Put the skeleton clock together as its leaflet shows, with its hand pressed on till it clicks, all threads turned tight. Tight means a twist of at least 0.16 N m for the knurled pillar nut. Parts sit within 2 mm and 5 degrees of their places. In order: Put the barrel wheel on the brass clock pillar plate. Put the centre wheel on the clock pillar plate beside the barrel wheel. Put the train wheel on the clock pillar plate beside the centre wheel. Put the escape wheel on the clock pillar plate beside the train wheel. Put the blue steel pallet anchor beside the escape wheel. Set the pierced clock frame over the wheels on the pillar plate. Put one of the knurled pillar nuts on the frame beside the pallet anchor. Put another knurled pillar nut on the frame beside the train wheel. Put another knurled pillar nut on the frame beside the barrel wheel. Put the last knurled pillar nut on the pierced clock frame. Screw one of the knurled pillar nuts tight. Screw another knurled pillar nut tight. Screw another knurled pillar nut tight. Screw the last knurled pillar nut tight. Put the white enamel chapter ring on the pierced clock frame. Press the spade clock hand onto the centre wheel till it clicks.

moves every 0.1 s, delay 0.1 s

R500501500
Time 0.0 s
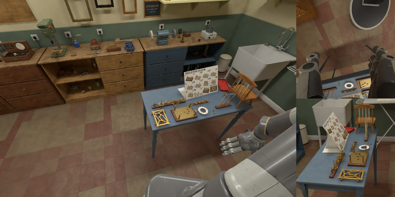C546 R638693328500600500401500512153t500408676i530590678m500590678r470590678e598544286

Ri500503499r500503499
Ri500513494r500513494
Ri500521490r500521490
Ri500528482r500528482
Ri500521485r500521485
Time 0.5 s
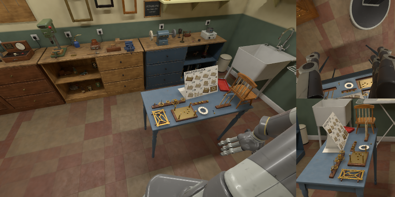C546 R638693328500600500401500512153t500408676i530606671m500590678r470606671e598544286

Ri500512490r500512490
hold
Ri500508494r500508494
Rt500501500i500507494m500499500r500507494
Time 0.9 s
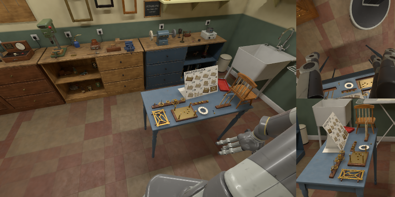C546 R638693328500600500401500512153t500407676i530618663m500590678r470618663e598544286

R497501503t500509500m500491500
R492501509500499500500t500512500m500488500
R484501519500498500500t500511500m500489500
R476502528500496500500t500509499m500490499
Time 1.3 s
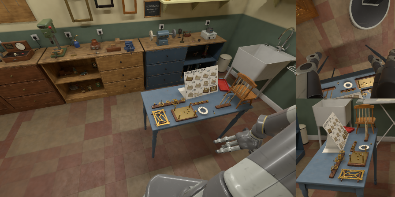C546 R636693331500600500401500511140t500417677i530625657m500580679r470625657e597544287

R470503534500496500500t500508499m500489499
R466503536500496501500t500507500m500489500
R463504535500495501500t500507500m500488500
R461505533500495500500t500507500m500488500
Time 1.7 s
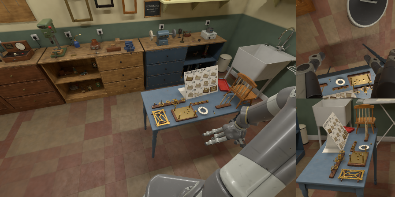C546 R622694346499600500400499504119t500425676i530625657m500567678r470625657e593545295

R459505532500495500500t500508500m500488500
R457506530500495501500t500508500m500488500
R456507527501495501500t500508500m500488500
R456508525501496501500t500509500m500488500
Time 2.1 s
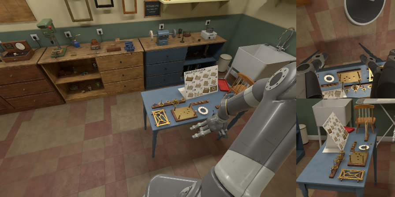C546 R603696359499600499400499497097t500433676i530625657m500553678r470625657e586546304

R455508522500496501500t500509500m500488500
R454509521500495500500t500510500m500488500
R453510518500495500500t500510500m500488500
R452511516500495501500t500510500m500489500
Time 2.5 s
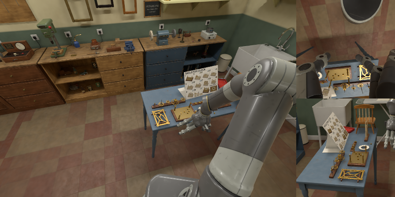C546 R579700370498600499401498489070t500444676i530625657m500538678r470625657e576549316

R452512513501495501500t500511500m500495500
R451513511501496501500t500511500m500496500
R451513508500496501500t500512500
R450513507500495501500t500512500
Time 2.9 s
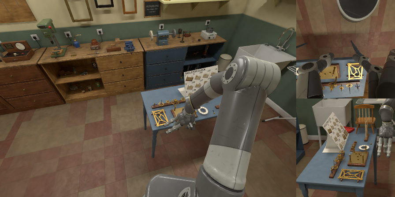C546 R560705375497600499401497483054t500454676i530625657m500532678r470625657e569552322

R452513504500495501500t500501500m500498500e471508515
R455513502500496500500t500503499i500498501m500494499r500498501e471507513
R464511501501497500500t500505499i500499500m500501500r500499500e479507510
R476508501501498501500t500505499m500497499e486505506
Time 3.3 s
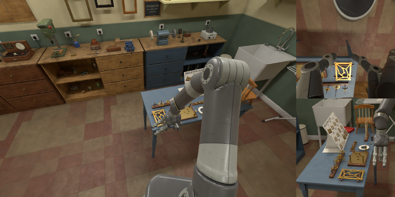C546 R539710376497600499403497477044t500461676i530623658m500528678r470623658e557556328

R488504500500499501500t500508499i500496504m500493498r500496504e493503503
Rt500501500i500502499m500501500r500502499e499501501
Rt500503499i500499501m500497499r500499501
Rt500501500i500502498m500506501r500502498
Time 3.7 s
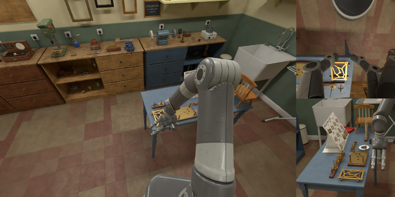C546 R535712376497600499403496475036t500466675i530623658m500525677r470623658e552557330

hold
Rt500500501
R500502500
hold
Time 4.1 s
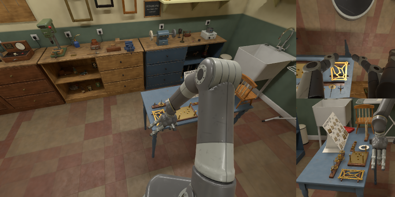C546 R535712376496600499403496475040t500467676i530624657m500530677r470624657e552557330

hold
hold
B501500497
B504500489
B508500479
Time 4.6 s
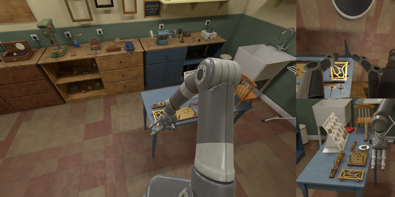C546 R535712376496600499403496475040t500467676i530624657m500530678r470624657e552557331

B512500469
B515499459
R502501500 B518499449
B521499443
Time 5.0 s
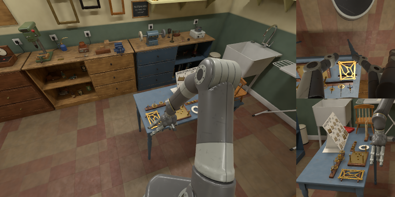C546 R535712376497600499403497475040t500467676i530624657m500530678r470624657e555557331

B524499437
B525498431
B527498426
B528498425
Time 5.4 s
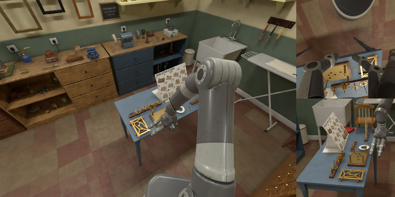C546 R535712376497600499403496475040t500467676i530624657m500530678r470624657e553557330

B528498424
B528498424
B528498426
R501501500 B527498429
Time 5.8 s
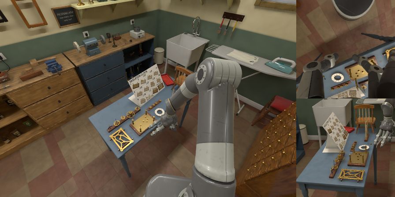C546 R535712376496600499403496475040t500467676i530624657m500530678r470624657e553557330

B525498433
B522498440
B519499447
R499501499 B517499455
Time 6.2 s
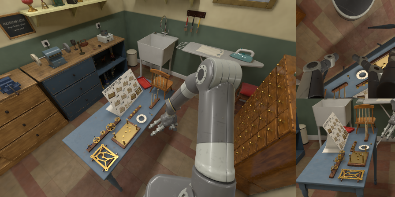C546 R535712376496600499403496475040t500467676i530624657m500530678r470624657e555557331

B514499463
B510499473
R499500499 B506499483
hold
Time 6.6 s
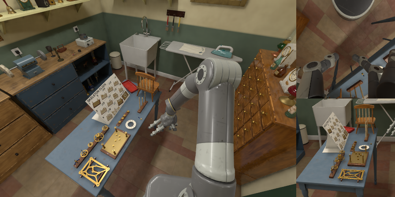C546 R535712376496600499403496475040t500467676i530624657m500530678r470624657e553557330

B502499504
R499501500 B505499515
B510500526
R499501501 B514500537
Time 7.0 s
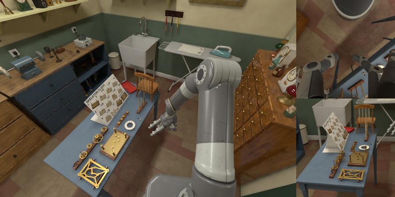C546 R535712376496600499403496475040t500467676i530624657m500530678r470624657e553557331

B517500546
R499501500 B519500555
B522501564
R499501500 B525501571
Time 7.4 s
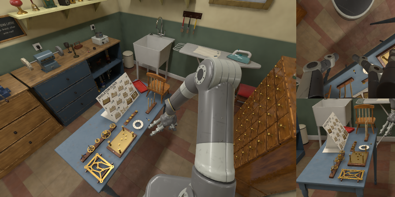C546 R534712376496600499403496475040t500467676i530624657m500530678r470624657e552557331

B527502575
B528502580
R499501499 B529502581
B530502582
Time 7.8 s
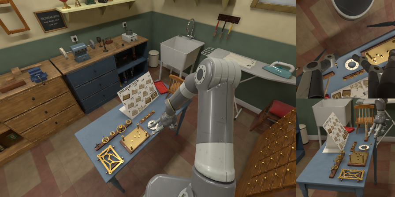C546 R534712376496600499403496475040t500467676i530624657m500530678r470624657e552557330

R500501500500499500500 B529502581
B528502579
B527502575
B525502569
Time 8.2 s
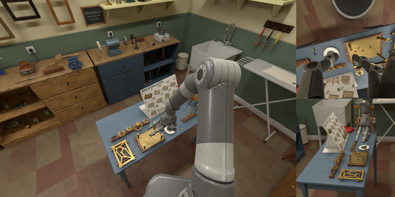C546 R534712376496600499403496474040t500467676i530624657m500530678r470624657e552557330

B522502562
B520502553
B517501543
R501501500 B513501533
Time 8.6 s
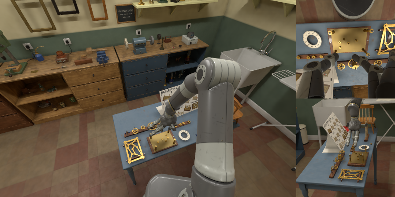C546 R534712376496600499403496474040t500467676i530624657m500530678r470624657e552557330

B509501524
R501501499500501500500 B505501513
R502501499
hold
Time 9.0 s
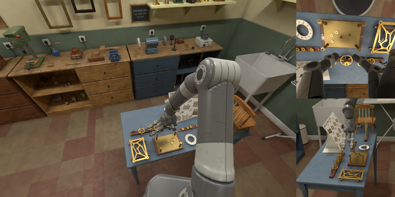C546 R534712376497600499403496475040t500467676i530624657m500530678r470624657e552557330

hold
hold
hold
R498505505500505501500 B500500500
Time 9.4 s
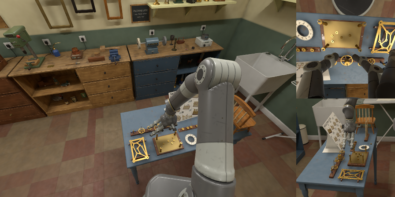C546 R535712376496600499403496475040t500467676i530624657m500530678r470624657e552557330

R496509511500510501500
R492516520500518502500
R488523529500526503500
R487527534500530504500
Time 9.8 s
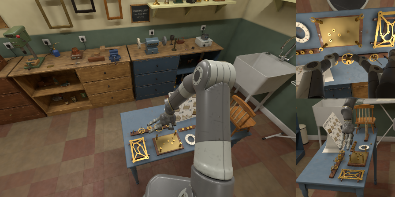C546 R532716381494600499401494491040t500467676i530624657m500530678r470624657e551562334

R486528535501532505500
R487528531502529504500
R490527525502523503500
R493525516502514502500
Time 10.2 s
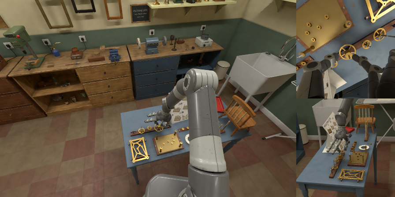C546 R526728396489599503408489537040t500467676i530624657m500530678r470624657e547576343

R498522508502507501500
R499516503502503500500
R499510500
hold
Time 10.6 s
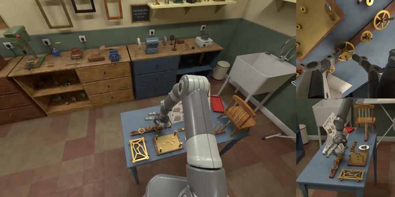C546 R524737400488599506415487550040t500467676i530624657m500530678r470624657e545584347

R501502500
R501501500
hold
hold
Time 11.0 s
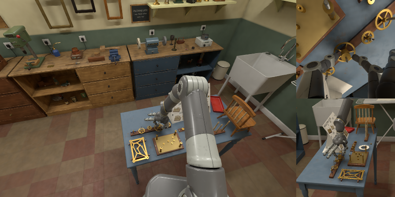C546 R524738400488599507415486550040t500467676i530624657m500530678r470624657e545585347

hold
R499502500t500505500m500497501
R498502501m500496501
Rt500505500
R500501500t500505500m500494500
Rt500505500m500494500
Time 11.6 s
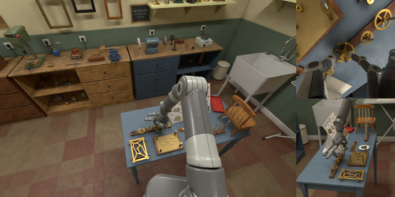C546 R524739401488599507415486550033t500471676i530624657m500527678r470624657e545585347

Rt500505500m500494500
Rt500501499m500498499
Rt500504498i500498502m500493497r500498502
Rt500508497i500493506m500487495r500493506
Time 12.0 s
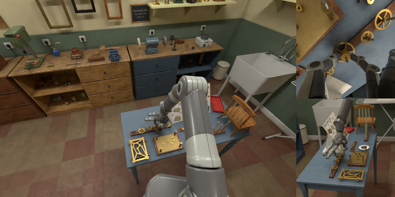C546 R524739401488599507415486550027t500474676i530624657m500524679r470624657e545585347

Rt500510497m500485495
R500499500i500492506r500492506
R500496500t500510497i500492506r500492506
R500490500i500492506r500492506
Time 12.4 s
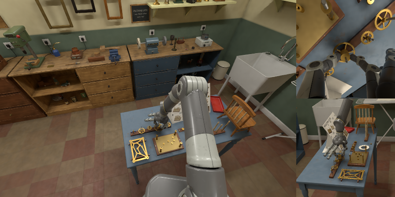C546 R524738401488599507415486550025t500474676i530616664m500522678r470616664e545585347

R500485500i500492505r500492505
R500485499i500492505r500492505
R500489499i500492505r500492505
R500494500i500492505r500492505
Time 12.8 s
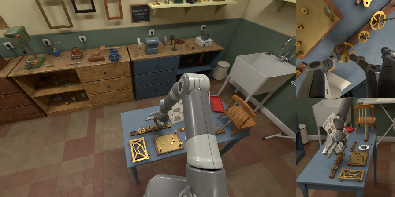C546 R524733401488599507415486550025t500474676i530608670m500522678r470608670e545580345

Ri500492504r500492504
hold
hold
R500495500i500496502r500496502
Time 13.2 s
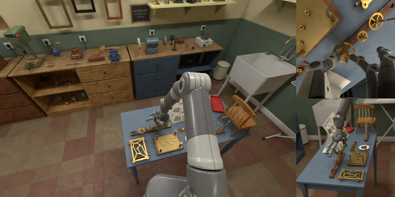C546 R524731400488599507415486550025t500474676i530599675m500522678r470599675e545579345

R501488499
R506484493
R512484486
R518490477
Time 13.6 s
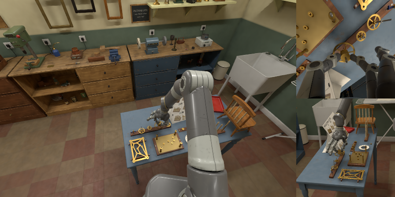C546 R525727399488599507415486550025t500474676i530595676m500522678r470595676e546575343

R521498467
R518504460499500501500
R513506457
R506507455
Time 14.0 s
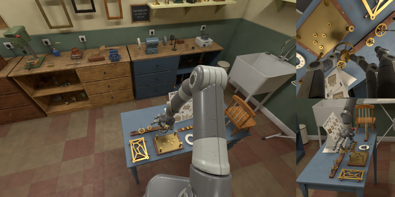C546 R533725386488599507415486550025t500474676i530595677m500522678r470595677e553568338

R499507455
R494509462
R493510471
R495510482
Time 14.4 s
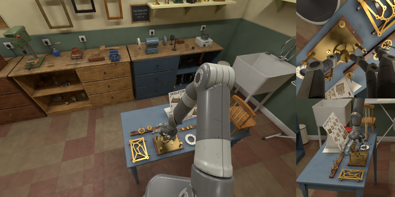C546 R533728365487599507415485550025t500474676i530595677m500522678r470595677e554565337

R498508492
hold
R500501499
hold
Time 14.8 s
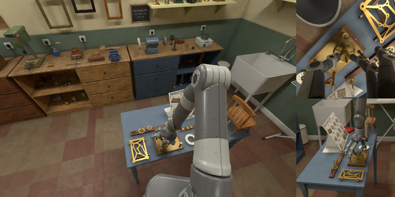C546 R532731362487599507415486550025t500474676i530595677m500522678r470595677e553566337

hold
hold
R500502500
R499503500
R499504500
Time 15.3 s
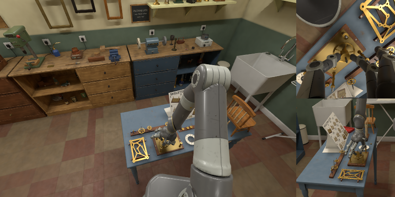C546 R532731362487599507415486550025t500474676i530595677m500522678r470595677e553567338

R500505500
R500506500
R500506500501500500500
R500505500
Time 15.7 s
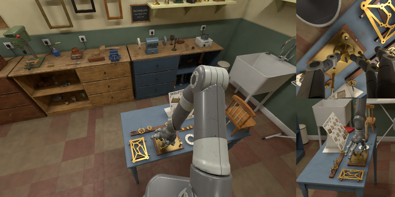C546 R532733362487599507415486550025t500474676i530595677m500522678r470595677e553568338

R500504500
R500503500
hold
hold
Rt500505498m500493498
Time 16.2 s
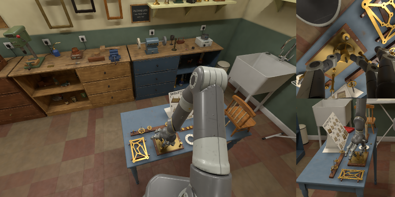C546 R532734362488599507415485550025t500474676i530595677m500522678r470595677e553570339

Rt500501500m500499500
R500500500t500498500m500501500
Rt500497500m500503500
Rt500496500m500504500
R500500500t500493500i500509496m500507500r500509496
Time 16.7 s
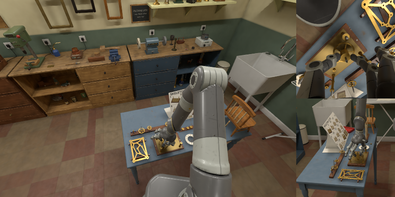C546 R532734362487599507415485550029t500472676i530595677m500524678r470595677e553569339

R500493500i500517491r500517491
R500485500t500497500i500518489r500518489
R500482500t500499500i500514490m500502500r500514490
R500484499i500512491r500512491
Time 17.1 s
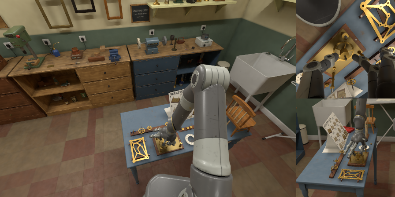C546 R532731362487599508415485550041t500466676i530608670m500530678r470608670e553566337

R500491500i500512491r500512491
Ri500509493r500509493
hold
hold
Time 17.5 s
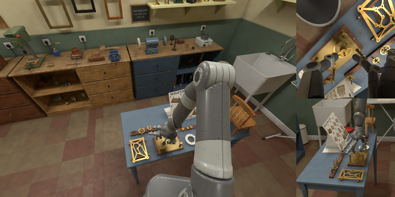C546 R532726362487599508415485550042t500466676i530623658m500531678r470623658e553562334

R500494500t500505500i500502498m500495500r500502498
R498487501t500512500m500488500
R491482506500499500500t500503499i500502498m500495499r500503498
R483482511499497500500t500503500i500503497m500497500r500503497
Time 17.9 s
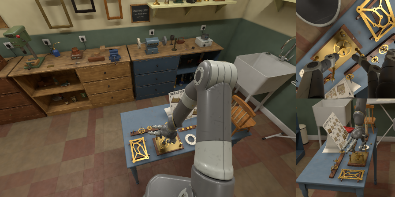C546 R531723362487599508415485550035t500470676i530622660m500527678r470622660e553560332

R472489519499495499500t500505500m500496500
R463496525499494498500t500504500
R458501527499493498500t500505500m500495500e462509507
R457502528499493499500m500496499e464512507
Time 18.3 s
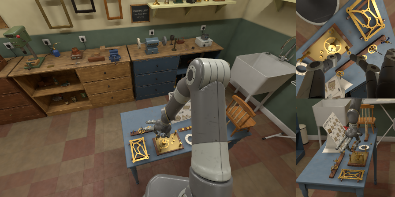C546 R520717370488599506411487544023t500475676i530621660m500521678r470624657e543558331

R458502528500493499500t500506498i500501499m500491497r500496504e467514507
R458502527500493498500t500501499i500504497m500497499r500500501e470515507
R459503527500493498500t500501500i500505496m500502500e472517507
R461505525500494499500m500505502r500502498e475519506
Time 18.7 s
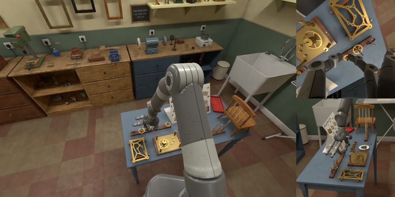C546 R501718382490599503407490534012t500479675i530620661m500514676r470623658e528564334

R471510519500495499500i500502498
R481515513501496500500
R490520507
R497524502
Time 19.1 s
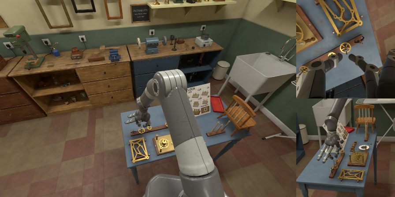C546 R487722391492600502404492527018t500479675i530623659m500519678r470623659e519573338

R500525500i500503497
R501522500
R501516500
R500511499500500500500
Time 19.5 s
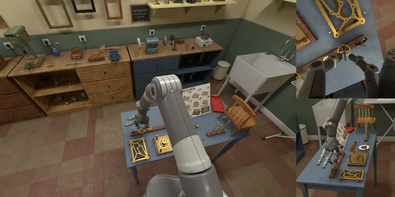C546 R486732391492600502404491526018t500479676i530622659m500519678r470623659e518581341

hold
R500502500
hold
hold
hold
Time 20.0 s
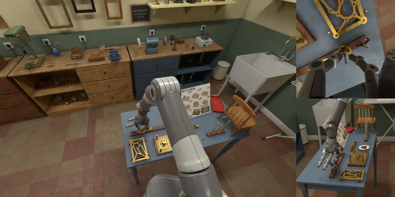C546 R486735391492600502404491526018t500479676i530622659m500519678r470623659e517583342

R501502500t500503501i500502498m500495500r500502498
R501502499t500504501m500494500
Rt500505500
R500501500t500506500i500503497m500494500
Rt500506500m500494500
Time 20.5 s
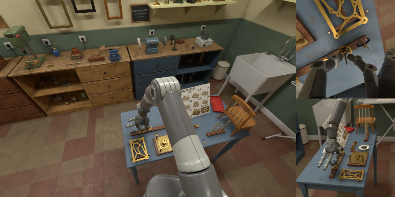C546 R486735391492600502404491526010t500482676i530621660m500515678r470622660e517583342

Rt500505500m500494500
Rt500501499m500498499
Rt500503498i500502498m500493497r500502498
Rt500506497i500499501m500489495r500498502
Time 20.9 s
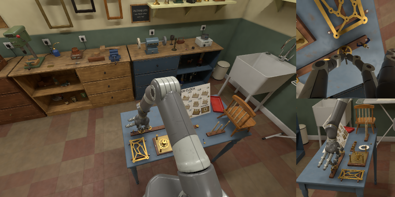C546 R486735391492600502404491526003t500485676i530621660m500511679r470622660e517583342

Rt500508496i500494504m500488494r500493505
R500499500t500508497i500492506r500491507
R500496500t500508497i500492506m500488495r500492506
R500490500i500492505r500496503
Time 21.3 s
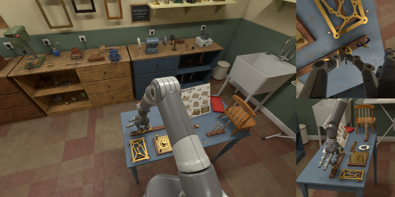C546 R486735391492600502404491526001t500486676i530615665m500510678r470613666e517583342

R500485499i500492505r500499501
R500485499i500493505
R501490500i500492505
R500495501
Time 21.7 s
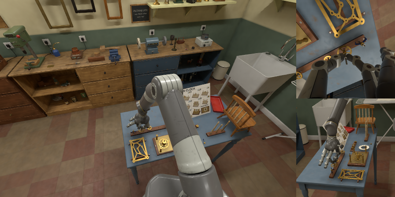C546 R486729391491600502404491526001t500486676i530607671m500510678r470609670e518578340

R500499500i500500499r500499500
Ri500500499
Ri500499500r500499501
R500500500i500495503r500495503
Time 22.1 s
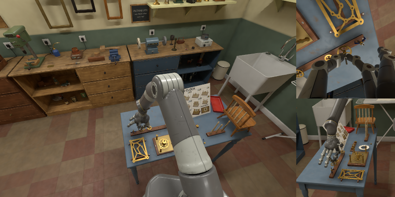C546 R486727391492600502404491526001t500486676i530602673m500510678r470607670e518577340

R501494500i500494503r500494503
R503486500r500497501
R513481499i500498501r500498501
R525480498i500498500r500496502
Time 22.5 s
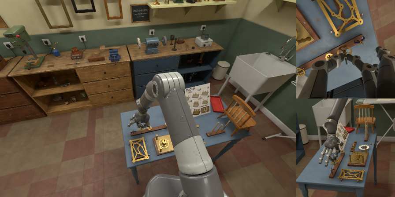C546 R488723391491600502404491526001t500486676i530596676m500510678r470603673e521573338

R539486496
R548493494
R552497490r500497501
R551498485
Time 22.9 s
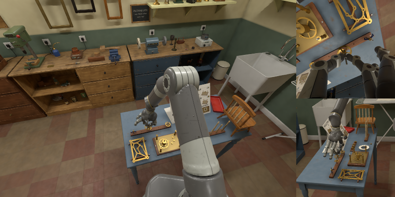C546 R506717389491600503404491526001t500486676i530594676m500510678r470599675e534566336

R549498479r500497501
R548498475
R545498472500500501500
R541499469
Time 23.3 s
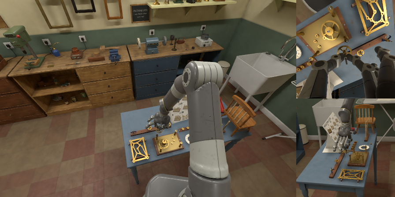C546 R525716381491600503404491526001t500486676i530594676m500510678r470596676e545561334

R534504472
R524512478
R513520487
R505525495
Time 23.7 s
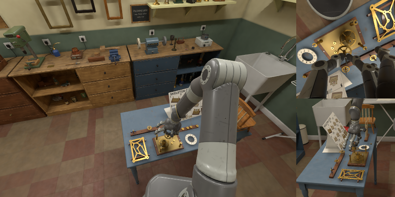C546 R541719368490599503404490526001t500486676i530594676m500510678r470595676e558560332

R502522498
R501514500
R500506500
hold
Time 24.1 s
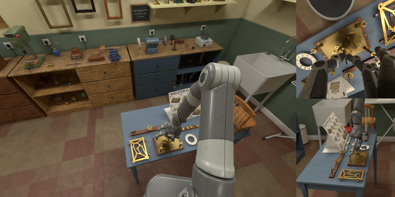C546 R542727368490600502404490526001t500486676i530594676m500510678r470595676e558565335

hold
hold
R500501500
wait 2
R500502500
R500503500
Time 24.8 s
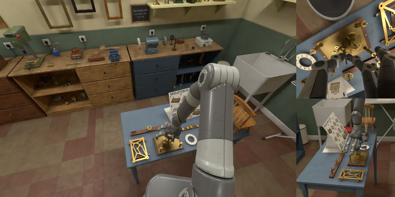C546 R542727367490600502404490526001t500486676i530594676m500510678r470595676e558565335

R500504500
R500505500
R500505500
R500505500
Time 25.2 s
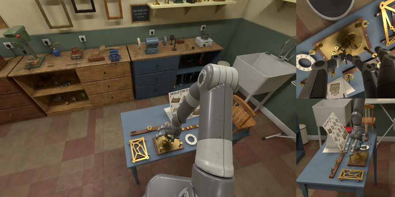C546 R542729367490600502404490526001t500486676i530594676m500510678r470595676e558566336

R500505500
R500505500
hold
R500502500
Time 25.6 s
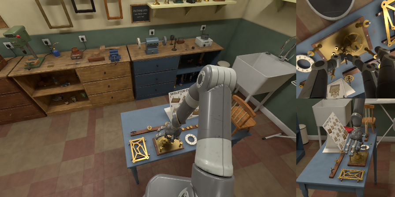C546 R542731367490600502404490526001t500486676i530594676m500510678r470595676e558568337

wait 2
Rt500506498m500491496
R500500500t500502499m500497499
Rt500499500m500501500
Rt500498500m500502500
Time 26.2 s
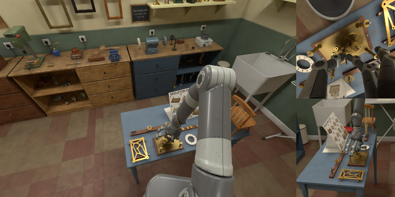C546 R542731367490600502404490526002t500486676i530594676m500511678r470595676e558568337

Rt500497500m500503500
R500500501t500496500m500504500
R500496503500498500500t500494500i500514493m500507500r500514492
R500492506500495500500t500496500i500520489r500520489
R501491515500488500500m500504500r500522486e501497498
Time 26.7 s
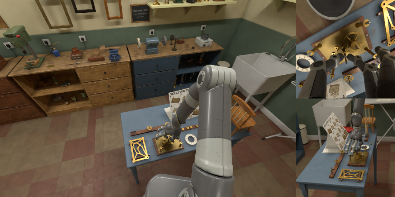C546 R542730368490600502404490525011t500482676i530596675m500515678r470597675e558567337

R502492527500480500500i500518488r500517488e505503501
R503497539500471499500r500510492e512513506
R504501546500466499500i500509493r500507494e514522511
R504503548500467500500i500504497e512527513
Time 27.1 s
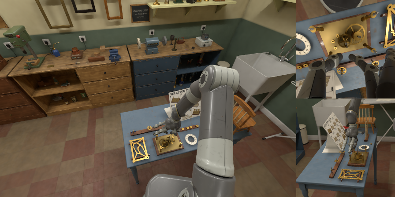C546 R543726380491600500401491494017t500479676i530621661m500519678r470621660e561569338

R504504548500472500500
R503506542500481500500
R503509534501490500500
R502514521501496500500i500501499
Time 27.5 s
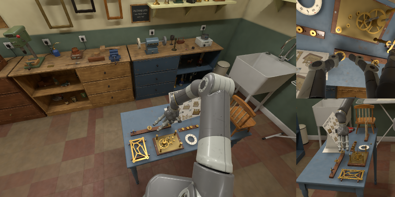C546 R544728400492600495412490454017t500479676i530624658m500519678r470624657e565582343

R500517510
R500514504
R500510501
hold
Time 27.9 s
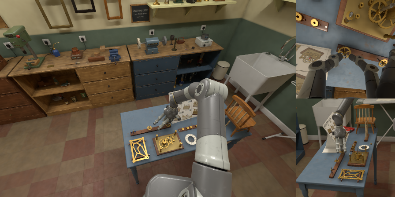C546 R544734406492600495414490451017t500479676i530625657m500519678r470624657e565590347

hold
hold
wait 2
R500502499t500505500m500494500
hold
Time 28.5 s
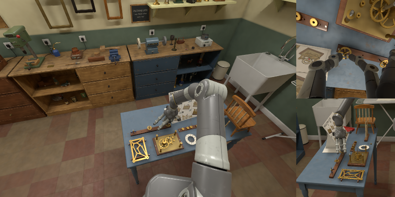C546 R544735406492600495413491451017t500479676i530625657m500519678r470624657e565591347

R500502499t500505500m500494500
Rt500505500m500494499
Rt500505500m500494500
Rt500505500m500494500
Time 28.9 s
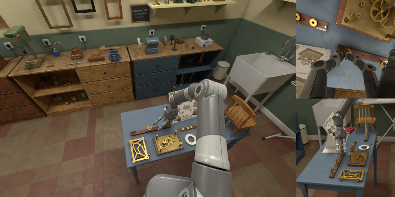C546 R544735406492600495413491451006t500484676i530625657m500513678r470624657e565591347

Rt500501499m500497498
Rt500504498i500496503m500493496r500497503
Rt500506497i500493506m500489494r500493506
Rt500507497i500493506m500488495r500493506
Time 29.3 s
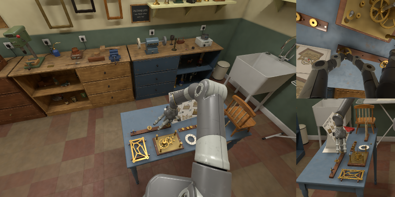C546 R544735406492600495413491451002t500486676i530623658m500511678r470623658e565591347

R500499500t500508497i500492506r500492506
R500496500i500492506r500492506
R500490500i500492506r500492506
R500485500i500492505r500492505
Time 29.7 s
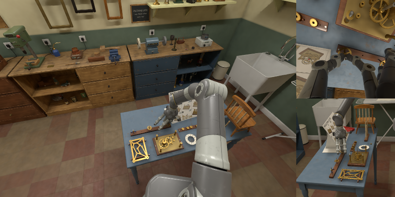C546 R544734406492600495413491451001t500486676i530615665m500510678r470615665e565590347

R500485500i500492505r500492505
R500489500i500492505r500492505
Ri500492505r500492505
R500500500i500492504r500492504
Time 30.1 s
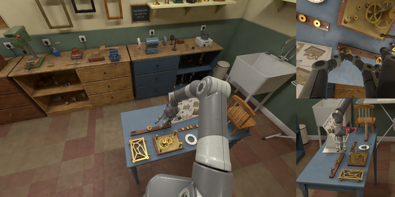C546 R544727406492600496413491451001t500486676i530605672m500511678r470605672e565585345

hold
hold
R501498493i500496501r500496501
R502494484
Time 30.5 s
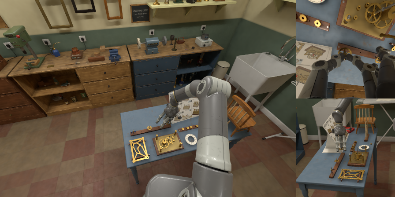C546 R544728406492600495413491451001t500486676i530598675m500511678r470598675e565585345

R503488472
R503484461
R504481455
R505480452499500501500
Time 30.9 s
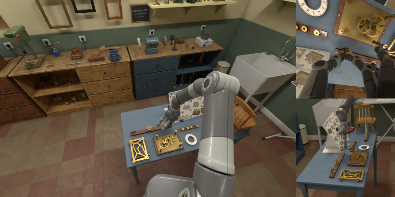C546 R545723394492600496413491451001t500486676i530594676m500511678r470594676e567575340

R504480452
R505482453
R504489459
R502498468
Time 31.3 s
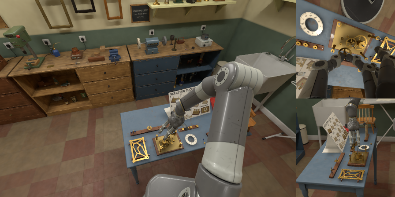C546 R548713373491600496413491451001t500486676i530594676m500511678r470594676e569560328

R502512481
R501524492
R500529498
R500528500499500500500
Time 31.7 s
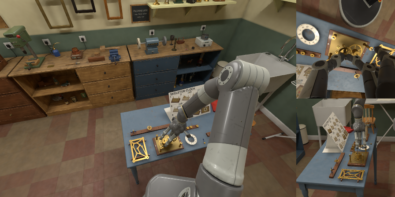C546 R549718363491599495413490451001t500486676i530594676m500511678r470594676e570559328

R500521500
R500513500
R501506500
hold
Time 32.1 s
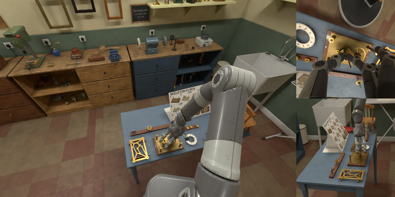C546 R549727363491599494413489451001t500486676i530594676m500511678r470594676e570567334

R500501500
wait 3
R500502499
R500504500
R500505500
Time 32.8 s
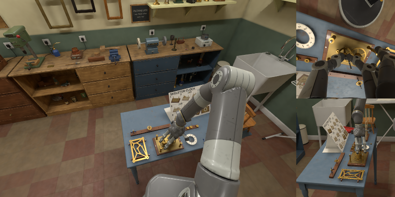C546 R549727363491599494413490451001t500486676i530594676m500511678r470594676e569567334

R500505500
R500505500
R500505500
R500505500
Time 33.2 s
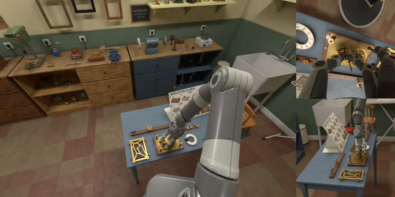C546 R549729363491599494413489451001t500486676i530594676m500511678r470594676e569569335

R500504500
R500503500
hold
hold
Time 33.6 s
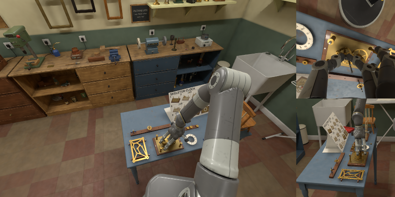C546 R549731363491599494413490451001t500487676i530594676m500511678r470594676e569570336

Rt500505498m500491497
R500500500t500502499m500497499
Rt500499500m500501500
Rt500498500m500502500
Rt500497500m500503500
R500499500t500496500m500504500
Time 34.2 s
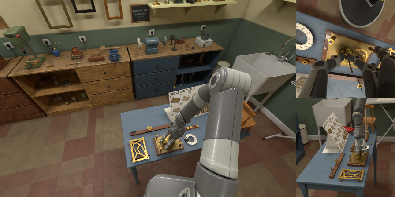C546 R549731363491599494413490451005t500485676i530594676m500513678r470594676e569569336

R500493499t500494500i500513493m500506500r500514493
R499485500i500517491r500517491
R498474501500501500500t500497500i500522488r500521488
R495468504500504500500i500515490r500515490e495475483
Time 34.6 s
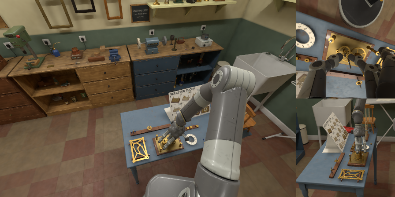C546 R548725363491599494413490451016t500480676i530607670m500518678r470607670e569566334

R485475511500510500500i500512491r500512491
R474488518500517500500i500508493r500509493
R465502525500523499500r500507495
R460510529500526499500i500504497
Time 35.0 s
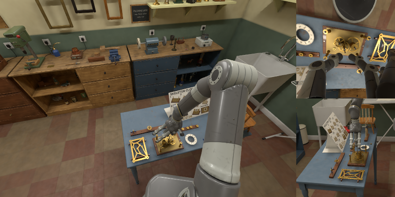C546 R540716370491600497405490470017t500479676i530622659m500519678r470622659e564559330

R457513530500527499500
R458513530500528499500
R458513529501528499500r500501499
R458513529501527499500r500502498
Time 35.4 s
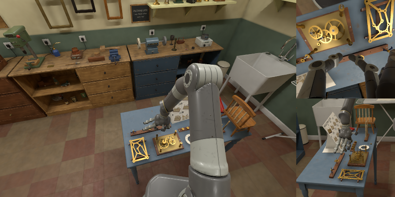C546 R521722383492600500401492512017t500479676i530625657m500519678r470623658e546565337

R462514527501525499500
R467516524501521499500
R478519516500514500500
R489520508501508500500
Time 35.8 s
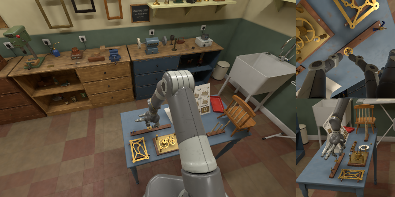C546 R505728394494600503412493546017t500479676i530625657m500519678r470623659e528575341

R497516503501503500500
R499511500
R500506500
hold
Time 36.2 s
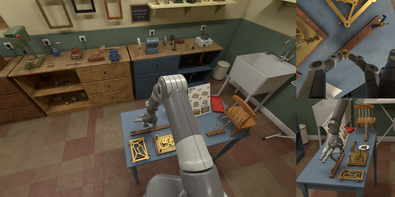C546 R503734395494600503414493551017t500479676i530625657m500519678r470623659e524581343

hold
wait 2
R501502500t500505500m500494500r500502498
R501503500
Rt500505500m500494500
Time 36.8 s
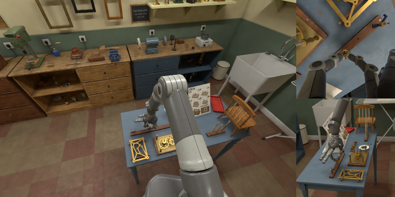C546 R503734395494600503414493550013t500481676i530625657m500517679r470622659e524582343

Rt500505500m500494500
Rt500501500m500498499
Rt500503498i500498502m500494497r500502498
R500501500t500505498i500495504m500491496r500499501
Ri500493506m500492497r500497503
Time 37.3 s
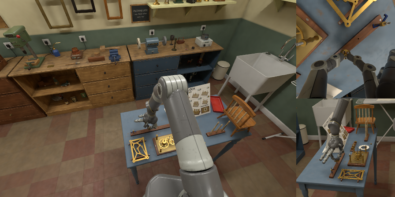C546 R503735395494600503414493550007t500484676i530624657m500513678r470622660e524582344

Ri500494505r500496503
Rt500505498i500493506r500496503
R500499500i500494505m500493497r500496503
R500496500r500494504
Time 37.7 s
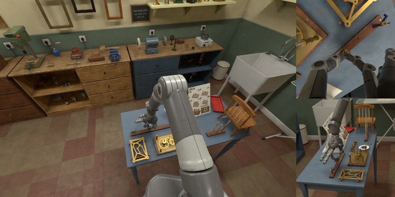C546 R503734395494600503414493550004t500485676i530617663m500512678r470617663e524582344

R500490500t500505498i500498501m500492497r500493505
R500486500t500506498i500499501m500491497r500493505
R500486500t500507497i500498501m500489496r500492505
R500489500i500499501r500493504
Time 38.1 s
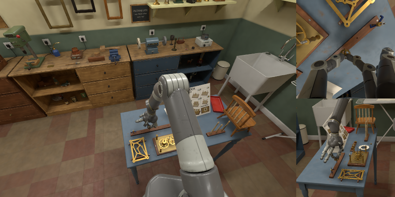C546 R503730395494600504414493550003t500485676i530611668m500511678r470611668e524578342

hold
Rt500507497i500501500r500494503
Rr500493503
R500500500
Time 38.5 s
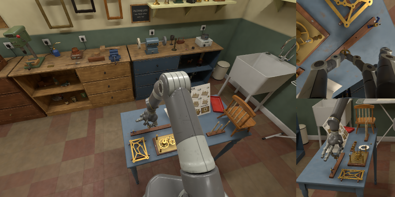C546 R503727395494600503414493550003t500485675i530608670m500511678r470603672e525576341

R502500500i500498501r500494503
R508500499i500496503
R516500498
R530499496
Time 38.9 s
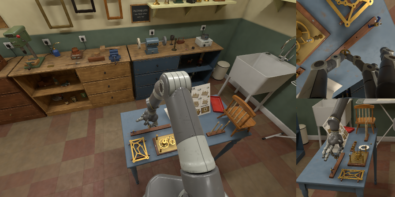C546 R505727395494600503414493550003t500485675i530607671m500511678r470596676e526576341

R542498492i500502499
R548498488e528489497
R548497484e529488496
R547497479
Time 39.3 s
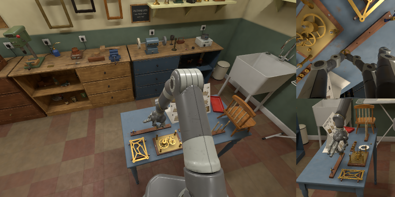C546 R521726392494600504414493550003t500485675i530606672m500511678r470595676e536572340

R545497475
R542498469
R538498467
R532501468
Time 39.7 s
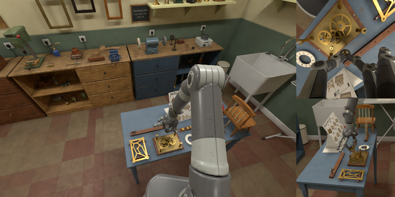C546 R541724381494600504414493550003t500485675i530606672m500511678r470595676e551566337

R524504473
R514507483
R507507492
hold
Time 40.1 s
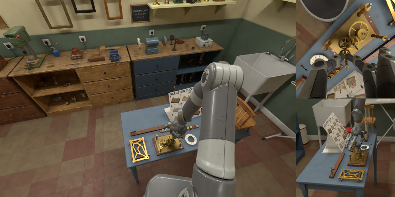C546 R553726370493600504414492550003t500485675i530606672m500511678r470595676e560564334

hold
R500501500
hold
hold
hold
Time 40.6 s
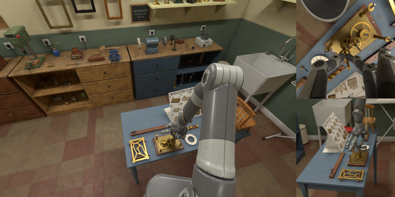C546 R553727369494600503414493550003t500485675i530606672m500511678r470595676e560564335

hold
R500502500
R500504500
R500505500
R500505500
R500505500
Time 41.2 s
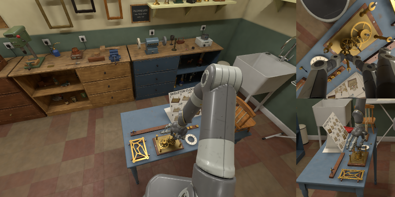C546 R553728369494600503414493550003t500485675i530606672m500511678r470595676e560566335

R500506500
R500505500
R500504500
hold
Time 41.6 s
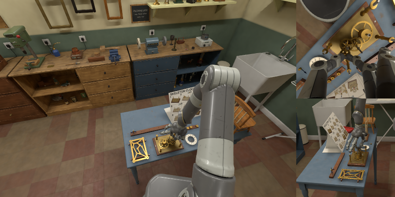C546 R553730369494600503414493550003t500485675i530606672m500511678r470595676e560567336

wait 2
Rt500503499i500501499m500494498
R500500500t500501500i500501500m500499500
Rt500498500m500501500
Rt500497500i500501499m500503500
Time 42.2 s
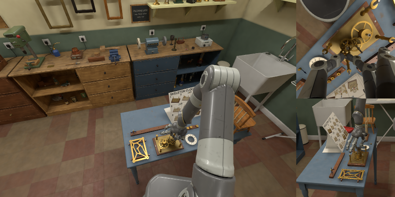C546 R553730369494600503414493550004t500485676i530605672m500512679r470595676e560567336

Rt500496499m500504499
R500500499t500494500i500506497m500507500r500508496
R500494499t500496500i500512492m500505500r500517491
R500486500i500512491r500520489
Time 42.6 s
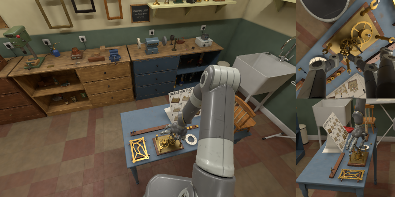C546 R553729369494600503414493550014t500480675i530609670m500517678r470598675e560567336

R498475501i500511491r500517489
R494468502500499500500i500509492r500512491
R484473503500497500500i500509492r500509493
R473484505500495500500i500509492r500507494
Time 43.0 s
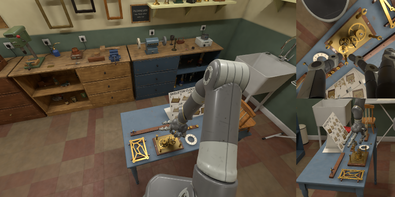C546 R551717370494600504413493549017t500479675i530617663m500519678r470619662e559559331

R462496509499493500500
R454505511499492500500i500505496r500502498
R451509511500491500500i500505496r500503497
R451509511500491500500i500503497
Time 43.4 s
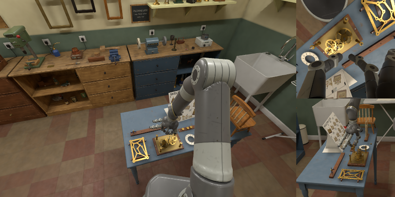C546 R533716373493600502408493539017t500479675i530623659m500519678r470622659e549557330

R451509511500491500500i500501499
R451509511500491500500i500501499
R451509510501491500500i500503497
R451509510501491500500i500503497e468514504
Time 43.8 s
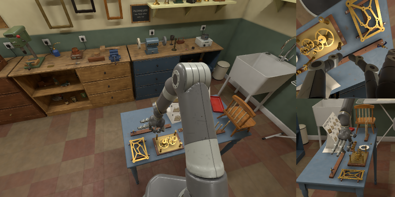C546 R511720378494600501404493526017t500479675i530623659m500519678r470622659e535563334

R452509511500491500500e469516504
R452509511500491501500e472517504
R451509511501491501500e474518504
R452509511501492500500e475519503
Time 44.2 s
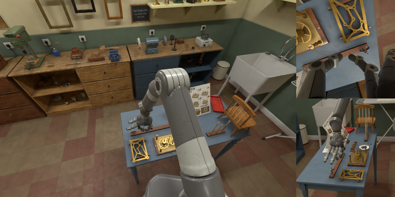C546 R489723382493600500401493512017t500479675i530623659m500519678r470622659e521570336

R457510509500493500500e477520503
R464513507500493501500e481521504
R477517505501495501500
R488518503
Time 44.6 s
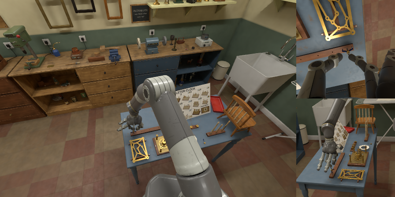C546 R472728386493600499400493501017t500479675i530623659m500519678r470622659e511579338

R496515501
R500510500
R501505500
hold
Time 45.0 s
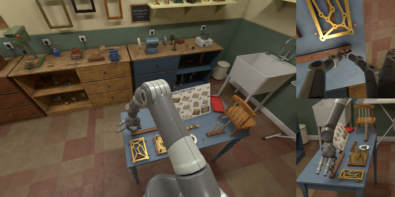C546 R469734387493600500400493500017t500479675i530623659m500519678r470622659e508585339

R500501500
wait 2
R500501499t500503501i500502498m500495500r500502498
R499502499t500504501
R499502499t500504500m500495500
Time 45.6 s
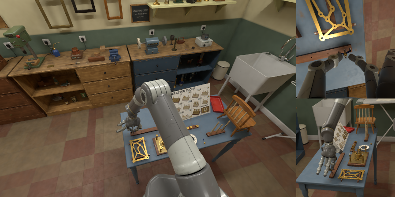C546 R469734386493600500400493500014t500480676i530622659m500517678r470622660e508585340

Rt500505500m500494500r500503497
Rt500506500m500495500
Rm500494500
Rt500502499m500496498
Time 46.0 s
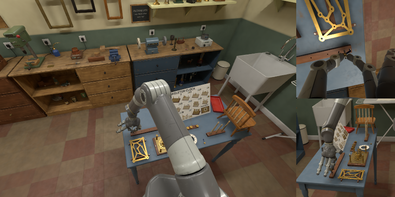C546 R469734386493600500400493500006t500483676i530622660m500513679r470621660e508585339

Rt500504497i500500499m500491495r500501499
Ri500498502r500498501
Rt500507497i500497503m500490496r500497502
R500499500t500507498i500498502r500497502
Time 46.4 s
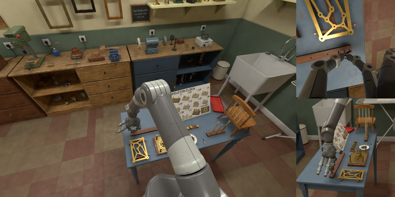C546 R469734386493600500400493500003t500484676i530619662m500511677r470619662e508585339

R500496500t500508498i500497503m500490497r500499501
R500490500i500495504m500489496r500499500
R500485500t500509497i500494504m500487495r500499500
R501486500i500494504r500497502
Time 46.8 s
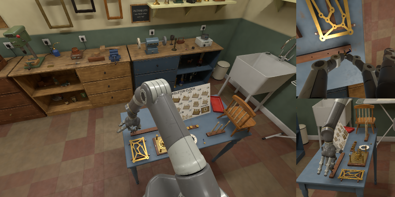C546 R469732386493600500400493500003t500485676i530615665m500511678r470612667e508583339

R501490500r500492505
R500495500i500493504r500492505
Ri500493504r500494504
Ri500493504r500495502
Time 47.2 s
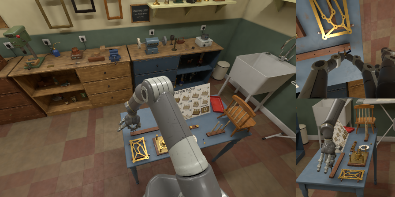C546 R469727386493600500400493500002t500486676i530609669m500511678r470606671e509579337

Ri500494503r500496502
R501500500i500494503r500498501
R504497499r500496502
R510494499i500495502
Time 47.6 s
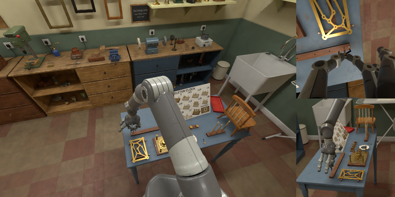C546 R469727386493600500400493500002t500486676i530600674m500511678r470601674e509579337

R522493497
R534494495
R543495494499499500500
R549497494i500499500r500498500
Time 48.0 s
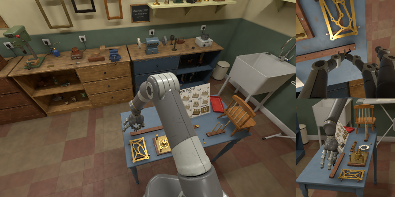C546 R479724385493600501400493500002t500486676i530595676m500511678r470597675e515574337

R551499494500500500500
R550499493
R550498493
R550499493
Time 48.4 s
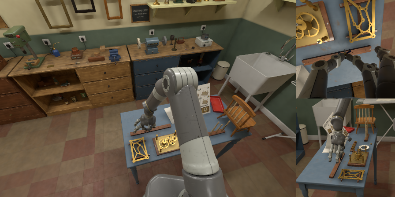C546 R501722382493600500400493499002t500486676i530594676m500511678r470595676e530569338

R550499493
R551499493
R551498493500499500500
R550498493
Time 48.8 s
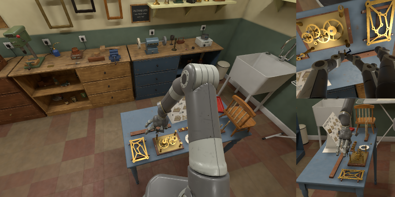C546 R523722380493600500400493499002t500486676i530594676m500511678r470595676e545565337

R548500493
R545502494
R535507496e521504499
R523512497e512508503
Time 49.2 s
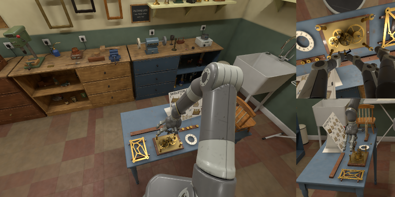C546 R545721377492600500400492498002t500486676i530594676m500511678r470595676e561564334

R511513499e506509505
R504511500e501507504
Re498504503
R499502499
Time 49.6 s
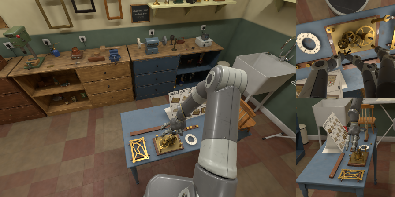C546 R552726376492600500400492498002t500486676i530594676m500511678r470595676e565568336

hold
hold
hold
R500502500
R500503500
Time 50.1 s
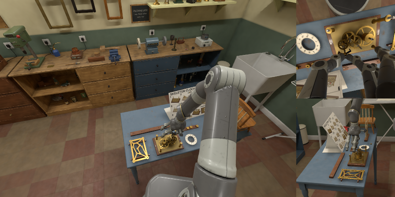C546 R551726376493600500400493498002t500486676i530594676m500511678r470595676e564568336

R500504500
R500505500
R500505500
R500505500
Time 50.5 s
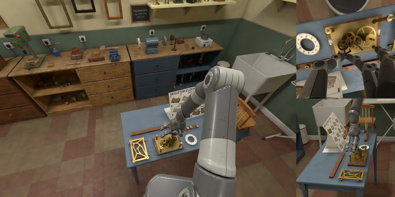C546 R551728376493600500400493498002t500486676i530594676m500511678r470595676e564569337

R500506500
R500505500
R500503500
hold
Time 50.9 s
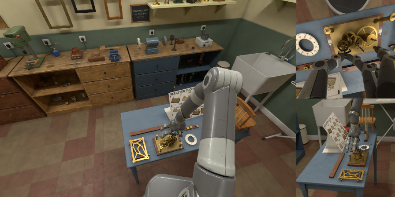C546 R551730376493600500400493498002t500486676i530594676m500511678r470595676e564570338

R500501500
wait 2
Rt500504498m500493497
R500500500t500499500m500499500
Rt500498500m500502500
Rt500497500m500503500
Rt500497500m500504500
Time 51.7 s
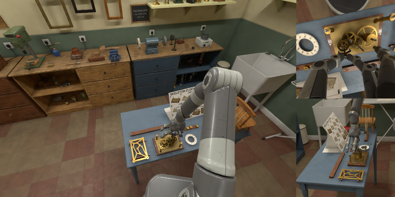C546 R551730376493600500400493498005t500484676i530594676m500512679r470595676e564570338

R500500500t500494500i500509496m500507500r500508496
R500493500t500496500i500516491r500516492
R499484499i500522488m500504500r500522487
R494475498500499500500i500519487r500519488
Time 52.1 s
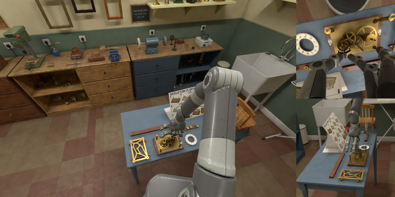C546 R551728376493600500400493498015t500480676i530601673m500518679r470602673e564569337

R487470496i500515489r500514490
R473477491500497500500i500506494r500508493
R460488486499496499500i500503497r500504496
R452496485499495498500i500503497r500503497
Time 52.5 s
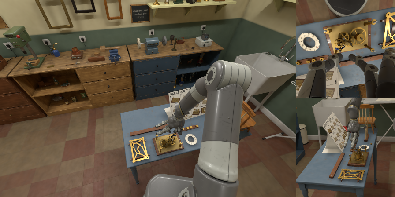C546 R545717374492600501400492496018t500479676i530618663m500519679r470622660e560559331

R448500484500495498500i500503497r500503497
R448501482500495499500i500505496r500503497
R448500482500495499500r500503497
R448500483500495499500r500503497
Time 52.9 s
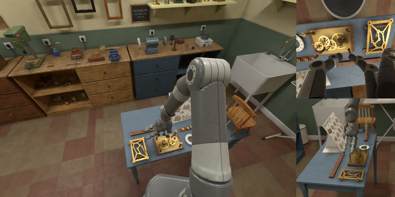C546 R523715366495600500401495489018t500479676i530616664m500519679r470619662e543556330

R448500483500495499500i500505496r500503497
R448500483500494499500i500505496r500506495
R449500483500495499500e459501489
R455503485500496499500e463503489
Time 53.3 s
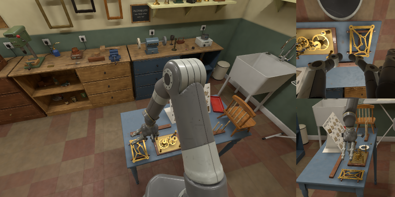C546 R499715358497600500402497480018t500479676i530622659m500519679r470618663e524555326

R462505488500496499500i500502498e471505492
R476506492500497500500e482505497
R490506496
R497504499
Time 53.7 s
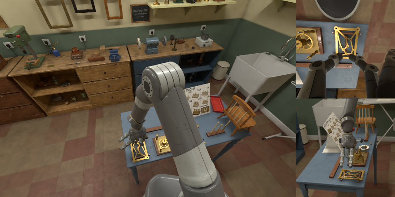C546 R483716353499600500403499475018t500479676i530623659m500519679r470624657e511557323

hold
hold
hold
R501503500
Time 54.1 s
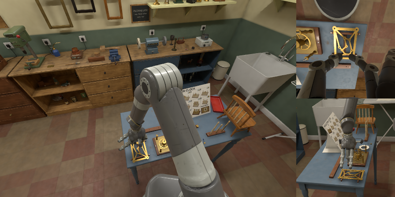C546 R482717352498600500403498475018t500479676i530623659m500519679r470624657e510558323

R501509500e500508500
R500517500e500516499
R500523500e499522500
R500526500e498524502
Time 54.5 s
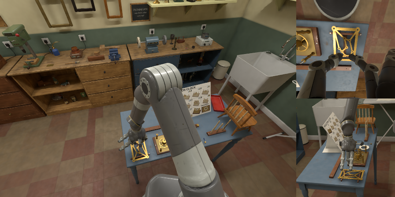C546 R482718352498600500403498475018t500479676i530623659m500519679r470624657e510557323

R500525500e499523502
R500521500e500520500
R500520499e500519499
R501519499e501518499
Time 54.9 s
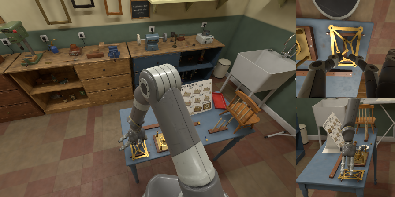C546 R482719353498600500403498475018t500479676i530623659m500519679r470624657e509558324

R501514500e502514497
Re502506497
hold
hold
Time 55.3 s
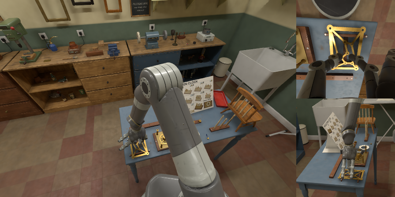C546 R482717352498600500403498475018t500479676i530623659m500519679r470624657e510558323

hold
hold
Rt500499500
Rt500488504m500512503
Rt500464507m500536506
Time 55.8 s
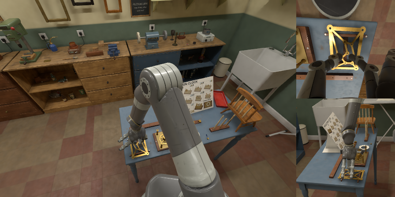C546 R482717352498600500403498475021t500477677i530623659m500521679r470624657e510558323

Rt500445504m500552503
Rt500442498m500554498
Rt500456493m500542493
hold
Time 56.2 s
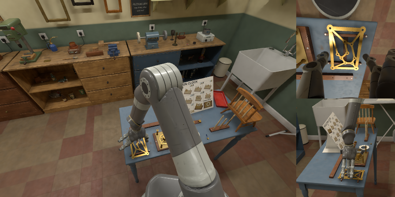C546 R482717352498600500403498475125t500426682i530623659m500574683r470624657e510558323

Rt500487496
Rt500494498
Rt500502499i500502498m500495500
R500502500t500511499m500488500
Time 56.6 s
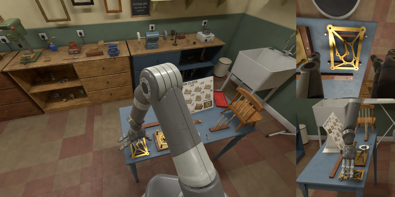C546 R482717352498600500403498475153t500408677i530623659m500590678r470624657e510558323

R500504500m500488500
R500506500t500509499m500490500
R500506499t500507499m500496499
R500506499t500499500m500498500
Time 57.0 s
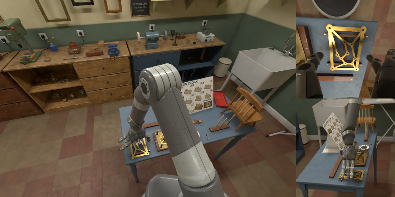C546 R482719353498600500403498475133t500420676i530622659m500576678r470624657e509559324

R500507499t500500501i500501499m500493501r500498501
R500508500t500501500i500503497m500499500r500500499
R500508500t500501500i500503497m500498500r500501499
R500510500t500505501i500502498m500495501r500499501
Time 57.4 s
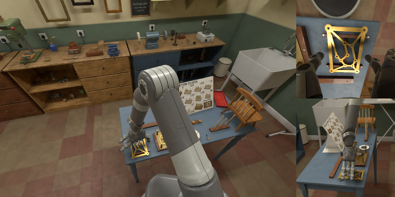C546 R482722352498600499403498475128t500421677i530621660m500572679r470623658e508561325

R500512499t500501500i500503497m500499500r500501499
R500512499t500502499i500505496m500502499
R500509500m500504499
Ri500504496
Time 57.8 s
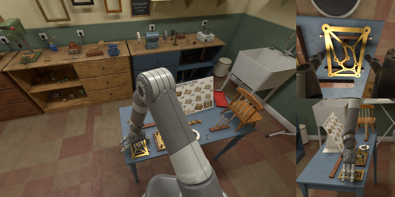C546 R482726352498600499403498475125t500423676i530623659m500572678r470624657e507564327

Ri500501499
hold
hold
R500502500t500506500m500495500
R500503500
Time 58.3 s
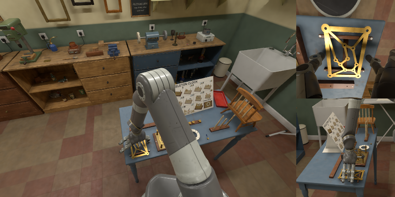C546 R482727352498600500403498475127t500424676i530625657m500573678r470624657e506565327

Rt500505500m500495500
Rm500495500
Rt500502500m500495500
Rt500497500m500495500
Rt500499500m500499500
Rt500505501i500497502m500490501r500498502
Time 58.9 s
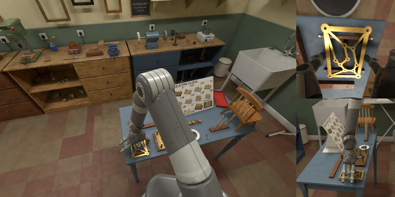C546 R482727352498600500403498475115t500428676i530625657m500566678r470624657e506565327

Rt500513502i500493506m500480501r500496504
Rt500518502i500493506m500473500r500493506
R501500501i500492506r500492506
R501497500t500518501i500492506m500472499r500492506
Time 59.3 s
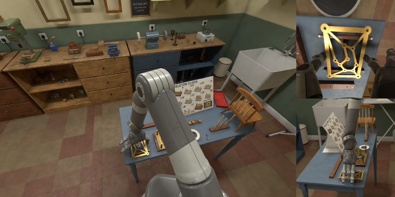C546 R482727352498600500403498475111t500430676i530619662m500564678r470620661e506565327

R500492500t500518500i500492506r500492506
R500487500i500492505r500492505
R500487500i500492505r500492505
R500489500i500492505r500492505
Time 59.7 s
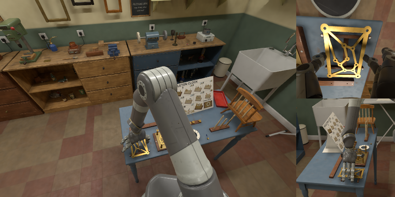C546 R482722352498600500403498475110t500430676i530608670m500563678r470609668e508562325

R500494499i500492505r500492505
Ri500492504r500492505
Rr500491504
hold
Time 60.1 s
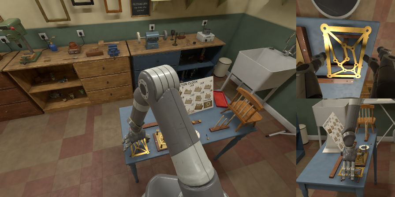C546 R482721352498600500403498475110t500430676i530599674m500563678r470601673e509561325

R500498500i500496502r500495502
R500492500
R500483500
R502471500500502500500
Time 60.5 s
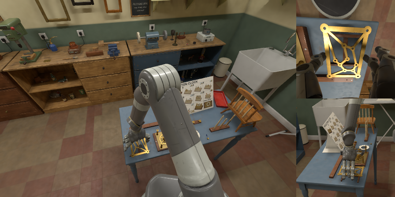C546 R482719352498600500403498475110t500430676i530595676m500563678r470595676e509559324

R506463502500505500500
R518465504500513500500
R529473506499522500500
R541483508499530500500
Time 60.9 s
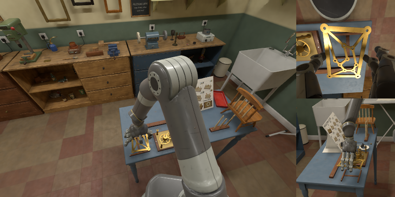C546 R487704354498600500401498489110t500430676i530594677m500563678r470595676e516549317

R548490510500536499500
R551493511500539500500
R551493511500539500500
R552493510499539500500
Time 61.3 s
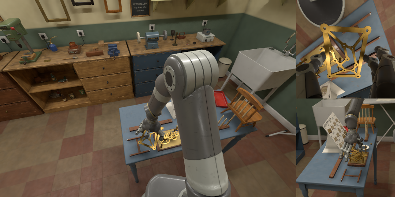C546 R509699358498600501411498545110t500430676i530594677m500563678r470595676e525544314

R551492511499538499500
R550493511500537499500
R546496510500535500500
R537502507500528500500
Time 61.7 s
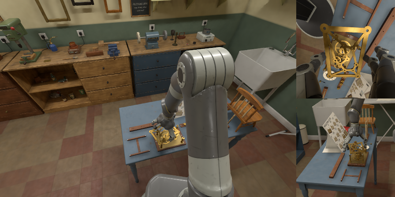C546 R531696363499600502451498587110t500430676i530594677m500563678r470595676e532542313

R526508506500519499500e501507509
R513511503500510499500e497508510
R503510500
R500505499
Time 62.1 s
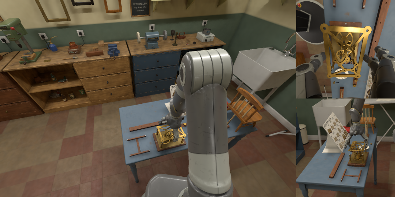C546 R541700365499600501475499597110t500430676i530594677m500563678r470595676e535544316

hold
hold
hold
R500500500
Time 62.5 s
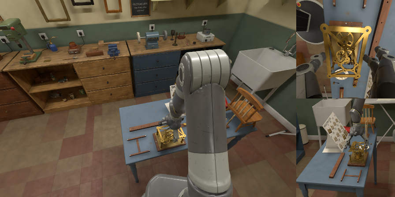C546 R541701365499600501475498597110t500430676i530594677m500563678r470595676e535545317

hold
hold
hold
R500501500501500500500
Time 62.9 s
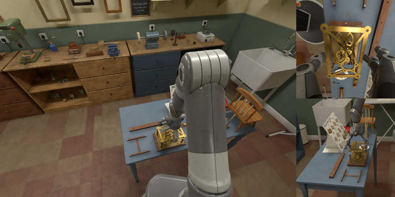C546 R541701365499600502475498597110t500430676i530594677m500563678r470595676e534545318

R500502500502500499500
R500504499
R499504499501500500500
R500504500
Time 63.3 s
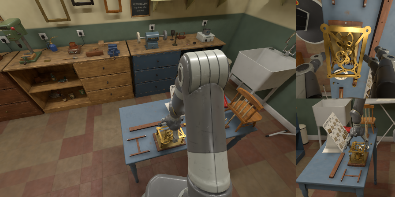C546 R541702365500600503474497597110t500430676i530594677m500563678r470595676e534545318

R501504500
R500505500
R500505500
R500505500
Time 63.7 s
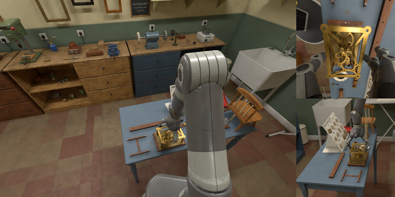C546 R541704365500600504474496597110t500430676i530594677m500563678r470595676e535546319

R500504500
R500504500
R501504500
R501505499
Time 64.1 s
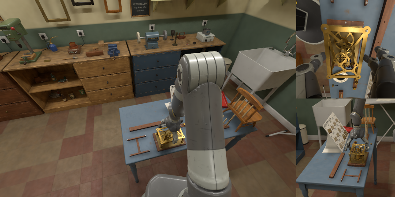C546 R541706365500600504475496597110t500430676i530594677m500563678r470595676e535548321

R500505499
R499504499
R500503500
hold
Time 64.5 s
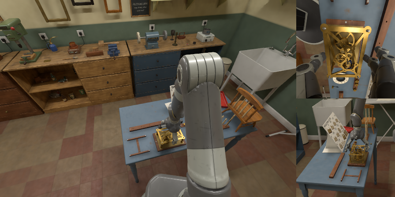C546 R541708365500600504475496597110t500430676i530594677m500563678r470595676e535549323

hold
R500501500t500514501m500480499
Rt500505500m500493500
R500500500t500499500m500501500
Rt500498500m500502500
Rt500497501m500503501
Rt500496501m500504500
Rt500490501i500515492m500513500r500514493
R500500500t500491500i500520488r500517491
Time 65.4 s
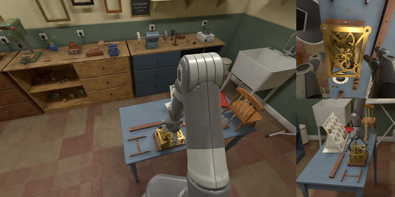C546 R541708365500600504475496597120t500425676i530595677m500568679r470595676e535549323

R500493500t500495500i500521487r500521488
R500485499t500500499i500516489r500517488
R500482499t500501500i500512491r500513490
R500484500i500508494r500508493
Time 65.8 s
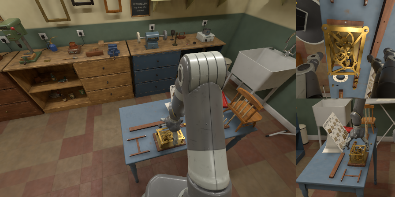C546 R541705365500600504475496597137t500419676i530616664m500578678r470616664e535547320

R500491500
Ri500502498
R500501500r500501499
Ri500502498
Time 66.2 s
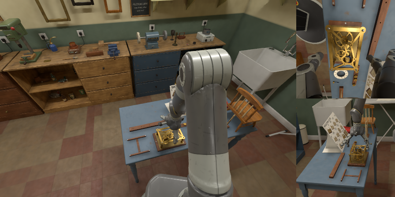C546 R541700365500600504475496597136t500420676i530623659m500579678r470624657e534544316

R501501501500501500500t500503500m500497500
R506501505500504500500t500511500m500489500
R512500510500509501500
R522500518500517501500t500509500m500489500
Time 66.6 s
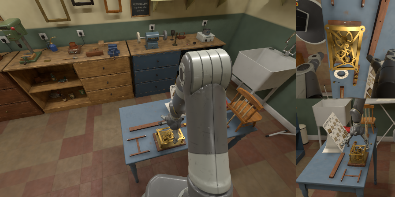C546 R542700366500600504477496597130t500423676i530622659m500575678r470624657e535544317

R531499526500525502500t500506500m500489500
R536499531501529503500t500505500m500489500
R538499532501530502500t500506500m500489500
R538499533501530502500t500507500m500489500
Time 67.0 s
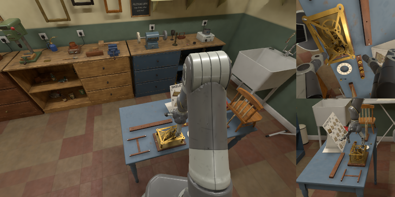C546 R556699379498600504519496598104t500432676i530622659m500560678r470624657e539550324

R538499533502530502500t500508500m500489500
R536500530502529501500t500509499m500488495
R532503527502525501500t500509500m500488490
R523510520502518501500t500509499m500488484
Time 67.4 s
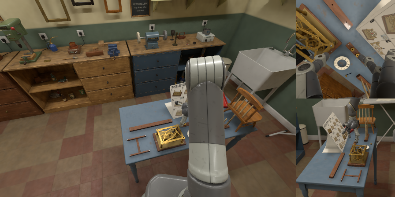C546 R572699393498600506560496580082t500441676i530622659m500545676r470624657e542558331

R514517512502511500500t500509500m500489486
R506522505t500509497m500489491
R501525501501501500500t500512490m500489497
R500526499t500512486m500494499e502515510
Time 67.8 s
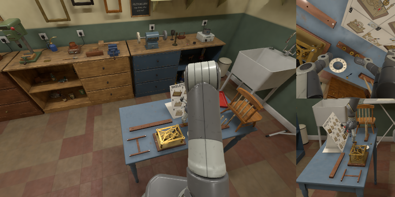C546 R578705398499600508571495570061t500449676i530622659m500533661r470624657e544563335

R500526499t500512485m500495500
R499525500t500510489
R500522500t500508494
R501517500t500506498
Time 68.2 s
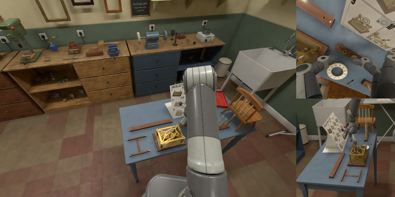C546 R578716398498600508572495570038t500465660i530622659m500525660r470624657e546570340

R501511500t500505501
R499505499t500494504i500502498m500499500
Rt500504501i500503497
R500501500
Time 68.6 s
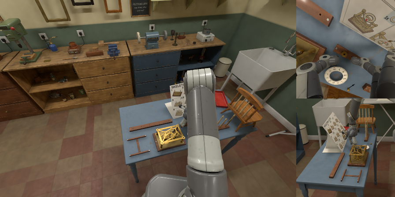C546 R578721398498600508572495570032t500470658i530622659m500525660r470624657e547574342

hold
R500501500t500503499i500504496m500501500
hold
hold
R500502500
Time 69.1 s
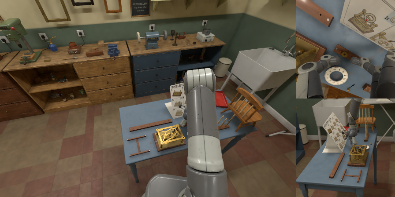C546 R578721398498600509571495570029t500473658i530622659m500525660r470624657e547574342

R501504500
R501506500
R501508501
R500511501
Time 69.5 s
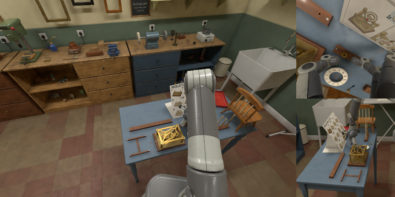C546 R578723398498600508571495570029t500473658i530622659m500525660r470624657e548575342

R500512500
R501511500
R501509500
R500505500
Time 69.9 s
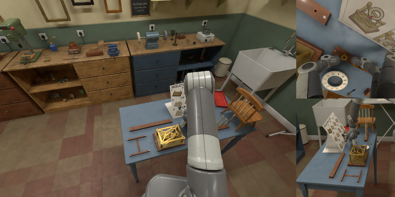C546 R578728398498600508571495570029t500473658i530622659m500525660r470624657e549578344

hold
hold
hold
R500502500t500503500i500503497m500495500
R500503500t500504500
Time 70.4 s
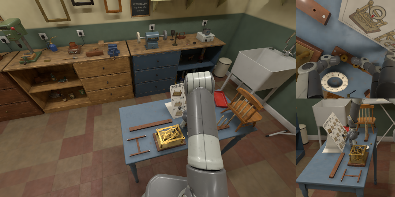C546 R578728398498600509571495570029t500473658i530622659m500525660r470624657e549579344

Rt500504500m500495500
Rt500504500i500503497m500495500
Rt500498500m500495500
Rm500495500
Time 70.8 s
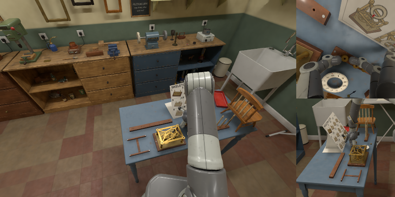C546 R578729398498600509571495570019t500477658i530621660m500519660r470624657e549579345

Rm500495500
Rm500495500
Rm500495500
Rt500503499m500499499
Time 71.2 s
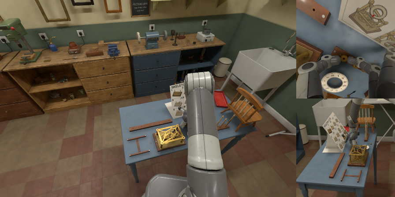C546 R578729398498600509571495570016t500474658i530621661m500513661r470624657e549579344

Rt500505498i500502498m500496497r500497503
Rt500506498i500499500r500494505
R500499499i500498502m500495497r500493506
R500496500i500498501r500492506
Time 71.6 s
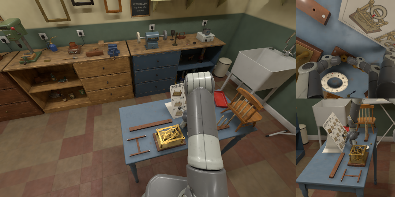C546 R578728398498600509571495570015t500476658i530617664m500513660r470620661e549579344

R500490500m500494497r500492506
R500484500t500505498i500499500m500493497r500492506
R499473499t500506498i500499500m500492496r500492505
R497463498m500491496r500492505
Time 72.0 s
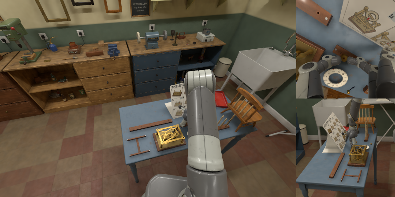C546 R578722398498600509571495570014t500476658i530611668m500513660r470612667e548575343

R490462492t500507497i500501499m500490495r500493504
R480468486i500501499r500492505
R471475480r500492505
R465482475
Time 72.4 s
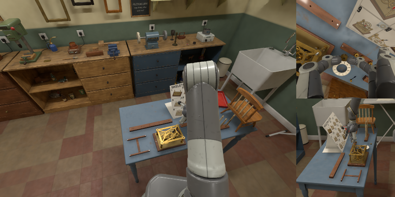C546 R572706393498600509572495570014t500476658i530606672m500513661r470603672e543562335

R467490476i500503498r500496502
R473496481
R483501489
R493504495r500498500
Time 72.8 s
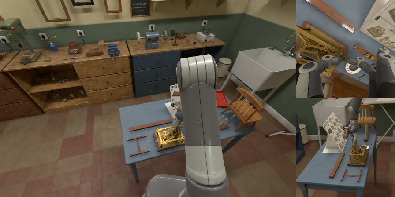C546 R559702384499600509571495570014t500476658i530604673m500513661r470597675e535553327

R497504498
Rr500498501
hold
hold
hold
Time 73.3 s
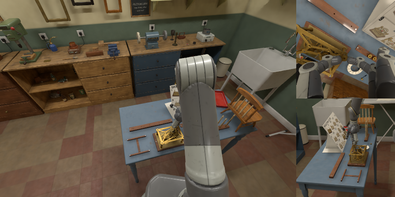C546 R557703383498600509571495570014t500476658i530604673m500513661r470595676e534553326

R501501500
R501503500
R501505500
R500506500
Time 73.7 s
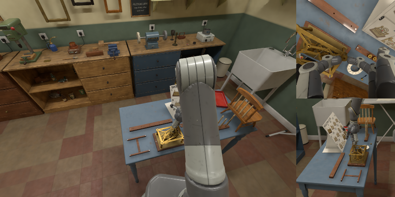C546 R558704383498600509571495570014t500476658i530604673m500513661r470595676e534553327

R500506500
R500505500
R500504500
hold
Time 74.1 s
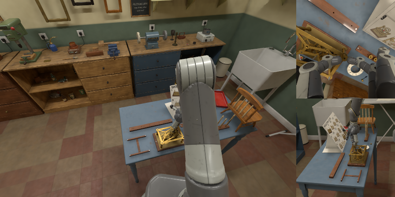C546 R558706383498600509571495570014t500477658i530604673m500514661r470595676e535555328

hold
R500502499t500503499i500502499m500494498
Rt500501500i500501500m500499500
Rt500498500m500502500
Rt500497500m500503500
R500501500t500495500m500505500
Rt500493500i500506496m500511500r500508496
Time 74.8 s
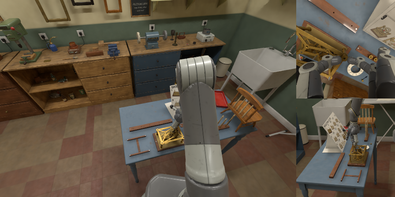C546 R558706383498600509571495570016t500476658i530604673m500515661r470595676e535555328

R501496502500502500500t500497499i500508495m500509499r500517491
R501493505500506500500t500500499i500514490m500506499r500519489
R501494514500516500500t500502500i500510492r500516490
R502497522500527500500i500513489r500510492
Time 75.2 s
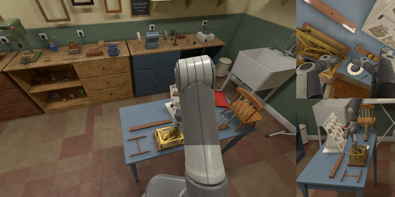C546 R558704384499600509574495567030t500471658i530610669m500524660r470609669e533554327

R503504529500536499500i500508493r500509492
R505509532500542499500i500508493r500508493
R507512530500543500500
R510512525500543500500r500504497e475538516
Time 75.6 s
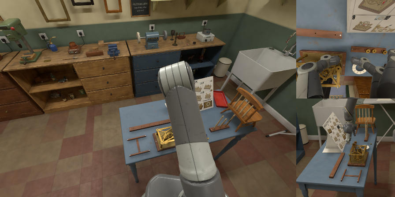C546 R560704396504600507598495519029t500473658i530622659m500525660r470621660e522564333

R513512519501543500500
R514511516501543499500
R518511511500543499500
R520512506501543500500
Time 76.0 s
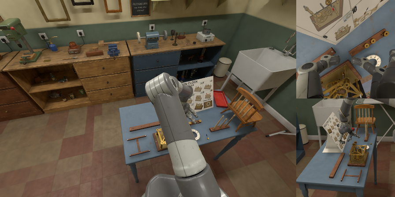C546 R565709405508600503588495453029t500473658i530624657m500525660r470625657e513581340

R523512500501543500500
R525511496500543500500
R528512492500544499500
R530512488500543499500
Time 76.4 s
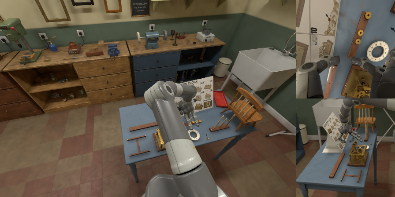C546 R575714406508600497539495408029t500473658i530624657m500525660r470625657e513594345

R527512486501537500500
R523513488501530500500
R515511492500519500500
R506509496500509500500
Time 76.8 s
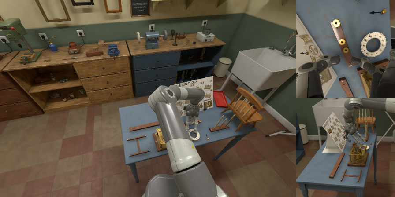C546 R587719401506600494481495402029t500473658i530624657m500525660r470625657e517603348

R502505498
R501502499
R501501500500500500500
R500501500
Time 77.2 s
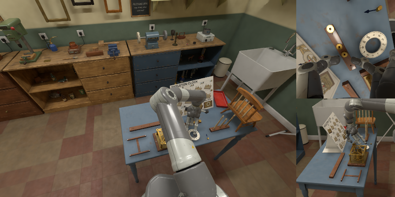C546 R588721400505600493473495404029t500473658i530624657m500525660r470625657e518605349

hold
hold
hold
R500502500
R500503500
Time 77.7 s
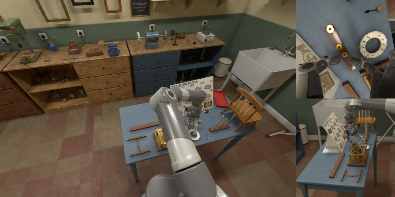C546 R588721400505600493473495404029t500473658i530624657m500525660r470625657e518605349

R500506499e498508501
R500508499e498509501
R500511499e501506501
R500512500
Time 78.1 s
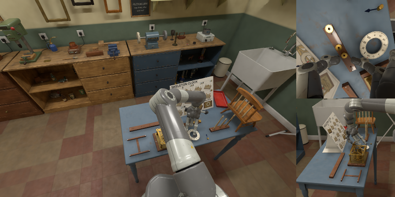C546 R588723399505600493473495404029t500473658i530624657m500525660r470625657e518608349

R500511500
R500509500
hold
R500502500
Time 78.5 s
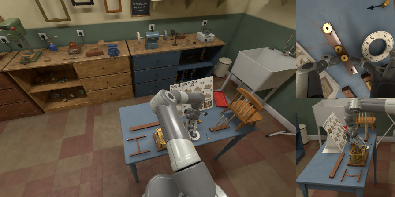C546 R588728399505600493473495404029t500473658i530624657m500525660r470625657e519610350

hold
hold
R500502500t500505500m500495500
hold
R500502500t500505500m500495500
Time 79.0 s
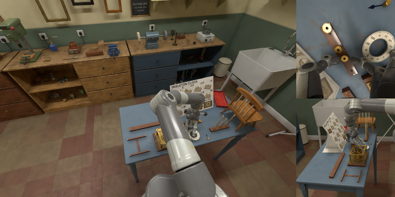C546 R588728399505600493473495404025t500475658i530624657m500523660r470625657e519610350

Rt500504500m500495500
Rt500498500m500495500
Rm500495500
Rm500498500
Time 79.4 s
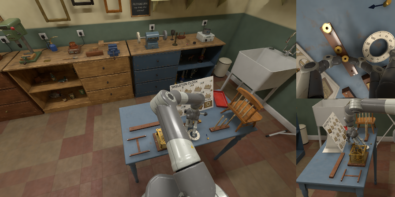C546 R588728399505600493473495404017t500477658i530624657m500517660r470625657e519610350

Rt500502499i500499501m500497498r500499501
Rt500505498i500496504m500496497r500496503
Ri500494505r500494505
Ri500492506r500494505
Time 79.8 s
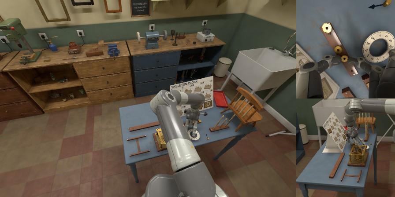C546 R588728399505600493473495404015t500477658i530623659m500515659r470622659e519610350

Rt500504499i500492506m500495498r500492506
R500499500i500492506r500492506
R500496499t500505498i500493505m500493497r500492506
R501492496t500505498i500492505m500492496r500492505
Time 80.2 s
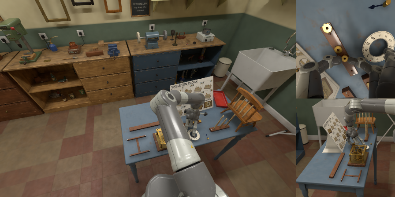C546 R588728399505600493473495404015t500478658i530613666m500516660r470614666e519610350

R503489492t500506498i500492505m500491496r500492505
R506486480i500492505r500493504
R508483469i500492505m500490495r500492505
R507481460t500506497i500491504r500493504
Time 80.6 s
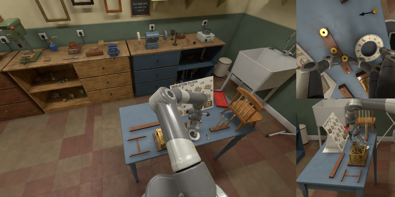C546 R590722393505600494473495404014t500478658i530604672m500516660r470605671e517605348

R504482455
R497482455i500495502r500497501
R489480457r500497501e481474485
R478479463e474475481
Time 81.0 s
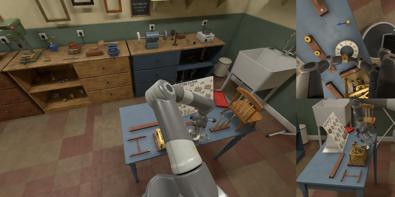C546 R590713373505600494473496404014t500478658i530596675m500515660r470598675e513591344

R468480469i500499501r500497501
R461482476
R458484482
R461489488
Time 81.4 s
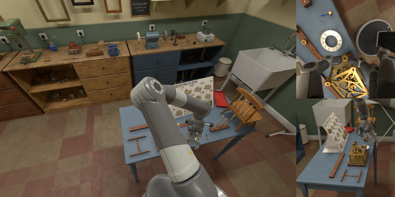C546 R576704360505600494473496404014t500478658i530595676m500515660r470595676e501580333

R467495493
R479501497
R490504499
R497504500
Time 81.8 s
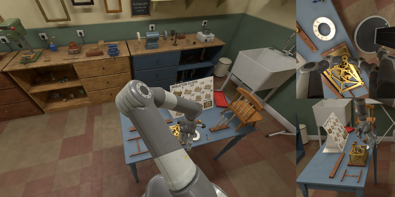C546 R564702357506600494473495404014t500478658i530595676m500515660r470595676e490576324

hold
hold
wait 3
R499502499
R499503499
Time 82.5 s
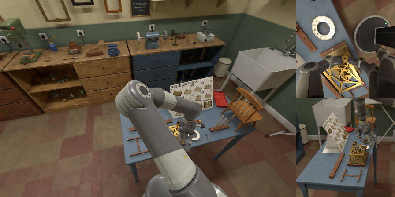C546 R563703357505600493473495404014t500478658i530595676m500515660r470595676e490576324

R499504499
R500505500
R500505500
R500505500
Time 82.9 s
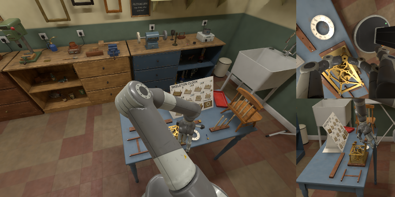C546 R563705357505600493473495404014t500478658i530595676m500515660r470595676e490577324

R500504500
R500503500
hold
hold
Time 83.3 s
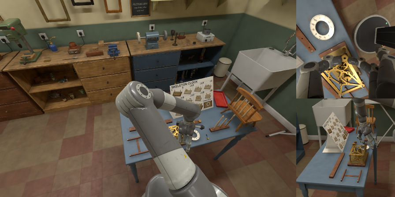C546 R563706357505600493473495404014t500478658i530595676m500515660r470595676e490578325

Rt500503499m500495498
R499501500t500500501m500499500
Rt500498500m500502500
Rt500497500m500503500
Rt500495500m500505500
R501500500t500494500i500508496m500508500r500508496
R502496501500498500500t500497500i500517491r500517491
R505493505500494500500i500520489r500517491
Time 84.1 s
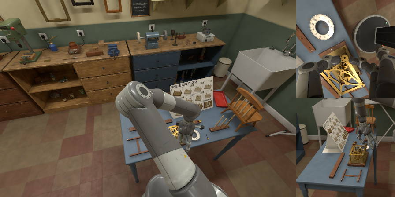C546 R563705357505600493473495404023t500474659i530596676m500520660r470596676e490578325

R511495514500486500500i500518489r500516490
R518499523500477501500i500512491r500514489
R525506532500468502500i500507494r500511491
R529511538500463502500i500505496r500508493
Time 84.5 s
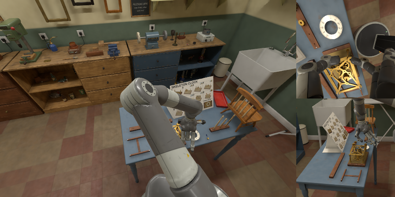C546 R569703365506600495501495400029t500473658i530618663m500524660r470618662e500575330

R530513540500461502500t500501500i500505496
R530514539500460501500
R530514539500461501500i500505496r500501499
R530514539500461502500
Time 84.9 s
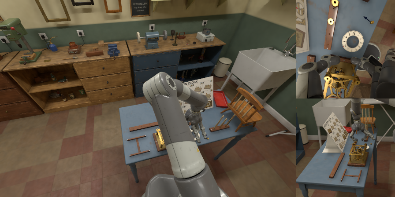C546 R582709383506600496559494419028t500473658i530622659m500524660r470624657e519579341

R529515538500462502500
R527516535500465501500
R520517527500474500500i500502498
R513518517501484500500
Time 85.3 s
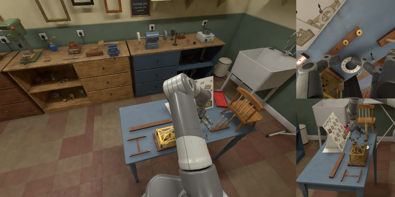C546 R593715397505600497591495459028t500474658i530623659m500524660r470624657e533585346

R506515508501492500500
R501510502i500503497
R499506500
hold
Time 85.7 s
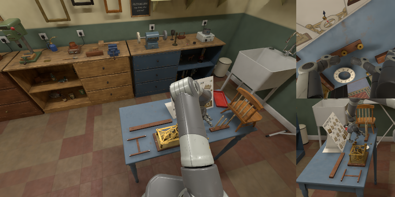C546 R597721402505600498596495474028t500474658i530623659m500524660r470624657e539591349

hold
hold
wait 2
R501502500
R501504500
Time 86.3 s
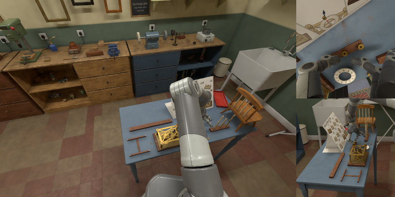C546 R597721402505600499596495473028t500474658i530622659m500524660r470624657e539591349

R501506500
R501507501
R500510501e499510503
R500513500
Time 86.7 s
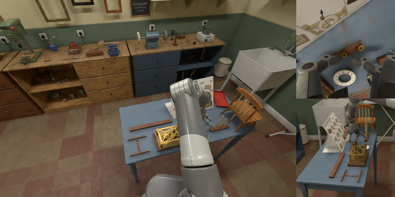C546 R597724403505600499596495473028t500474658i530622659m500524660r470624657e539592350

R500513500
R501509500
hold
hold
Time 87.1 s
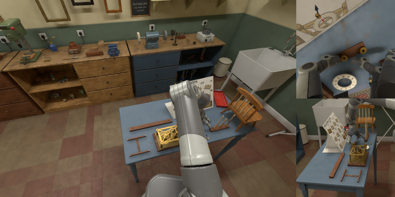C546 R597728402505600498596495473028t500474658i530622659m500524660r470624657e539596351

hold
R500502500t500505500i500502498m500495500
R500503500
Rm500495500
Rt500499500m500495500
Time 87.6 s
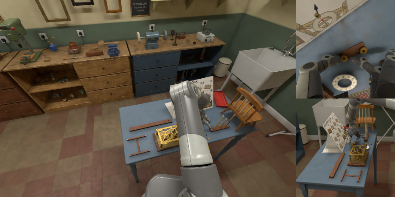C546 R597728402505600498596495473022t500476658i530622660m500521660r470624657e539596351

R500501500m500495500
Rm500495500
Rm500495500
R500501500m500495500
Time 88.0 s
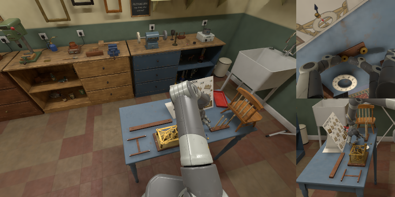C546 R597728403505600499596495473017t500476659i530621660m500516660r470624657e539596351

Rt500503499m500498499r500500501
Rt500505498i500501499m500496497r500497503
Ri500498501r500494505
R500501500t500506498i500497503m500495498r500493506
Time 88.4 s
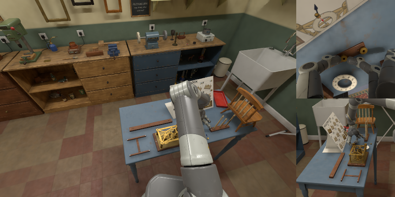C546 R597728403505600499596495473015t500476658i530621660m500514660r470624657e539596351

R500499500t500505498i500498502r500492506
R500496500r500492506
R500490500i500499501m500493496r500492505
R500482500i500497502r500492505
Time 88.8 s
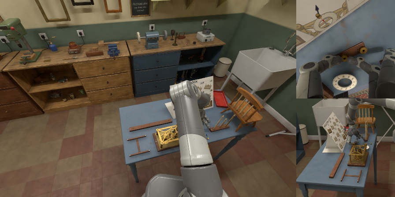C546 R597727403505600499596495473014t500477658i530617663m500514661r470615664e539596350

R500469500t500505498i500497502m500491495r500492505
R499459499t500506497i500496503m500490495r500494504
R495458496i500494504r500493504
R488463490t500507497i500492505r500492504
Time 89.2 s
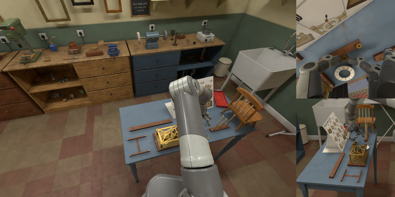C546 R597714403505600499596495473014t500477658i530614666m500514661r470606670e537586347

R477474482i500494504m500489494r500492504
R467486475i500494503r500493503
R461494471i500494503r500495502
R458497469
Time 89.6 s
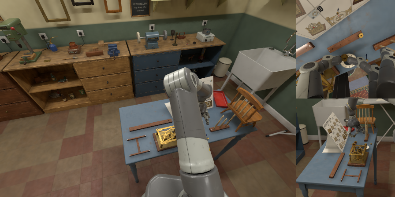C546 R587702395505600499596495473014t500478659i530606671m500514661r470598674e529573340

R458498468i500494503r500499501
R457497468i500494503r500499501e470482477
R457497468
R457498468
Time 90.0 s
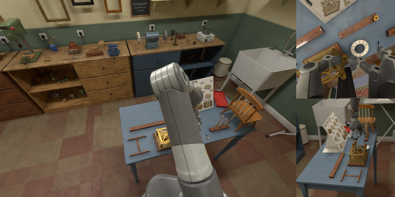C546 R568700381505600499596495473014t500478659i530599675m500514661r470595676e516563330

R458498468i500497501
R458498468
R458498468
R458498468
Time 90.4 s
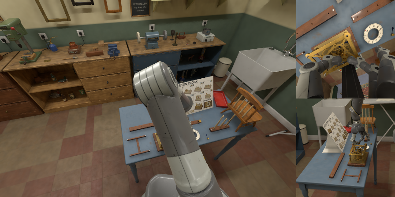C546 R549699366505600499596495473014t500478659i530595676m500514661r470594676e505555317

R458498469
R461500470
R470506476
R479512485
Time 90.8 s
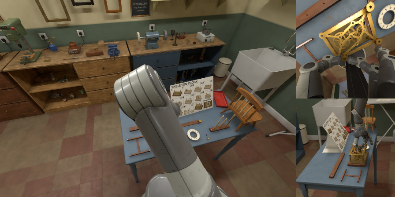C546 R530698351505600499596495473014t500477659i530594676m500514661r470594676e495549302

R489513492
R497511497
R500507499
hold
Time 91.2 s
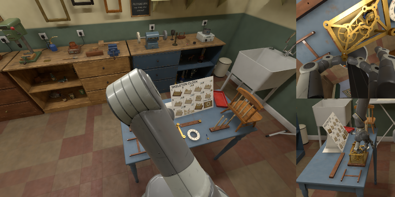C546 R525702347505600499596494473014t500477659i530594676m500514661r470594676e494551302

hold
hold
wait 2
R500503500
R501505500
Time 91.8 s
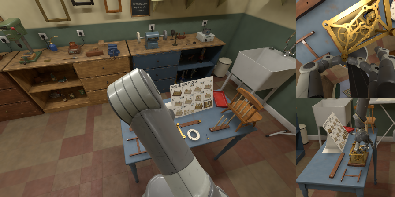C546 R525703347505600499596495473014t500477659i530594676m500514661r470594676e494551303

R501505500
R500505500
R500505500
hold
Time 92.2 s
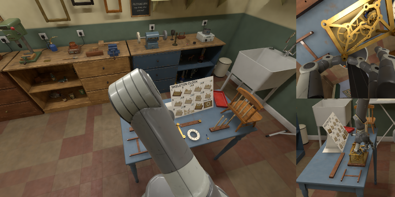C546 R526705347505600498596495473014t500477659i530594676m500514661r470594676e494552304

R500502500
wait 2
Rt500503498m500495497
R500500500t500499500m500499500
Rt500498500m500502500
Rt500497500m500503500
Rt500495500m500505500
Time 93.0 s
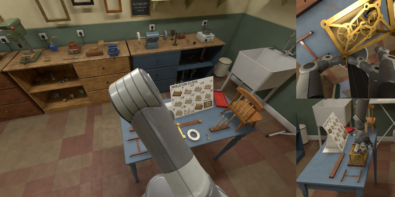C546 R526705347505600499596495473015t500477659i530594676m500515661r470594676e494552305

R500500501t500494500i500515492m500510500r500514493
R502496502500498500500t500498499i500520489r500520489
R506492503500495500500i500522487m500506499r500522487
R516492509501488500500i500517488r500516489
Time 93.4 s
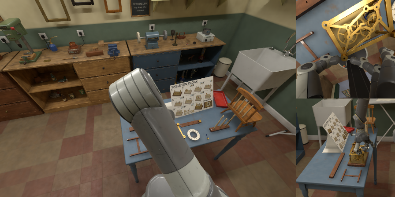C546 R526704348505600499597495476029t500472658i530609669m500524661r470609669e494552304

R526494517501481500500t500501500i500512491r500512491
R534498523501474500500
R539503525502470500500i500504496r500505496
R540505525502470500500
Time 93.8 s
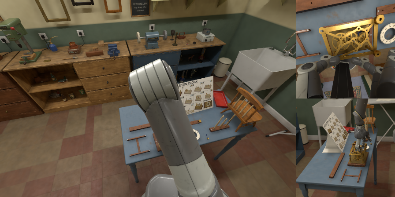C546 R541702357505600503599495515029t500473658i530624658m500525660r470624658e510549313

R540505526502470501500i500501499
R539504526502470501500e545503521
R539504526502470501500r500501499
R540505526502472501500
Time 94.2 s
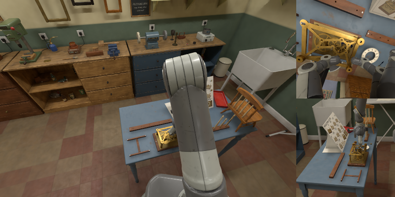C546 R558704370501600507581495558029t500473658i530625657m500525660r470624658e530550323

R542505527502476501500
R543505528501483501500r500502498
R543505528501491501500
R542505529501497500500
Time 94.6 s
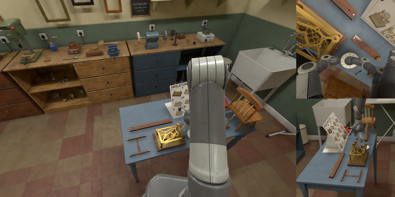C546 R575706381498600508563495578029t500473658i530625657m500525660r470623659e543554328

R543505529
R543506528
R543506528501500500500
R542506528
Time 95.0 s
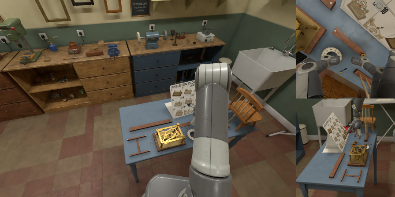C546 R594708394498600508562495579029t500473658i530625657m500525660r470623659e554564335

R539506526
R532510522
R523515515
R513520508
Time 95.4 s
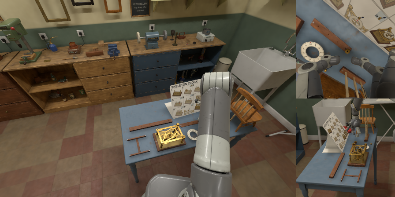C546 R610711405497600508561495579029t500473658i530625657m500525660r470623659e563576341

R504522503
R500520501
R500514500
R500508500
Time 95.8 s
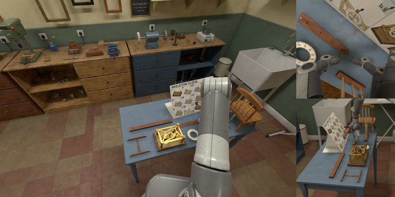C546 R612720406498600508562495579029t500473658i530625657m500525660r470623659e567584344

hold
hold
hold
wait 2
R500503500
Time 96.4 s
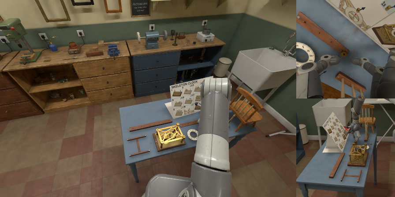C546 R612721406498600509562495579029t500473658i530625657m500525660r470623659e567585344

R500505500
R500506500
R500507500
R500511499e497507503
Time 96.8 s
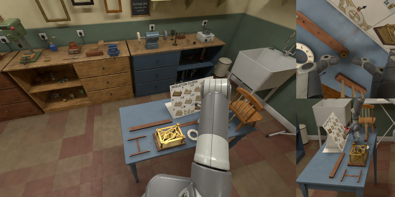C546 R612723406498600509562495579029t500473658i530625657m500525660r470623659e568586345

R500513500e499510504
R499512501
R500509500
R500505499
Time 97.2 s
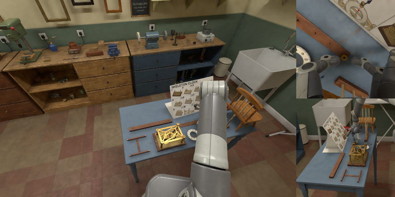C546 R612728406498600508562495579029t500473658i530625657m500525660r470623659e568590346

hold
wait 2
R500501500t500505500m500495500r500502498
R500502500
Rm500495500
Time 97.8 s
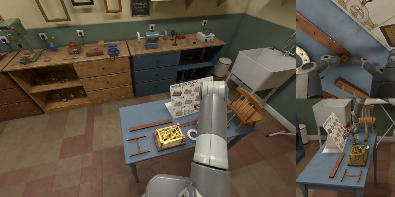C546 R612728406498600509562494579028t500474658i530625657m500524660r470623659e568590346

R500502500t500503500m500495500
Rt500503500m500495500
Rt500498500m500495500
Rm500495500
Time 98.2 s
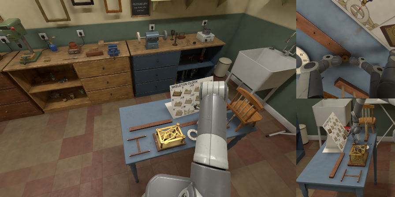C546 R612729406498600509562494579017t500478658i530625657m500518660r470622659e568591346

Rt500500499m500498499
Rt500504498i500496503m500497498r500500499
Ri500493506r500498502
Rt500505498i500493506m500497498r500497503
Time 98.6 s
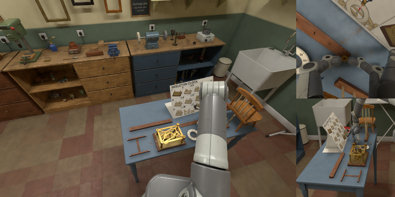C546 R612729406498600509562494579015t500478658i530623659m500515660r470620661e568591346

Rt500504499i500492506r500498502
R500499500i500493505m500496499
R500495500r500498501
R500489500i500495503m500495498
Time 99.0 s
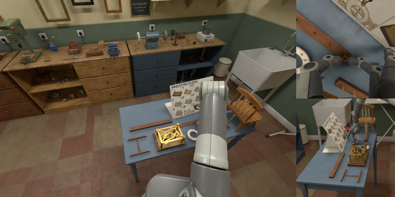C546 R612728406498600509562494579014t500479658i530613666m500516660r470616664e568590346

R500482500t500504499i500494504m500493497r500499501
R499470500t500505498i500492505r500500499
R497460500i500492505m500492496r500500499
R489461499t500506497i500492504m500491495r500499501
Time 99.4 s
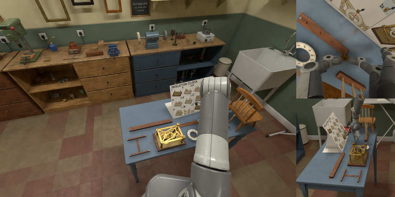C546 R611717406498600509562494579014t500479658i530607670m500516660r470611668e566584344

R478469497i500493504m500490495r500499500
R464481497i500493503r500501499
R453491495
R447497493i500496502r500503498
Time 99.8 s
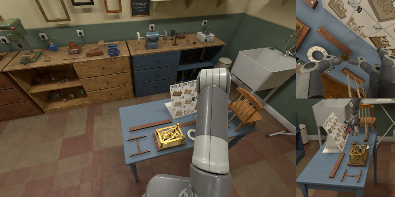C546 R596705404498600509562494579014t500479658i530597675m500516660r470604673e555569339

R447498492
R447498489
R448498487e467486491
R448498485e467487489
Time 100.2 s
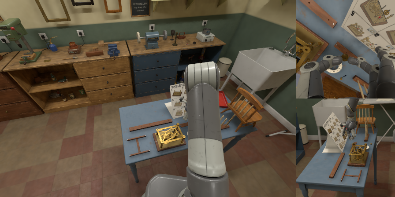C546 R575704400498600509562494578014t500479658i530596676m500516660r470605672e545564336

R448498484
R450498482
R451497480
R452497477
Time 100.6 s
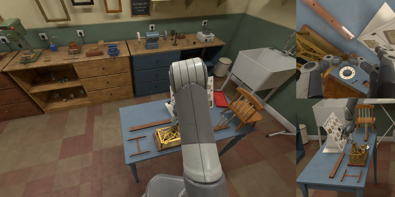C546 R550702391498600509562494578014t500479658i530596676m500516660r470605672e528556328

R452498476
R453498475
R455499474
R460501475
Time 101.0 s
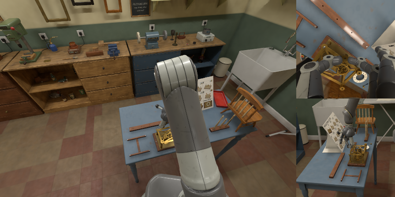C546 R529701379498600509562494578014t500479658i530596676m500516660r470605672e517551319

R468504480
R480506487
R490507494
hold
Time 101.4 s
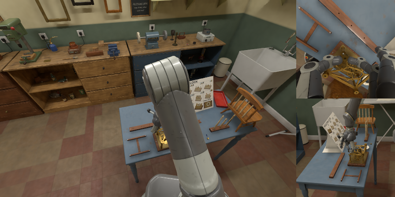C546 R519702373498600509562494579014t500479658i530596676m500516660r470605672e512550315

R499502500
hold
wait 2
R500502500
R500503499
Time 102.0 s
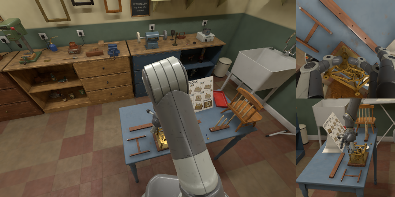C546 R519703373498600509562494579014t500479658i530596676m500516660r470605672e512550316

R500503499
R501504500
R501505500
R500505500
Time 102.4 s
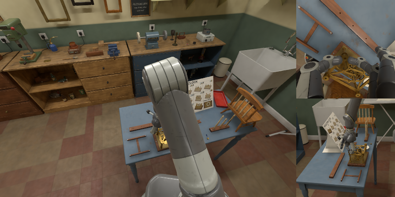C546 R519705373498600509562495579014t500479658i530596676m500516660r470605672e512551317

R500504500
R500503500
R500503500
hold
hold
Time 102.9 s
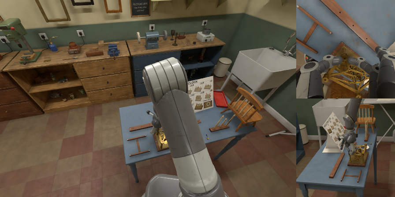C546 R519706373498600509562494579013t500479658i530596676m500515660r470605672e512552318

R500502500t500503499m500495498r500501499
Rt500501500m500499500r500501500
R500501500t500498500m500502500
Rt500497500m500503500r500502499
Rt500495500m500505500
R500500500t500494500i500512494m500508500r500508495
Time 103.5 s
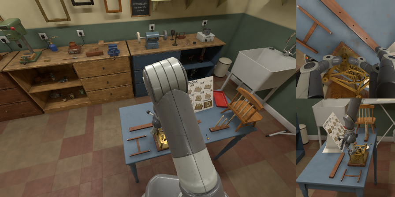C546 R519706373498600509562494579016t500478658i530596676m500516660r470605672e512552318

R500493500t500496500i500519489r500511492
R500485500i500519488r500513490
R500481499i500516489r500512490
R500483499i500512491r500509492
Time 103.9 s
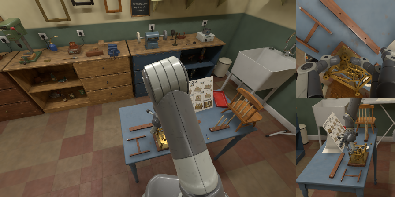C546 R519702373498600509562494579028t500473658i530611667m500524660r470615665e512549315

R500490500i500509493r500506495
Rt500501500
Rr500502499
hold
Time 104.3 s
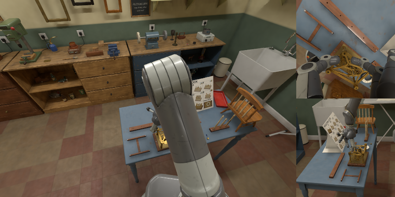C546 R519697373498600509562494579029t500473658i530623658m500524660r470624657e512547312

Rt500500501i500501499
Rt500492508m500508507
Rt500473518m500528517r500502498
Rt500449520m500551519
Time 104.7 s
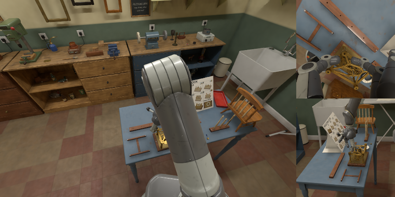C546 R519697373498600509562494579030t500472660i530624657m500525662r470623659e512547312

Rt500446512m500557511
hold
Rt500480497m500520497
Rt500488497
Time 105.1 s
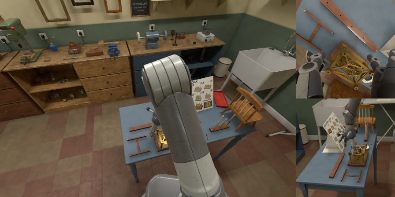C546 R519697373498600509562494579143t500419679i530624657m500585680r470623659e512547312

hold
Rt500500498m500496499r500502498
R501501499500501500500t500511499m500488500
R501501498500502500500
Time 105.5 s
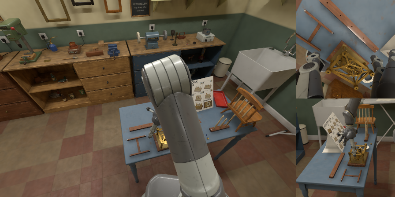C546 R519697373498600509562494579153t500409677i530624657m500589678r470623659e512547312

R501501497500503500500t500510499m500489500
R501501495499503500500t500508499m500489499
R501501494499504500500t500507500m500489500
R502501494500505500500t500506500m500489500
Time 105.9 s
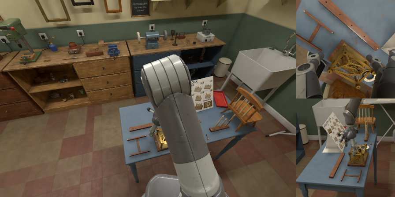C546 R519697371498600508565495576129t500422676i530624657m500574678r470622659e511547311

R502501494500504500500t500507500m500488500
R501501494499504500500t500507500m500488500
R501501494499505500500t500508500m500488500
R501501494499505500500t500508500m500488500
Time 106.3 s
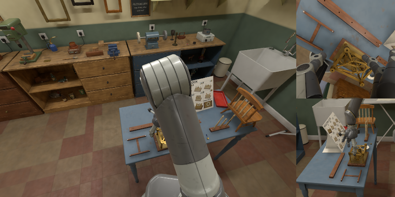C546 R520697369499600508570495571108t500429676i530624657m500560678r470622659e511546310

R502501494499504500500t500509500m500488500
R502501494499504500500t500509500m500488500e493500497
R502501494499505499500t500509500m500488500e493500496
R501501494500504499500t500510500m500488500e497500497
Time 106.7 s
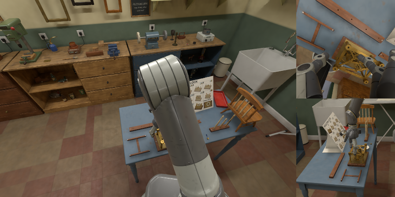C546 R520697366499600506575497566085t500438676i530624657m500546678r470622659e509546308

R501501495500504500500t500510500m500488500e498499497
R502501495499505500500t500509500m500488500
R502501494499505500500t500511500m500489500
R501501494499504500500t500512500m500495500
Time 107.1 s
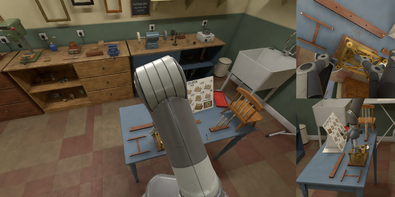C546 R521697363500600505580497560058t500449676i530624657m500531678r470622659e508545307

R502501494500504500500t500512500m500495500
R502501494500504500500t500512500
R501501494499505500500t500513500m500498500
R501501494499505500500t500509500
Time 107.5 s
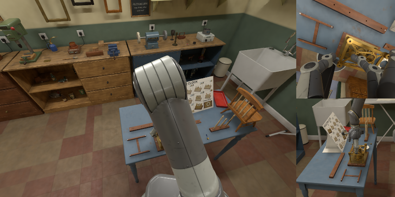C546 R522697360500600505584497554040t500462676i530624657m500525678r470622659e507545306

R501501494499504500500t500503499i500499501m500495499r500502498
R502500494499504500500t500504500i500501500m500499500r500503497
R502500494500505500500t500504499i500499500m500497499r500502498
R501501495500505500500t500507499i500496503m500494498r500500499
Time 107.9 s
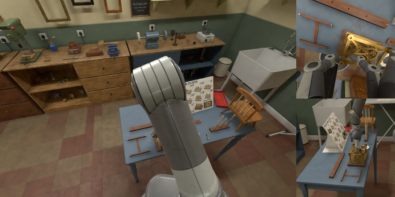C546 R522697358501600504587498549031t500468676i530625657m500522678r470621660e507545305

R501501495499504500500t500501500i500499500m500501500r500503497
R502501494499504500500t500502500i500503497m500503501r500505496
R502501494499504500500i500503497r500503497
R502501494499505500500r500505496
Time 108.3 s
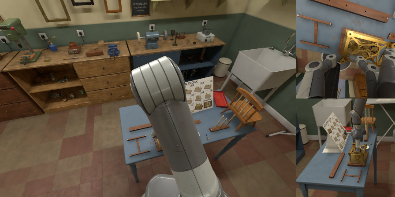C546 R523697355501600503591498542026t500473676i530618663m500522677r470620661e506544304

R501501494500505500500i500503497
R501501494500504501500i500504496m500501500
R502501494499504501500
R502501494499505500500
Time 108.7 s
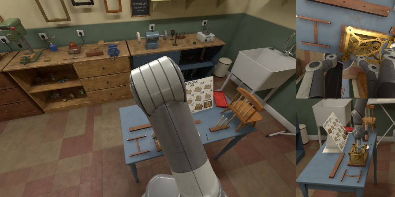C546 R524697353500600502593499536028t500473676i530616664m500524678r470624657e507543303

R501501494499505500500
R501501494499504500500i500506495
R502501494500504500500
R502501494500504500500
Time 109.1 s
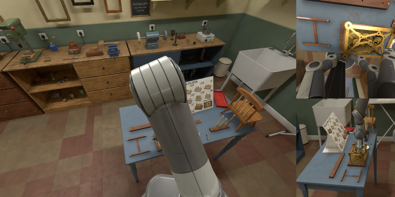C546 R524697350500600501596499528028t500473676i530616664m500524678r470625657e506543302

R501502494499504500500i500505496
R501502496499504500500i500505496
R501504497500503500500i500505496
R501506498i500504496
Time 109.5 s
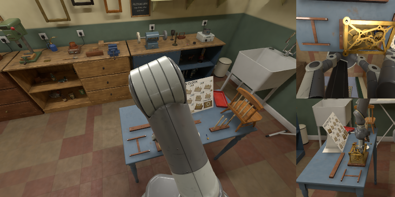C546 R525697348500600500597500523028t500473676i530620661m500525678r470625657e506543302

R501508499i500503497
R500509500
R500508500
R500507500
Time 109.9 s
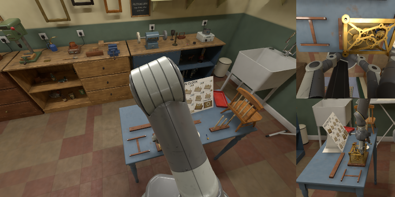C546 R525700347500600500598500522028t500473676i530624657m500525678r470625657e506544304

R500506500
R500504500
hold
hold
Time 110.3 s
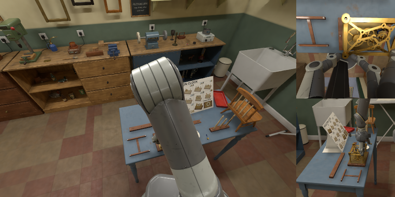C546 R525703347500600500598500522028t500473676i530624657m500525678r470625657e506546306

hold
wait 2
R504501500
R507501502
R510501511
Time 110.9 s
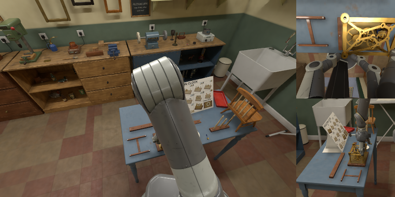C546 R526702347500600500598500522028t500473676i530624657m500525678r470625657e507546306

R513501520
R521502515
R528502502500499500500t500506499
R524502485t500507499
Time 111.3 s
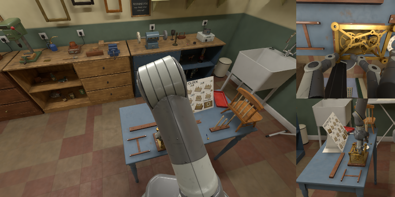C546 R534702353499600501598500522032t500469677i530624657m500525678r470625657e512547311

R511503471t500507499
R493501474t500503499
R480501485500499499500t500499500
R476502501
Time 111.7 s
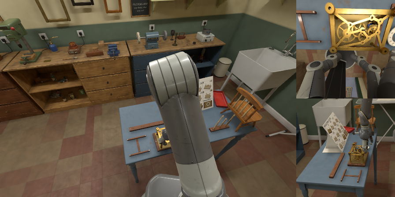C546 R533703344500600501597500523025t500476675i530625657m500525678r470625657e513544308

R479502514499499500500
R492501525500499500500t500496501
R507502529t500497501e495510511
R521503518500500500500
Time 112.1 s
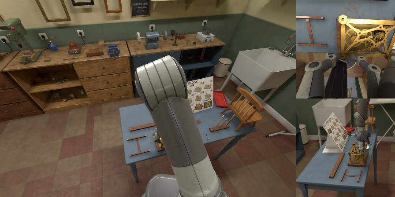C546 R529702352500600500597500524033t500469677i530625657m500525678r470625657e508547309

R528503503500499500500t500504500
R524503486t500506499
R513503472t500507499
R495502471
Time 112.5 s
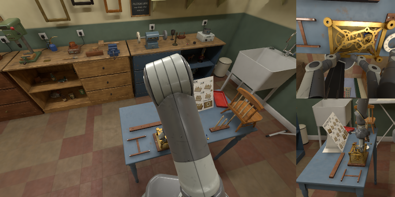C546 R536703349499600500597501524029t500473676i530625657m500525678r470625657e513546311

R481501483500499499500t500501500
R476502500500499499500t500499500
R479502514
R492501524500499500500
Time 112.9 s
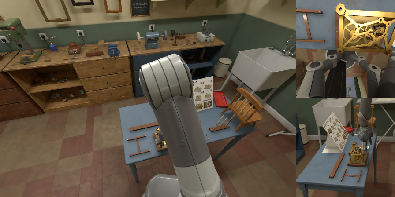C546 R529703345500600500597500526027t500475675i530625657m500525678r470625657e511544308

R506502528500499500500
R521503519t500501500
R529503504
R524502486500499500500t500505499
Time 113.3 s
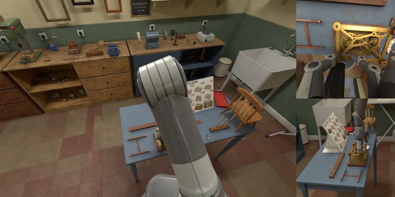C546 R532702354500600500596500527032t500469677i530625657m500525678r470625657e510547310

R513503472t500505499
R495502473500498499500
R482501484
R477501500t500499500
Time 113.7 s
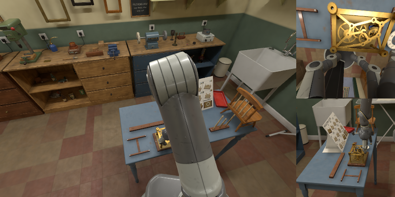C546 R534703345500600500596500528027t500474676i530625657m500525678r470625657e514544310

R480502513
R491502523500499500500
R505502528t500498501
R520503519
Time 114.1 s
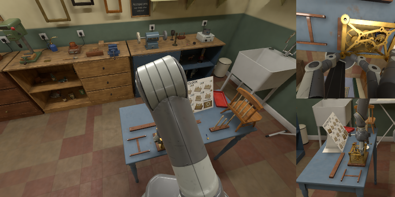C546 R528703350500600500596500529031t500471676i530625657m500525678r470625657e509546309

R528503505500499500500t500503500
R524503487t500505500
R515504473t500506499e509494496
R498503470t500503500e500494491
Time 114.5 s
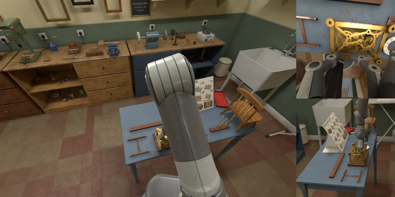C546 R536703348499600500596501529028t500474676i530625657m500525678r470625657e514545311

R482501482500498499500t500501500e491495489
R476501499t500499500
R479501513
R491501524
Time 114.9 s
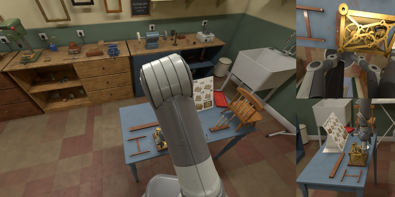C546 R529703345500600500595500531027t500475676i530625657m500525678r470625657e511544308

R505502528
R519503519500499500500t500501500
R528503505
R525503488t500504499
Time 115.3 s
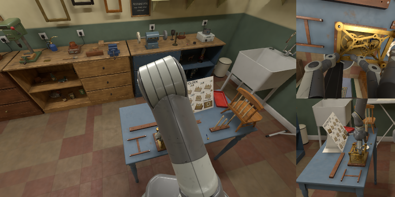C546 R532703354499600500595501532032t500469677i530625657m500525678r470625657e510547311

R515503473500499499500t500505499
R497502471t500502500
R483501482
R477502499t500499500
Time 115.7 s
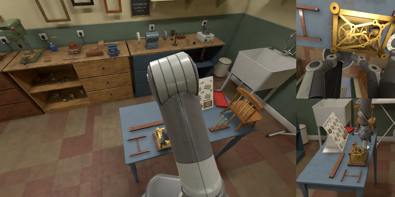C546 R534703345500600500595500533027t500474676i530625657m500525678r470625657e515544311

R479502512499499500500t500499500
R490501523
R504502528500499500500t500499501
R519503520
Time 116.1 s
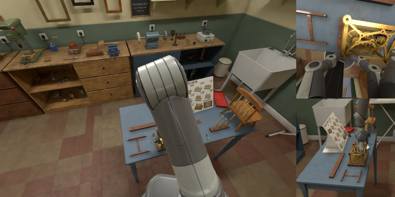C546 R527703351500600500594500534030t500471676i530625657m500525678r470625657e509546309

R528502506
R525502488t500504499
R517504473500499499500t500506499
R504504464t500509498
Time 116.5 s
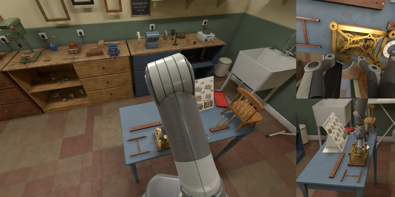C546 R535702353499600503595500531035t500467677i530625657m500525678r470625657e516545310

R493504460496495498500t500510497
R485504467t500508498
R503498496501500500500t500502499 B500500500
Rt500494502
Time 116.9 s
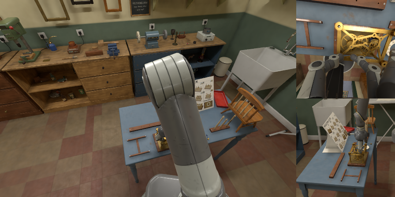C546 R530703351500600505596499529018t500484673i530625657m500525678r470625657e513544307

R508498498499497501500t500494501
Rt500495501
Rt500496501
R500500499t500494502
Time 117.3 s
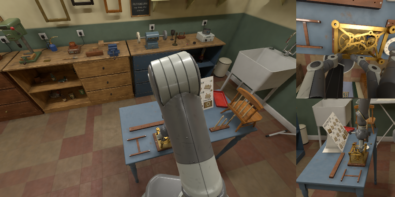C546 R533702352499600506596499529023t500478674i530625657m500525678r470625657e516544309

R501497499t500493502
R499494499t500493502
R497491499
R494491496t500499500
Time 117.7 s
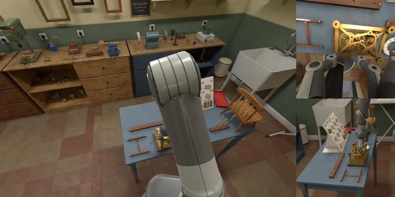C546 R532699352499600506596499529029t500472676i530625657m500525678r470625657e515543308

R488496492t500501500
R484502490
R485503491
R490503494
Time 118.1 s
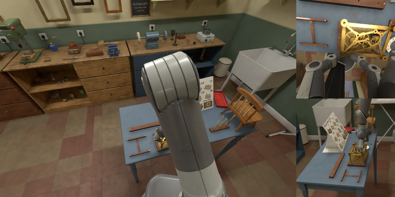C546 R527698349499600506596499529029t500472676i530625657m500525678r470625657e512541303

R496502497
hold
hold
hold
hold
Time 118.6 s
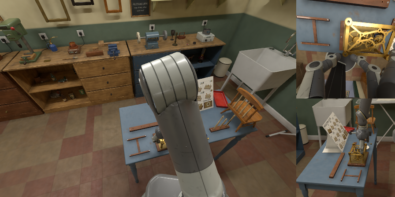C546 R525698347499600506596499529029t500473676i530625657m500525678r470625657e511541302

R501505500498500500500
R501510500497500500500
R501512500496500499500
R501511500497500499500
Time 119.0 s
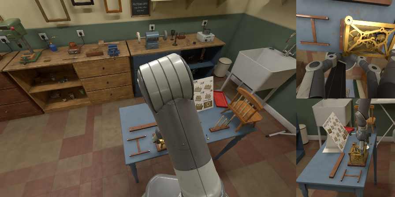C546 R525701347499600502596500529029t500473676i530625657m500525678r470625657e510543304

R500507499498500500500
hold
hold
R503501500
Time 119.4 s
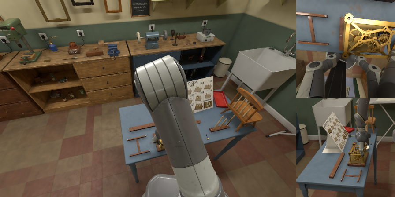C546 R525703347500600500596500529029t500473676i530625657m500525678r470625657e508545307

R506501502
R509501513500499500500
R511501521500498500500
R519501516500498499500t500503499
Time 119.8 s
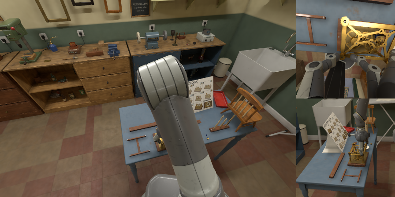C546 R528703351499600500595501530032t500470677i530625657m500525678r470625657e509546309

R526502505500498499500
R524502489500497500500t500506498
R515503475500497500500t500507498
R503503465499496499500t500511497
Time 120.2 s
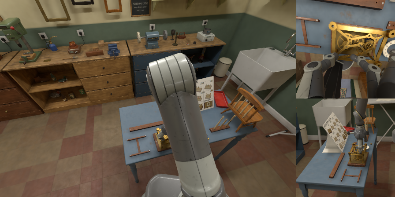C546 R535702353499600502595501532036t500465677i530625657m500525678r470625657e515546311

R492503461497493498500t500513497
R485503468495491498500t500511497
R502498495501500500500 B500500500
R506497496t500497501
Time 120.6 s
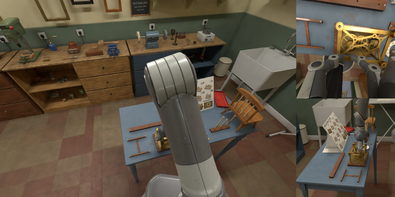C546 R530703351500600505595498531019t500483673i530625657m500525678r470625657e514544307

Rt500496501
Rt500494502
Rt500493502
R500502500t500491503
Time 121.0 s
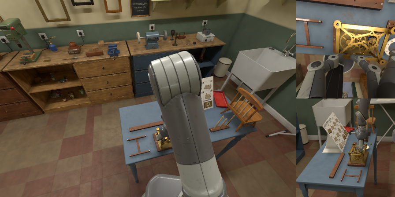C546 R531702352499600507596499530021t500481673i530625657m500525678r470625657e516543309

R500498500t500490503
R498493499t500489503
R494492496t500493502
R491493492t500499500
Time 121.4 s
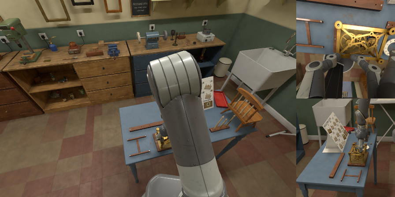C546 R530699351499600506595499530031t500471676i530625657m500525678r470625657e514542306

R488497490t500502500
R486501490
R490503493
hold
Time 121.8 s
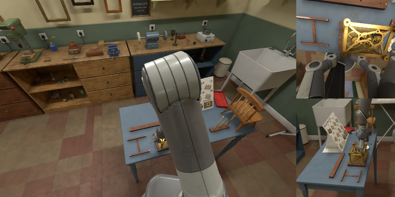C546 R525698347499600506595499530029t500472676i530625657m500525678r470625657e513540303

R500501499
hold
hold
R500506500498500500500
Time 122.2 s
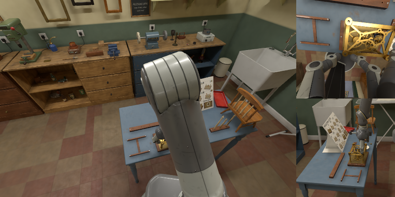C546 R525698347499600506595499530029t500473676i530625657m500525678r470625657e512540302

R500510500496500500500
R500512501496500499500
R500511500496500499500
hold
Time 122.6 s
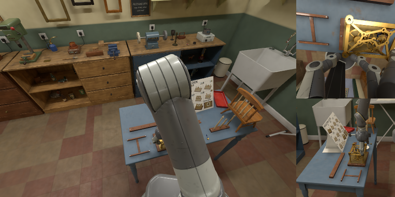C546 R525702347500600501595500530029t500473676i530625657m500525678r470625657e509544306

R501502500
R501501500
hold
hold
hold
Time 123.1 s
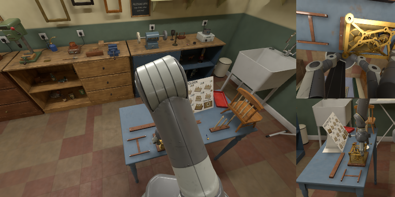C546 R525703347500600500595500530029t500473676i530625657m500525678r470625657e508545307

R500501500500499500500
R500501500500495500500
R500501500500492500500
R500501500500494500500
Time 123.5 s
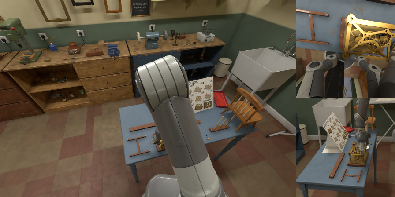C546 R525703347500600500594500535029t500473676i530625657m500525678r470625657e509545307

hold
hold
Rt500506500m500495500
R500502500
R500503500t500506500m500495500
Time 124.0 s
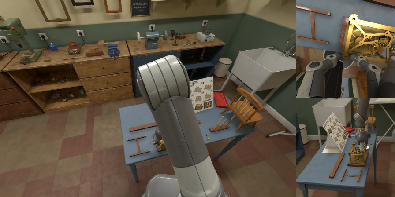C546 R525703347500600500592500538028t500474676i530625657m500524678r470625657e509545308

R500502500500502500500t500506500m500495500
R501501500500511500500t500501500m500495500
R501501500500524500500t500505498i500499501m500494498r500499500
R501501500500538500500t500513495i500494505m500483493r500496504
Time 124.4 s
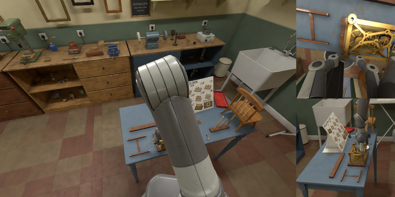C546 R525703347500600500595500531018t500478677i530625657m500519679r470625657e508545308

R500502500500548500500t500521491i500493506m500473487r500493506
R500502500500551500500t500522490i500492506m500471485r500492506
R500502500500552500500t500518493i500492506m500475489r500492506
R500504500500553499500t500511496i500492506m500484494r500492506e470516493
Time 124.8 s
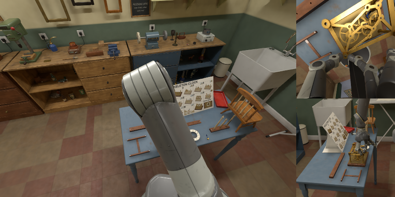C546 R525703347500600500593500464006t500484674i530618662m500513675r470618662e500548305

R498505500500553499500t500507497i500492505m500484493r500492505e469518493
R498505501500553500500t500508497i500492505m500483492r500492505e472519494
R499506501500553500500t500509496i500492505m500481491r500492505
R498506501500553500500i500492504m500480491r500492505
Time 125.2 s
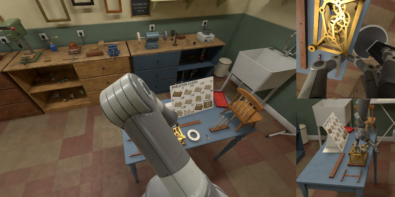C546 R526702347500600500537500407001t500488673i530609669m500512676r470608669e488554302

R496505501500549500500t500510496i500493504m500479490r500492504
R497505502500535500500i500494503m500477489r500494503
R496505503500519501500t500511495i500496502m500476488r500496502
Rt500511495i500496502m500475488r500497501
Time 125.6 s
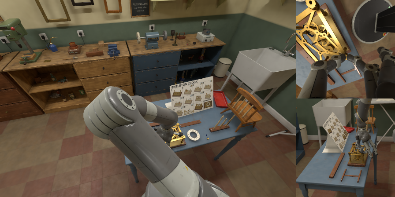C546 R526702346500600500468500405000t500489673i530600673m500513676r470599674e479561299

R494505504501502501500
Rt500512494i500497502r500497501
R494505505
R499502501500500500500
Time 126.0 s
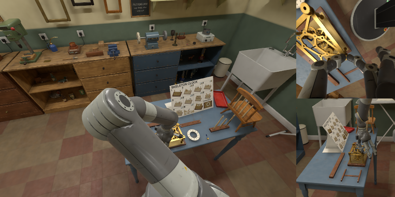C546 R526702346500600500462500408000t500489673i530596676m500512676r470596675e478562299

hold
hold
hold
R500501500500500500500
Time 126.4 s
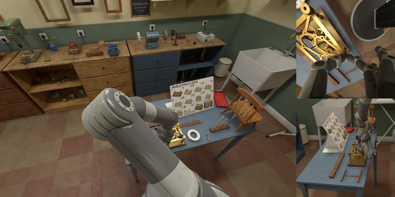C546 R526702346501600500462500408000t500489673i530595676m500512676r470596675e478561298

hold
hold
hold
Ri500499500m500476487r500499501
Rt500509495i500503498m500480489r500503499
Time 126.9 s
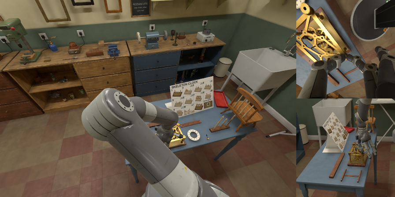C546 R526702345501600499462500408000t500489673i530595676m500512676r470595676e479561298

Rt500499499i500515492m500494496r500515492
Rt500488502i500517490m500508501r500521488
Rt500485503i500521487m500513502
Rt500483504i500516489m500515503r500516489
Rt500491502i500513490m500509502r500511491
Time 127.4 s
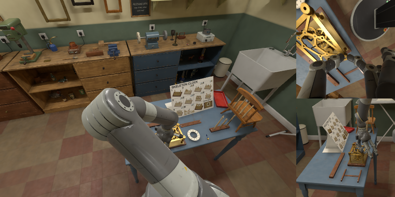C546 R526702346501600500462500408012t500482674i530611667m500516676r470614666e479561298

Ri500507494
hold
Ri500504496
hold
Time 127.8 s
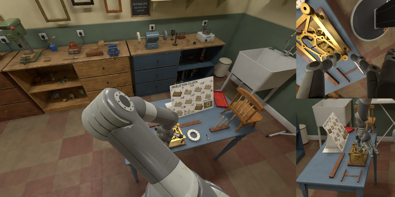C546 R526702346501600500462500408029t500473676i530622660m500525678r470625657e479561298

Rt500501500
Ri500504496
hold
R498499502500498500500
R496496505500496501500
R495493508501488501500
R496491511501476500500
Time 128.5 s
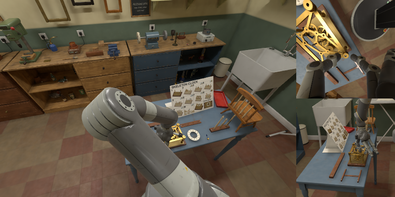C546 R525700348500600500471500404028t500474676i530622660m500525678r470625657e480559297

R497493512500466500500
R497498514500460500500
R496500516500457500500
R496500516500456500500
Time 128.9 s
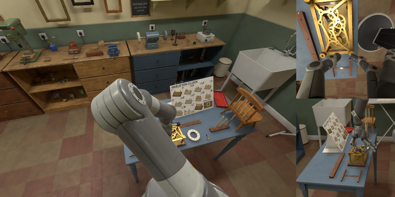C546 R524698353500600500522500402028t500474676i530622660m500525678r470625657e485555299

R496500515500456500500
R496500515500456500500
R496500515500456500500
R496500515500457500500
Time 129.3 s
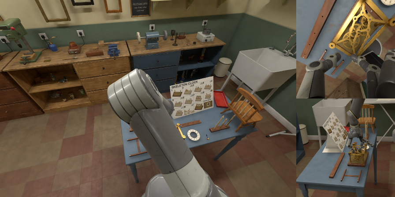C546 R521698361500600500584500446028t500474676i530622660m500525678r470625657e496551305

R496500516500456500500
R496500515500456501500
R497500515500457501500
R497501515500458500500
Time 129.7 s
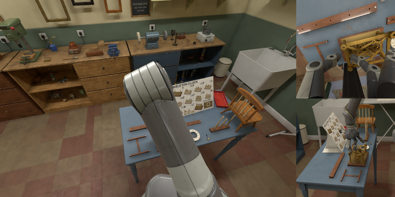C546 R520698367500600500600500504028t500474676i530622660m500525678r470625657e502550309

R497505512500464500500
R497509509500473500500
R499511506500484501500
R500511502500494501500
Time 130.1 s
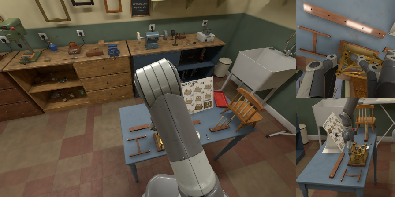C546 R518700372501600500586500552028t500474676i530622660m500525678r470625657e507551314

R500507500
R500503500
R500501500
hold
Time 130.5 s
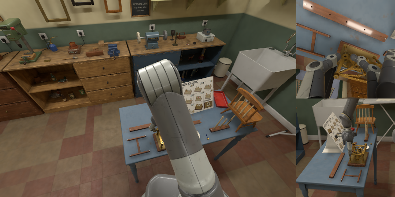C546 R518702372500600500584500554028t500474676i530622660m500525678r470625657e508553317

hold
R503501500
R506501503500499500500
R505501514500496500500
R504501524500493500500
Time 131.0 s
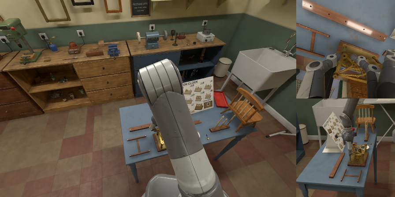C546 R520702373500600500584500554029t500473676i530622660m500525678r470625657e509553317

R513501524501491499500t500503499
R523502515500490499500t500505499
R526502498500490500500t500506498
R522503482500490500500
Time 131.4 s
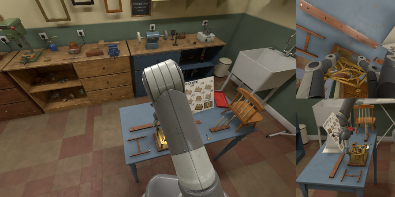C546 R525702382500600500575500566030t500472676i530622660m500525678r470625657e515555322

R506502477501490500500
R490501479500491500500t500499500
R479501489500491499500
R475501500500491499500
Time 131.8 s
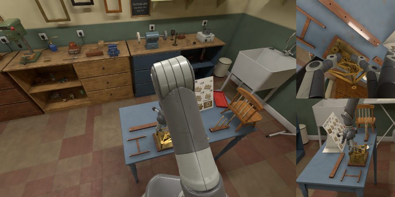C546 R526702373500600500565500576027t500475675i530622660m500525678r470625657e516551319

R478501514500491500500t500498501
R485502526500491500500
R502503528500491500500
R516503522500491500500t500503500
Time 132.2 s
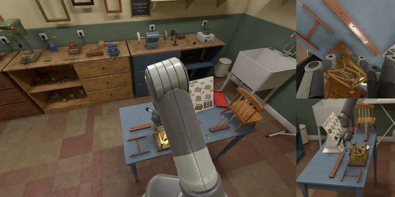C546 R518702378500600500555500584032t500470676i530622660m500525678r470625657e513553320

R525502508500491500500t500505500
R527503492500490500500t500505499
R517503479501490500500t500502500
R500501476501490500500e501490490
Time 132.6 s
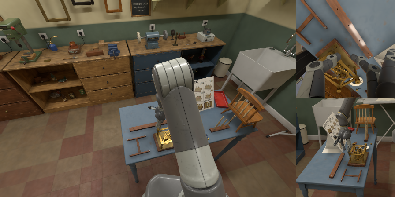C546 R525703381500600499542501591028t500474676i530622660m500525678r470625657e519554323

R484501482500491499500t500499500e491494490
R476501492500491499500e488498494
R475501506500491500500e488504500
R478502519500491500500
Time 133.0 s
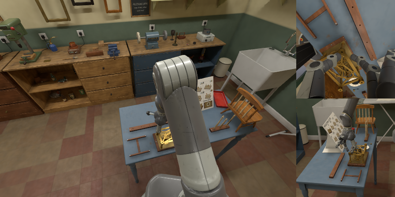C546 R520703374500600500527500596030t500472676i530622660m500525678r470625657e516552320

R491502527500491500500
R506502527500491500500t500505499
R521502517500491500500t500506499
R529503502501491500500t500506499
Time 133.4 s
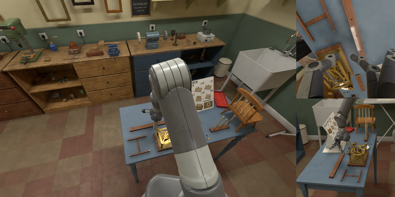C546 R516702383500600500513501599031t500471676i530622660m500525678r470625657e518555324

R524503486501491500500
R508501478500490500500
R492500479500490500500t500499500
R481501484500491500500t500498500
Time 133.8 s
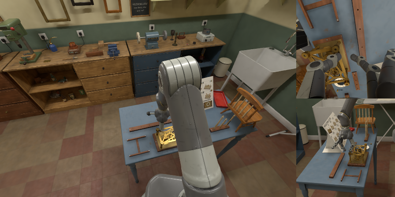C546 R524703379500600500500500600027t500475676i530622660m500525678r470625657e522552323

R475501496500491500500
R472502510500491500500
R482503521500491500500
R497503527500491500500
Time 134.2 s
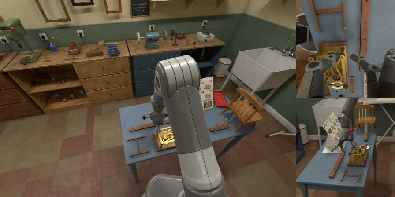C546 R514702376500600500485500599032t500470676i530622660m500525678r470625657e519552322

R514502522500491500500t500504500
R526503512501491500500t500504500
R527503496501491500500t500502500
R516501482501491500500
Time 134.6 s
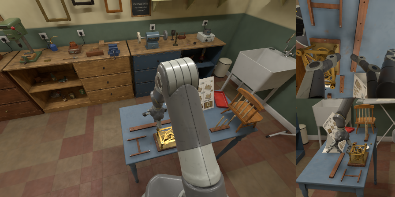C546 R518703383500600500472501596028t500474676i530622660m500525678r470625657e523555325

R500500476500490500500t500499500
R488501478500490500500
R478501488500491500500
R472502500500491500500
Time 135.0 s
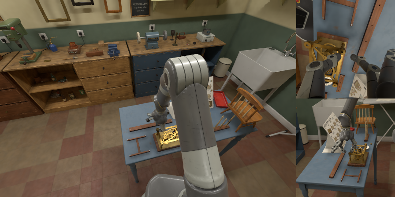C546 R518703374500600500456500590029t500473676i530622660m500525678r470625657e524550321

R476502514500491499500
R487502524500491500500
R505502526500491500500t500505499
R521503520501491500500t500505499
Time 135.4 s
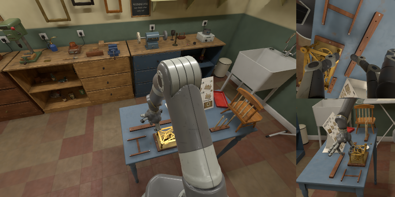C546 R510702378500600500445500584032t500470676i530622660m500525678r470625657e522553323

R527503505501491501500t500502500
R521501489500491501500
R508500478500491500500t500499500
R497501475501491500500
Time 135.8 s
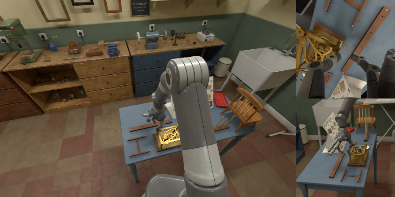C546 R518703380500600500434500575027t500475676i530622660m500525678r470625657e528553325

R484501481500490500500
R474502490499491499500
R474503505500491499500t500501500
R480503518500491500500
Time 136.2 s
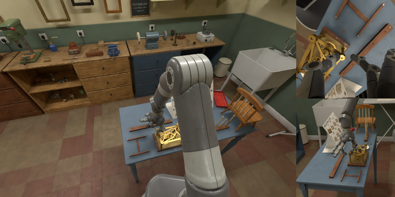C546 R513703372500600500424500565031t500471676i530622660m500525678r470625657e526550322

R495502525500491501500t500504500
R511503526501490501500t500505500
R524503516501490500500
R525502497501491500500t500500501e514497499
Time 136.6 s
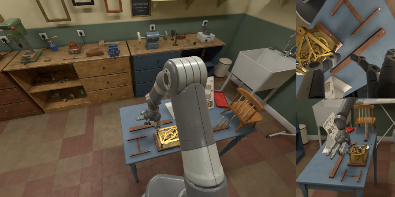C546 R510703380500600500415501553028t500474676i530622660m500525678r470625657e527554325

R516500483501491501500t500498500e510491493
R505500475500491500500e505490491
R492501476500491500500e497492491
R480502482500491500500e490496494
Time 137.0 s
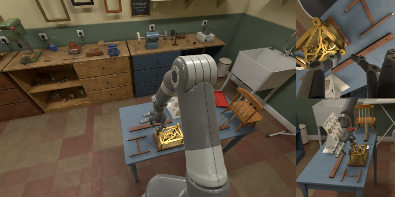C546 R517703374500600500409500540028t500474676i530622660m500525678r470625657e531550323

R474502496500491500500
R476502510500491500500
R487502521500490500500t500504499
R501502529500490500500t500505499
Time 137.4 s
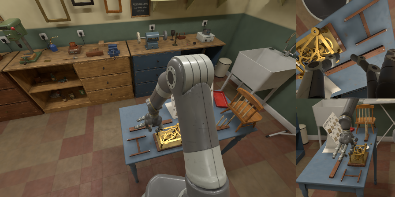C546 R508703371500600500404500527032t500470676i530622660m500525678r470625657e527550323

R515502530502489501500t500507499
R525502529505487502500t500508499
R528501521506485502500
R527501514505485501500
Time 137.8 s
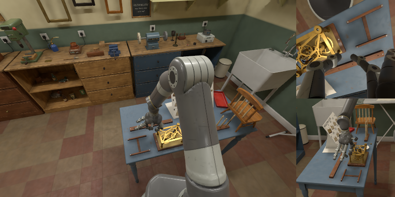C546 R511703372501600495402502519023t500479674i530622660m500525678r470625657e532552327

R523500514505489500500t500490503
R518499515504494500500t500483506
R508501512t500483505
R500503501t500492502
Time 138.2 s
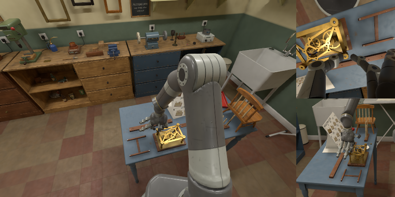C546 R518703372500600499400500506025t500477675i530622660m500525678r470625657e536550323

R497500499t500498500
R499500500501499500500
R500501501t500502499
R500501500
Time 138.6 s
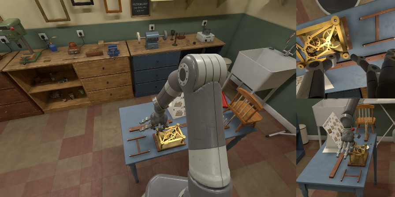C546 R518703372500600500400500504030t500472676i530622660m500525678r470625657e536550323

Rt500505500i500503497m500496500
R501502500t500505500m500495500
R501503500t500505500m500495500
R501503500t500505500m500495500
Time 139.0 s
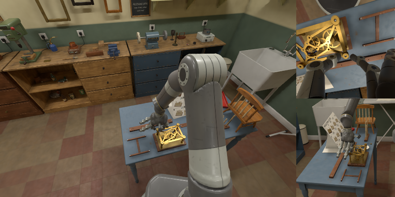C546 R518703372500600501400500504024t500475676i530621660m500523678r470625657e536550323

R501502500500502500500t500505500m500498500
R501501500500512500500t500505500m500500499
R500501500500524500500t500503499m500493498
R500501500500537500500t500509496i500501499m500481493r500495504
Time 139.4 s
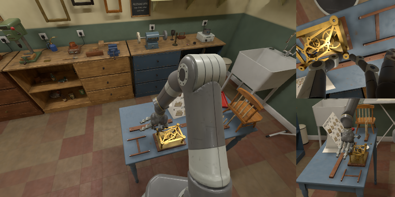C546 R519704372500600501401500512018t500480676i530621660m500521679r470625657e536550324

R500501500500548500500t500516493i500497503m500470487r500493506
R500501500499553500500t500519491i500493505m500468484r500493506
R500501500499553500500t500519491i500492506m500468485r500492506
R501502500500553500500t500519491i500492506m500469485r500492506
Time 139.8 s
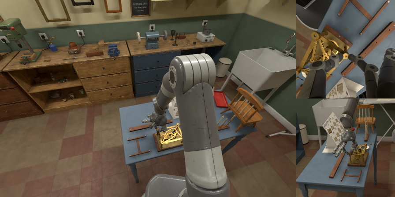C546 R519703372500600500432500573014t500481675i530617663m500518678r470619662e529550322

R501502500500553499500t500518492i500492505m500471486r500492506e475502494
R500505498500552499500t500511496i500493504m500482492r500492505
R500505497500552500500i500497502m500482492r500492505
R500505498500553500500t500509497i500495503m500481491
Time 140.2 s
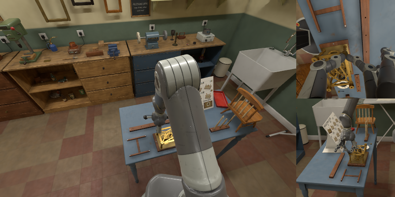C546 R519702373500600500508500600000t500488672i530607670m500510675r470610668e518550319

R499505499499550500500t500510496i500495503m500479490r500493504
R499506499500534500500t500511495i500496502m500479489r500494503
R498506499500517499500i500497501m500478488r500495503
R498506500500507499500t500512495i500497501m500477488r500495502
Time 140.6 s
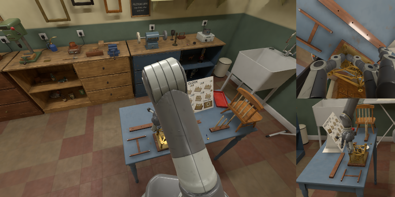C546 R519702372499600500571500571000t500488673i530602673m500510675r470602673e511552318

Ri500496502r500495502
R498506500500500500500i500495502r500497501
Ri500495502r500497501
R500501501
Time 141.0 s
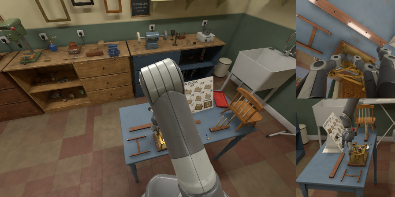C546 R519702372500600500575500566000t500488673i530598675m500511675r470596676e509552317

hold
hold
R499502500
R500501500
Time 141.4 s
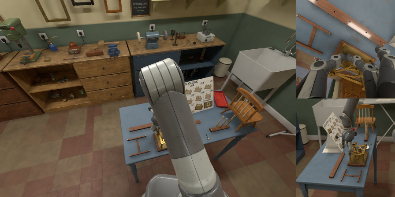C546 R519702372500600500575500566000t500487673i530595676m500510676r470594676e510552317

hold
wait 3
Rt500510495i500503499m500481490r500504498
Rt500500499i500514493m500495496r500514493
Rt500489502i500521488m500510501r500523487
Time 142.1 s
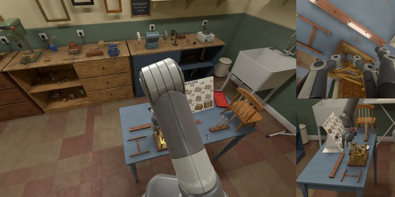C546 R519702372500600500575500567000t500487673i530595676m500510676r470595676e510552317

Rt500486503i500526482m500514503r500521487
Rt500484503i500516489m500516503r500516489
Rt500486503i500511491m500509502r500511491
Rt500495501
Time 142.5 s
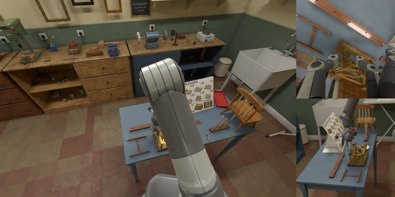C546 R519702372500600500575500566025t500475676i530622659m500523678r470620661e510552317

Rt500499500i500502498
Rt500502500r500501499
hold
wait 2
R500498500
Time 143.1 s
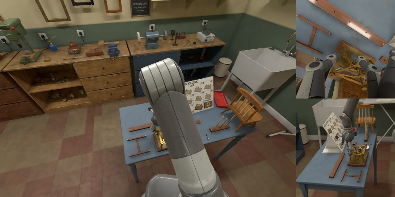C546 R519702372500600500575500566029t500473676i530625657m500525678r470624657e510552317

R500494500
R508488502
R519486505
R532491508
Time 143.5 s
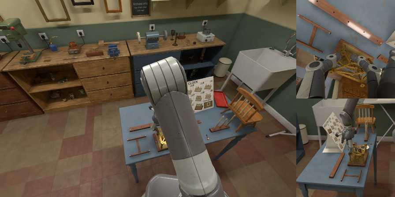C546 R523697373500600500575500566029t500473676i530625657m500525678r470624657e513549315

R541497510
R545501512
R546503512
R545505511
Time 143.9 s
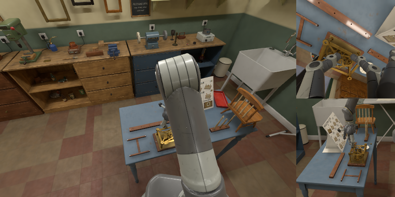C546 R542697378500600500575500566029t500473676i530625657m500525678r470624657e523550321

R541506510
R531509507
R519512504
R509512502
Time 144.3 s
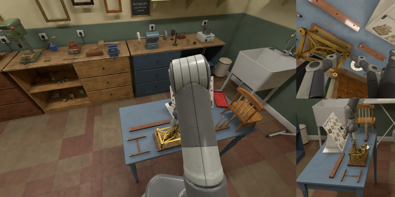C546 R556700382500600500575500566029t500473676i530625657m500525678r470624657e530554327

R503508501
R500505500
R500502500
hold
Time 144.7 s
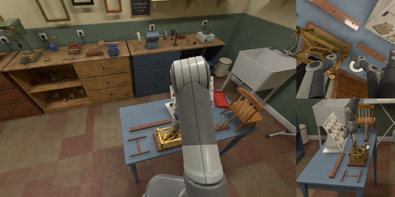C546 R557703382500600500575500566029t500473676i530625657m500525678r470624657e531555328

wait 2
R503500501
R506500504
R503501514500498500500
R501501524500496500500
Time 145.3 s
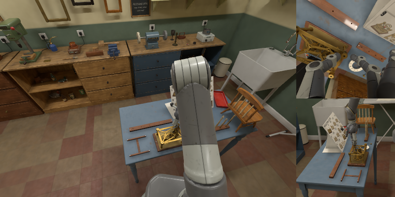C546 R558702383500600500575500566029t500472676i530625657m500525678r470624657e532556328

R509501525500495500500t500504499
R521502517500495500500t500507498
R527502500501495500500t500508498
R524503483500495499500t500507498
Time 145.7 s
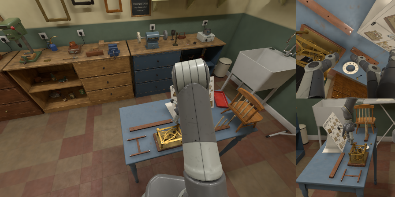C546 R562702392500600500571501571032t500470677i530625657m500525678r470625657e535560332

R509502475500495499500t500502499
R492501478501494500500t500499500
R480501488500494500500
R475501499500495500500t500497501
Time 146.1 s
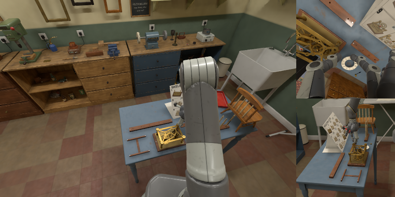C546 R566702384500600500565500576026t500476675i530625657m500525678r470625657e538556329

R478501514500496500500
R485502526500496500500t500498501
R503504527500495499500
R518504520500495500500
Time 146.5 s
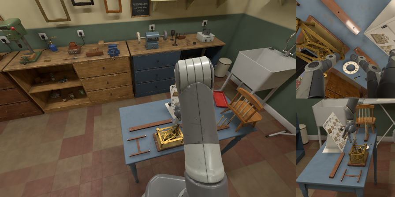C546 R557702389500600500558500581032t500470676i530625657m500525678r470625657e535558331

R526503505500496500500t500504500e512505505
R528503489500495499500e512498499
R515503476500495500500e509491493
R497501476501495500500
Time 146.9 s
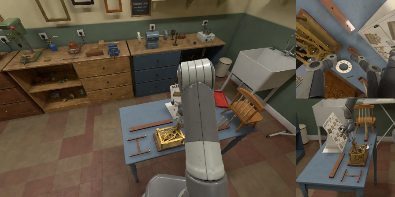C546 R565702390500600499553501585028t500474676i530625657m500525678r470625657e538559332

R483501484501495499500
R475501495500495499500
R476501510499495500500t500499500
R483502523499495500500
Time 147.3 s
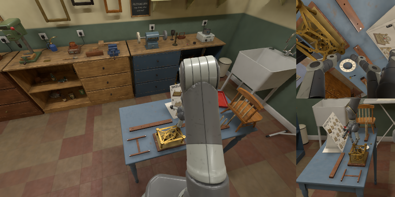C546 R560702383500600500546499589029t500473676i530625657m500525678r470625657e536555328

R498503528500495500500t500502499
R514502524501496500500t500505498
R526502510501496500500t500506498
R530503494500495500500t500506498
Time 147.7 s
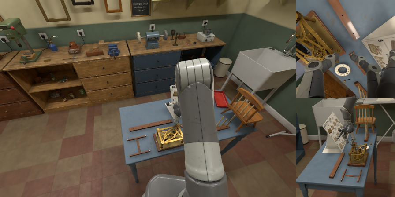C546 R557702393500600500540500592032t500470676i530625657m500525678r470625657e536559331

R522503480500495499500t500502500
R502501477501495500500t500500501
R484500481500495500500t500499501
R477501490500495499500t500498501
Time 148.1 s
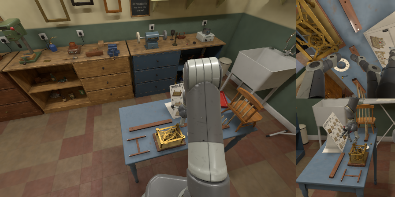C546 R564703387500600500533500594027t500475675i530625657m500525678r470625657e541556330

R476501506500495500500
R478502520500495500500t500498501
R493503527500495500500t500501500
R509503526500495500500t500504499
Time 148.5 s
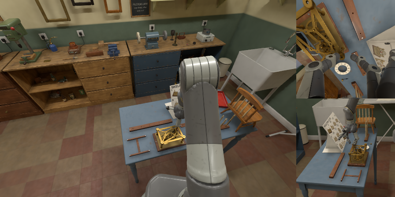C546 R555702387500600500525500597032t500469677i530625657m500525678r470625657e537556330

R523503514500495500500t500505499
R530503499501495499500t500505499
R525503484501495499500t500502500
R507501477501495500500t500501500
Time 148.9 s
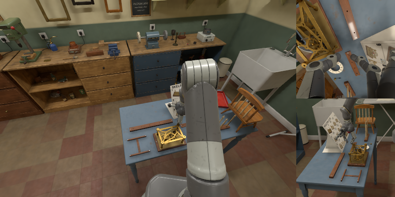C546 R562702393500600499518500598028t500474676i530625657m500525678r470625657e541559332

R489500479500495500500t500499500
R479501486500495500500
R476502501500496500500
R476502515499496500500
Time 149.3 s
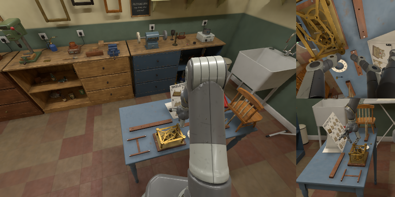C546 R559702384500600501510499599028t500474676i530625657m500525678r470625657e541554328

R488502525500495500500t500501500
R504503527500495500500
R520503518500495500500t500504499
R530503505501495499500t500505499
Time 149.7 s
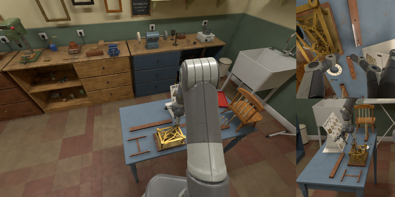C546 R553702392500600499503501600032t500470676i530625657m500525678r470625657e540557331

R526503488501495500500t500502500
R510501478501495500500
R494500478501495499500t500499500
R482501483500495500500
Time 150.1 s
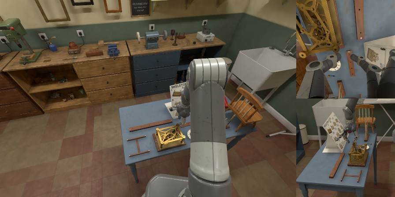C546 R562703389500600500496500600027t500475675i530625657m500525678r470625657e545556330

R476501496499496500500t500498501
R474502510499496500500
R484502522500495500500
R498503528500495500500e497513511
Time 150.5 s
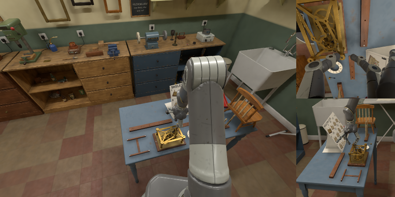C546 R553702386500600500489500599032t500470677i530625657m500525678r470625657e541554329

R516503521501495500500t500505499e505511510
R528503510501495500500e515506505
R529503493501495500500t500502499
R516502481501495500500
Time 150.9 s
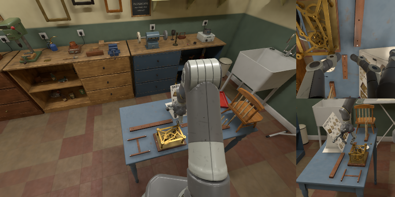C546 R558703393500600499480501598027t500475676i530625657m500525678r470625657e544558331

R498500477501495500500t500499500
R485501480500495499500
R477501492500495499500t500498501
R473502505499495500500
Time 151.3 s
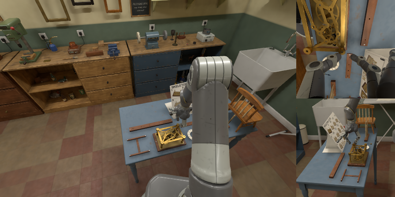C546 R558703385500600501474499596027t500475675i530625657m500525678r470625657e544554328

R480502519499496500500
R494503527500496500500
R511503524501495500500t500505499
R525503517502494500500t500508498
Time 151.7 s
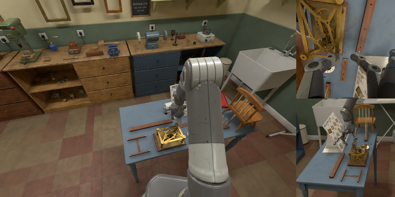C546 R550702391500600498467502594036t500466677i530625657m500525678r470625657e542557331

R534503506503493499500t500511498
R540503496503492498500t500513498
R535503489503491498500t500510498
R527502486503491497500
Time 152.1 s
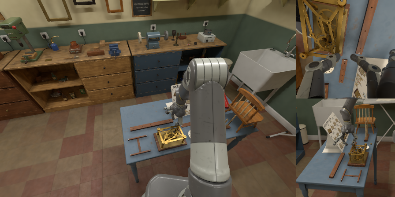C546 R554702387498600497463502593023t500479674i530625657m500525678r470625657e548555329

R524502489503493497500t500497501
R523500494t500489504
R515502500t500487505
R498504501500497499500t500492502
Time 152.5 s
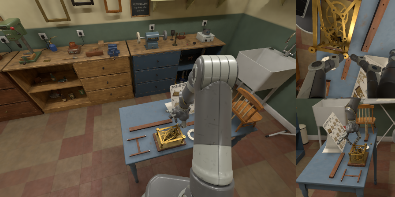C546 R557702383499600500458499591021t500481674i530625657m500525678r470625657e547552327

R494500501
hold
R501502500t500505500m500496500
Rt500505500m500495500
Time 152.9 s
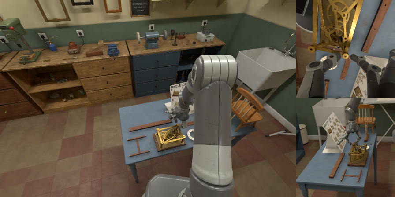C546 R557702382500600500456500590028t500473676i530625657m500525678r470625657e547552327

R500503500t500505500m500495500
Rt500505500m500495500
R502502500500502500500t500499500m500495500
R502501500500512500500t500503499i500499501m500494498
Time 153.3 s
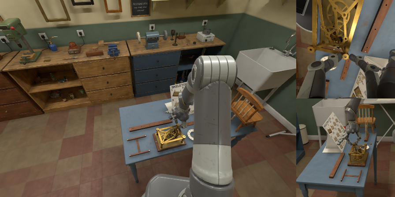C546 R557703382500600500456500590019t500478676i530625657m500520678r470625657e547553327

R501501500500524500500t500511496i500494505m500483493r500495504
R500502500500538500500t500519492i500493506m500472486r500493506
R500501500500548500500t500520491i500492506m500470485r500493506
R500501500500552500500t500520492i500492506m500470486r500492506
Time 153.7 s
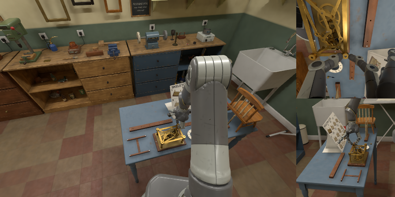C546 R557703382500600500491500600015t500480675i530621660m500518677r470621660e542553327

R500502500500553500500i500492506m500472487r500492506
R500505499499553500500t500512496i500492505m500481492r500492506e474508505
R499505498499553500500t500510496i500492505m500481491r500492505e472509504
R498506499500552500500i500492505m500480490r500492505e473510503
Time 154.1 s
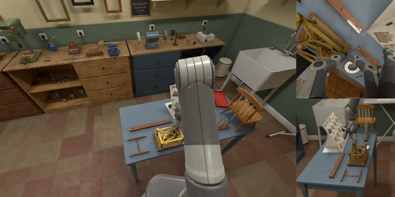C546 R557702383500600500567500574000t500487673i530611667m500510675r470612667e532555328

R498506499500552500500t500511495i500492505m500479490r500493504
R498506500500553499500t500512495i500492505m500478489r500492504
R498506501499550499500i500492504r500493504
R498506501500535500500
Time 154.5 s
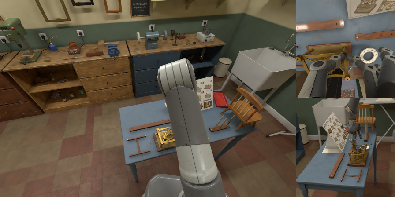C546 R558702382500600500600500491000t500487673i530601674m500510675r470602673e518560329

R498506502500518500500i500496502r500494502
R499506501500507500500i500497501r500497501
hold
Rr500499501
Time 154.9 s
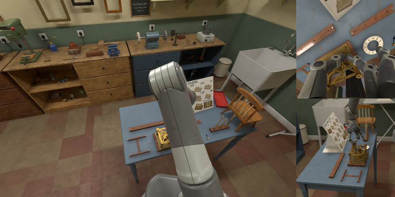C546 R558702382500600500594500466000t500488673i530596676m500511676r470596676e516561329

hold
R500501501
hold
R500502501
hold
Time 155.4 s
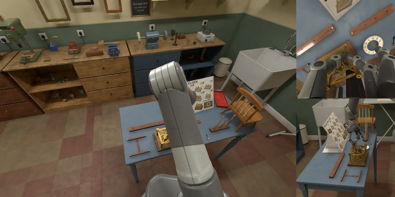C546 R558702382500600500594500466000t500488673i530594676m500511676r470595677e516561329

R500501500
hold
hold
hold
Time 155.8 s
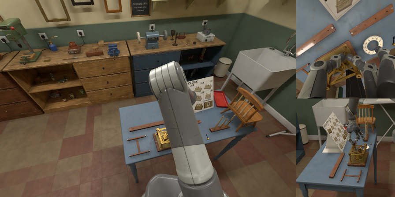C546 R558702382500600500594500466000t500487673i530594676m500511676r470595677e516561329

Rt500512494
Rt500509496i500504499m500481490r500503498
Rt500499499i500514493m500495496r500515492
Rt500489502i500522487m500509501r500522487
Rt500486503m500514502r500518489
Rt500484503i500516489m500516503r500515489
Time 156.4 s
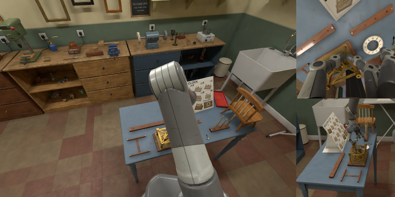C546 R558702382500600500594500466006t500484673i530610668m500513675r470611668e516561329

Rt500489502i500512491m500509502r500511491
Rt500496501m500503501
Rr500505496
Rt500501500
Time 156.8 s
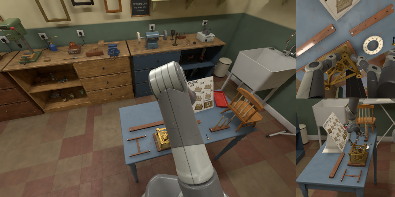C546 R558702382500600500594500466030t500472676i530624658m500525678r470624658e516561329

hold
hold
R500499498
R500496493
R504492481
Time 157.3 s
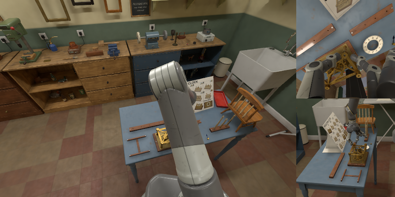C546 R558701381500600500594500466030t500473676i530624658m500525678r470625657e516561328

R508490469
R510494459
R510500455
R508506463
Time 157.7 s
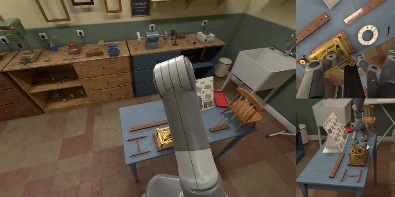C546 R561698366500600501594501466029t500473676i530624658m500525678r470625657e519553322

R506510475
R504511487
R502509496
R500506499
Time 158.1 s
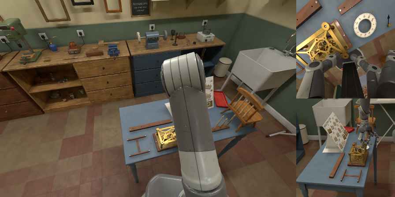C546 R564702357500600500594500466029t500473676i530624658m500525678r470625657e524549320

hold
hold
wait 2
R503500498
R507500498
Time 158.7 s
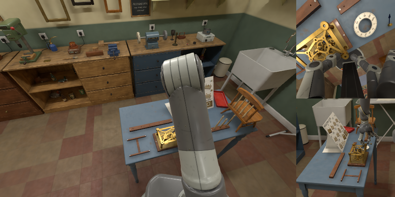C546 R564702357500600500594500466029t500473676i530624658m500525678r470625657e524550321

R514500505500499500500
R521501511500498500500t500501500
R526502502500497500500
R524502488500497499500t500505499
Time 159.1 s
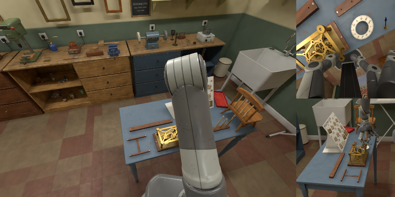C546 R569702359499600500595501468033t500469677i530624658m500525678r470625657e528551323

R512502476499497499500t500507499
R496503471499496500500t500506499
R482501482500496500500
R476501496500496499500t500500499
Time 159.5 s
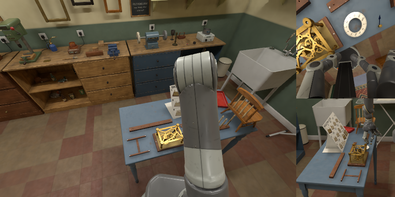C546 R573702350500600500596501472027t500475676i530624658m500525678r470625657e532548321

R479502512t500498500
R487502523499497500500
R504501526500497500500t500496502
R519502523500497500500t500496502
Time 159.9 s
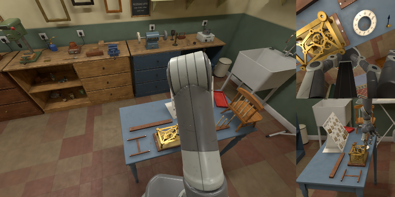C546 R566702354500600500597500477027t500475675i530624658m500525678r470625657e527549321

R527503507500497500500
R526503491500497500500t500502500
R515503478500497500500t500505499
R500504470499497500500t500506499
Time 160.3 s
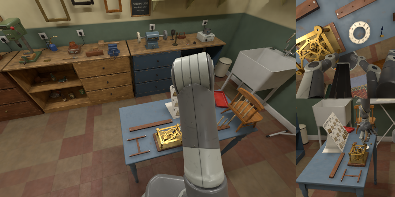C546 R574702359500600500598500481034t500468677i530623658m500525678r470625657e533550323

R484503473499496499500t500503499
R476501492500496499500t500500499
R478502510499496500500t500499500
R487502521499496500500
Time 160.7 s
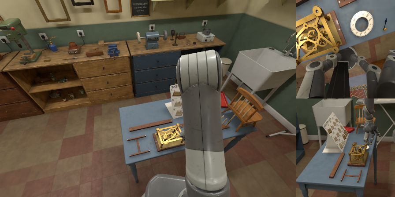C546 R569702351500600500599500486027t500475676i530623658m500525678r470625657e533547320

R502501526500497500500
R516502524500497500500
R525503510500497500500
R527502494500498499500e514502504
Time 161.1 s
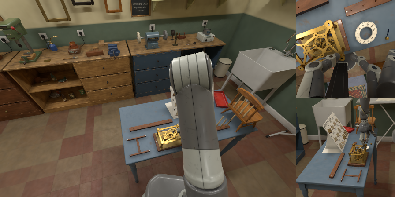C546 R568702360500600499600500492032t500470676i530623658m500525678r470625657e531550323

R518502479500498499500t500505499e512496497
R504503470500496500500t500506499e509492493
R487502475500496500500e500491491
R478501490500497499500t500500501
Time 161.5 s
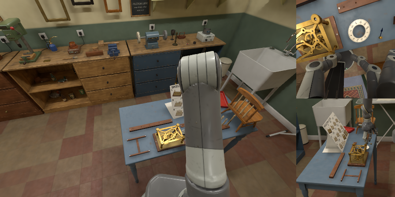C546 R575702354499600500600501495028t500474675i530623658m500525678r470625657e535549322

R478502507499497499500t500499500
R484502519499496500500t500498500
R498501526500497500500
R513502526500497500500t500498500
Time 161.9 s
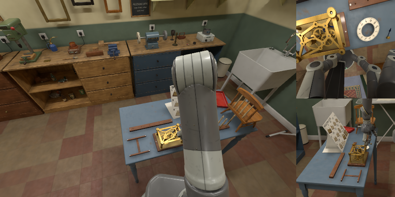C546 R566702356500600500600500502029t500473676i530623658m500525678r470625657e530549322

R524502513500497500500
R528502498500498500500t500503500
R521502482500497500500
R509503471500496499500t500506499
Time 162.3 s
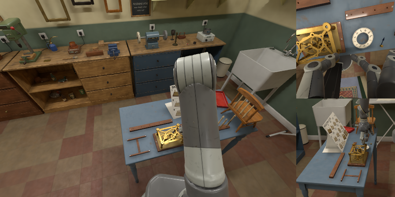C546 R573702361500600500600500505034t500468676i530623658m500525678r470625657e534551324

R492503469499496499500t500504500
R479501486500496500500t500501500
R476502504499496500500t500499500
R482502517499497500500
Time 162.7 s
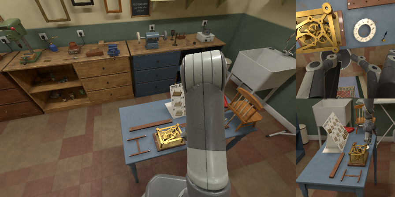C546 R571702353500600500599500510027t500475676i530623658m500525678r470625657e536547321

R495501525500497500500
R510502527500497500500
R523502516500498500500
R528502500500498500500
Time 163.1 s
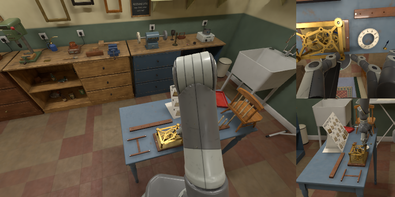C546 R569702362500600499599501516031t500471676i530623658m500525678r470625657e534550324

R522502484501497499500t500504500
R511503472500496499500
R493502473500496500500
R481501486500497500500
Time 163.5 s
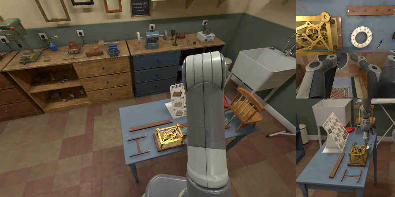C546 R575703357500600500598500519028t500474676i530623658m500525678r470625657e538549322

R477501502499497499500t500499500
R480501515499497499500
R492502524500497500500
R507503527500497500500
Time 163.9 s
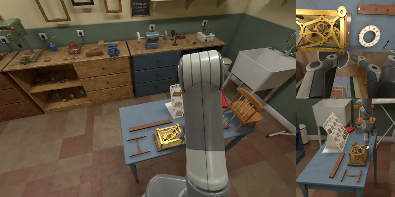C546 R566702356500600500597500524028t500474676i530623658m500525678r470625657e534547321

R521502518500497500500
R528502504500497500500
R524502487500497500500t500504499
R515503473500497499500t500505499
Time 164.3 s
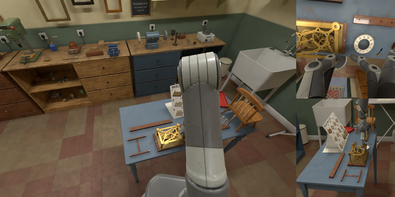C546 R572702363500600500596500529032t500470677i530623658m500525678r470625657e537550323

R500503467499496499500t500504499
R483501481500496500500
R476502499500496500500t500499500
R478502513500497500500
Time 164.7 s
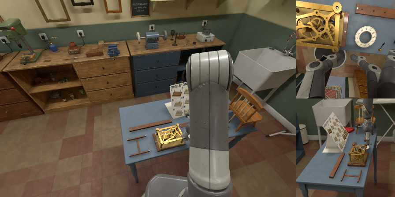C546 R570703354500600500594500534027t500475675i530623658m500525678r470625657e538547320

R490501522500497500500t500498501
R504502528500497499500t500498501e491512511
R518502521500497500500
R527502508500497500500t500503500
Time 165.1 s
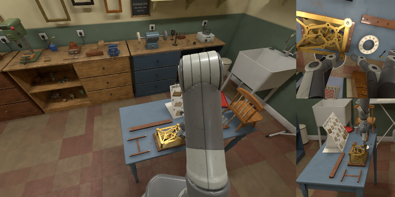C546 R566703362500600500593500538032t500470676i530623658m500525678r470625657e534549322

R526502490500497499500t500505499
R519504475500497499500t500507499
R508504466499496498500t500511498
R499505461497494498500t500512498
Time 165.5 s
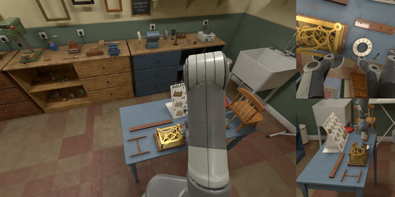C546 R573702363499600502592500539037t500465677i530623658m500525678r470625657e541548321

R492505467496492498500t500510498
R502498496501500500500 B500500500
Rt500499500
R507499498t500497500
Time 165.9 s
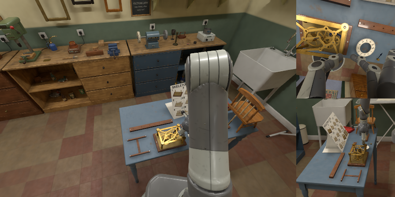C546 R569702362499600506593499536022t500479675i530623658m500525678r470625657e540546319

R499503499t500495501
Rt500493502
R499501499499499500500t500491502
R500496499t500490503
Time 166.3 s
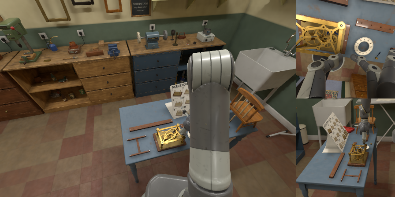C546 R570701362499600506592499538021t500481674i530623658m500525678r470625657e540546320

R498492498t500489503
R494491494t500495501
R490494490t500500499
R488499489t500502500
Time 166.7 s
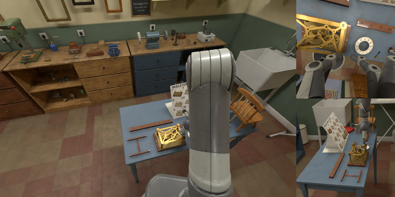C546 R568698361499600505592499539031t500471676i530623658m500525678r470625657e538544317

R488503489t500502500
R493503494
Rt500501500
hold
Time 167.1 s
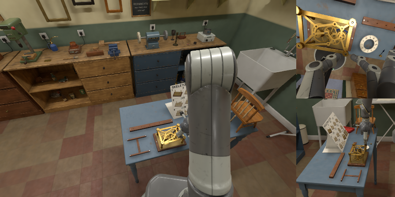C546 R564698357499600505592499539029t500473676i530623658m500525678r470625657e536542315

hold
hold
R501505500498500500500
R501510500497500500500
R501512501497500499500
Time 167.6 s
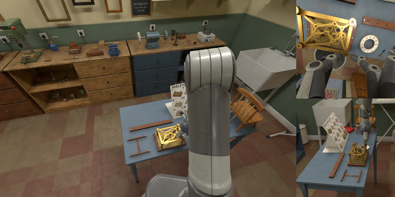C546 R564699357499600503592500539029t500473676i530623658m500525678r470625657e536544317

R501511500497500499500
R501506500
hold
R500501499
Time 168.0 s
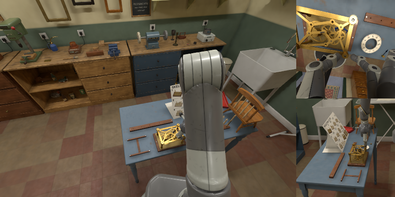C546 R564702357500600500592500539029t500473676i530623658m500525678r470625657e535547320

hold
hold
hold
hold
R500501500500499500500
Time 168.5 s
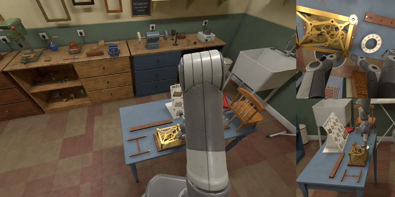C546 R564702357500600500592500539029t500473676i530623658m500525678r470625657e534547320

R500501501500496500500
R500501501500492500500
R500501500500494500500
hold
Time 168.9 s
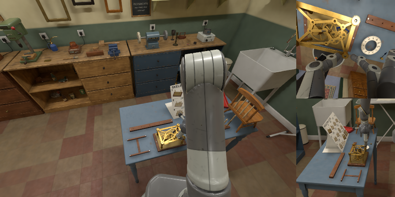C546 R564703357500600500589500546029t500473676i530623658m500525678r470625657e535547320

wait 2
R501502500t500506500m500495500
R500503500
Rm500495500
R500501500500502500500t500501500m500495500
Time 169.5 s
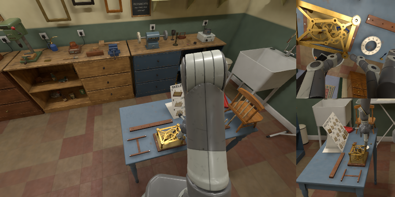C546 R564703357500600500589500546021t500477676i530623658m500521678r470625657e536547320

R501501500500512500500m500495500
R501501500500524500500m500495500
R500501500500537500500t500506498i500501499m500494498
R500502500500548500500t500515495i500498502m500484493r500496503
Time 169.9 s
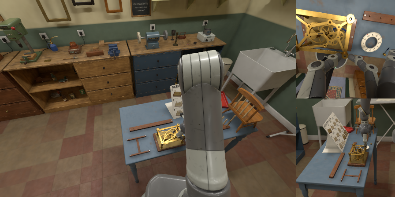C546 R564703357500600500596500528018t500476676i530623658m500518679r470625657e533548320

R499502500500552500500t500521491i500494505m500474486r500492506
R500501500500553500500t500522491i500491507m500471485r500492507
R499502499500553500500t500517493i500491507m500474487r500492506
R497504499500553500500t500508497i500494504m500483492r500492506e469517505
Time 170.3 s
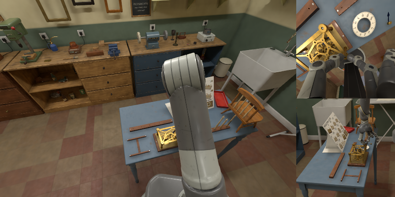C546 R565702357500600500587501452000t500488672i530617664m500510675r470618662e523551322

R498504500499553500500t500509497m500482492r500492506
R498504501499553500500t500509496i500501499m500480491r500492505
R497505500500553500500t500510496m500478490r500493505
R495505501500550500500i500504497m500477489r500496503
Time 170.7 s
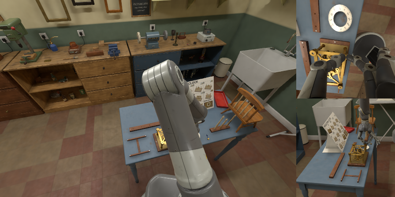C546 R565702357500600500524500403000t500488673i530606672m500512676r470610669e510558323

R493505502500535501500t500511495m500477488r500495502
R492505504501518501500i500503498m500477488r500499500
R491504505501507501500m500477488r500501499
R490504506r500496502
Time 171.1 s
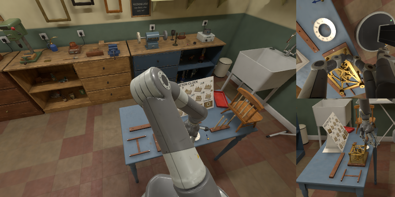C546 R566702356501600500469500405000t500490672i530604672m500510675r470603673e502564325

hold
Ri500503498r500495503
R499501501500500500500r500496502
hold
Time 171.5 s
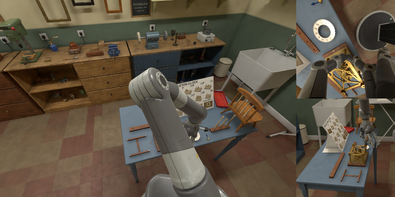C546 R566702356502600500468500405000t500490672i530605672m500510675r470600674e501564325

hold
Rt500510495r500498500
R500501500500500500500r500498500 B500500500
Rr500498501
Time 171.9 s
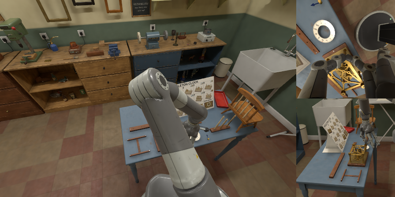C546 R567702355502600499467500406000t500490672i530605672m500508675r470597676e502564324

hold
Rt500509495m500481489r500499501
R500501500500500500500
Rt500508495m500482489
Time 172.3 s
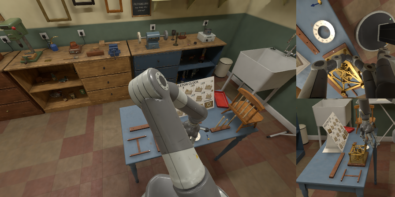C546 R567702355502600499467500406000t500490672i530605672m500508675r470595676e502564324

Rt500507495
Rt500509495m500481489
hold
Rt500507496i500505497m500485491r500502499
Rt500497500m500498498r500512493
Rt500484503i500512491m500516504r500521487
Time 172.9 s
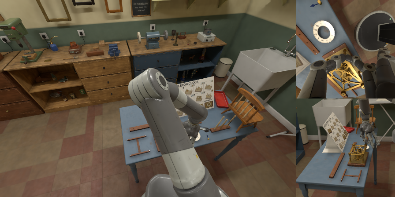C546 R567702355503600499467500406000t500489671i530605672m500507674r470595676e502564324

Rt500479504i500517487m500523505
Rt500483504m500520505r500516489
Rt500491502m500511502r500511492
Rt500498501m500502500r500509493
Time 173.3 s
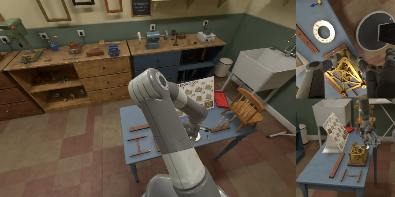C546 R567702355503600499467500406029t500473675i530621660m500525678r470615664e502564324

hold
Rt500501500m500499500
Rm500499500
Rt500502500m500498500
R498501502
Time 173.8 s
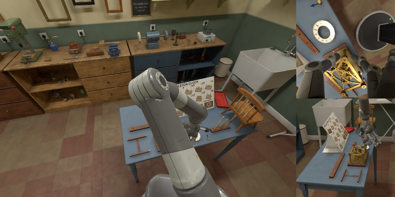C546 R567702355503600499467500406033t500471675i530624657m500527678r470624657e502564324

R493502505501499502500
R491502506501488503500
R496501503500468502500t500501501m500499500
R500501500500453500500
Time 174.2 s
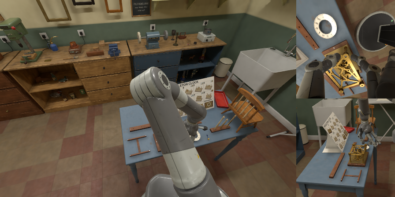C546 R564703356500600500490500400030t500472675i530624657m500525678r470624657e506562324

R501501500500449500500
R500500500500449500500
R500500500500448500500
R500501500500448501500
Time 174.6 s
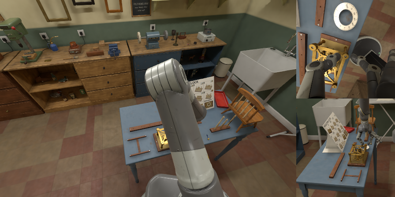C546 R564702357500600500557500418029t500473676i530624657m500525678r470624657e514556323

R500501500500449501500
R500500500500459500500
R500500500500480500500
hold
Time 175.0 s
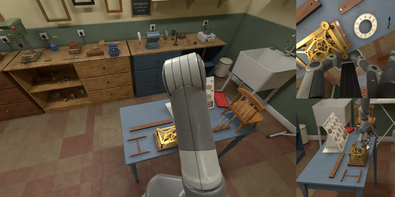C546 R564702357500600500596500472029t500473676i530624657m500525678r470624657e525550321

hold
hold
R500502499t500506500m500495500
R500503499500500500500
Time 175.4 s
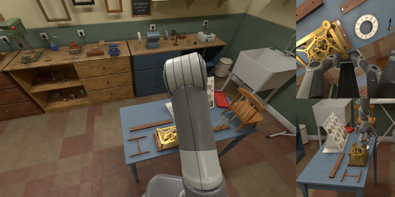C546 R564703357500600500596500473027t500474676i530624657m500524678r470624657e526550321

R500503500t500506500m500495500
R500502500500502500500t500506500m500495500
R500501500500512500500t500501500m500495500
R501501500500524500500t500500499m500495500
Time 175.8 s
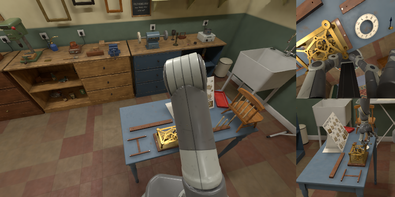C546 R564703357500600500595500469018t500479677i530624657m500519678r470624657e526550322

R501501500500537500500t500506497i500499500m500493497r500499501
R500502500500548500500t500515494i500495504m500482492r500494505
R499502499500552500500t500522491i500493506m500472486r500493506
R499501500500553500500t500521492i500492506m500471486r500492506
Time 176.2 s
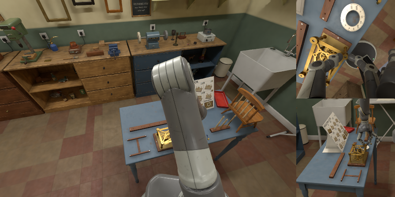C546 R564703357499600500559501419013t500480675i530622659m500516677r470622660e518554323

R500502500500553500500t500515494i500492506m500479490r500492506
R498504502500553500500t500508497i500492506m500483492r500492506
R497505502499553500500t500508497i500492505m500482491r500492505
R496505503500550500500i500492505m500480490r500492505
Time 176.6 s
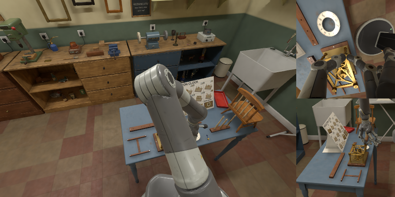C546 R565702356500600500480500402001t500489673i530613666m500513676r470612667e506561324

R496505504500534500500t500509496i500492505m500479490r500492505
R495505505501518501500t500509496i500492504m500478489r500492505
R496505505501507501500t500510495i500492504m500477488r500492504
Ri500493504m500476488
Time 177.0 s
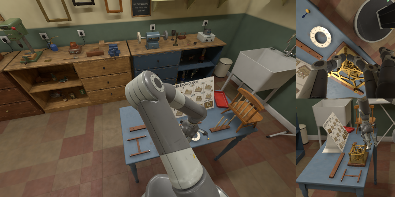C546 R565702356501600500439500421000t500489673i530603672m500513676r470603673e499567325

Rt500511494i500495503m500475487r500496502
Ri500496502r500496502
R500502501500500500500
hold
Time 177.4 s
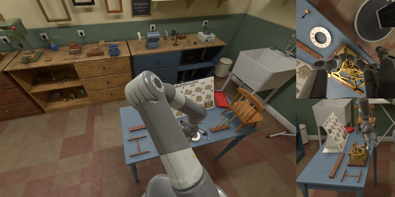C546 R565702356501600500439500421000t500489672i530596676m500512676r470597675e499567325

hold
hold
R500501500500500500500
hold
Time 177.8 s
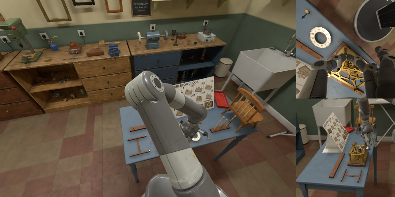C546 R565702355501600499439500421000t500489672i530595676m500512676r470595676e499567324

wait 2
Ri500499501r500499500
Rt500509496i500503499m500480490r500503499
Rt500498500i500514492m500493497r500515492
Rt500488502i500521488m500508501r500522487
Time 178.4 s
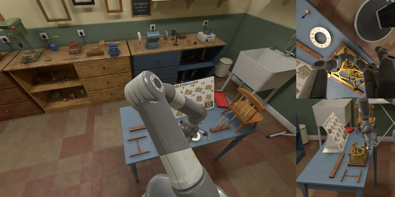C546 R565702355501600499439500421000t500489673i530599675m500512676r470599674e499567324

Rt500485503i500521487m500513502r500520487
Rt500483504i500518487m500515503r500516489
Rt500491502m500509502r500511491
R500501500m500503501
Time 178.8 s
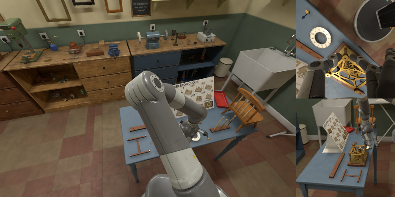C546 R565702355501600499439500421028t500474676i530622659m500525678r470621660e499567324

hold
hold
R500498501500498500500t500495500i500501499m500505500
R501496501501494501500t500487500m500513500
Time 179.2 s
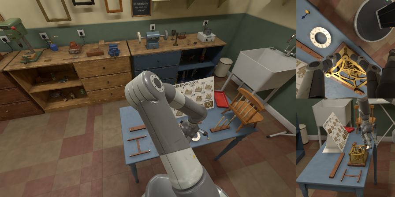C546 R566702355501600499440500420030t500472676i530624657m500526678r470624657e499567324

R509495494501485501500t500479500m500521500
R520496484500475500500t500474500m500526500
R527501478500468500500t500471500m500528500
R530506476500464500500t500478500
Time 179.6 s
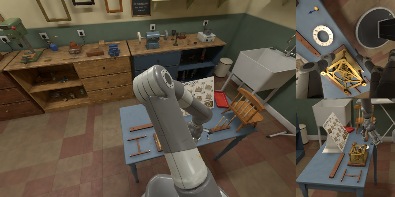C546 R573700350500600500472500404081t500448676i530625657m500552679r470624657e510559324

R529508478499462500500m500512499
R527508481499460500500
R525509486500459500500
R522509491500459500500
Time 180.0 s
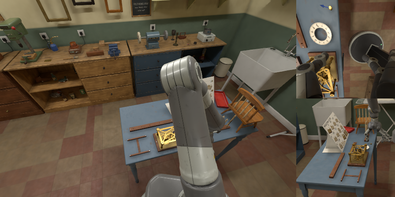C546 R585704341500600500533500406106t500435676i530625657m500564678r470625657e530554327

R520509496500458500500
R517508499500458500500
R514509504500458499500
R511509510500458499500
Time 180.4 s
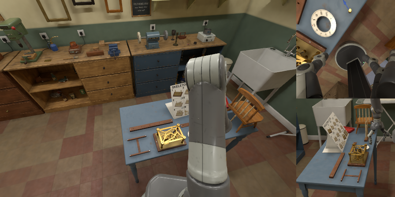C546 R592707341500600500579500439106t500435676i530625657m500564678r470625657e542553327

R507509516500459500500
R505509520500459500500
R503509524500458500500
R499509529500458500500
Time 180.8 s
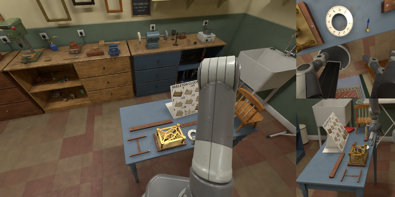C546 R596711348501600500600499501106t500435676i530625657m500564678r470625657e552554328

R495508536500459500500
R492508540501459500500
R492510538501463500500
R493511532501469500500
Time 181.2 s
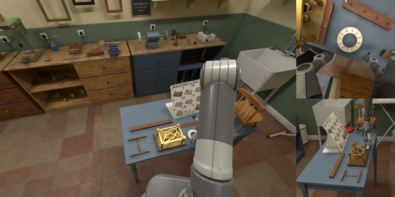C546 R593714365501600500579499562106t500434676i530625657m500564678r470625657e555559331

R495510522501479500500
R498509511501490500500
R499505504501497500500
R500502501500499500500
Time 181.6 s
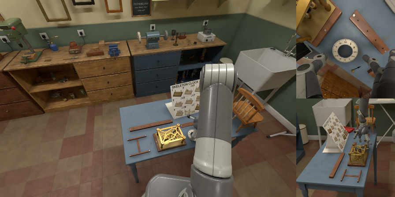C546 R591718373500600501559499581106t500434676i530625657m500564678r470625657e557564335

R500501500
hold
hold
Rt500497501m500502501
Rt500489502m500510502
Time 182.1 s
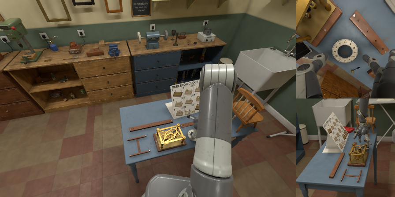C546 R591718373500600501558499581107t500434676i530625657m500564678r470625657e557564335

Rt500480501m500519501
Rt500476499m500517501
Rt500485499m500517499
Rt500492499
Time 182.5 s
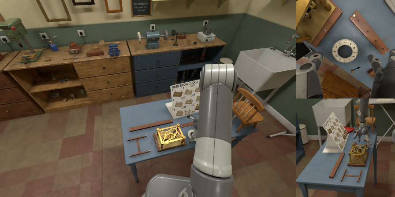C546 R591718373500600501559499581146t500414677i530625657m500583679r470625657e557564335

Rt500495499
Rt500497499m500501499
Rt500500499m500498499
Rt500510500m500490500
R500502500t500511500m500488500
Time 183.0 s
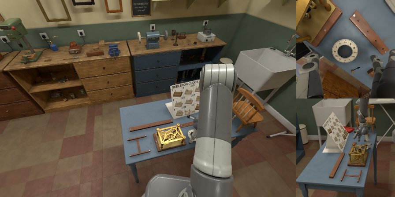C546 R591718373500600501559499581153t500408676i530625657m500590678r470625657e557564335

Rt500511500m500488500
Rt500509499m500489499
Rt500507499m500489499
Rt500506500m500489500
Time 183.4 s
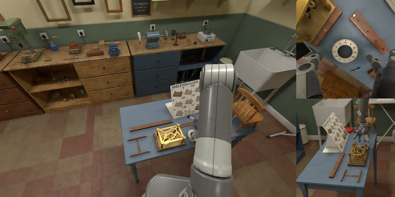C546 R591719373500600501559499581131t500421677i530625657m500575678r470625657e557565335

Rt500506499m500495500
Rt500507500m500496501
Rt500506500m500499500
Rt500502501i500497502m500488500r500498502
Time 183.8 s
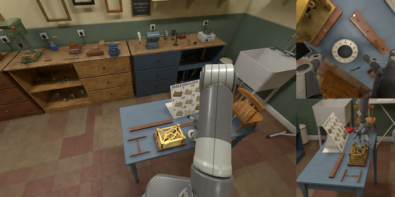C546 R591719373500600501559499581115t500428676i530625657m500566678r470625657e557564335

Rt500501500i500499500m500499500r500501500
Rt500503500i500501500
hold
hold
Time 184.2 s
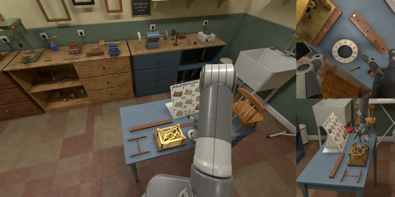C546 R591718373500600501559499581108t500431676i530623658m500562678r470625657e557564335

hold
R500502500
R500503500
R500504500
R500503500
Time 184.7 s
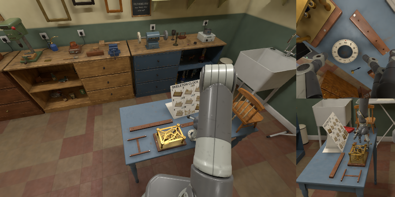C546 R591719373500600501559499581108t500433676i530625657m500564678r470625656e558565335

R500503500
hold
R500503500
R500503500
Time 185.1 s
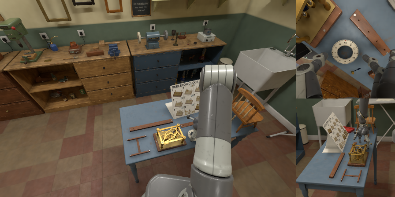C546 R591720373500600501558499581108t500433676i530625657m500564678r470625656e558566336

R500503500
R500503500
R500503500
R500503500
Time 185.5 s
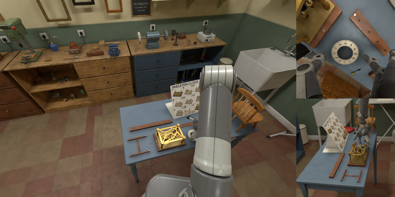C546 R591721373500600501559499581108t500433676i530625657m500564678r470625656e558566336

R500504500
R500507499
R500510499
R500511500
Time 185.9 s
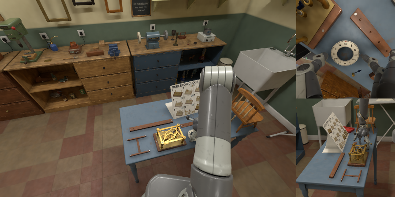C546 R591723373500600501559499581108t500433676i530625657m500564678r470625656e559567337

R500510500
R499507500
hold
hold
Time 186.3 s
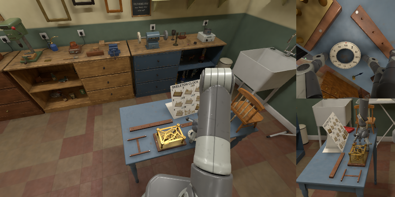C546 R591727373500600500559499581108t500433676i530625657m500564678r470625656e560570338

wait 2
R500502500t500504500m500496500
hold
R500502500m500496500
Rt500503500m500496500
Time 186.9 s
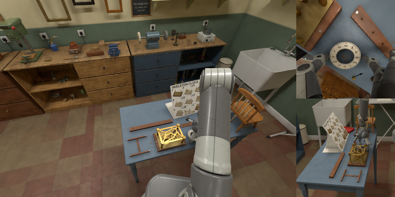C546 R591727373500600501559499581101t500436676i530625657m500560678r470625656e560570339

Rt500503500m500496500
Rm500495500
Rt500503500m500495500
Rt500503500m500495500
Rt500499500m500500499
Rt500503500i500498502m500495500r500498502
R500499500t500506500i500493506m500490500r500494505
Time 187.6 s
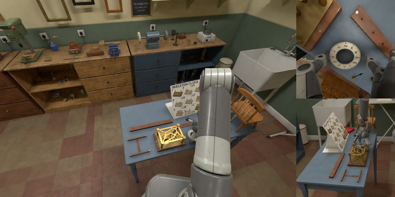C546 R591727373500600501559499581095t500438676i530625657m500556678r470625656e560570339

R500497500t500509500m500486500r500493506
R500493500t500509500i500492506r500493506
R500490499t500511500i500492506m500486499r500492506
R500490499i500492506m500486499r500492506
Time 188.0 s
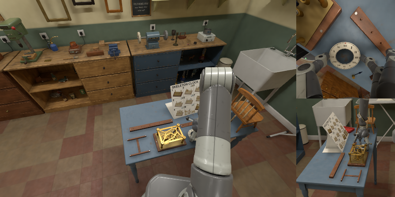C546 R591724373500600501559499581091t500439676i530616664m500553678r470617663e559568337

R500492500t500511500i500492505r500492506
Ri500492505r500492505
Ri500492505r500492505
Ri500492505
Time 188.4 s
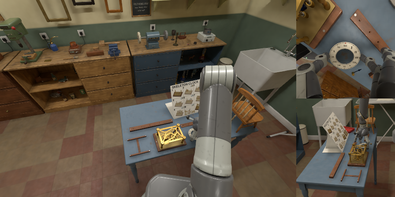C546 R591721373500600501559499581091t500439676i530607670m500554678r470608670e558566336

Ri500492505r500493504
R500499500i500493504
R500493500
R500484500r500497501e491489494
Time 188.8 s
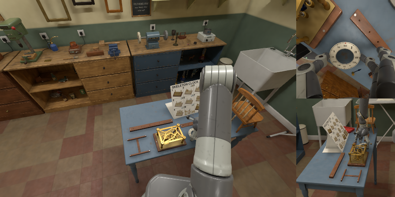C546 R591721373500600501559499581091t500439676i530599675m500554678r470601674e558566336

R500470500
R498460500i500499500r500497501
R493459498500503500500r500496502
R485464498500507500500
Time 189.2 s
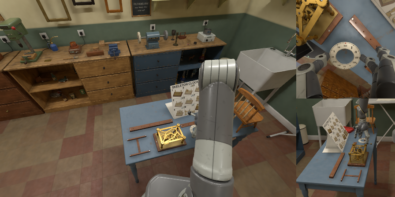C546 R590706373501600501559499581091t500440676i530597676m500554678r470598675e554558331

R471475497499512500500i500498501m500484499
R458486495499517500500
R451493494499520500500
R449495494499521500500
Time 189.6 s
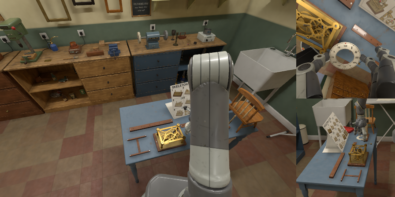C546 R573696370501600501578499563091t500440676i530595676m500554678r470595677e537548322

R448496494500521501500
R449498493500521501500
R454500494500519500500
R459504495500516500500
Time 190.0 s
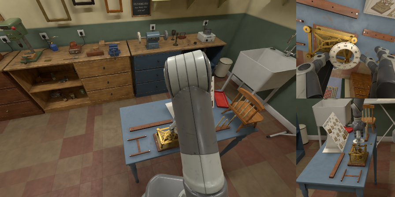C546 R553694368500600501593499538091t500440676i530595677m500554678r470595677e525546317

R473512496499511501500
R487519498499506501500e489512509
R495518500
R498512500
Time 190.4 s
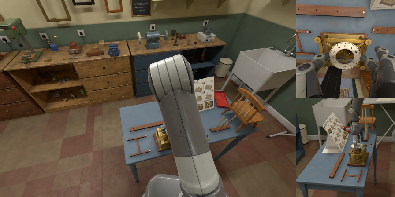C546 R543700366500600500597500524091t500440676i530595677m500554678r470595677e515549316

R500506500
hold
hold
hold
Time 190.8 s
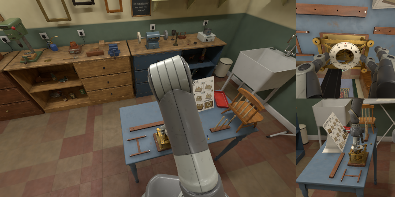C546 R543702367500600500597500524091t500440676i530595677m500554678r470595677e515551318

hold
R500502499
R500503499500501499500
R500505500500501498500
R500506500
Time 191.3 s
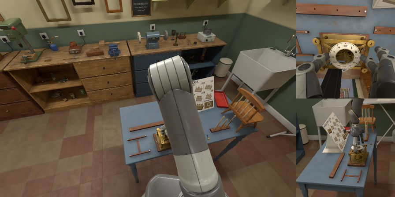C546 R542702366501600500597499523091t500440676i530595677m500554678r470595677e515551319

R501506500
R501505500
R500503500
R500502500
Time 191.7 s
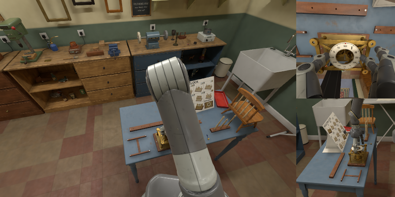C546 R543705366502600500597498523091t500440676i530595677m500554678r470595677e514553320

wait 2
R500501500t500506500m500492500
R500500500t500501500m500500501
Rt500498500m500501500
Rt500497501m500502500
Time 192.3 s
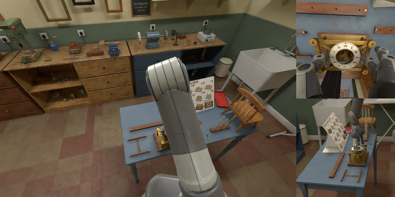C546 R543704366502600500597498523093t500439676i530595677m500555679r470595677e514553320

Rt500496501m500503500
Rt500492501i500509496m500509500r500509496
Rt500490500i500517491m500512500r500517491
R500500500i500518489r500521487
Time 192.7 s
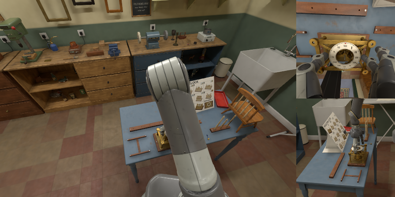C546 R543704366502600500597498523106t500432677i530602673m500561679r470602673e514553320

R500493500t500496499i500514491m500509499r500518488
R501485500t500500499i500512491m500509499r500514489
R501482500t500502499i500512491m500505499r500509492
R500484499m500501500r500506495
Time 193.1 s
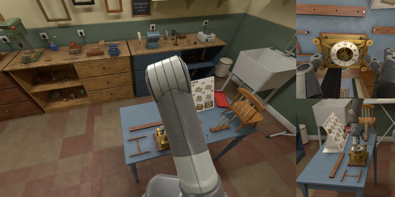C546 R543700366502600501597498523118t500428676i530617663m500569678r470620661e514550317

R500491500i500506495m500499500
hold
Rt500499500
hold
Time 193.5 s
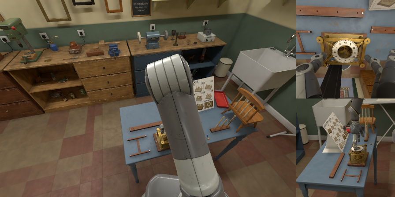C546 R543696366502600500597498523116t500430676i530625657m500569678r470625657e514548314

R501500500t500503500m500496500
R501494500t500511500m500488500
R502488499500498500500m500488500
R509487497500494500500t500509500m500488500
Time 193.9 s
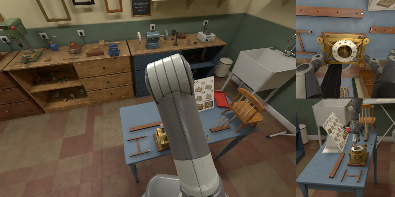C546 R543694366502600501597498524105t500435676i530625657m500563678r470625657e514547313

R519490494500489500500t500506500m500488500
R531501491500483500500t500504500m500488498
R539512488500477501500t500506500m500488494
R544517489499475501500t500508500m500488488
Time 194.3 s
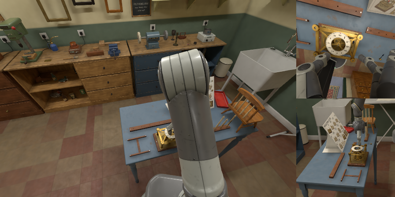C546 R556693363501600501587498549081t500442676i530625657m500546676r470625657e526543313

R545519491499474500500t500509500m500487484
R545520493500473500500t500511495m500489488
R546520495500473500500t500512489m500490493
R548520498500473500500t500512485m500491498
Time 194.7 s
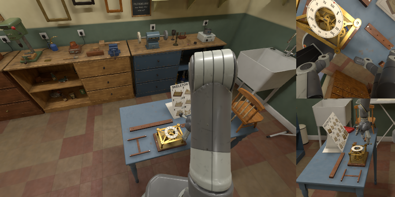C546 R576701360501600500560499580054t500454672i530625657m500531661r470625657e545547321

R547521500500473500500t500512485m500489499
R547520503500473500500t500509491m500495500
R547520506500473500500t500507495m500495500
R547520508500473500500t500505499m500497500
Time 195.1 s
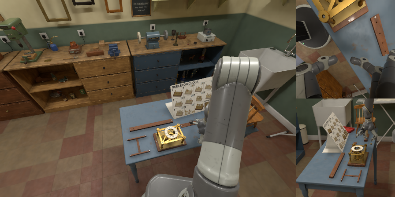C546 R595709361500600500526500597034t500466658i530625657m500523660r470625657e561552325

R545520510500474500500t500505500e538523506
R539519510501478500500t500505501e532523506
R532519509501482500500t500507501e527521504
R521515506501488499500
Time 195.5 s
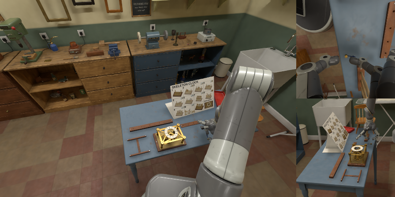C546 R613718365499600499488501599025t500472657i530625657m500520660r470625657e578563328

R509510503500494499500t500505500
R502505501t500500499i500499500m500498499
Rt500501500i500499500m500500501
Rt500500499m500498499
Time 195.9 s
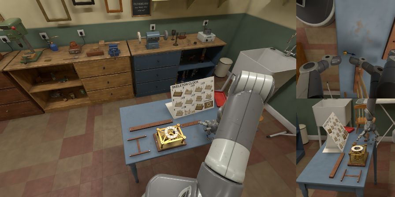C546 R618722366500600499480501598020t500476658i530624658m500519660r470625657e583568329

Rt500502500i500502499m500501500
hold
hold
hold
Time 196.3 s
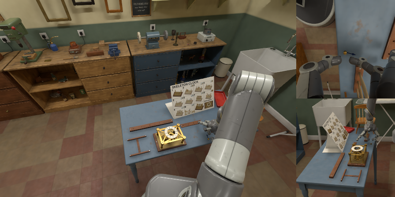C546 R618722366500600499480501598019t500478657i530625656m500520660r470625657e583568329

hold
hold
R500500501
hold
R500501500
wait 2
R500503500
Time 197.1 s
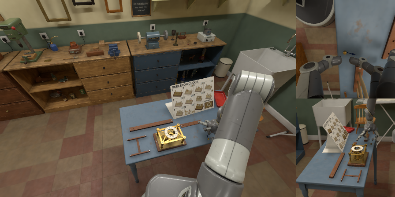C546 R618721366500600499480501598019t500478657i530625657m500520660r470625657e583568329

R500505500
R500508500500499500500
R500510500
R500513500
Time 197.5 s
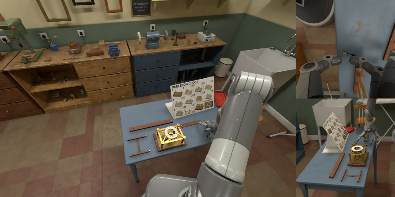C546 R618724367500600499479501598019t500478657i530625657m500520660r470625657e584570330

R500514500
R500512500501499500500
R500510500
R500506500500500500500
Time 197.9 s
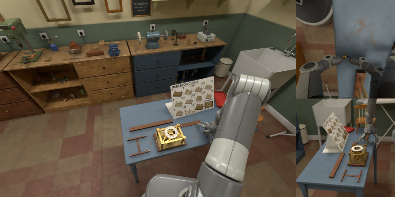C546 R618729366500600500478500598019t500478657i530625657m500520660r470625657e585573331

hold
hold
hold
Rt500504500m500496500
R500502500
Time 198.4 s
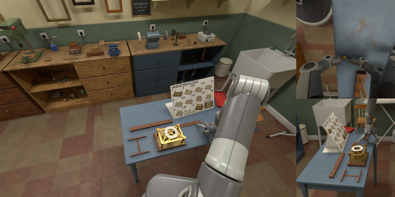C546 R618730367500600500478500598019t500478657i530625657m500520660r470625657e586574332

Rt500504500m500496500
R500502500t500504500m500495500
hold
Rt500503500m500496500
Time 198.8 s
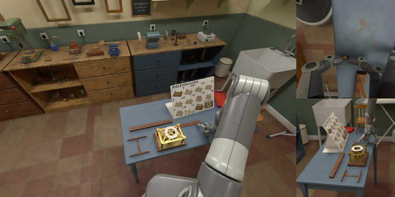C546 R618730367500600500478500598011t500482657i530625657m500516660r470625657e586575332

Rt500498500m500495500
hold
Rt500500499i500499501m500499499
Rt500504499i500497503m500498498r500497502
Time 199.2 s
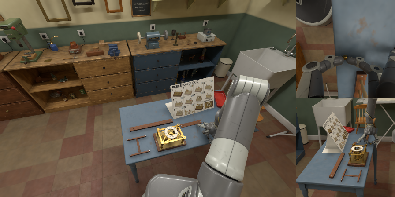C546 R618730367500600500478500598006t500482658i530625657m500511660r470625657e586575332

R500500499i500495505r500495504
R500497500i500494505m500497498r500494505
R500493500i500494505m500495498r500492506
R500490500t500504498i500494505m500494497r500492506
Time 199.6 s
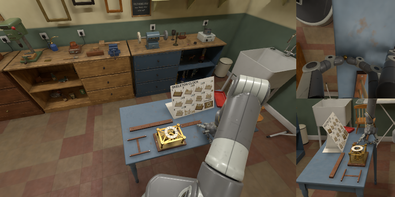C546 R618730367500600500478500598005t500484658i530621661m500512659r470620661e586574331

R501490500i500492506m500493497r500492506
R500492500t500505497m500492496r500492505
R500496500r500492505
Rt500506497i500494504m500491496r500492505
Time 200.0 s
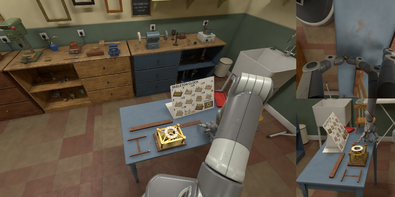C546 R618725367500600500478500598005t500484658i530612668m500511660r470610668e584570330

Ri500493504r500492505
Rr500492505
R499501500i500495503
R494498502i500494503r500496502
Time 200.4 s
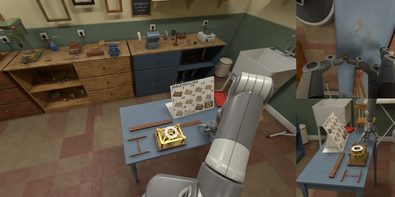C546 R618725367500600500478500598005t500484658i530605671m500511660r470601673e584570330

R487494504500499500500
R476489508500497500500
R466484511500496500500i500496502r500499500
R459480511500495500500
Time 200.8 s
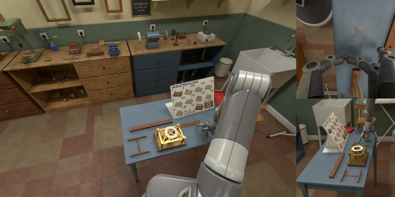C546 R611722369500600500476500597005t500484658i530600674m500511660r470597676e580567330

R456479510500495500500i500496502r500498500
R456479508500495500500
R456480506499495501500
R455479504499495501500
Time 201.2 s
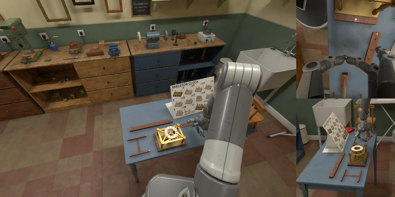C546 R593712373501600501469500595005t500484658i530596676m500511660r470595676e567558328

R455479502500495500500
R455479499500495500500
R456479496499495500500
R456479494499495500500
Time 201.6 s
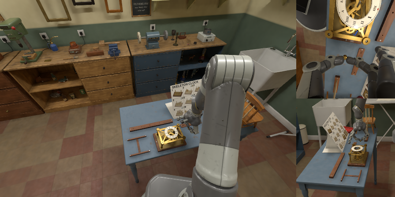C546 R572702373500600501462500592005t500484658i530596676m500511660r470595676e554550323

R456479493500495501500
R457481491500495501500e475485481
R460484489499496500500e476487482
R467493491499497500500
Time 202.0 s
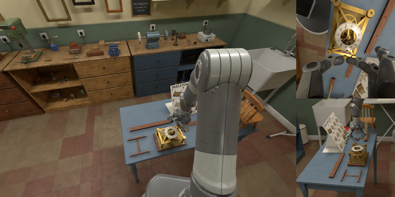C546 R550691369500600501454500589005t500484658i530596676m500511660r470595676e539541313

R478504494499497500500
R489516497
R496523499
R499519500500500501500
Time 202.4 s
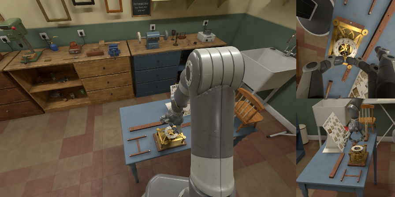C546 R542693367501600500451501587005t500484658i530596676m500511660r470595676e537541314

R500512500
R501506500
hold
R500501500
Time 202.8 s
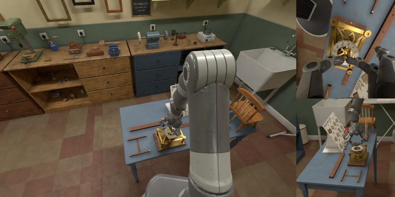C546 R542699367500600499451500587005t500484658i530596676m500511660r470595676e537545318

hold
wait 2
R500502500
R500503500
R500505500
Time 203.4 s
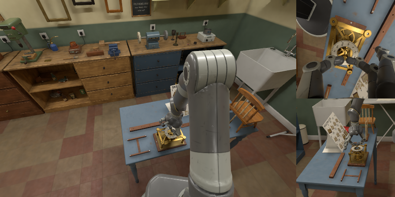C546 R542699367500600500451500587005t500484658i530596676m500511660r470595676e537545318

R500506500
R500506500
R500505500
R500504500
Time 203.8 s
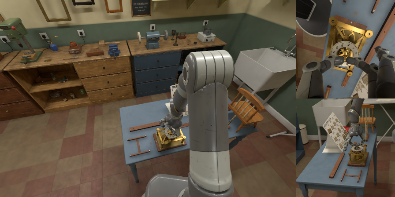C546 R542701367500600500451500587005t500484658i530596676m500511660r470595676e537546320

hold
hold
R500502500t500507496m500490494
R500503500t500508496m500488493
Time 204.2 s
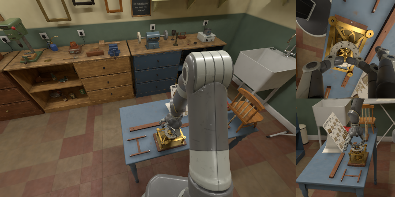C546 R542702367500600500451500587005t500484658i530596676m500511660r470595676e538546320

R500504500i500499500r500500501
R500505500
R500506500
R500507500
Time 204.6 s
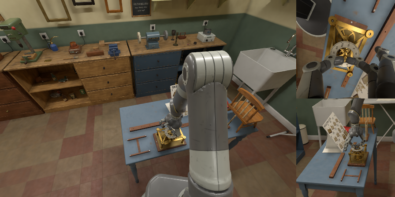C546 R542702367500600500451500587005t500484658i530594677m500511660r470596676e538547320

R500508500
R500508500
hold
hold
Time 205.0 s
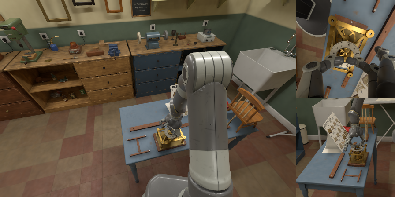C546 R542703367500600500451500587005t500484657i530594676m500512659r470595677e538547321

R499506500
R499505500
R500503500
R500501500
R500500500
R500499500
R500499500
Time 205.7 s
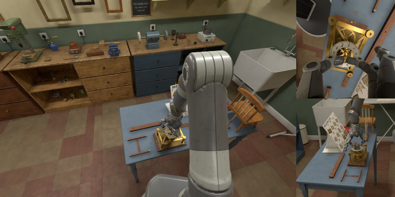C546 R542702367500600500451500587005t500484658i530594676m500511660r470595677e538547320

Rt500509495m500487492
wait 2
R500499500t500505497m500493496
Rt500499500m500499500
Rt500498500m500502500
R500499500t500497500m500503500
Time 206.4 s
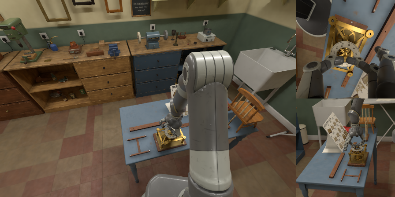C546 R542702367500600500451500587005t500484659i530594676m500511661r470595677e538546320

Rt500495500m500505500
R500500500t500489500i500515492m500512500r500514492
R500495500t500485499i500517491m500517499r500517491
R500487500i500517490r500517490
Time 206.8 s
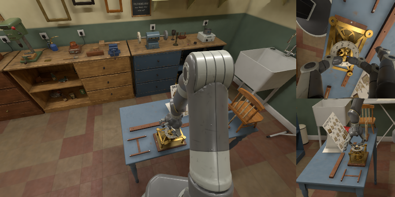C546 R542701367500600500451500587019t500477659i530601673m500519661r470601674e538546319

R500478499i500516489r500515489
R500472499t500497500i500514489r500508494
R500476500r500508494
R500484500i500506495
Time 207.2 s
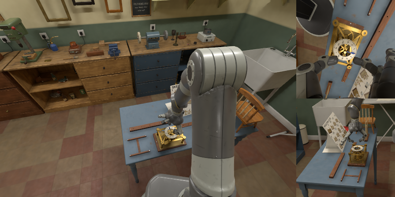C546 R542690367500600500451500587040t500467657i530620661m500531660r470615665e538541312

R500493501r500505496
Rr500506495
hold
hold
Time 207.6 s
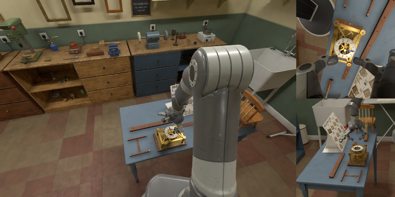C546 R542687367500600500451500587040t500467658i530624657m500531660r470622660e538538309

hold
R500505500t500506500m500492500
R500511500m500489500
R500517500
R500520500t500503500m500495500
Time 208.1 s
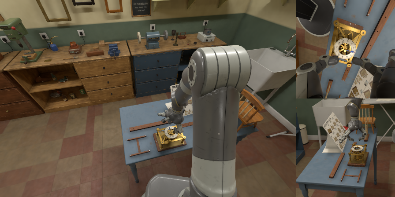C546 R542689367500600500451500587032t500471658i530624657m500525660r470623659e538539311

R501520500t500502500
R501519500t500502500
R500517500t500504499
R500514500t500500499m500499500
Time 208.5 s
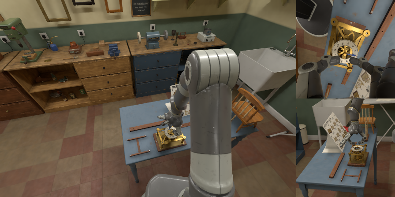C546 R542699367500600499451501587024t500474658i530624657m500520660r470623659e538545318

R500511499t500503498i500497502m500494498r500500499
R500507500t500501500i500501500m500499500r500502498
R500504500t500504499i500497503m500495498r500499500
Rt500502501i500502498m500503501r500503497
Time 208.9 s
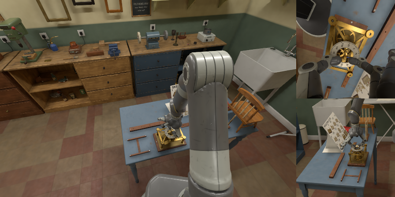C546 R542703367500600499451500587019t500476657i530622659m500517659r470621660e538547320

Rr500505496
Rr500505496
Rt500504500m500496501r500505495
R500500500t500505500m500496500r500502498
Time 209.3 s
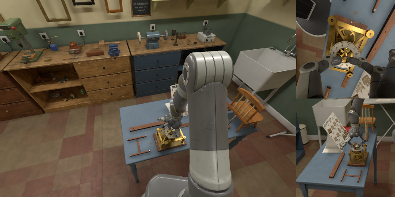C546 R542703367500600500451500587019t500478658i530624657m500519660r470623659e538547320

Rt500505500m500495500
Rt500504500m500495500
Rt500504500m500495500
Rm500495500
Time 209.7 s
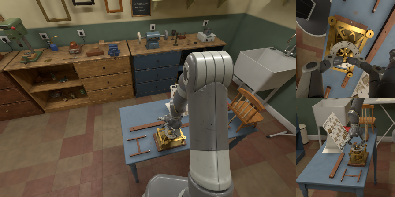C546 R542702367500600500451500587009t500482658i530624657m500515660r470622659e538547320

Rt500498500m500495500
Rt500500499m500499500
Rt500502498i500499502m500497498r500501499
Rt500504498i500497503m500497497r500499501
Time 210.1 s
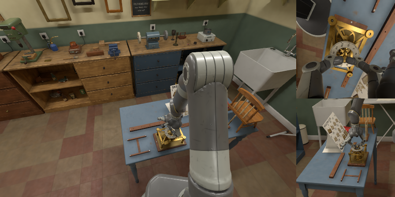C546 R542702367500600500451500587005t500482658i530625657m500511660r470622659e538547320

Rt500504498i500494505m500496497r500497503
R500501500500502500500i500493506m500496498r500496503
R500501500500504500500t500504498i500492506m500495497r500496503
R500502500500504500500t500505498i500492506m500494497r500495504
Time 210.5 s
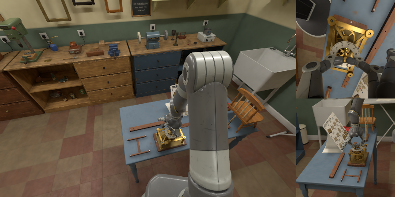C546 R542702367500600500454500589005t500483658i530618663m500511660r470617663e538547320

R500502500500504500500i500492506m500493497r500492505
Ri500492505m500492496r500492506
Rt500506497i500492505r500493505
Ri500492505r500492505
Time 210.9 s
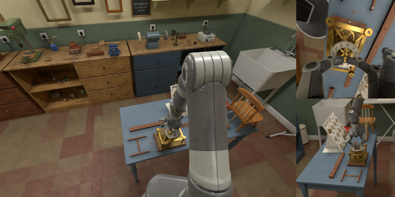C546 R542702367500600500457500590005t500483658i530609669m500511660r470610668e537547320

Ri500492505r500495503
Ri500492505
Rr500497502
hold
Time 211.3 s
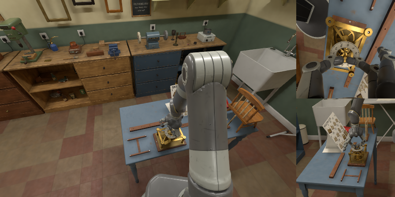C546 R542702367500600500457500590005t500483658i530600674m500511660r470605672e537547320

hold
R500501500t500503499m500495498r500499500
Rt500500499i500501499m500499500r500502499
Rt500498500m500502500
Rt500497500m500503500
Rt500495500i500501500m500505500
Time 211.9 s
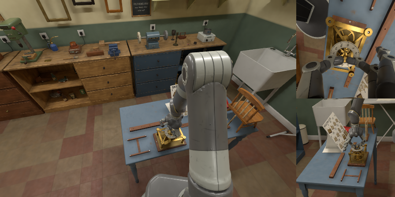C546 R542702367500600500457500590006t500482658i530598675m500511660r470604672e537547320

R500500500t500490501i500511494m500512500r500508494
R500494500t500485500i500516490m500517500r500513490
R500486500t500489500i500519487r500514490
R500476500r500513490
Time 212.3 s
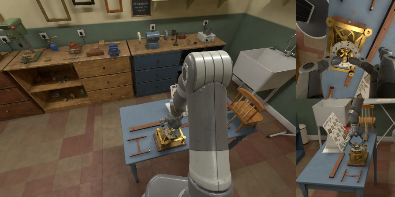C546 R542701367500600500457500590024t500475658i530607671m500522660r470610669e537546319

R500470500t500497500i500511491r500509493
R500474499e495486481
R500483499i500505496r500504496e495491487
R500492501e499496494
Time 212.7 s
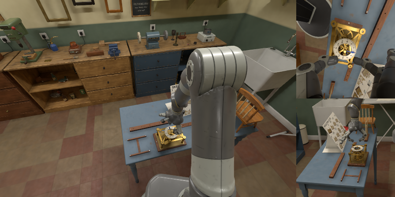C546 R542690367500600500457500590040t500467658i530622659m500530660r470622659e536540311

hold
Rr500504496
Rr500503497
hold
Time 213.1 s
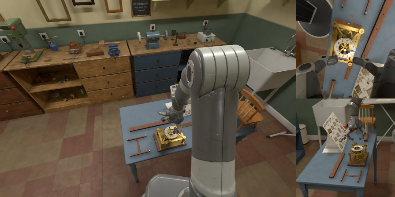C546 R542687367500600500457500590040t500467658i530625657m500530660r470621660e536539309

hold
R500497495t500496500m500504500
R500491489t500493506m500512512r500503497
R500482481t500484516m500516516
R500475474t500477517m500525516
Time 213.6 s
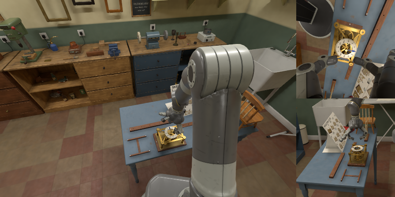C546 R542685365500600500457500590047t500465659i530625657m500534662r470620661e537537306

R500470470t500473512m500526508r500503497
R500469468t500472505m500528503
R500470468t500470501m500527500r500503497
R500473471t500474501m500526500r500507494
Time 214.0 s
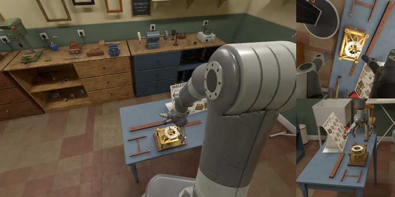C546 R542672352500600501457499590105t500437676i530625657m500565678r470618663e539528288

R500481480
R500489488
R499495495m500501500
Rt500496499
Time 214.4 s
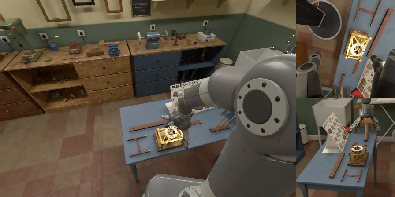C546 R542663342500600500457500590153t500411677i530625657m500591678r470624658e543524272

R500501500
hold
hold
hold
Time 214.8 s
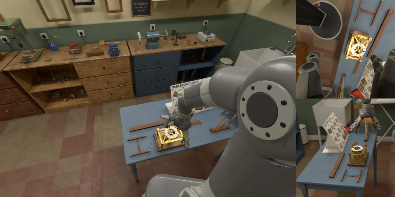C546 R542662342500600500457500590153t500408676i530625657m500590678r470625657e543524272

hold
hold
hold
hold
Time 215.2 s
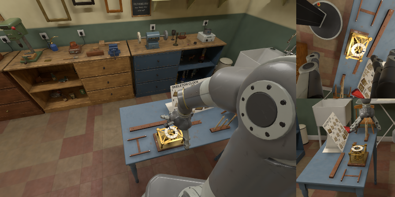C546 R542662342500600500457500590153t500407676i530625657m500590678r470625657e543524272

hold
hold
hold
hold
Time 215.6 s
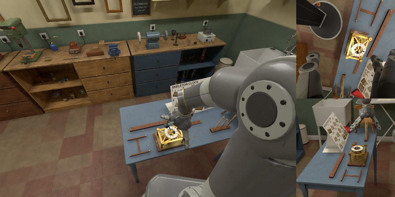C546 R542662342500600500457500590153t500407676i530625657m500590678r470625657e543524272

done
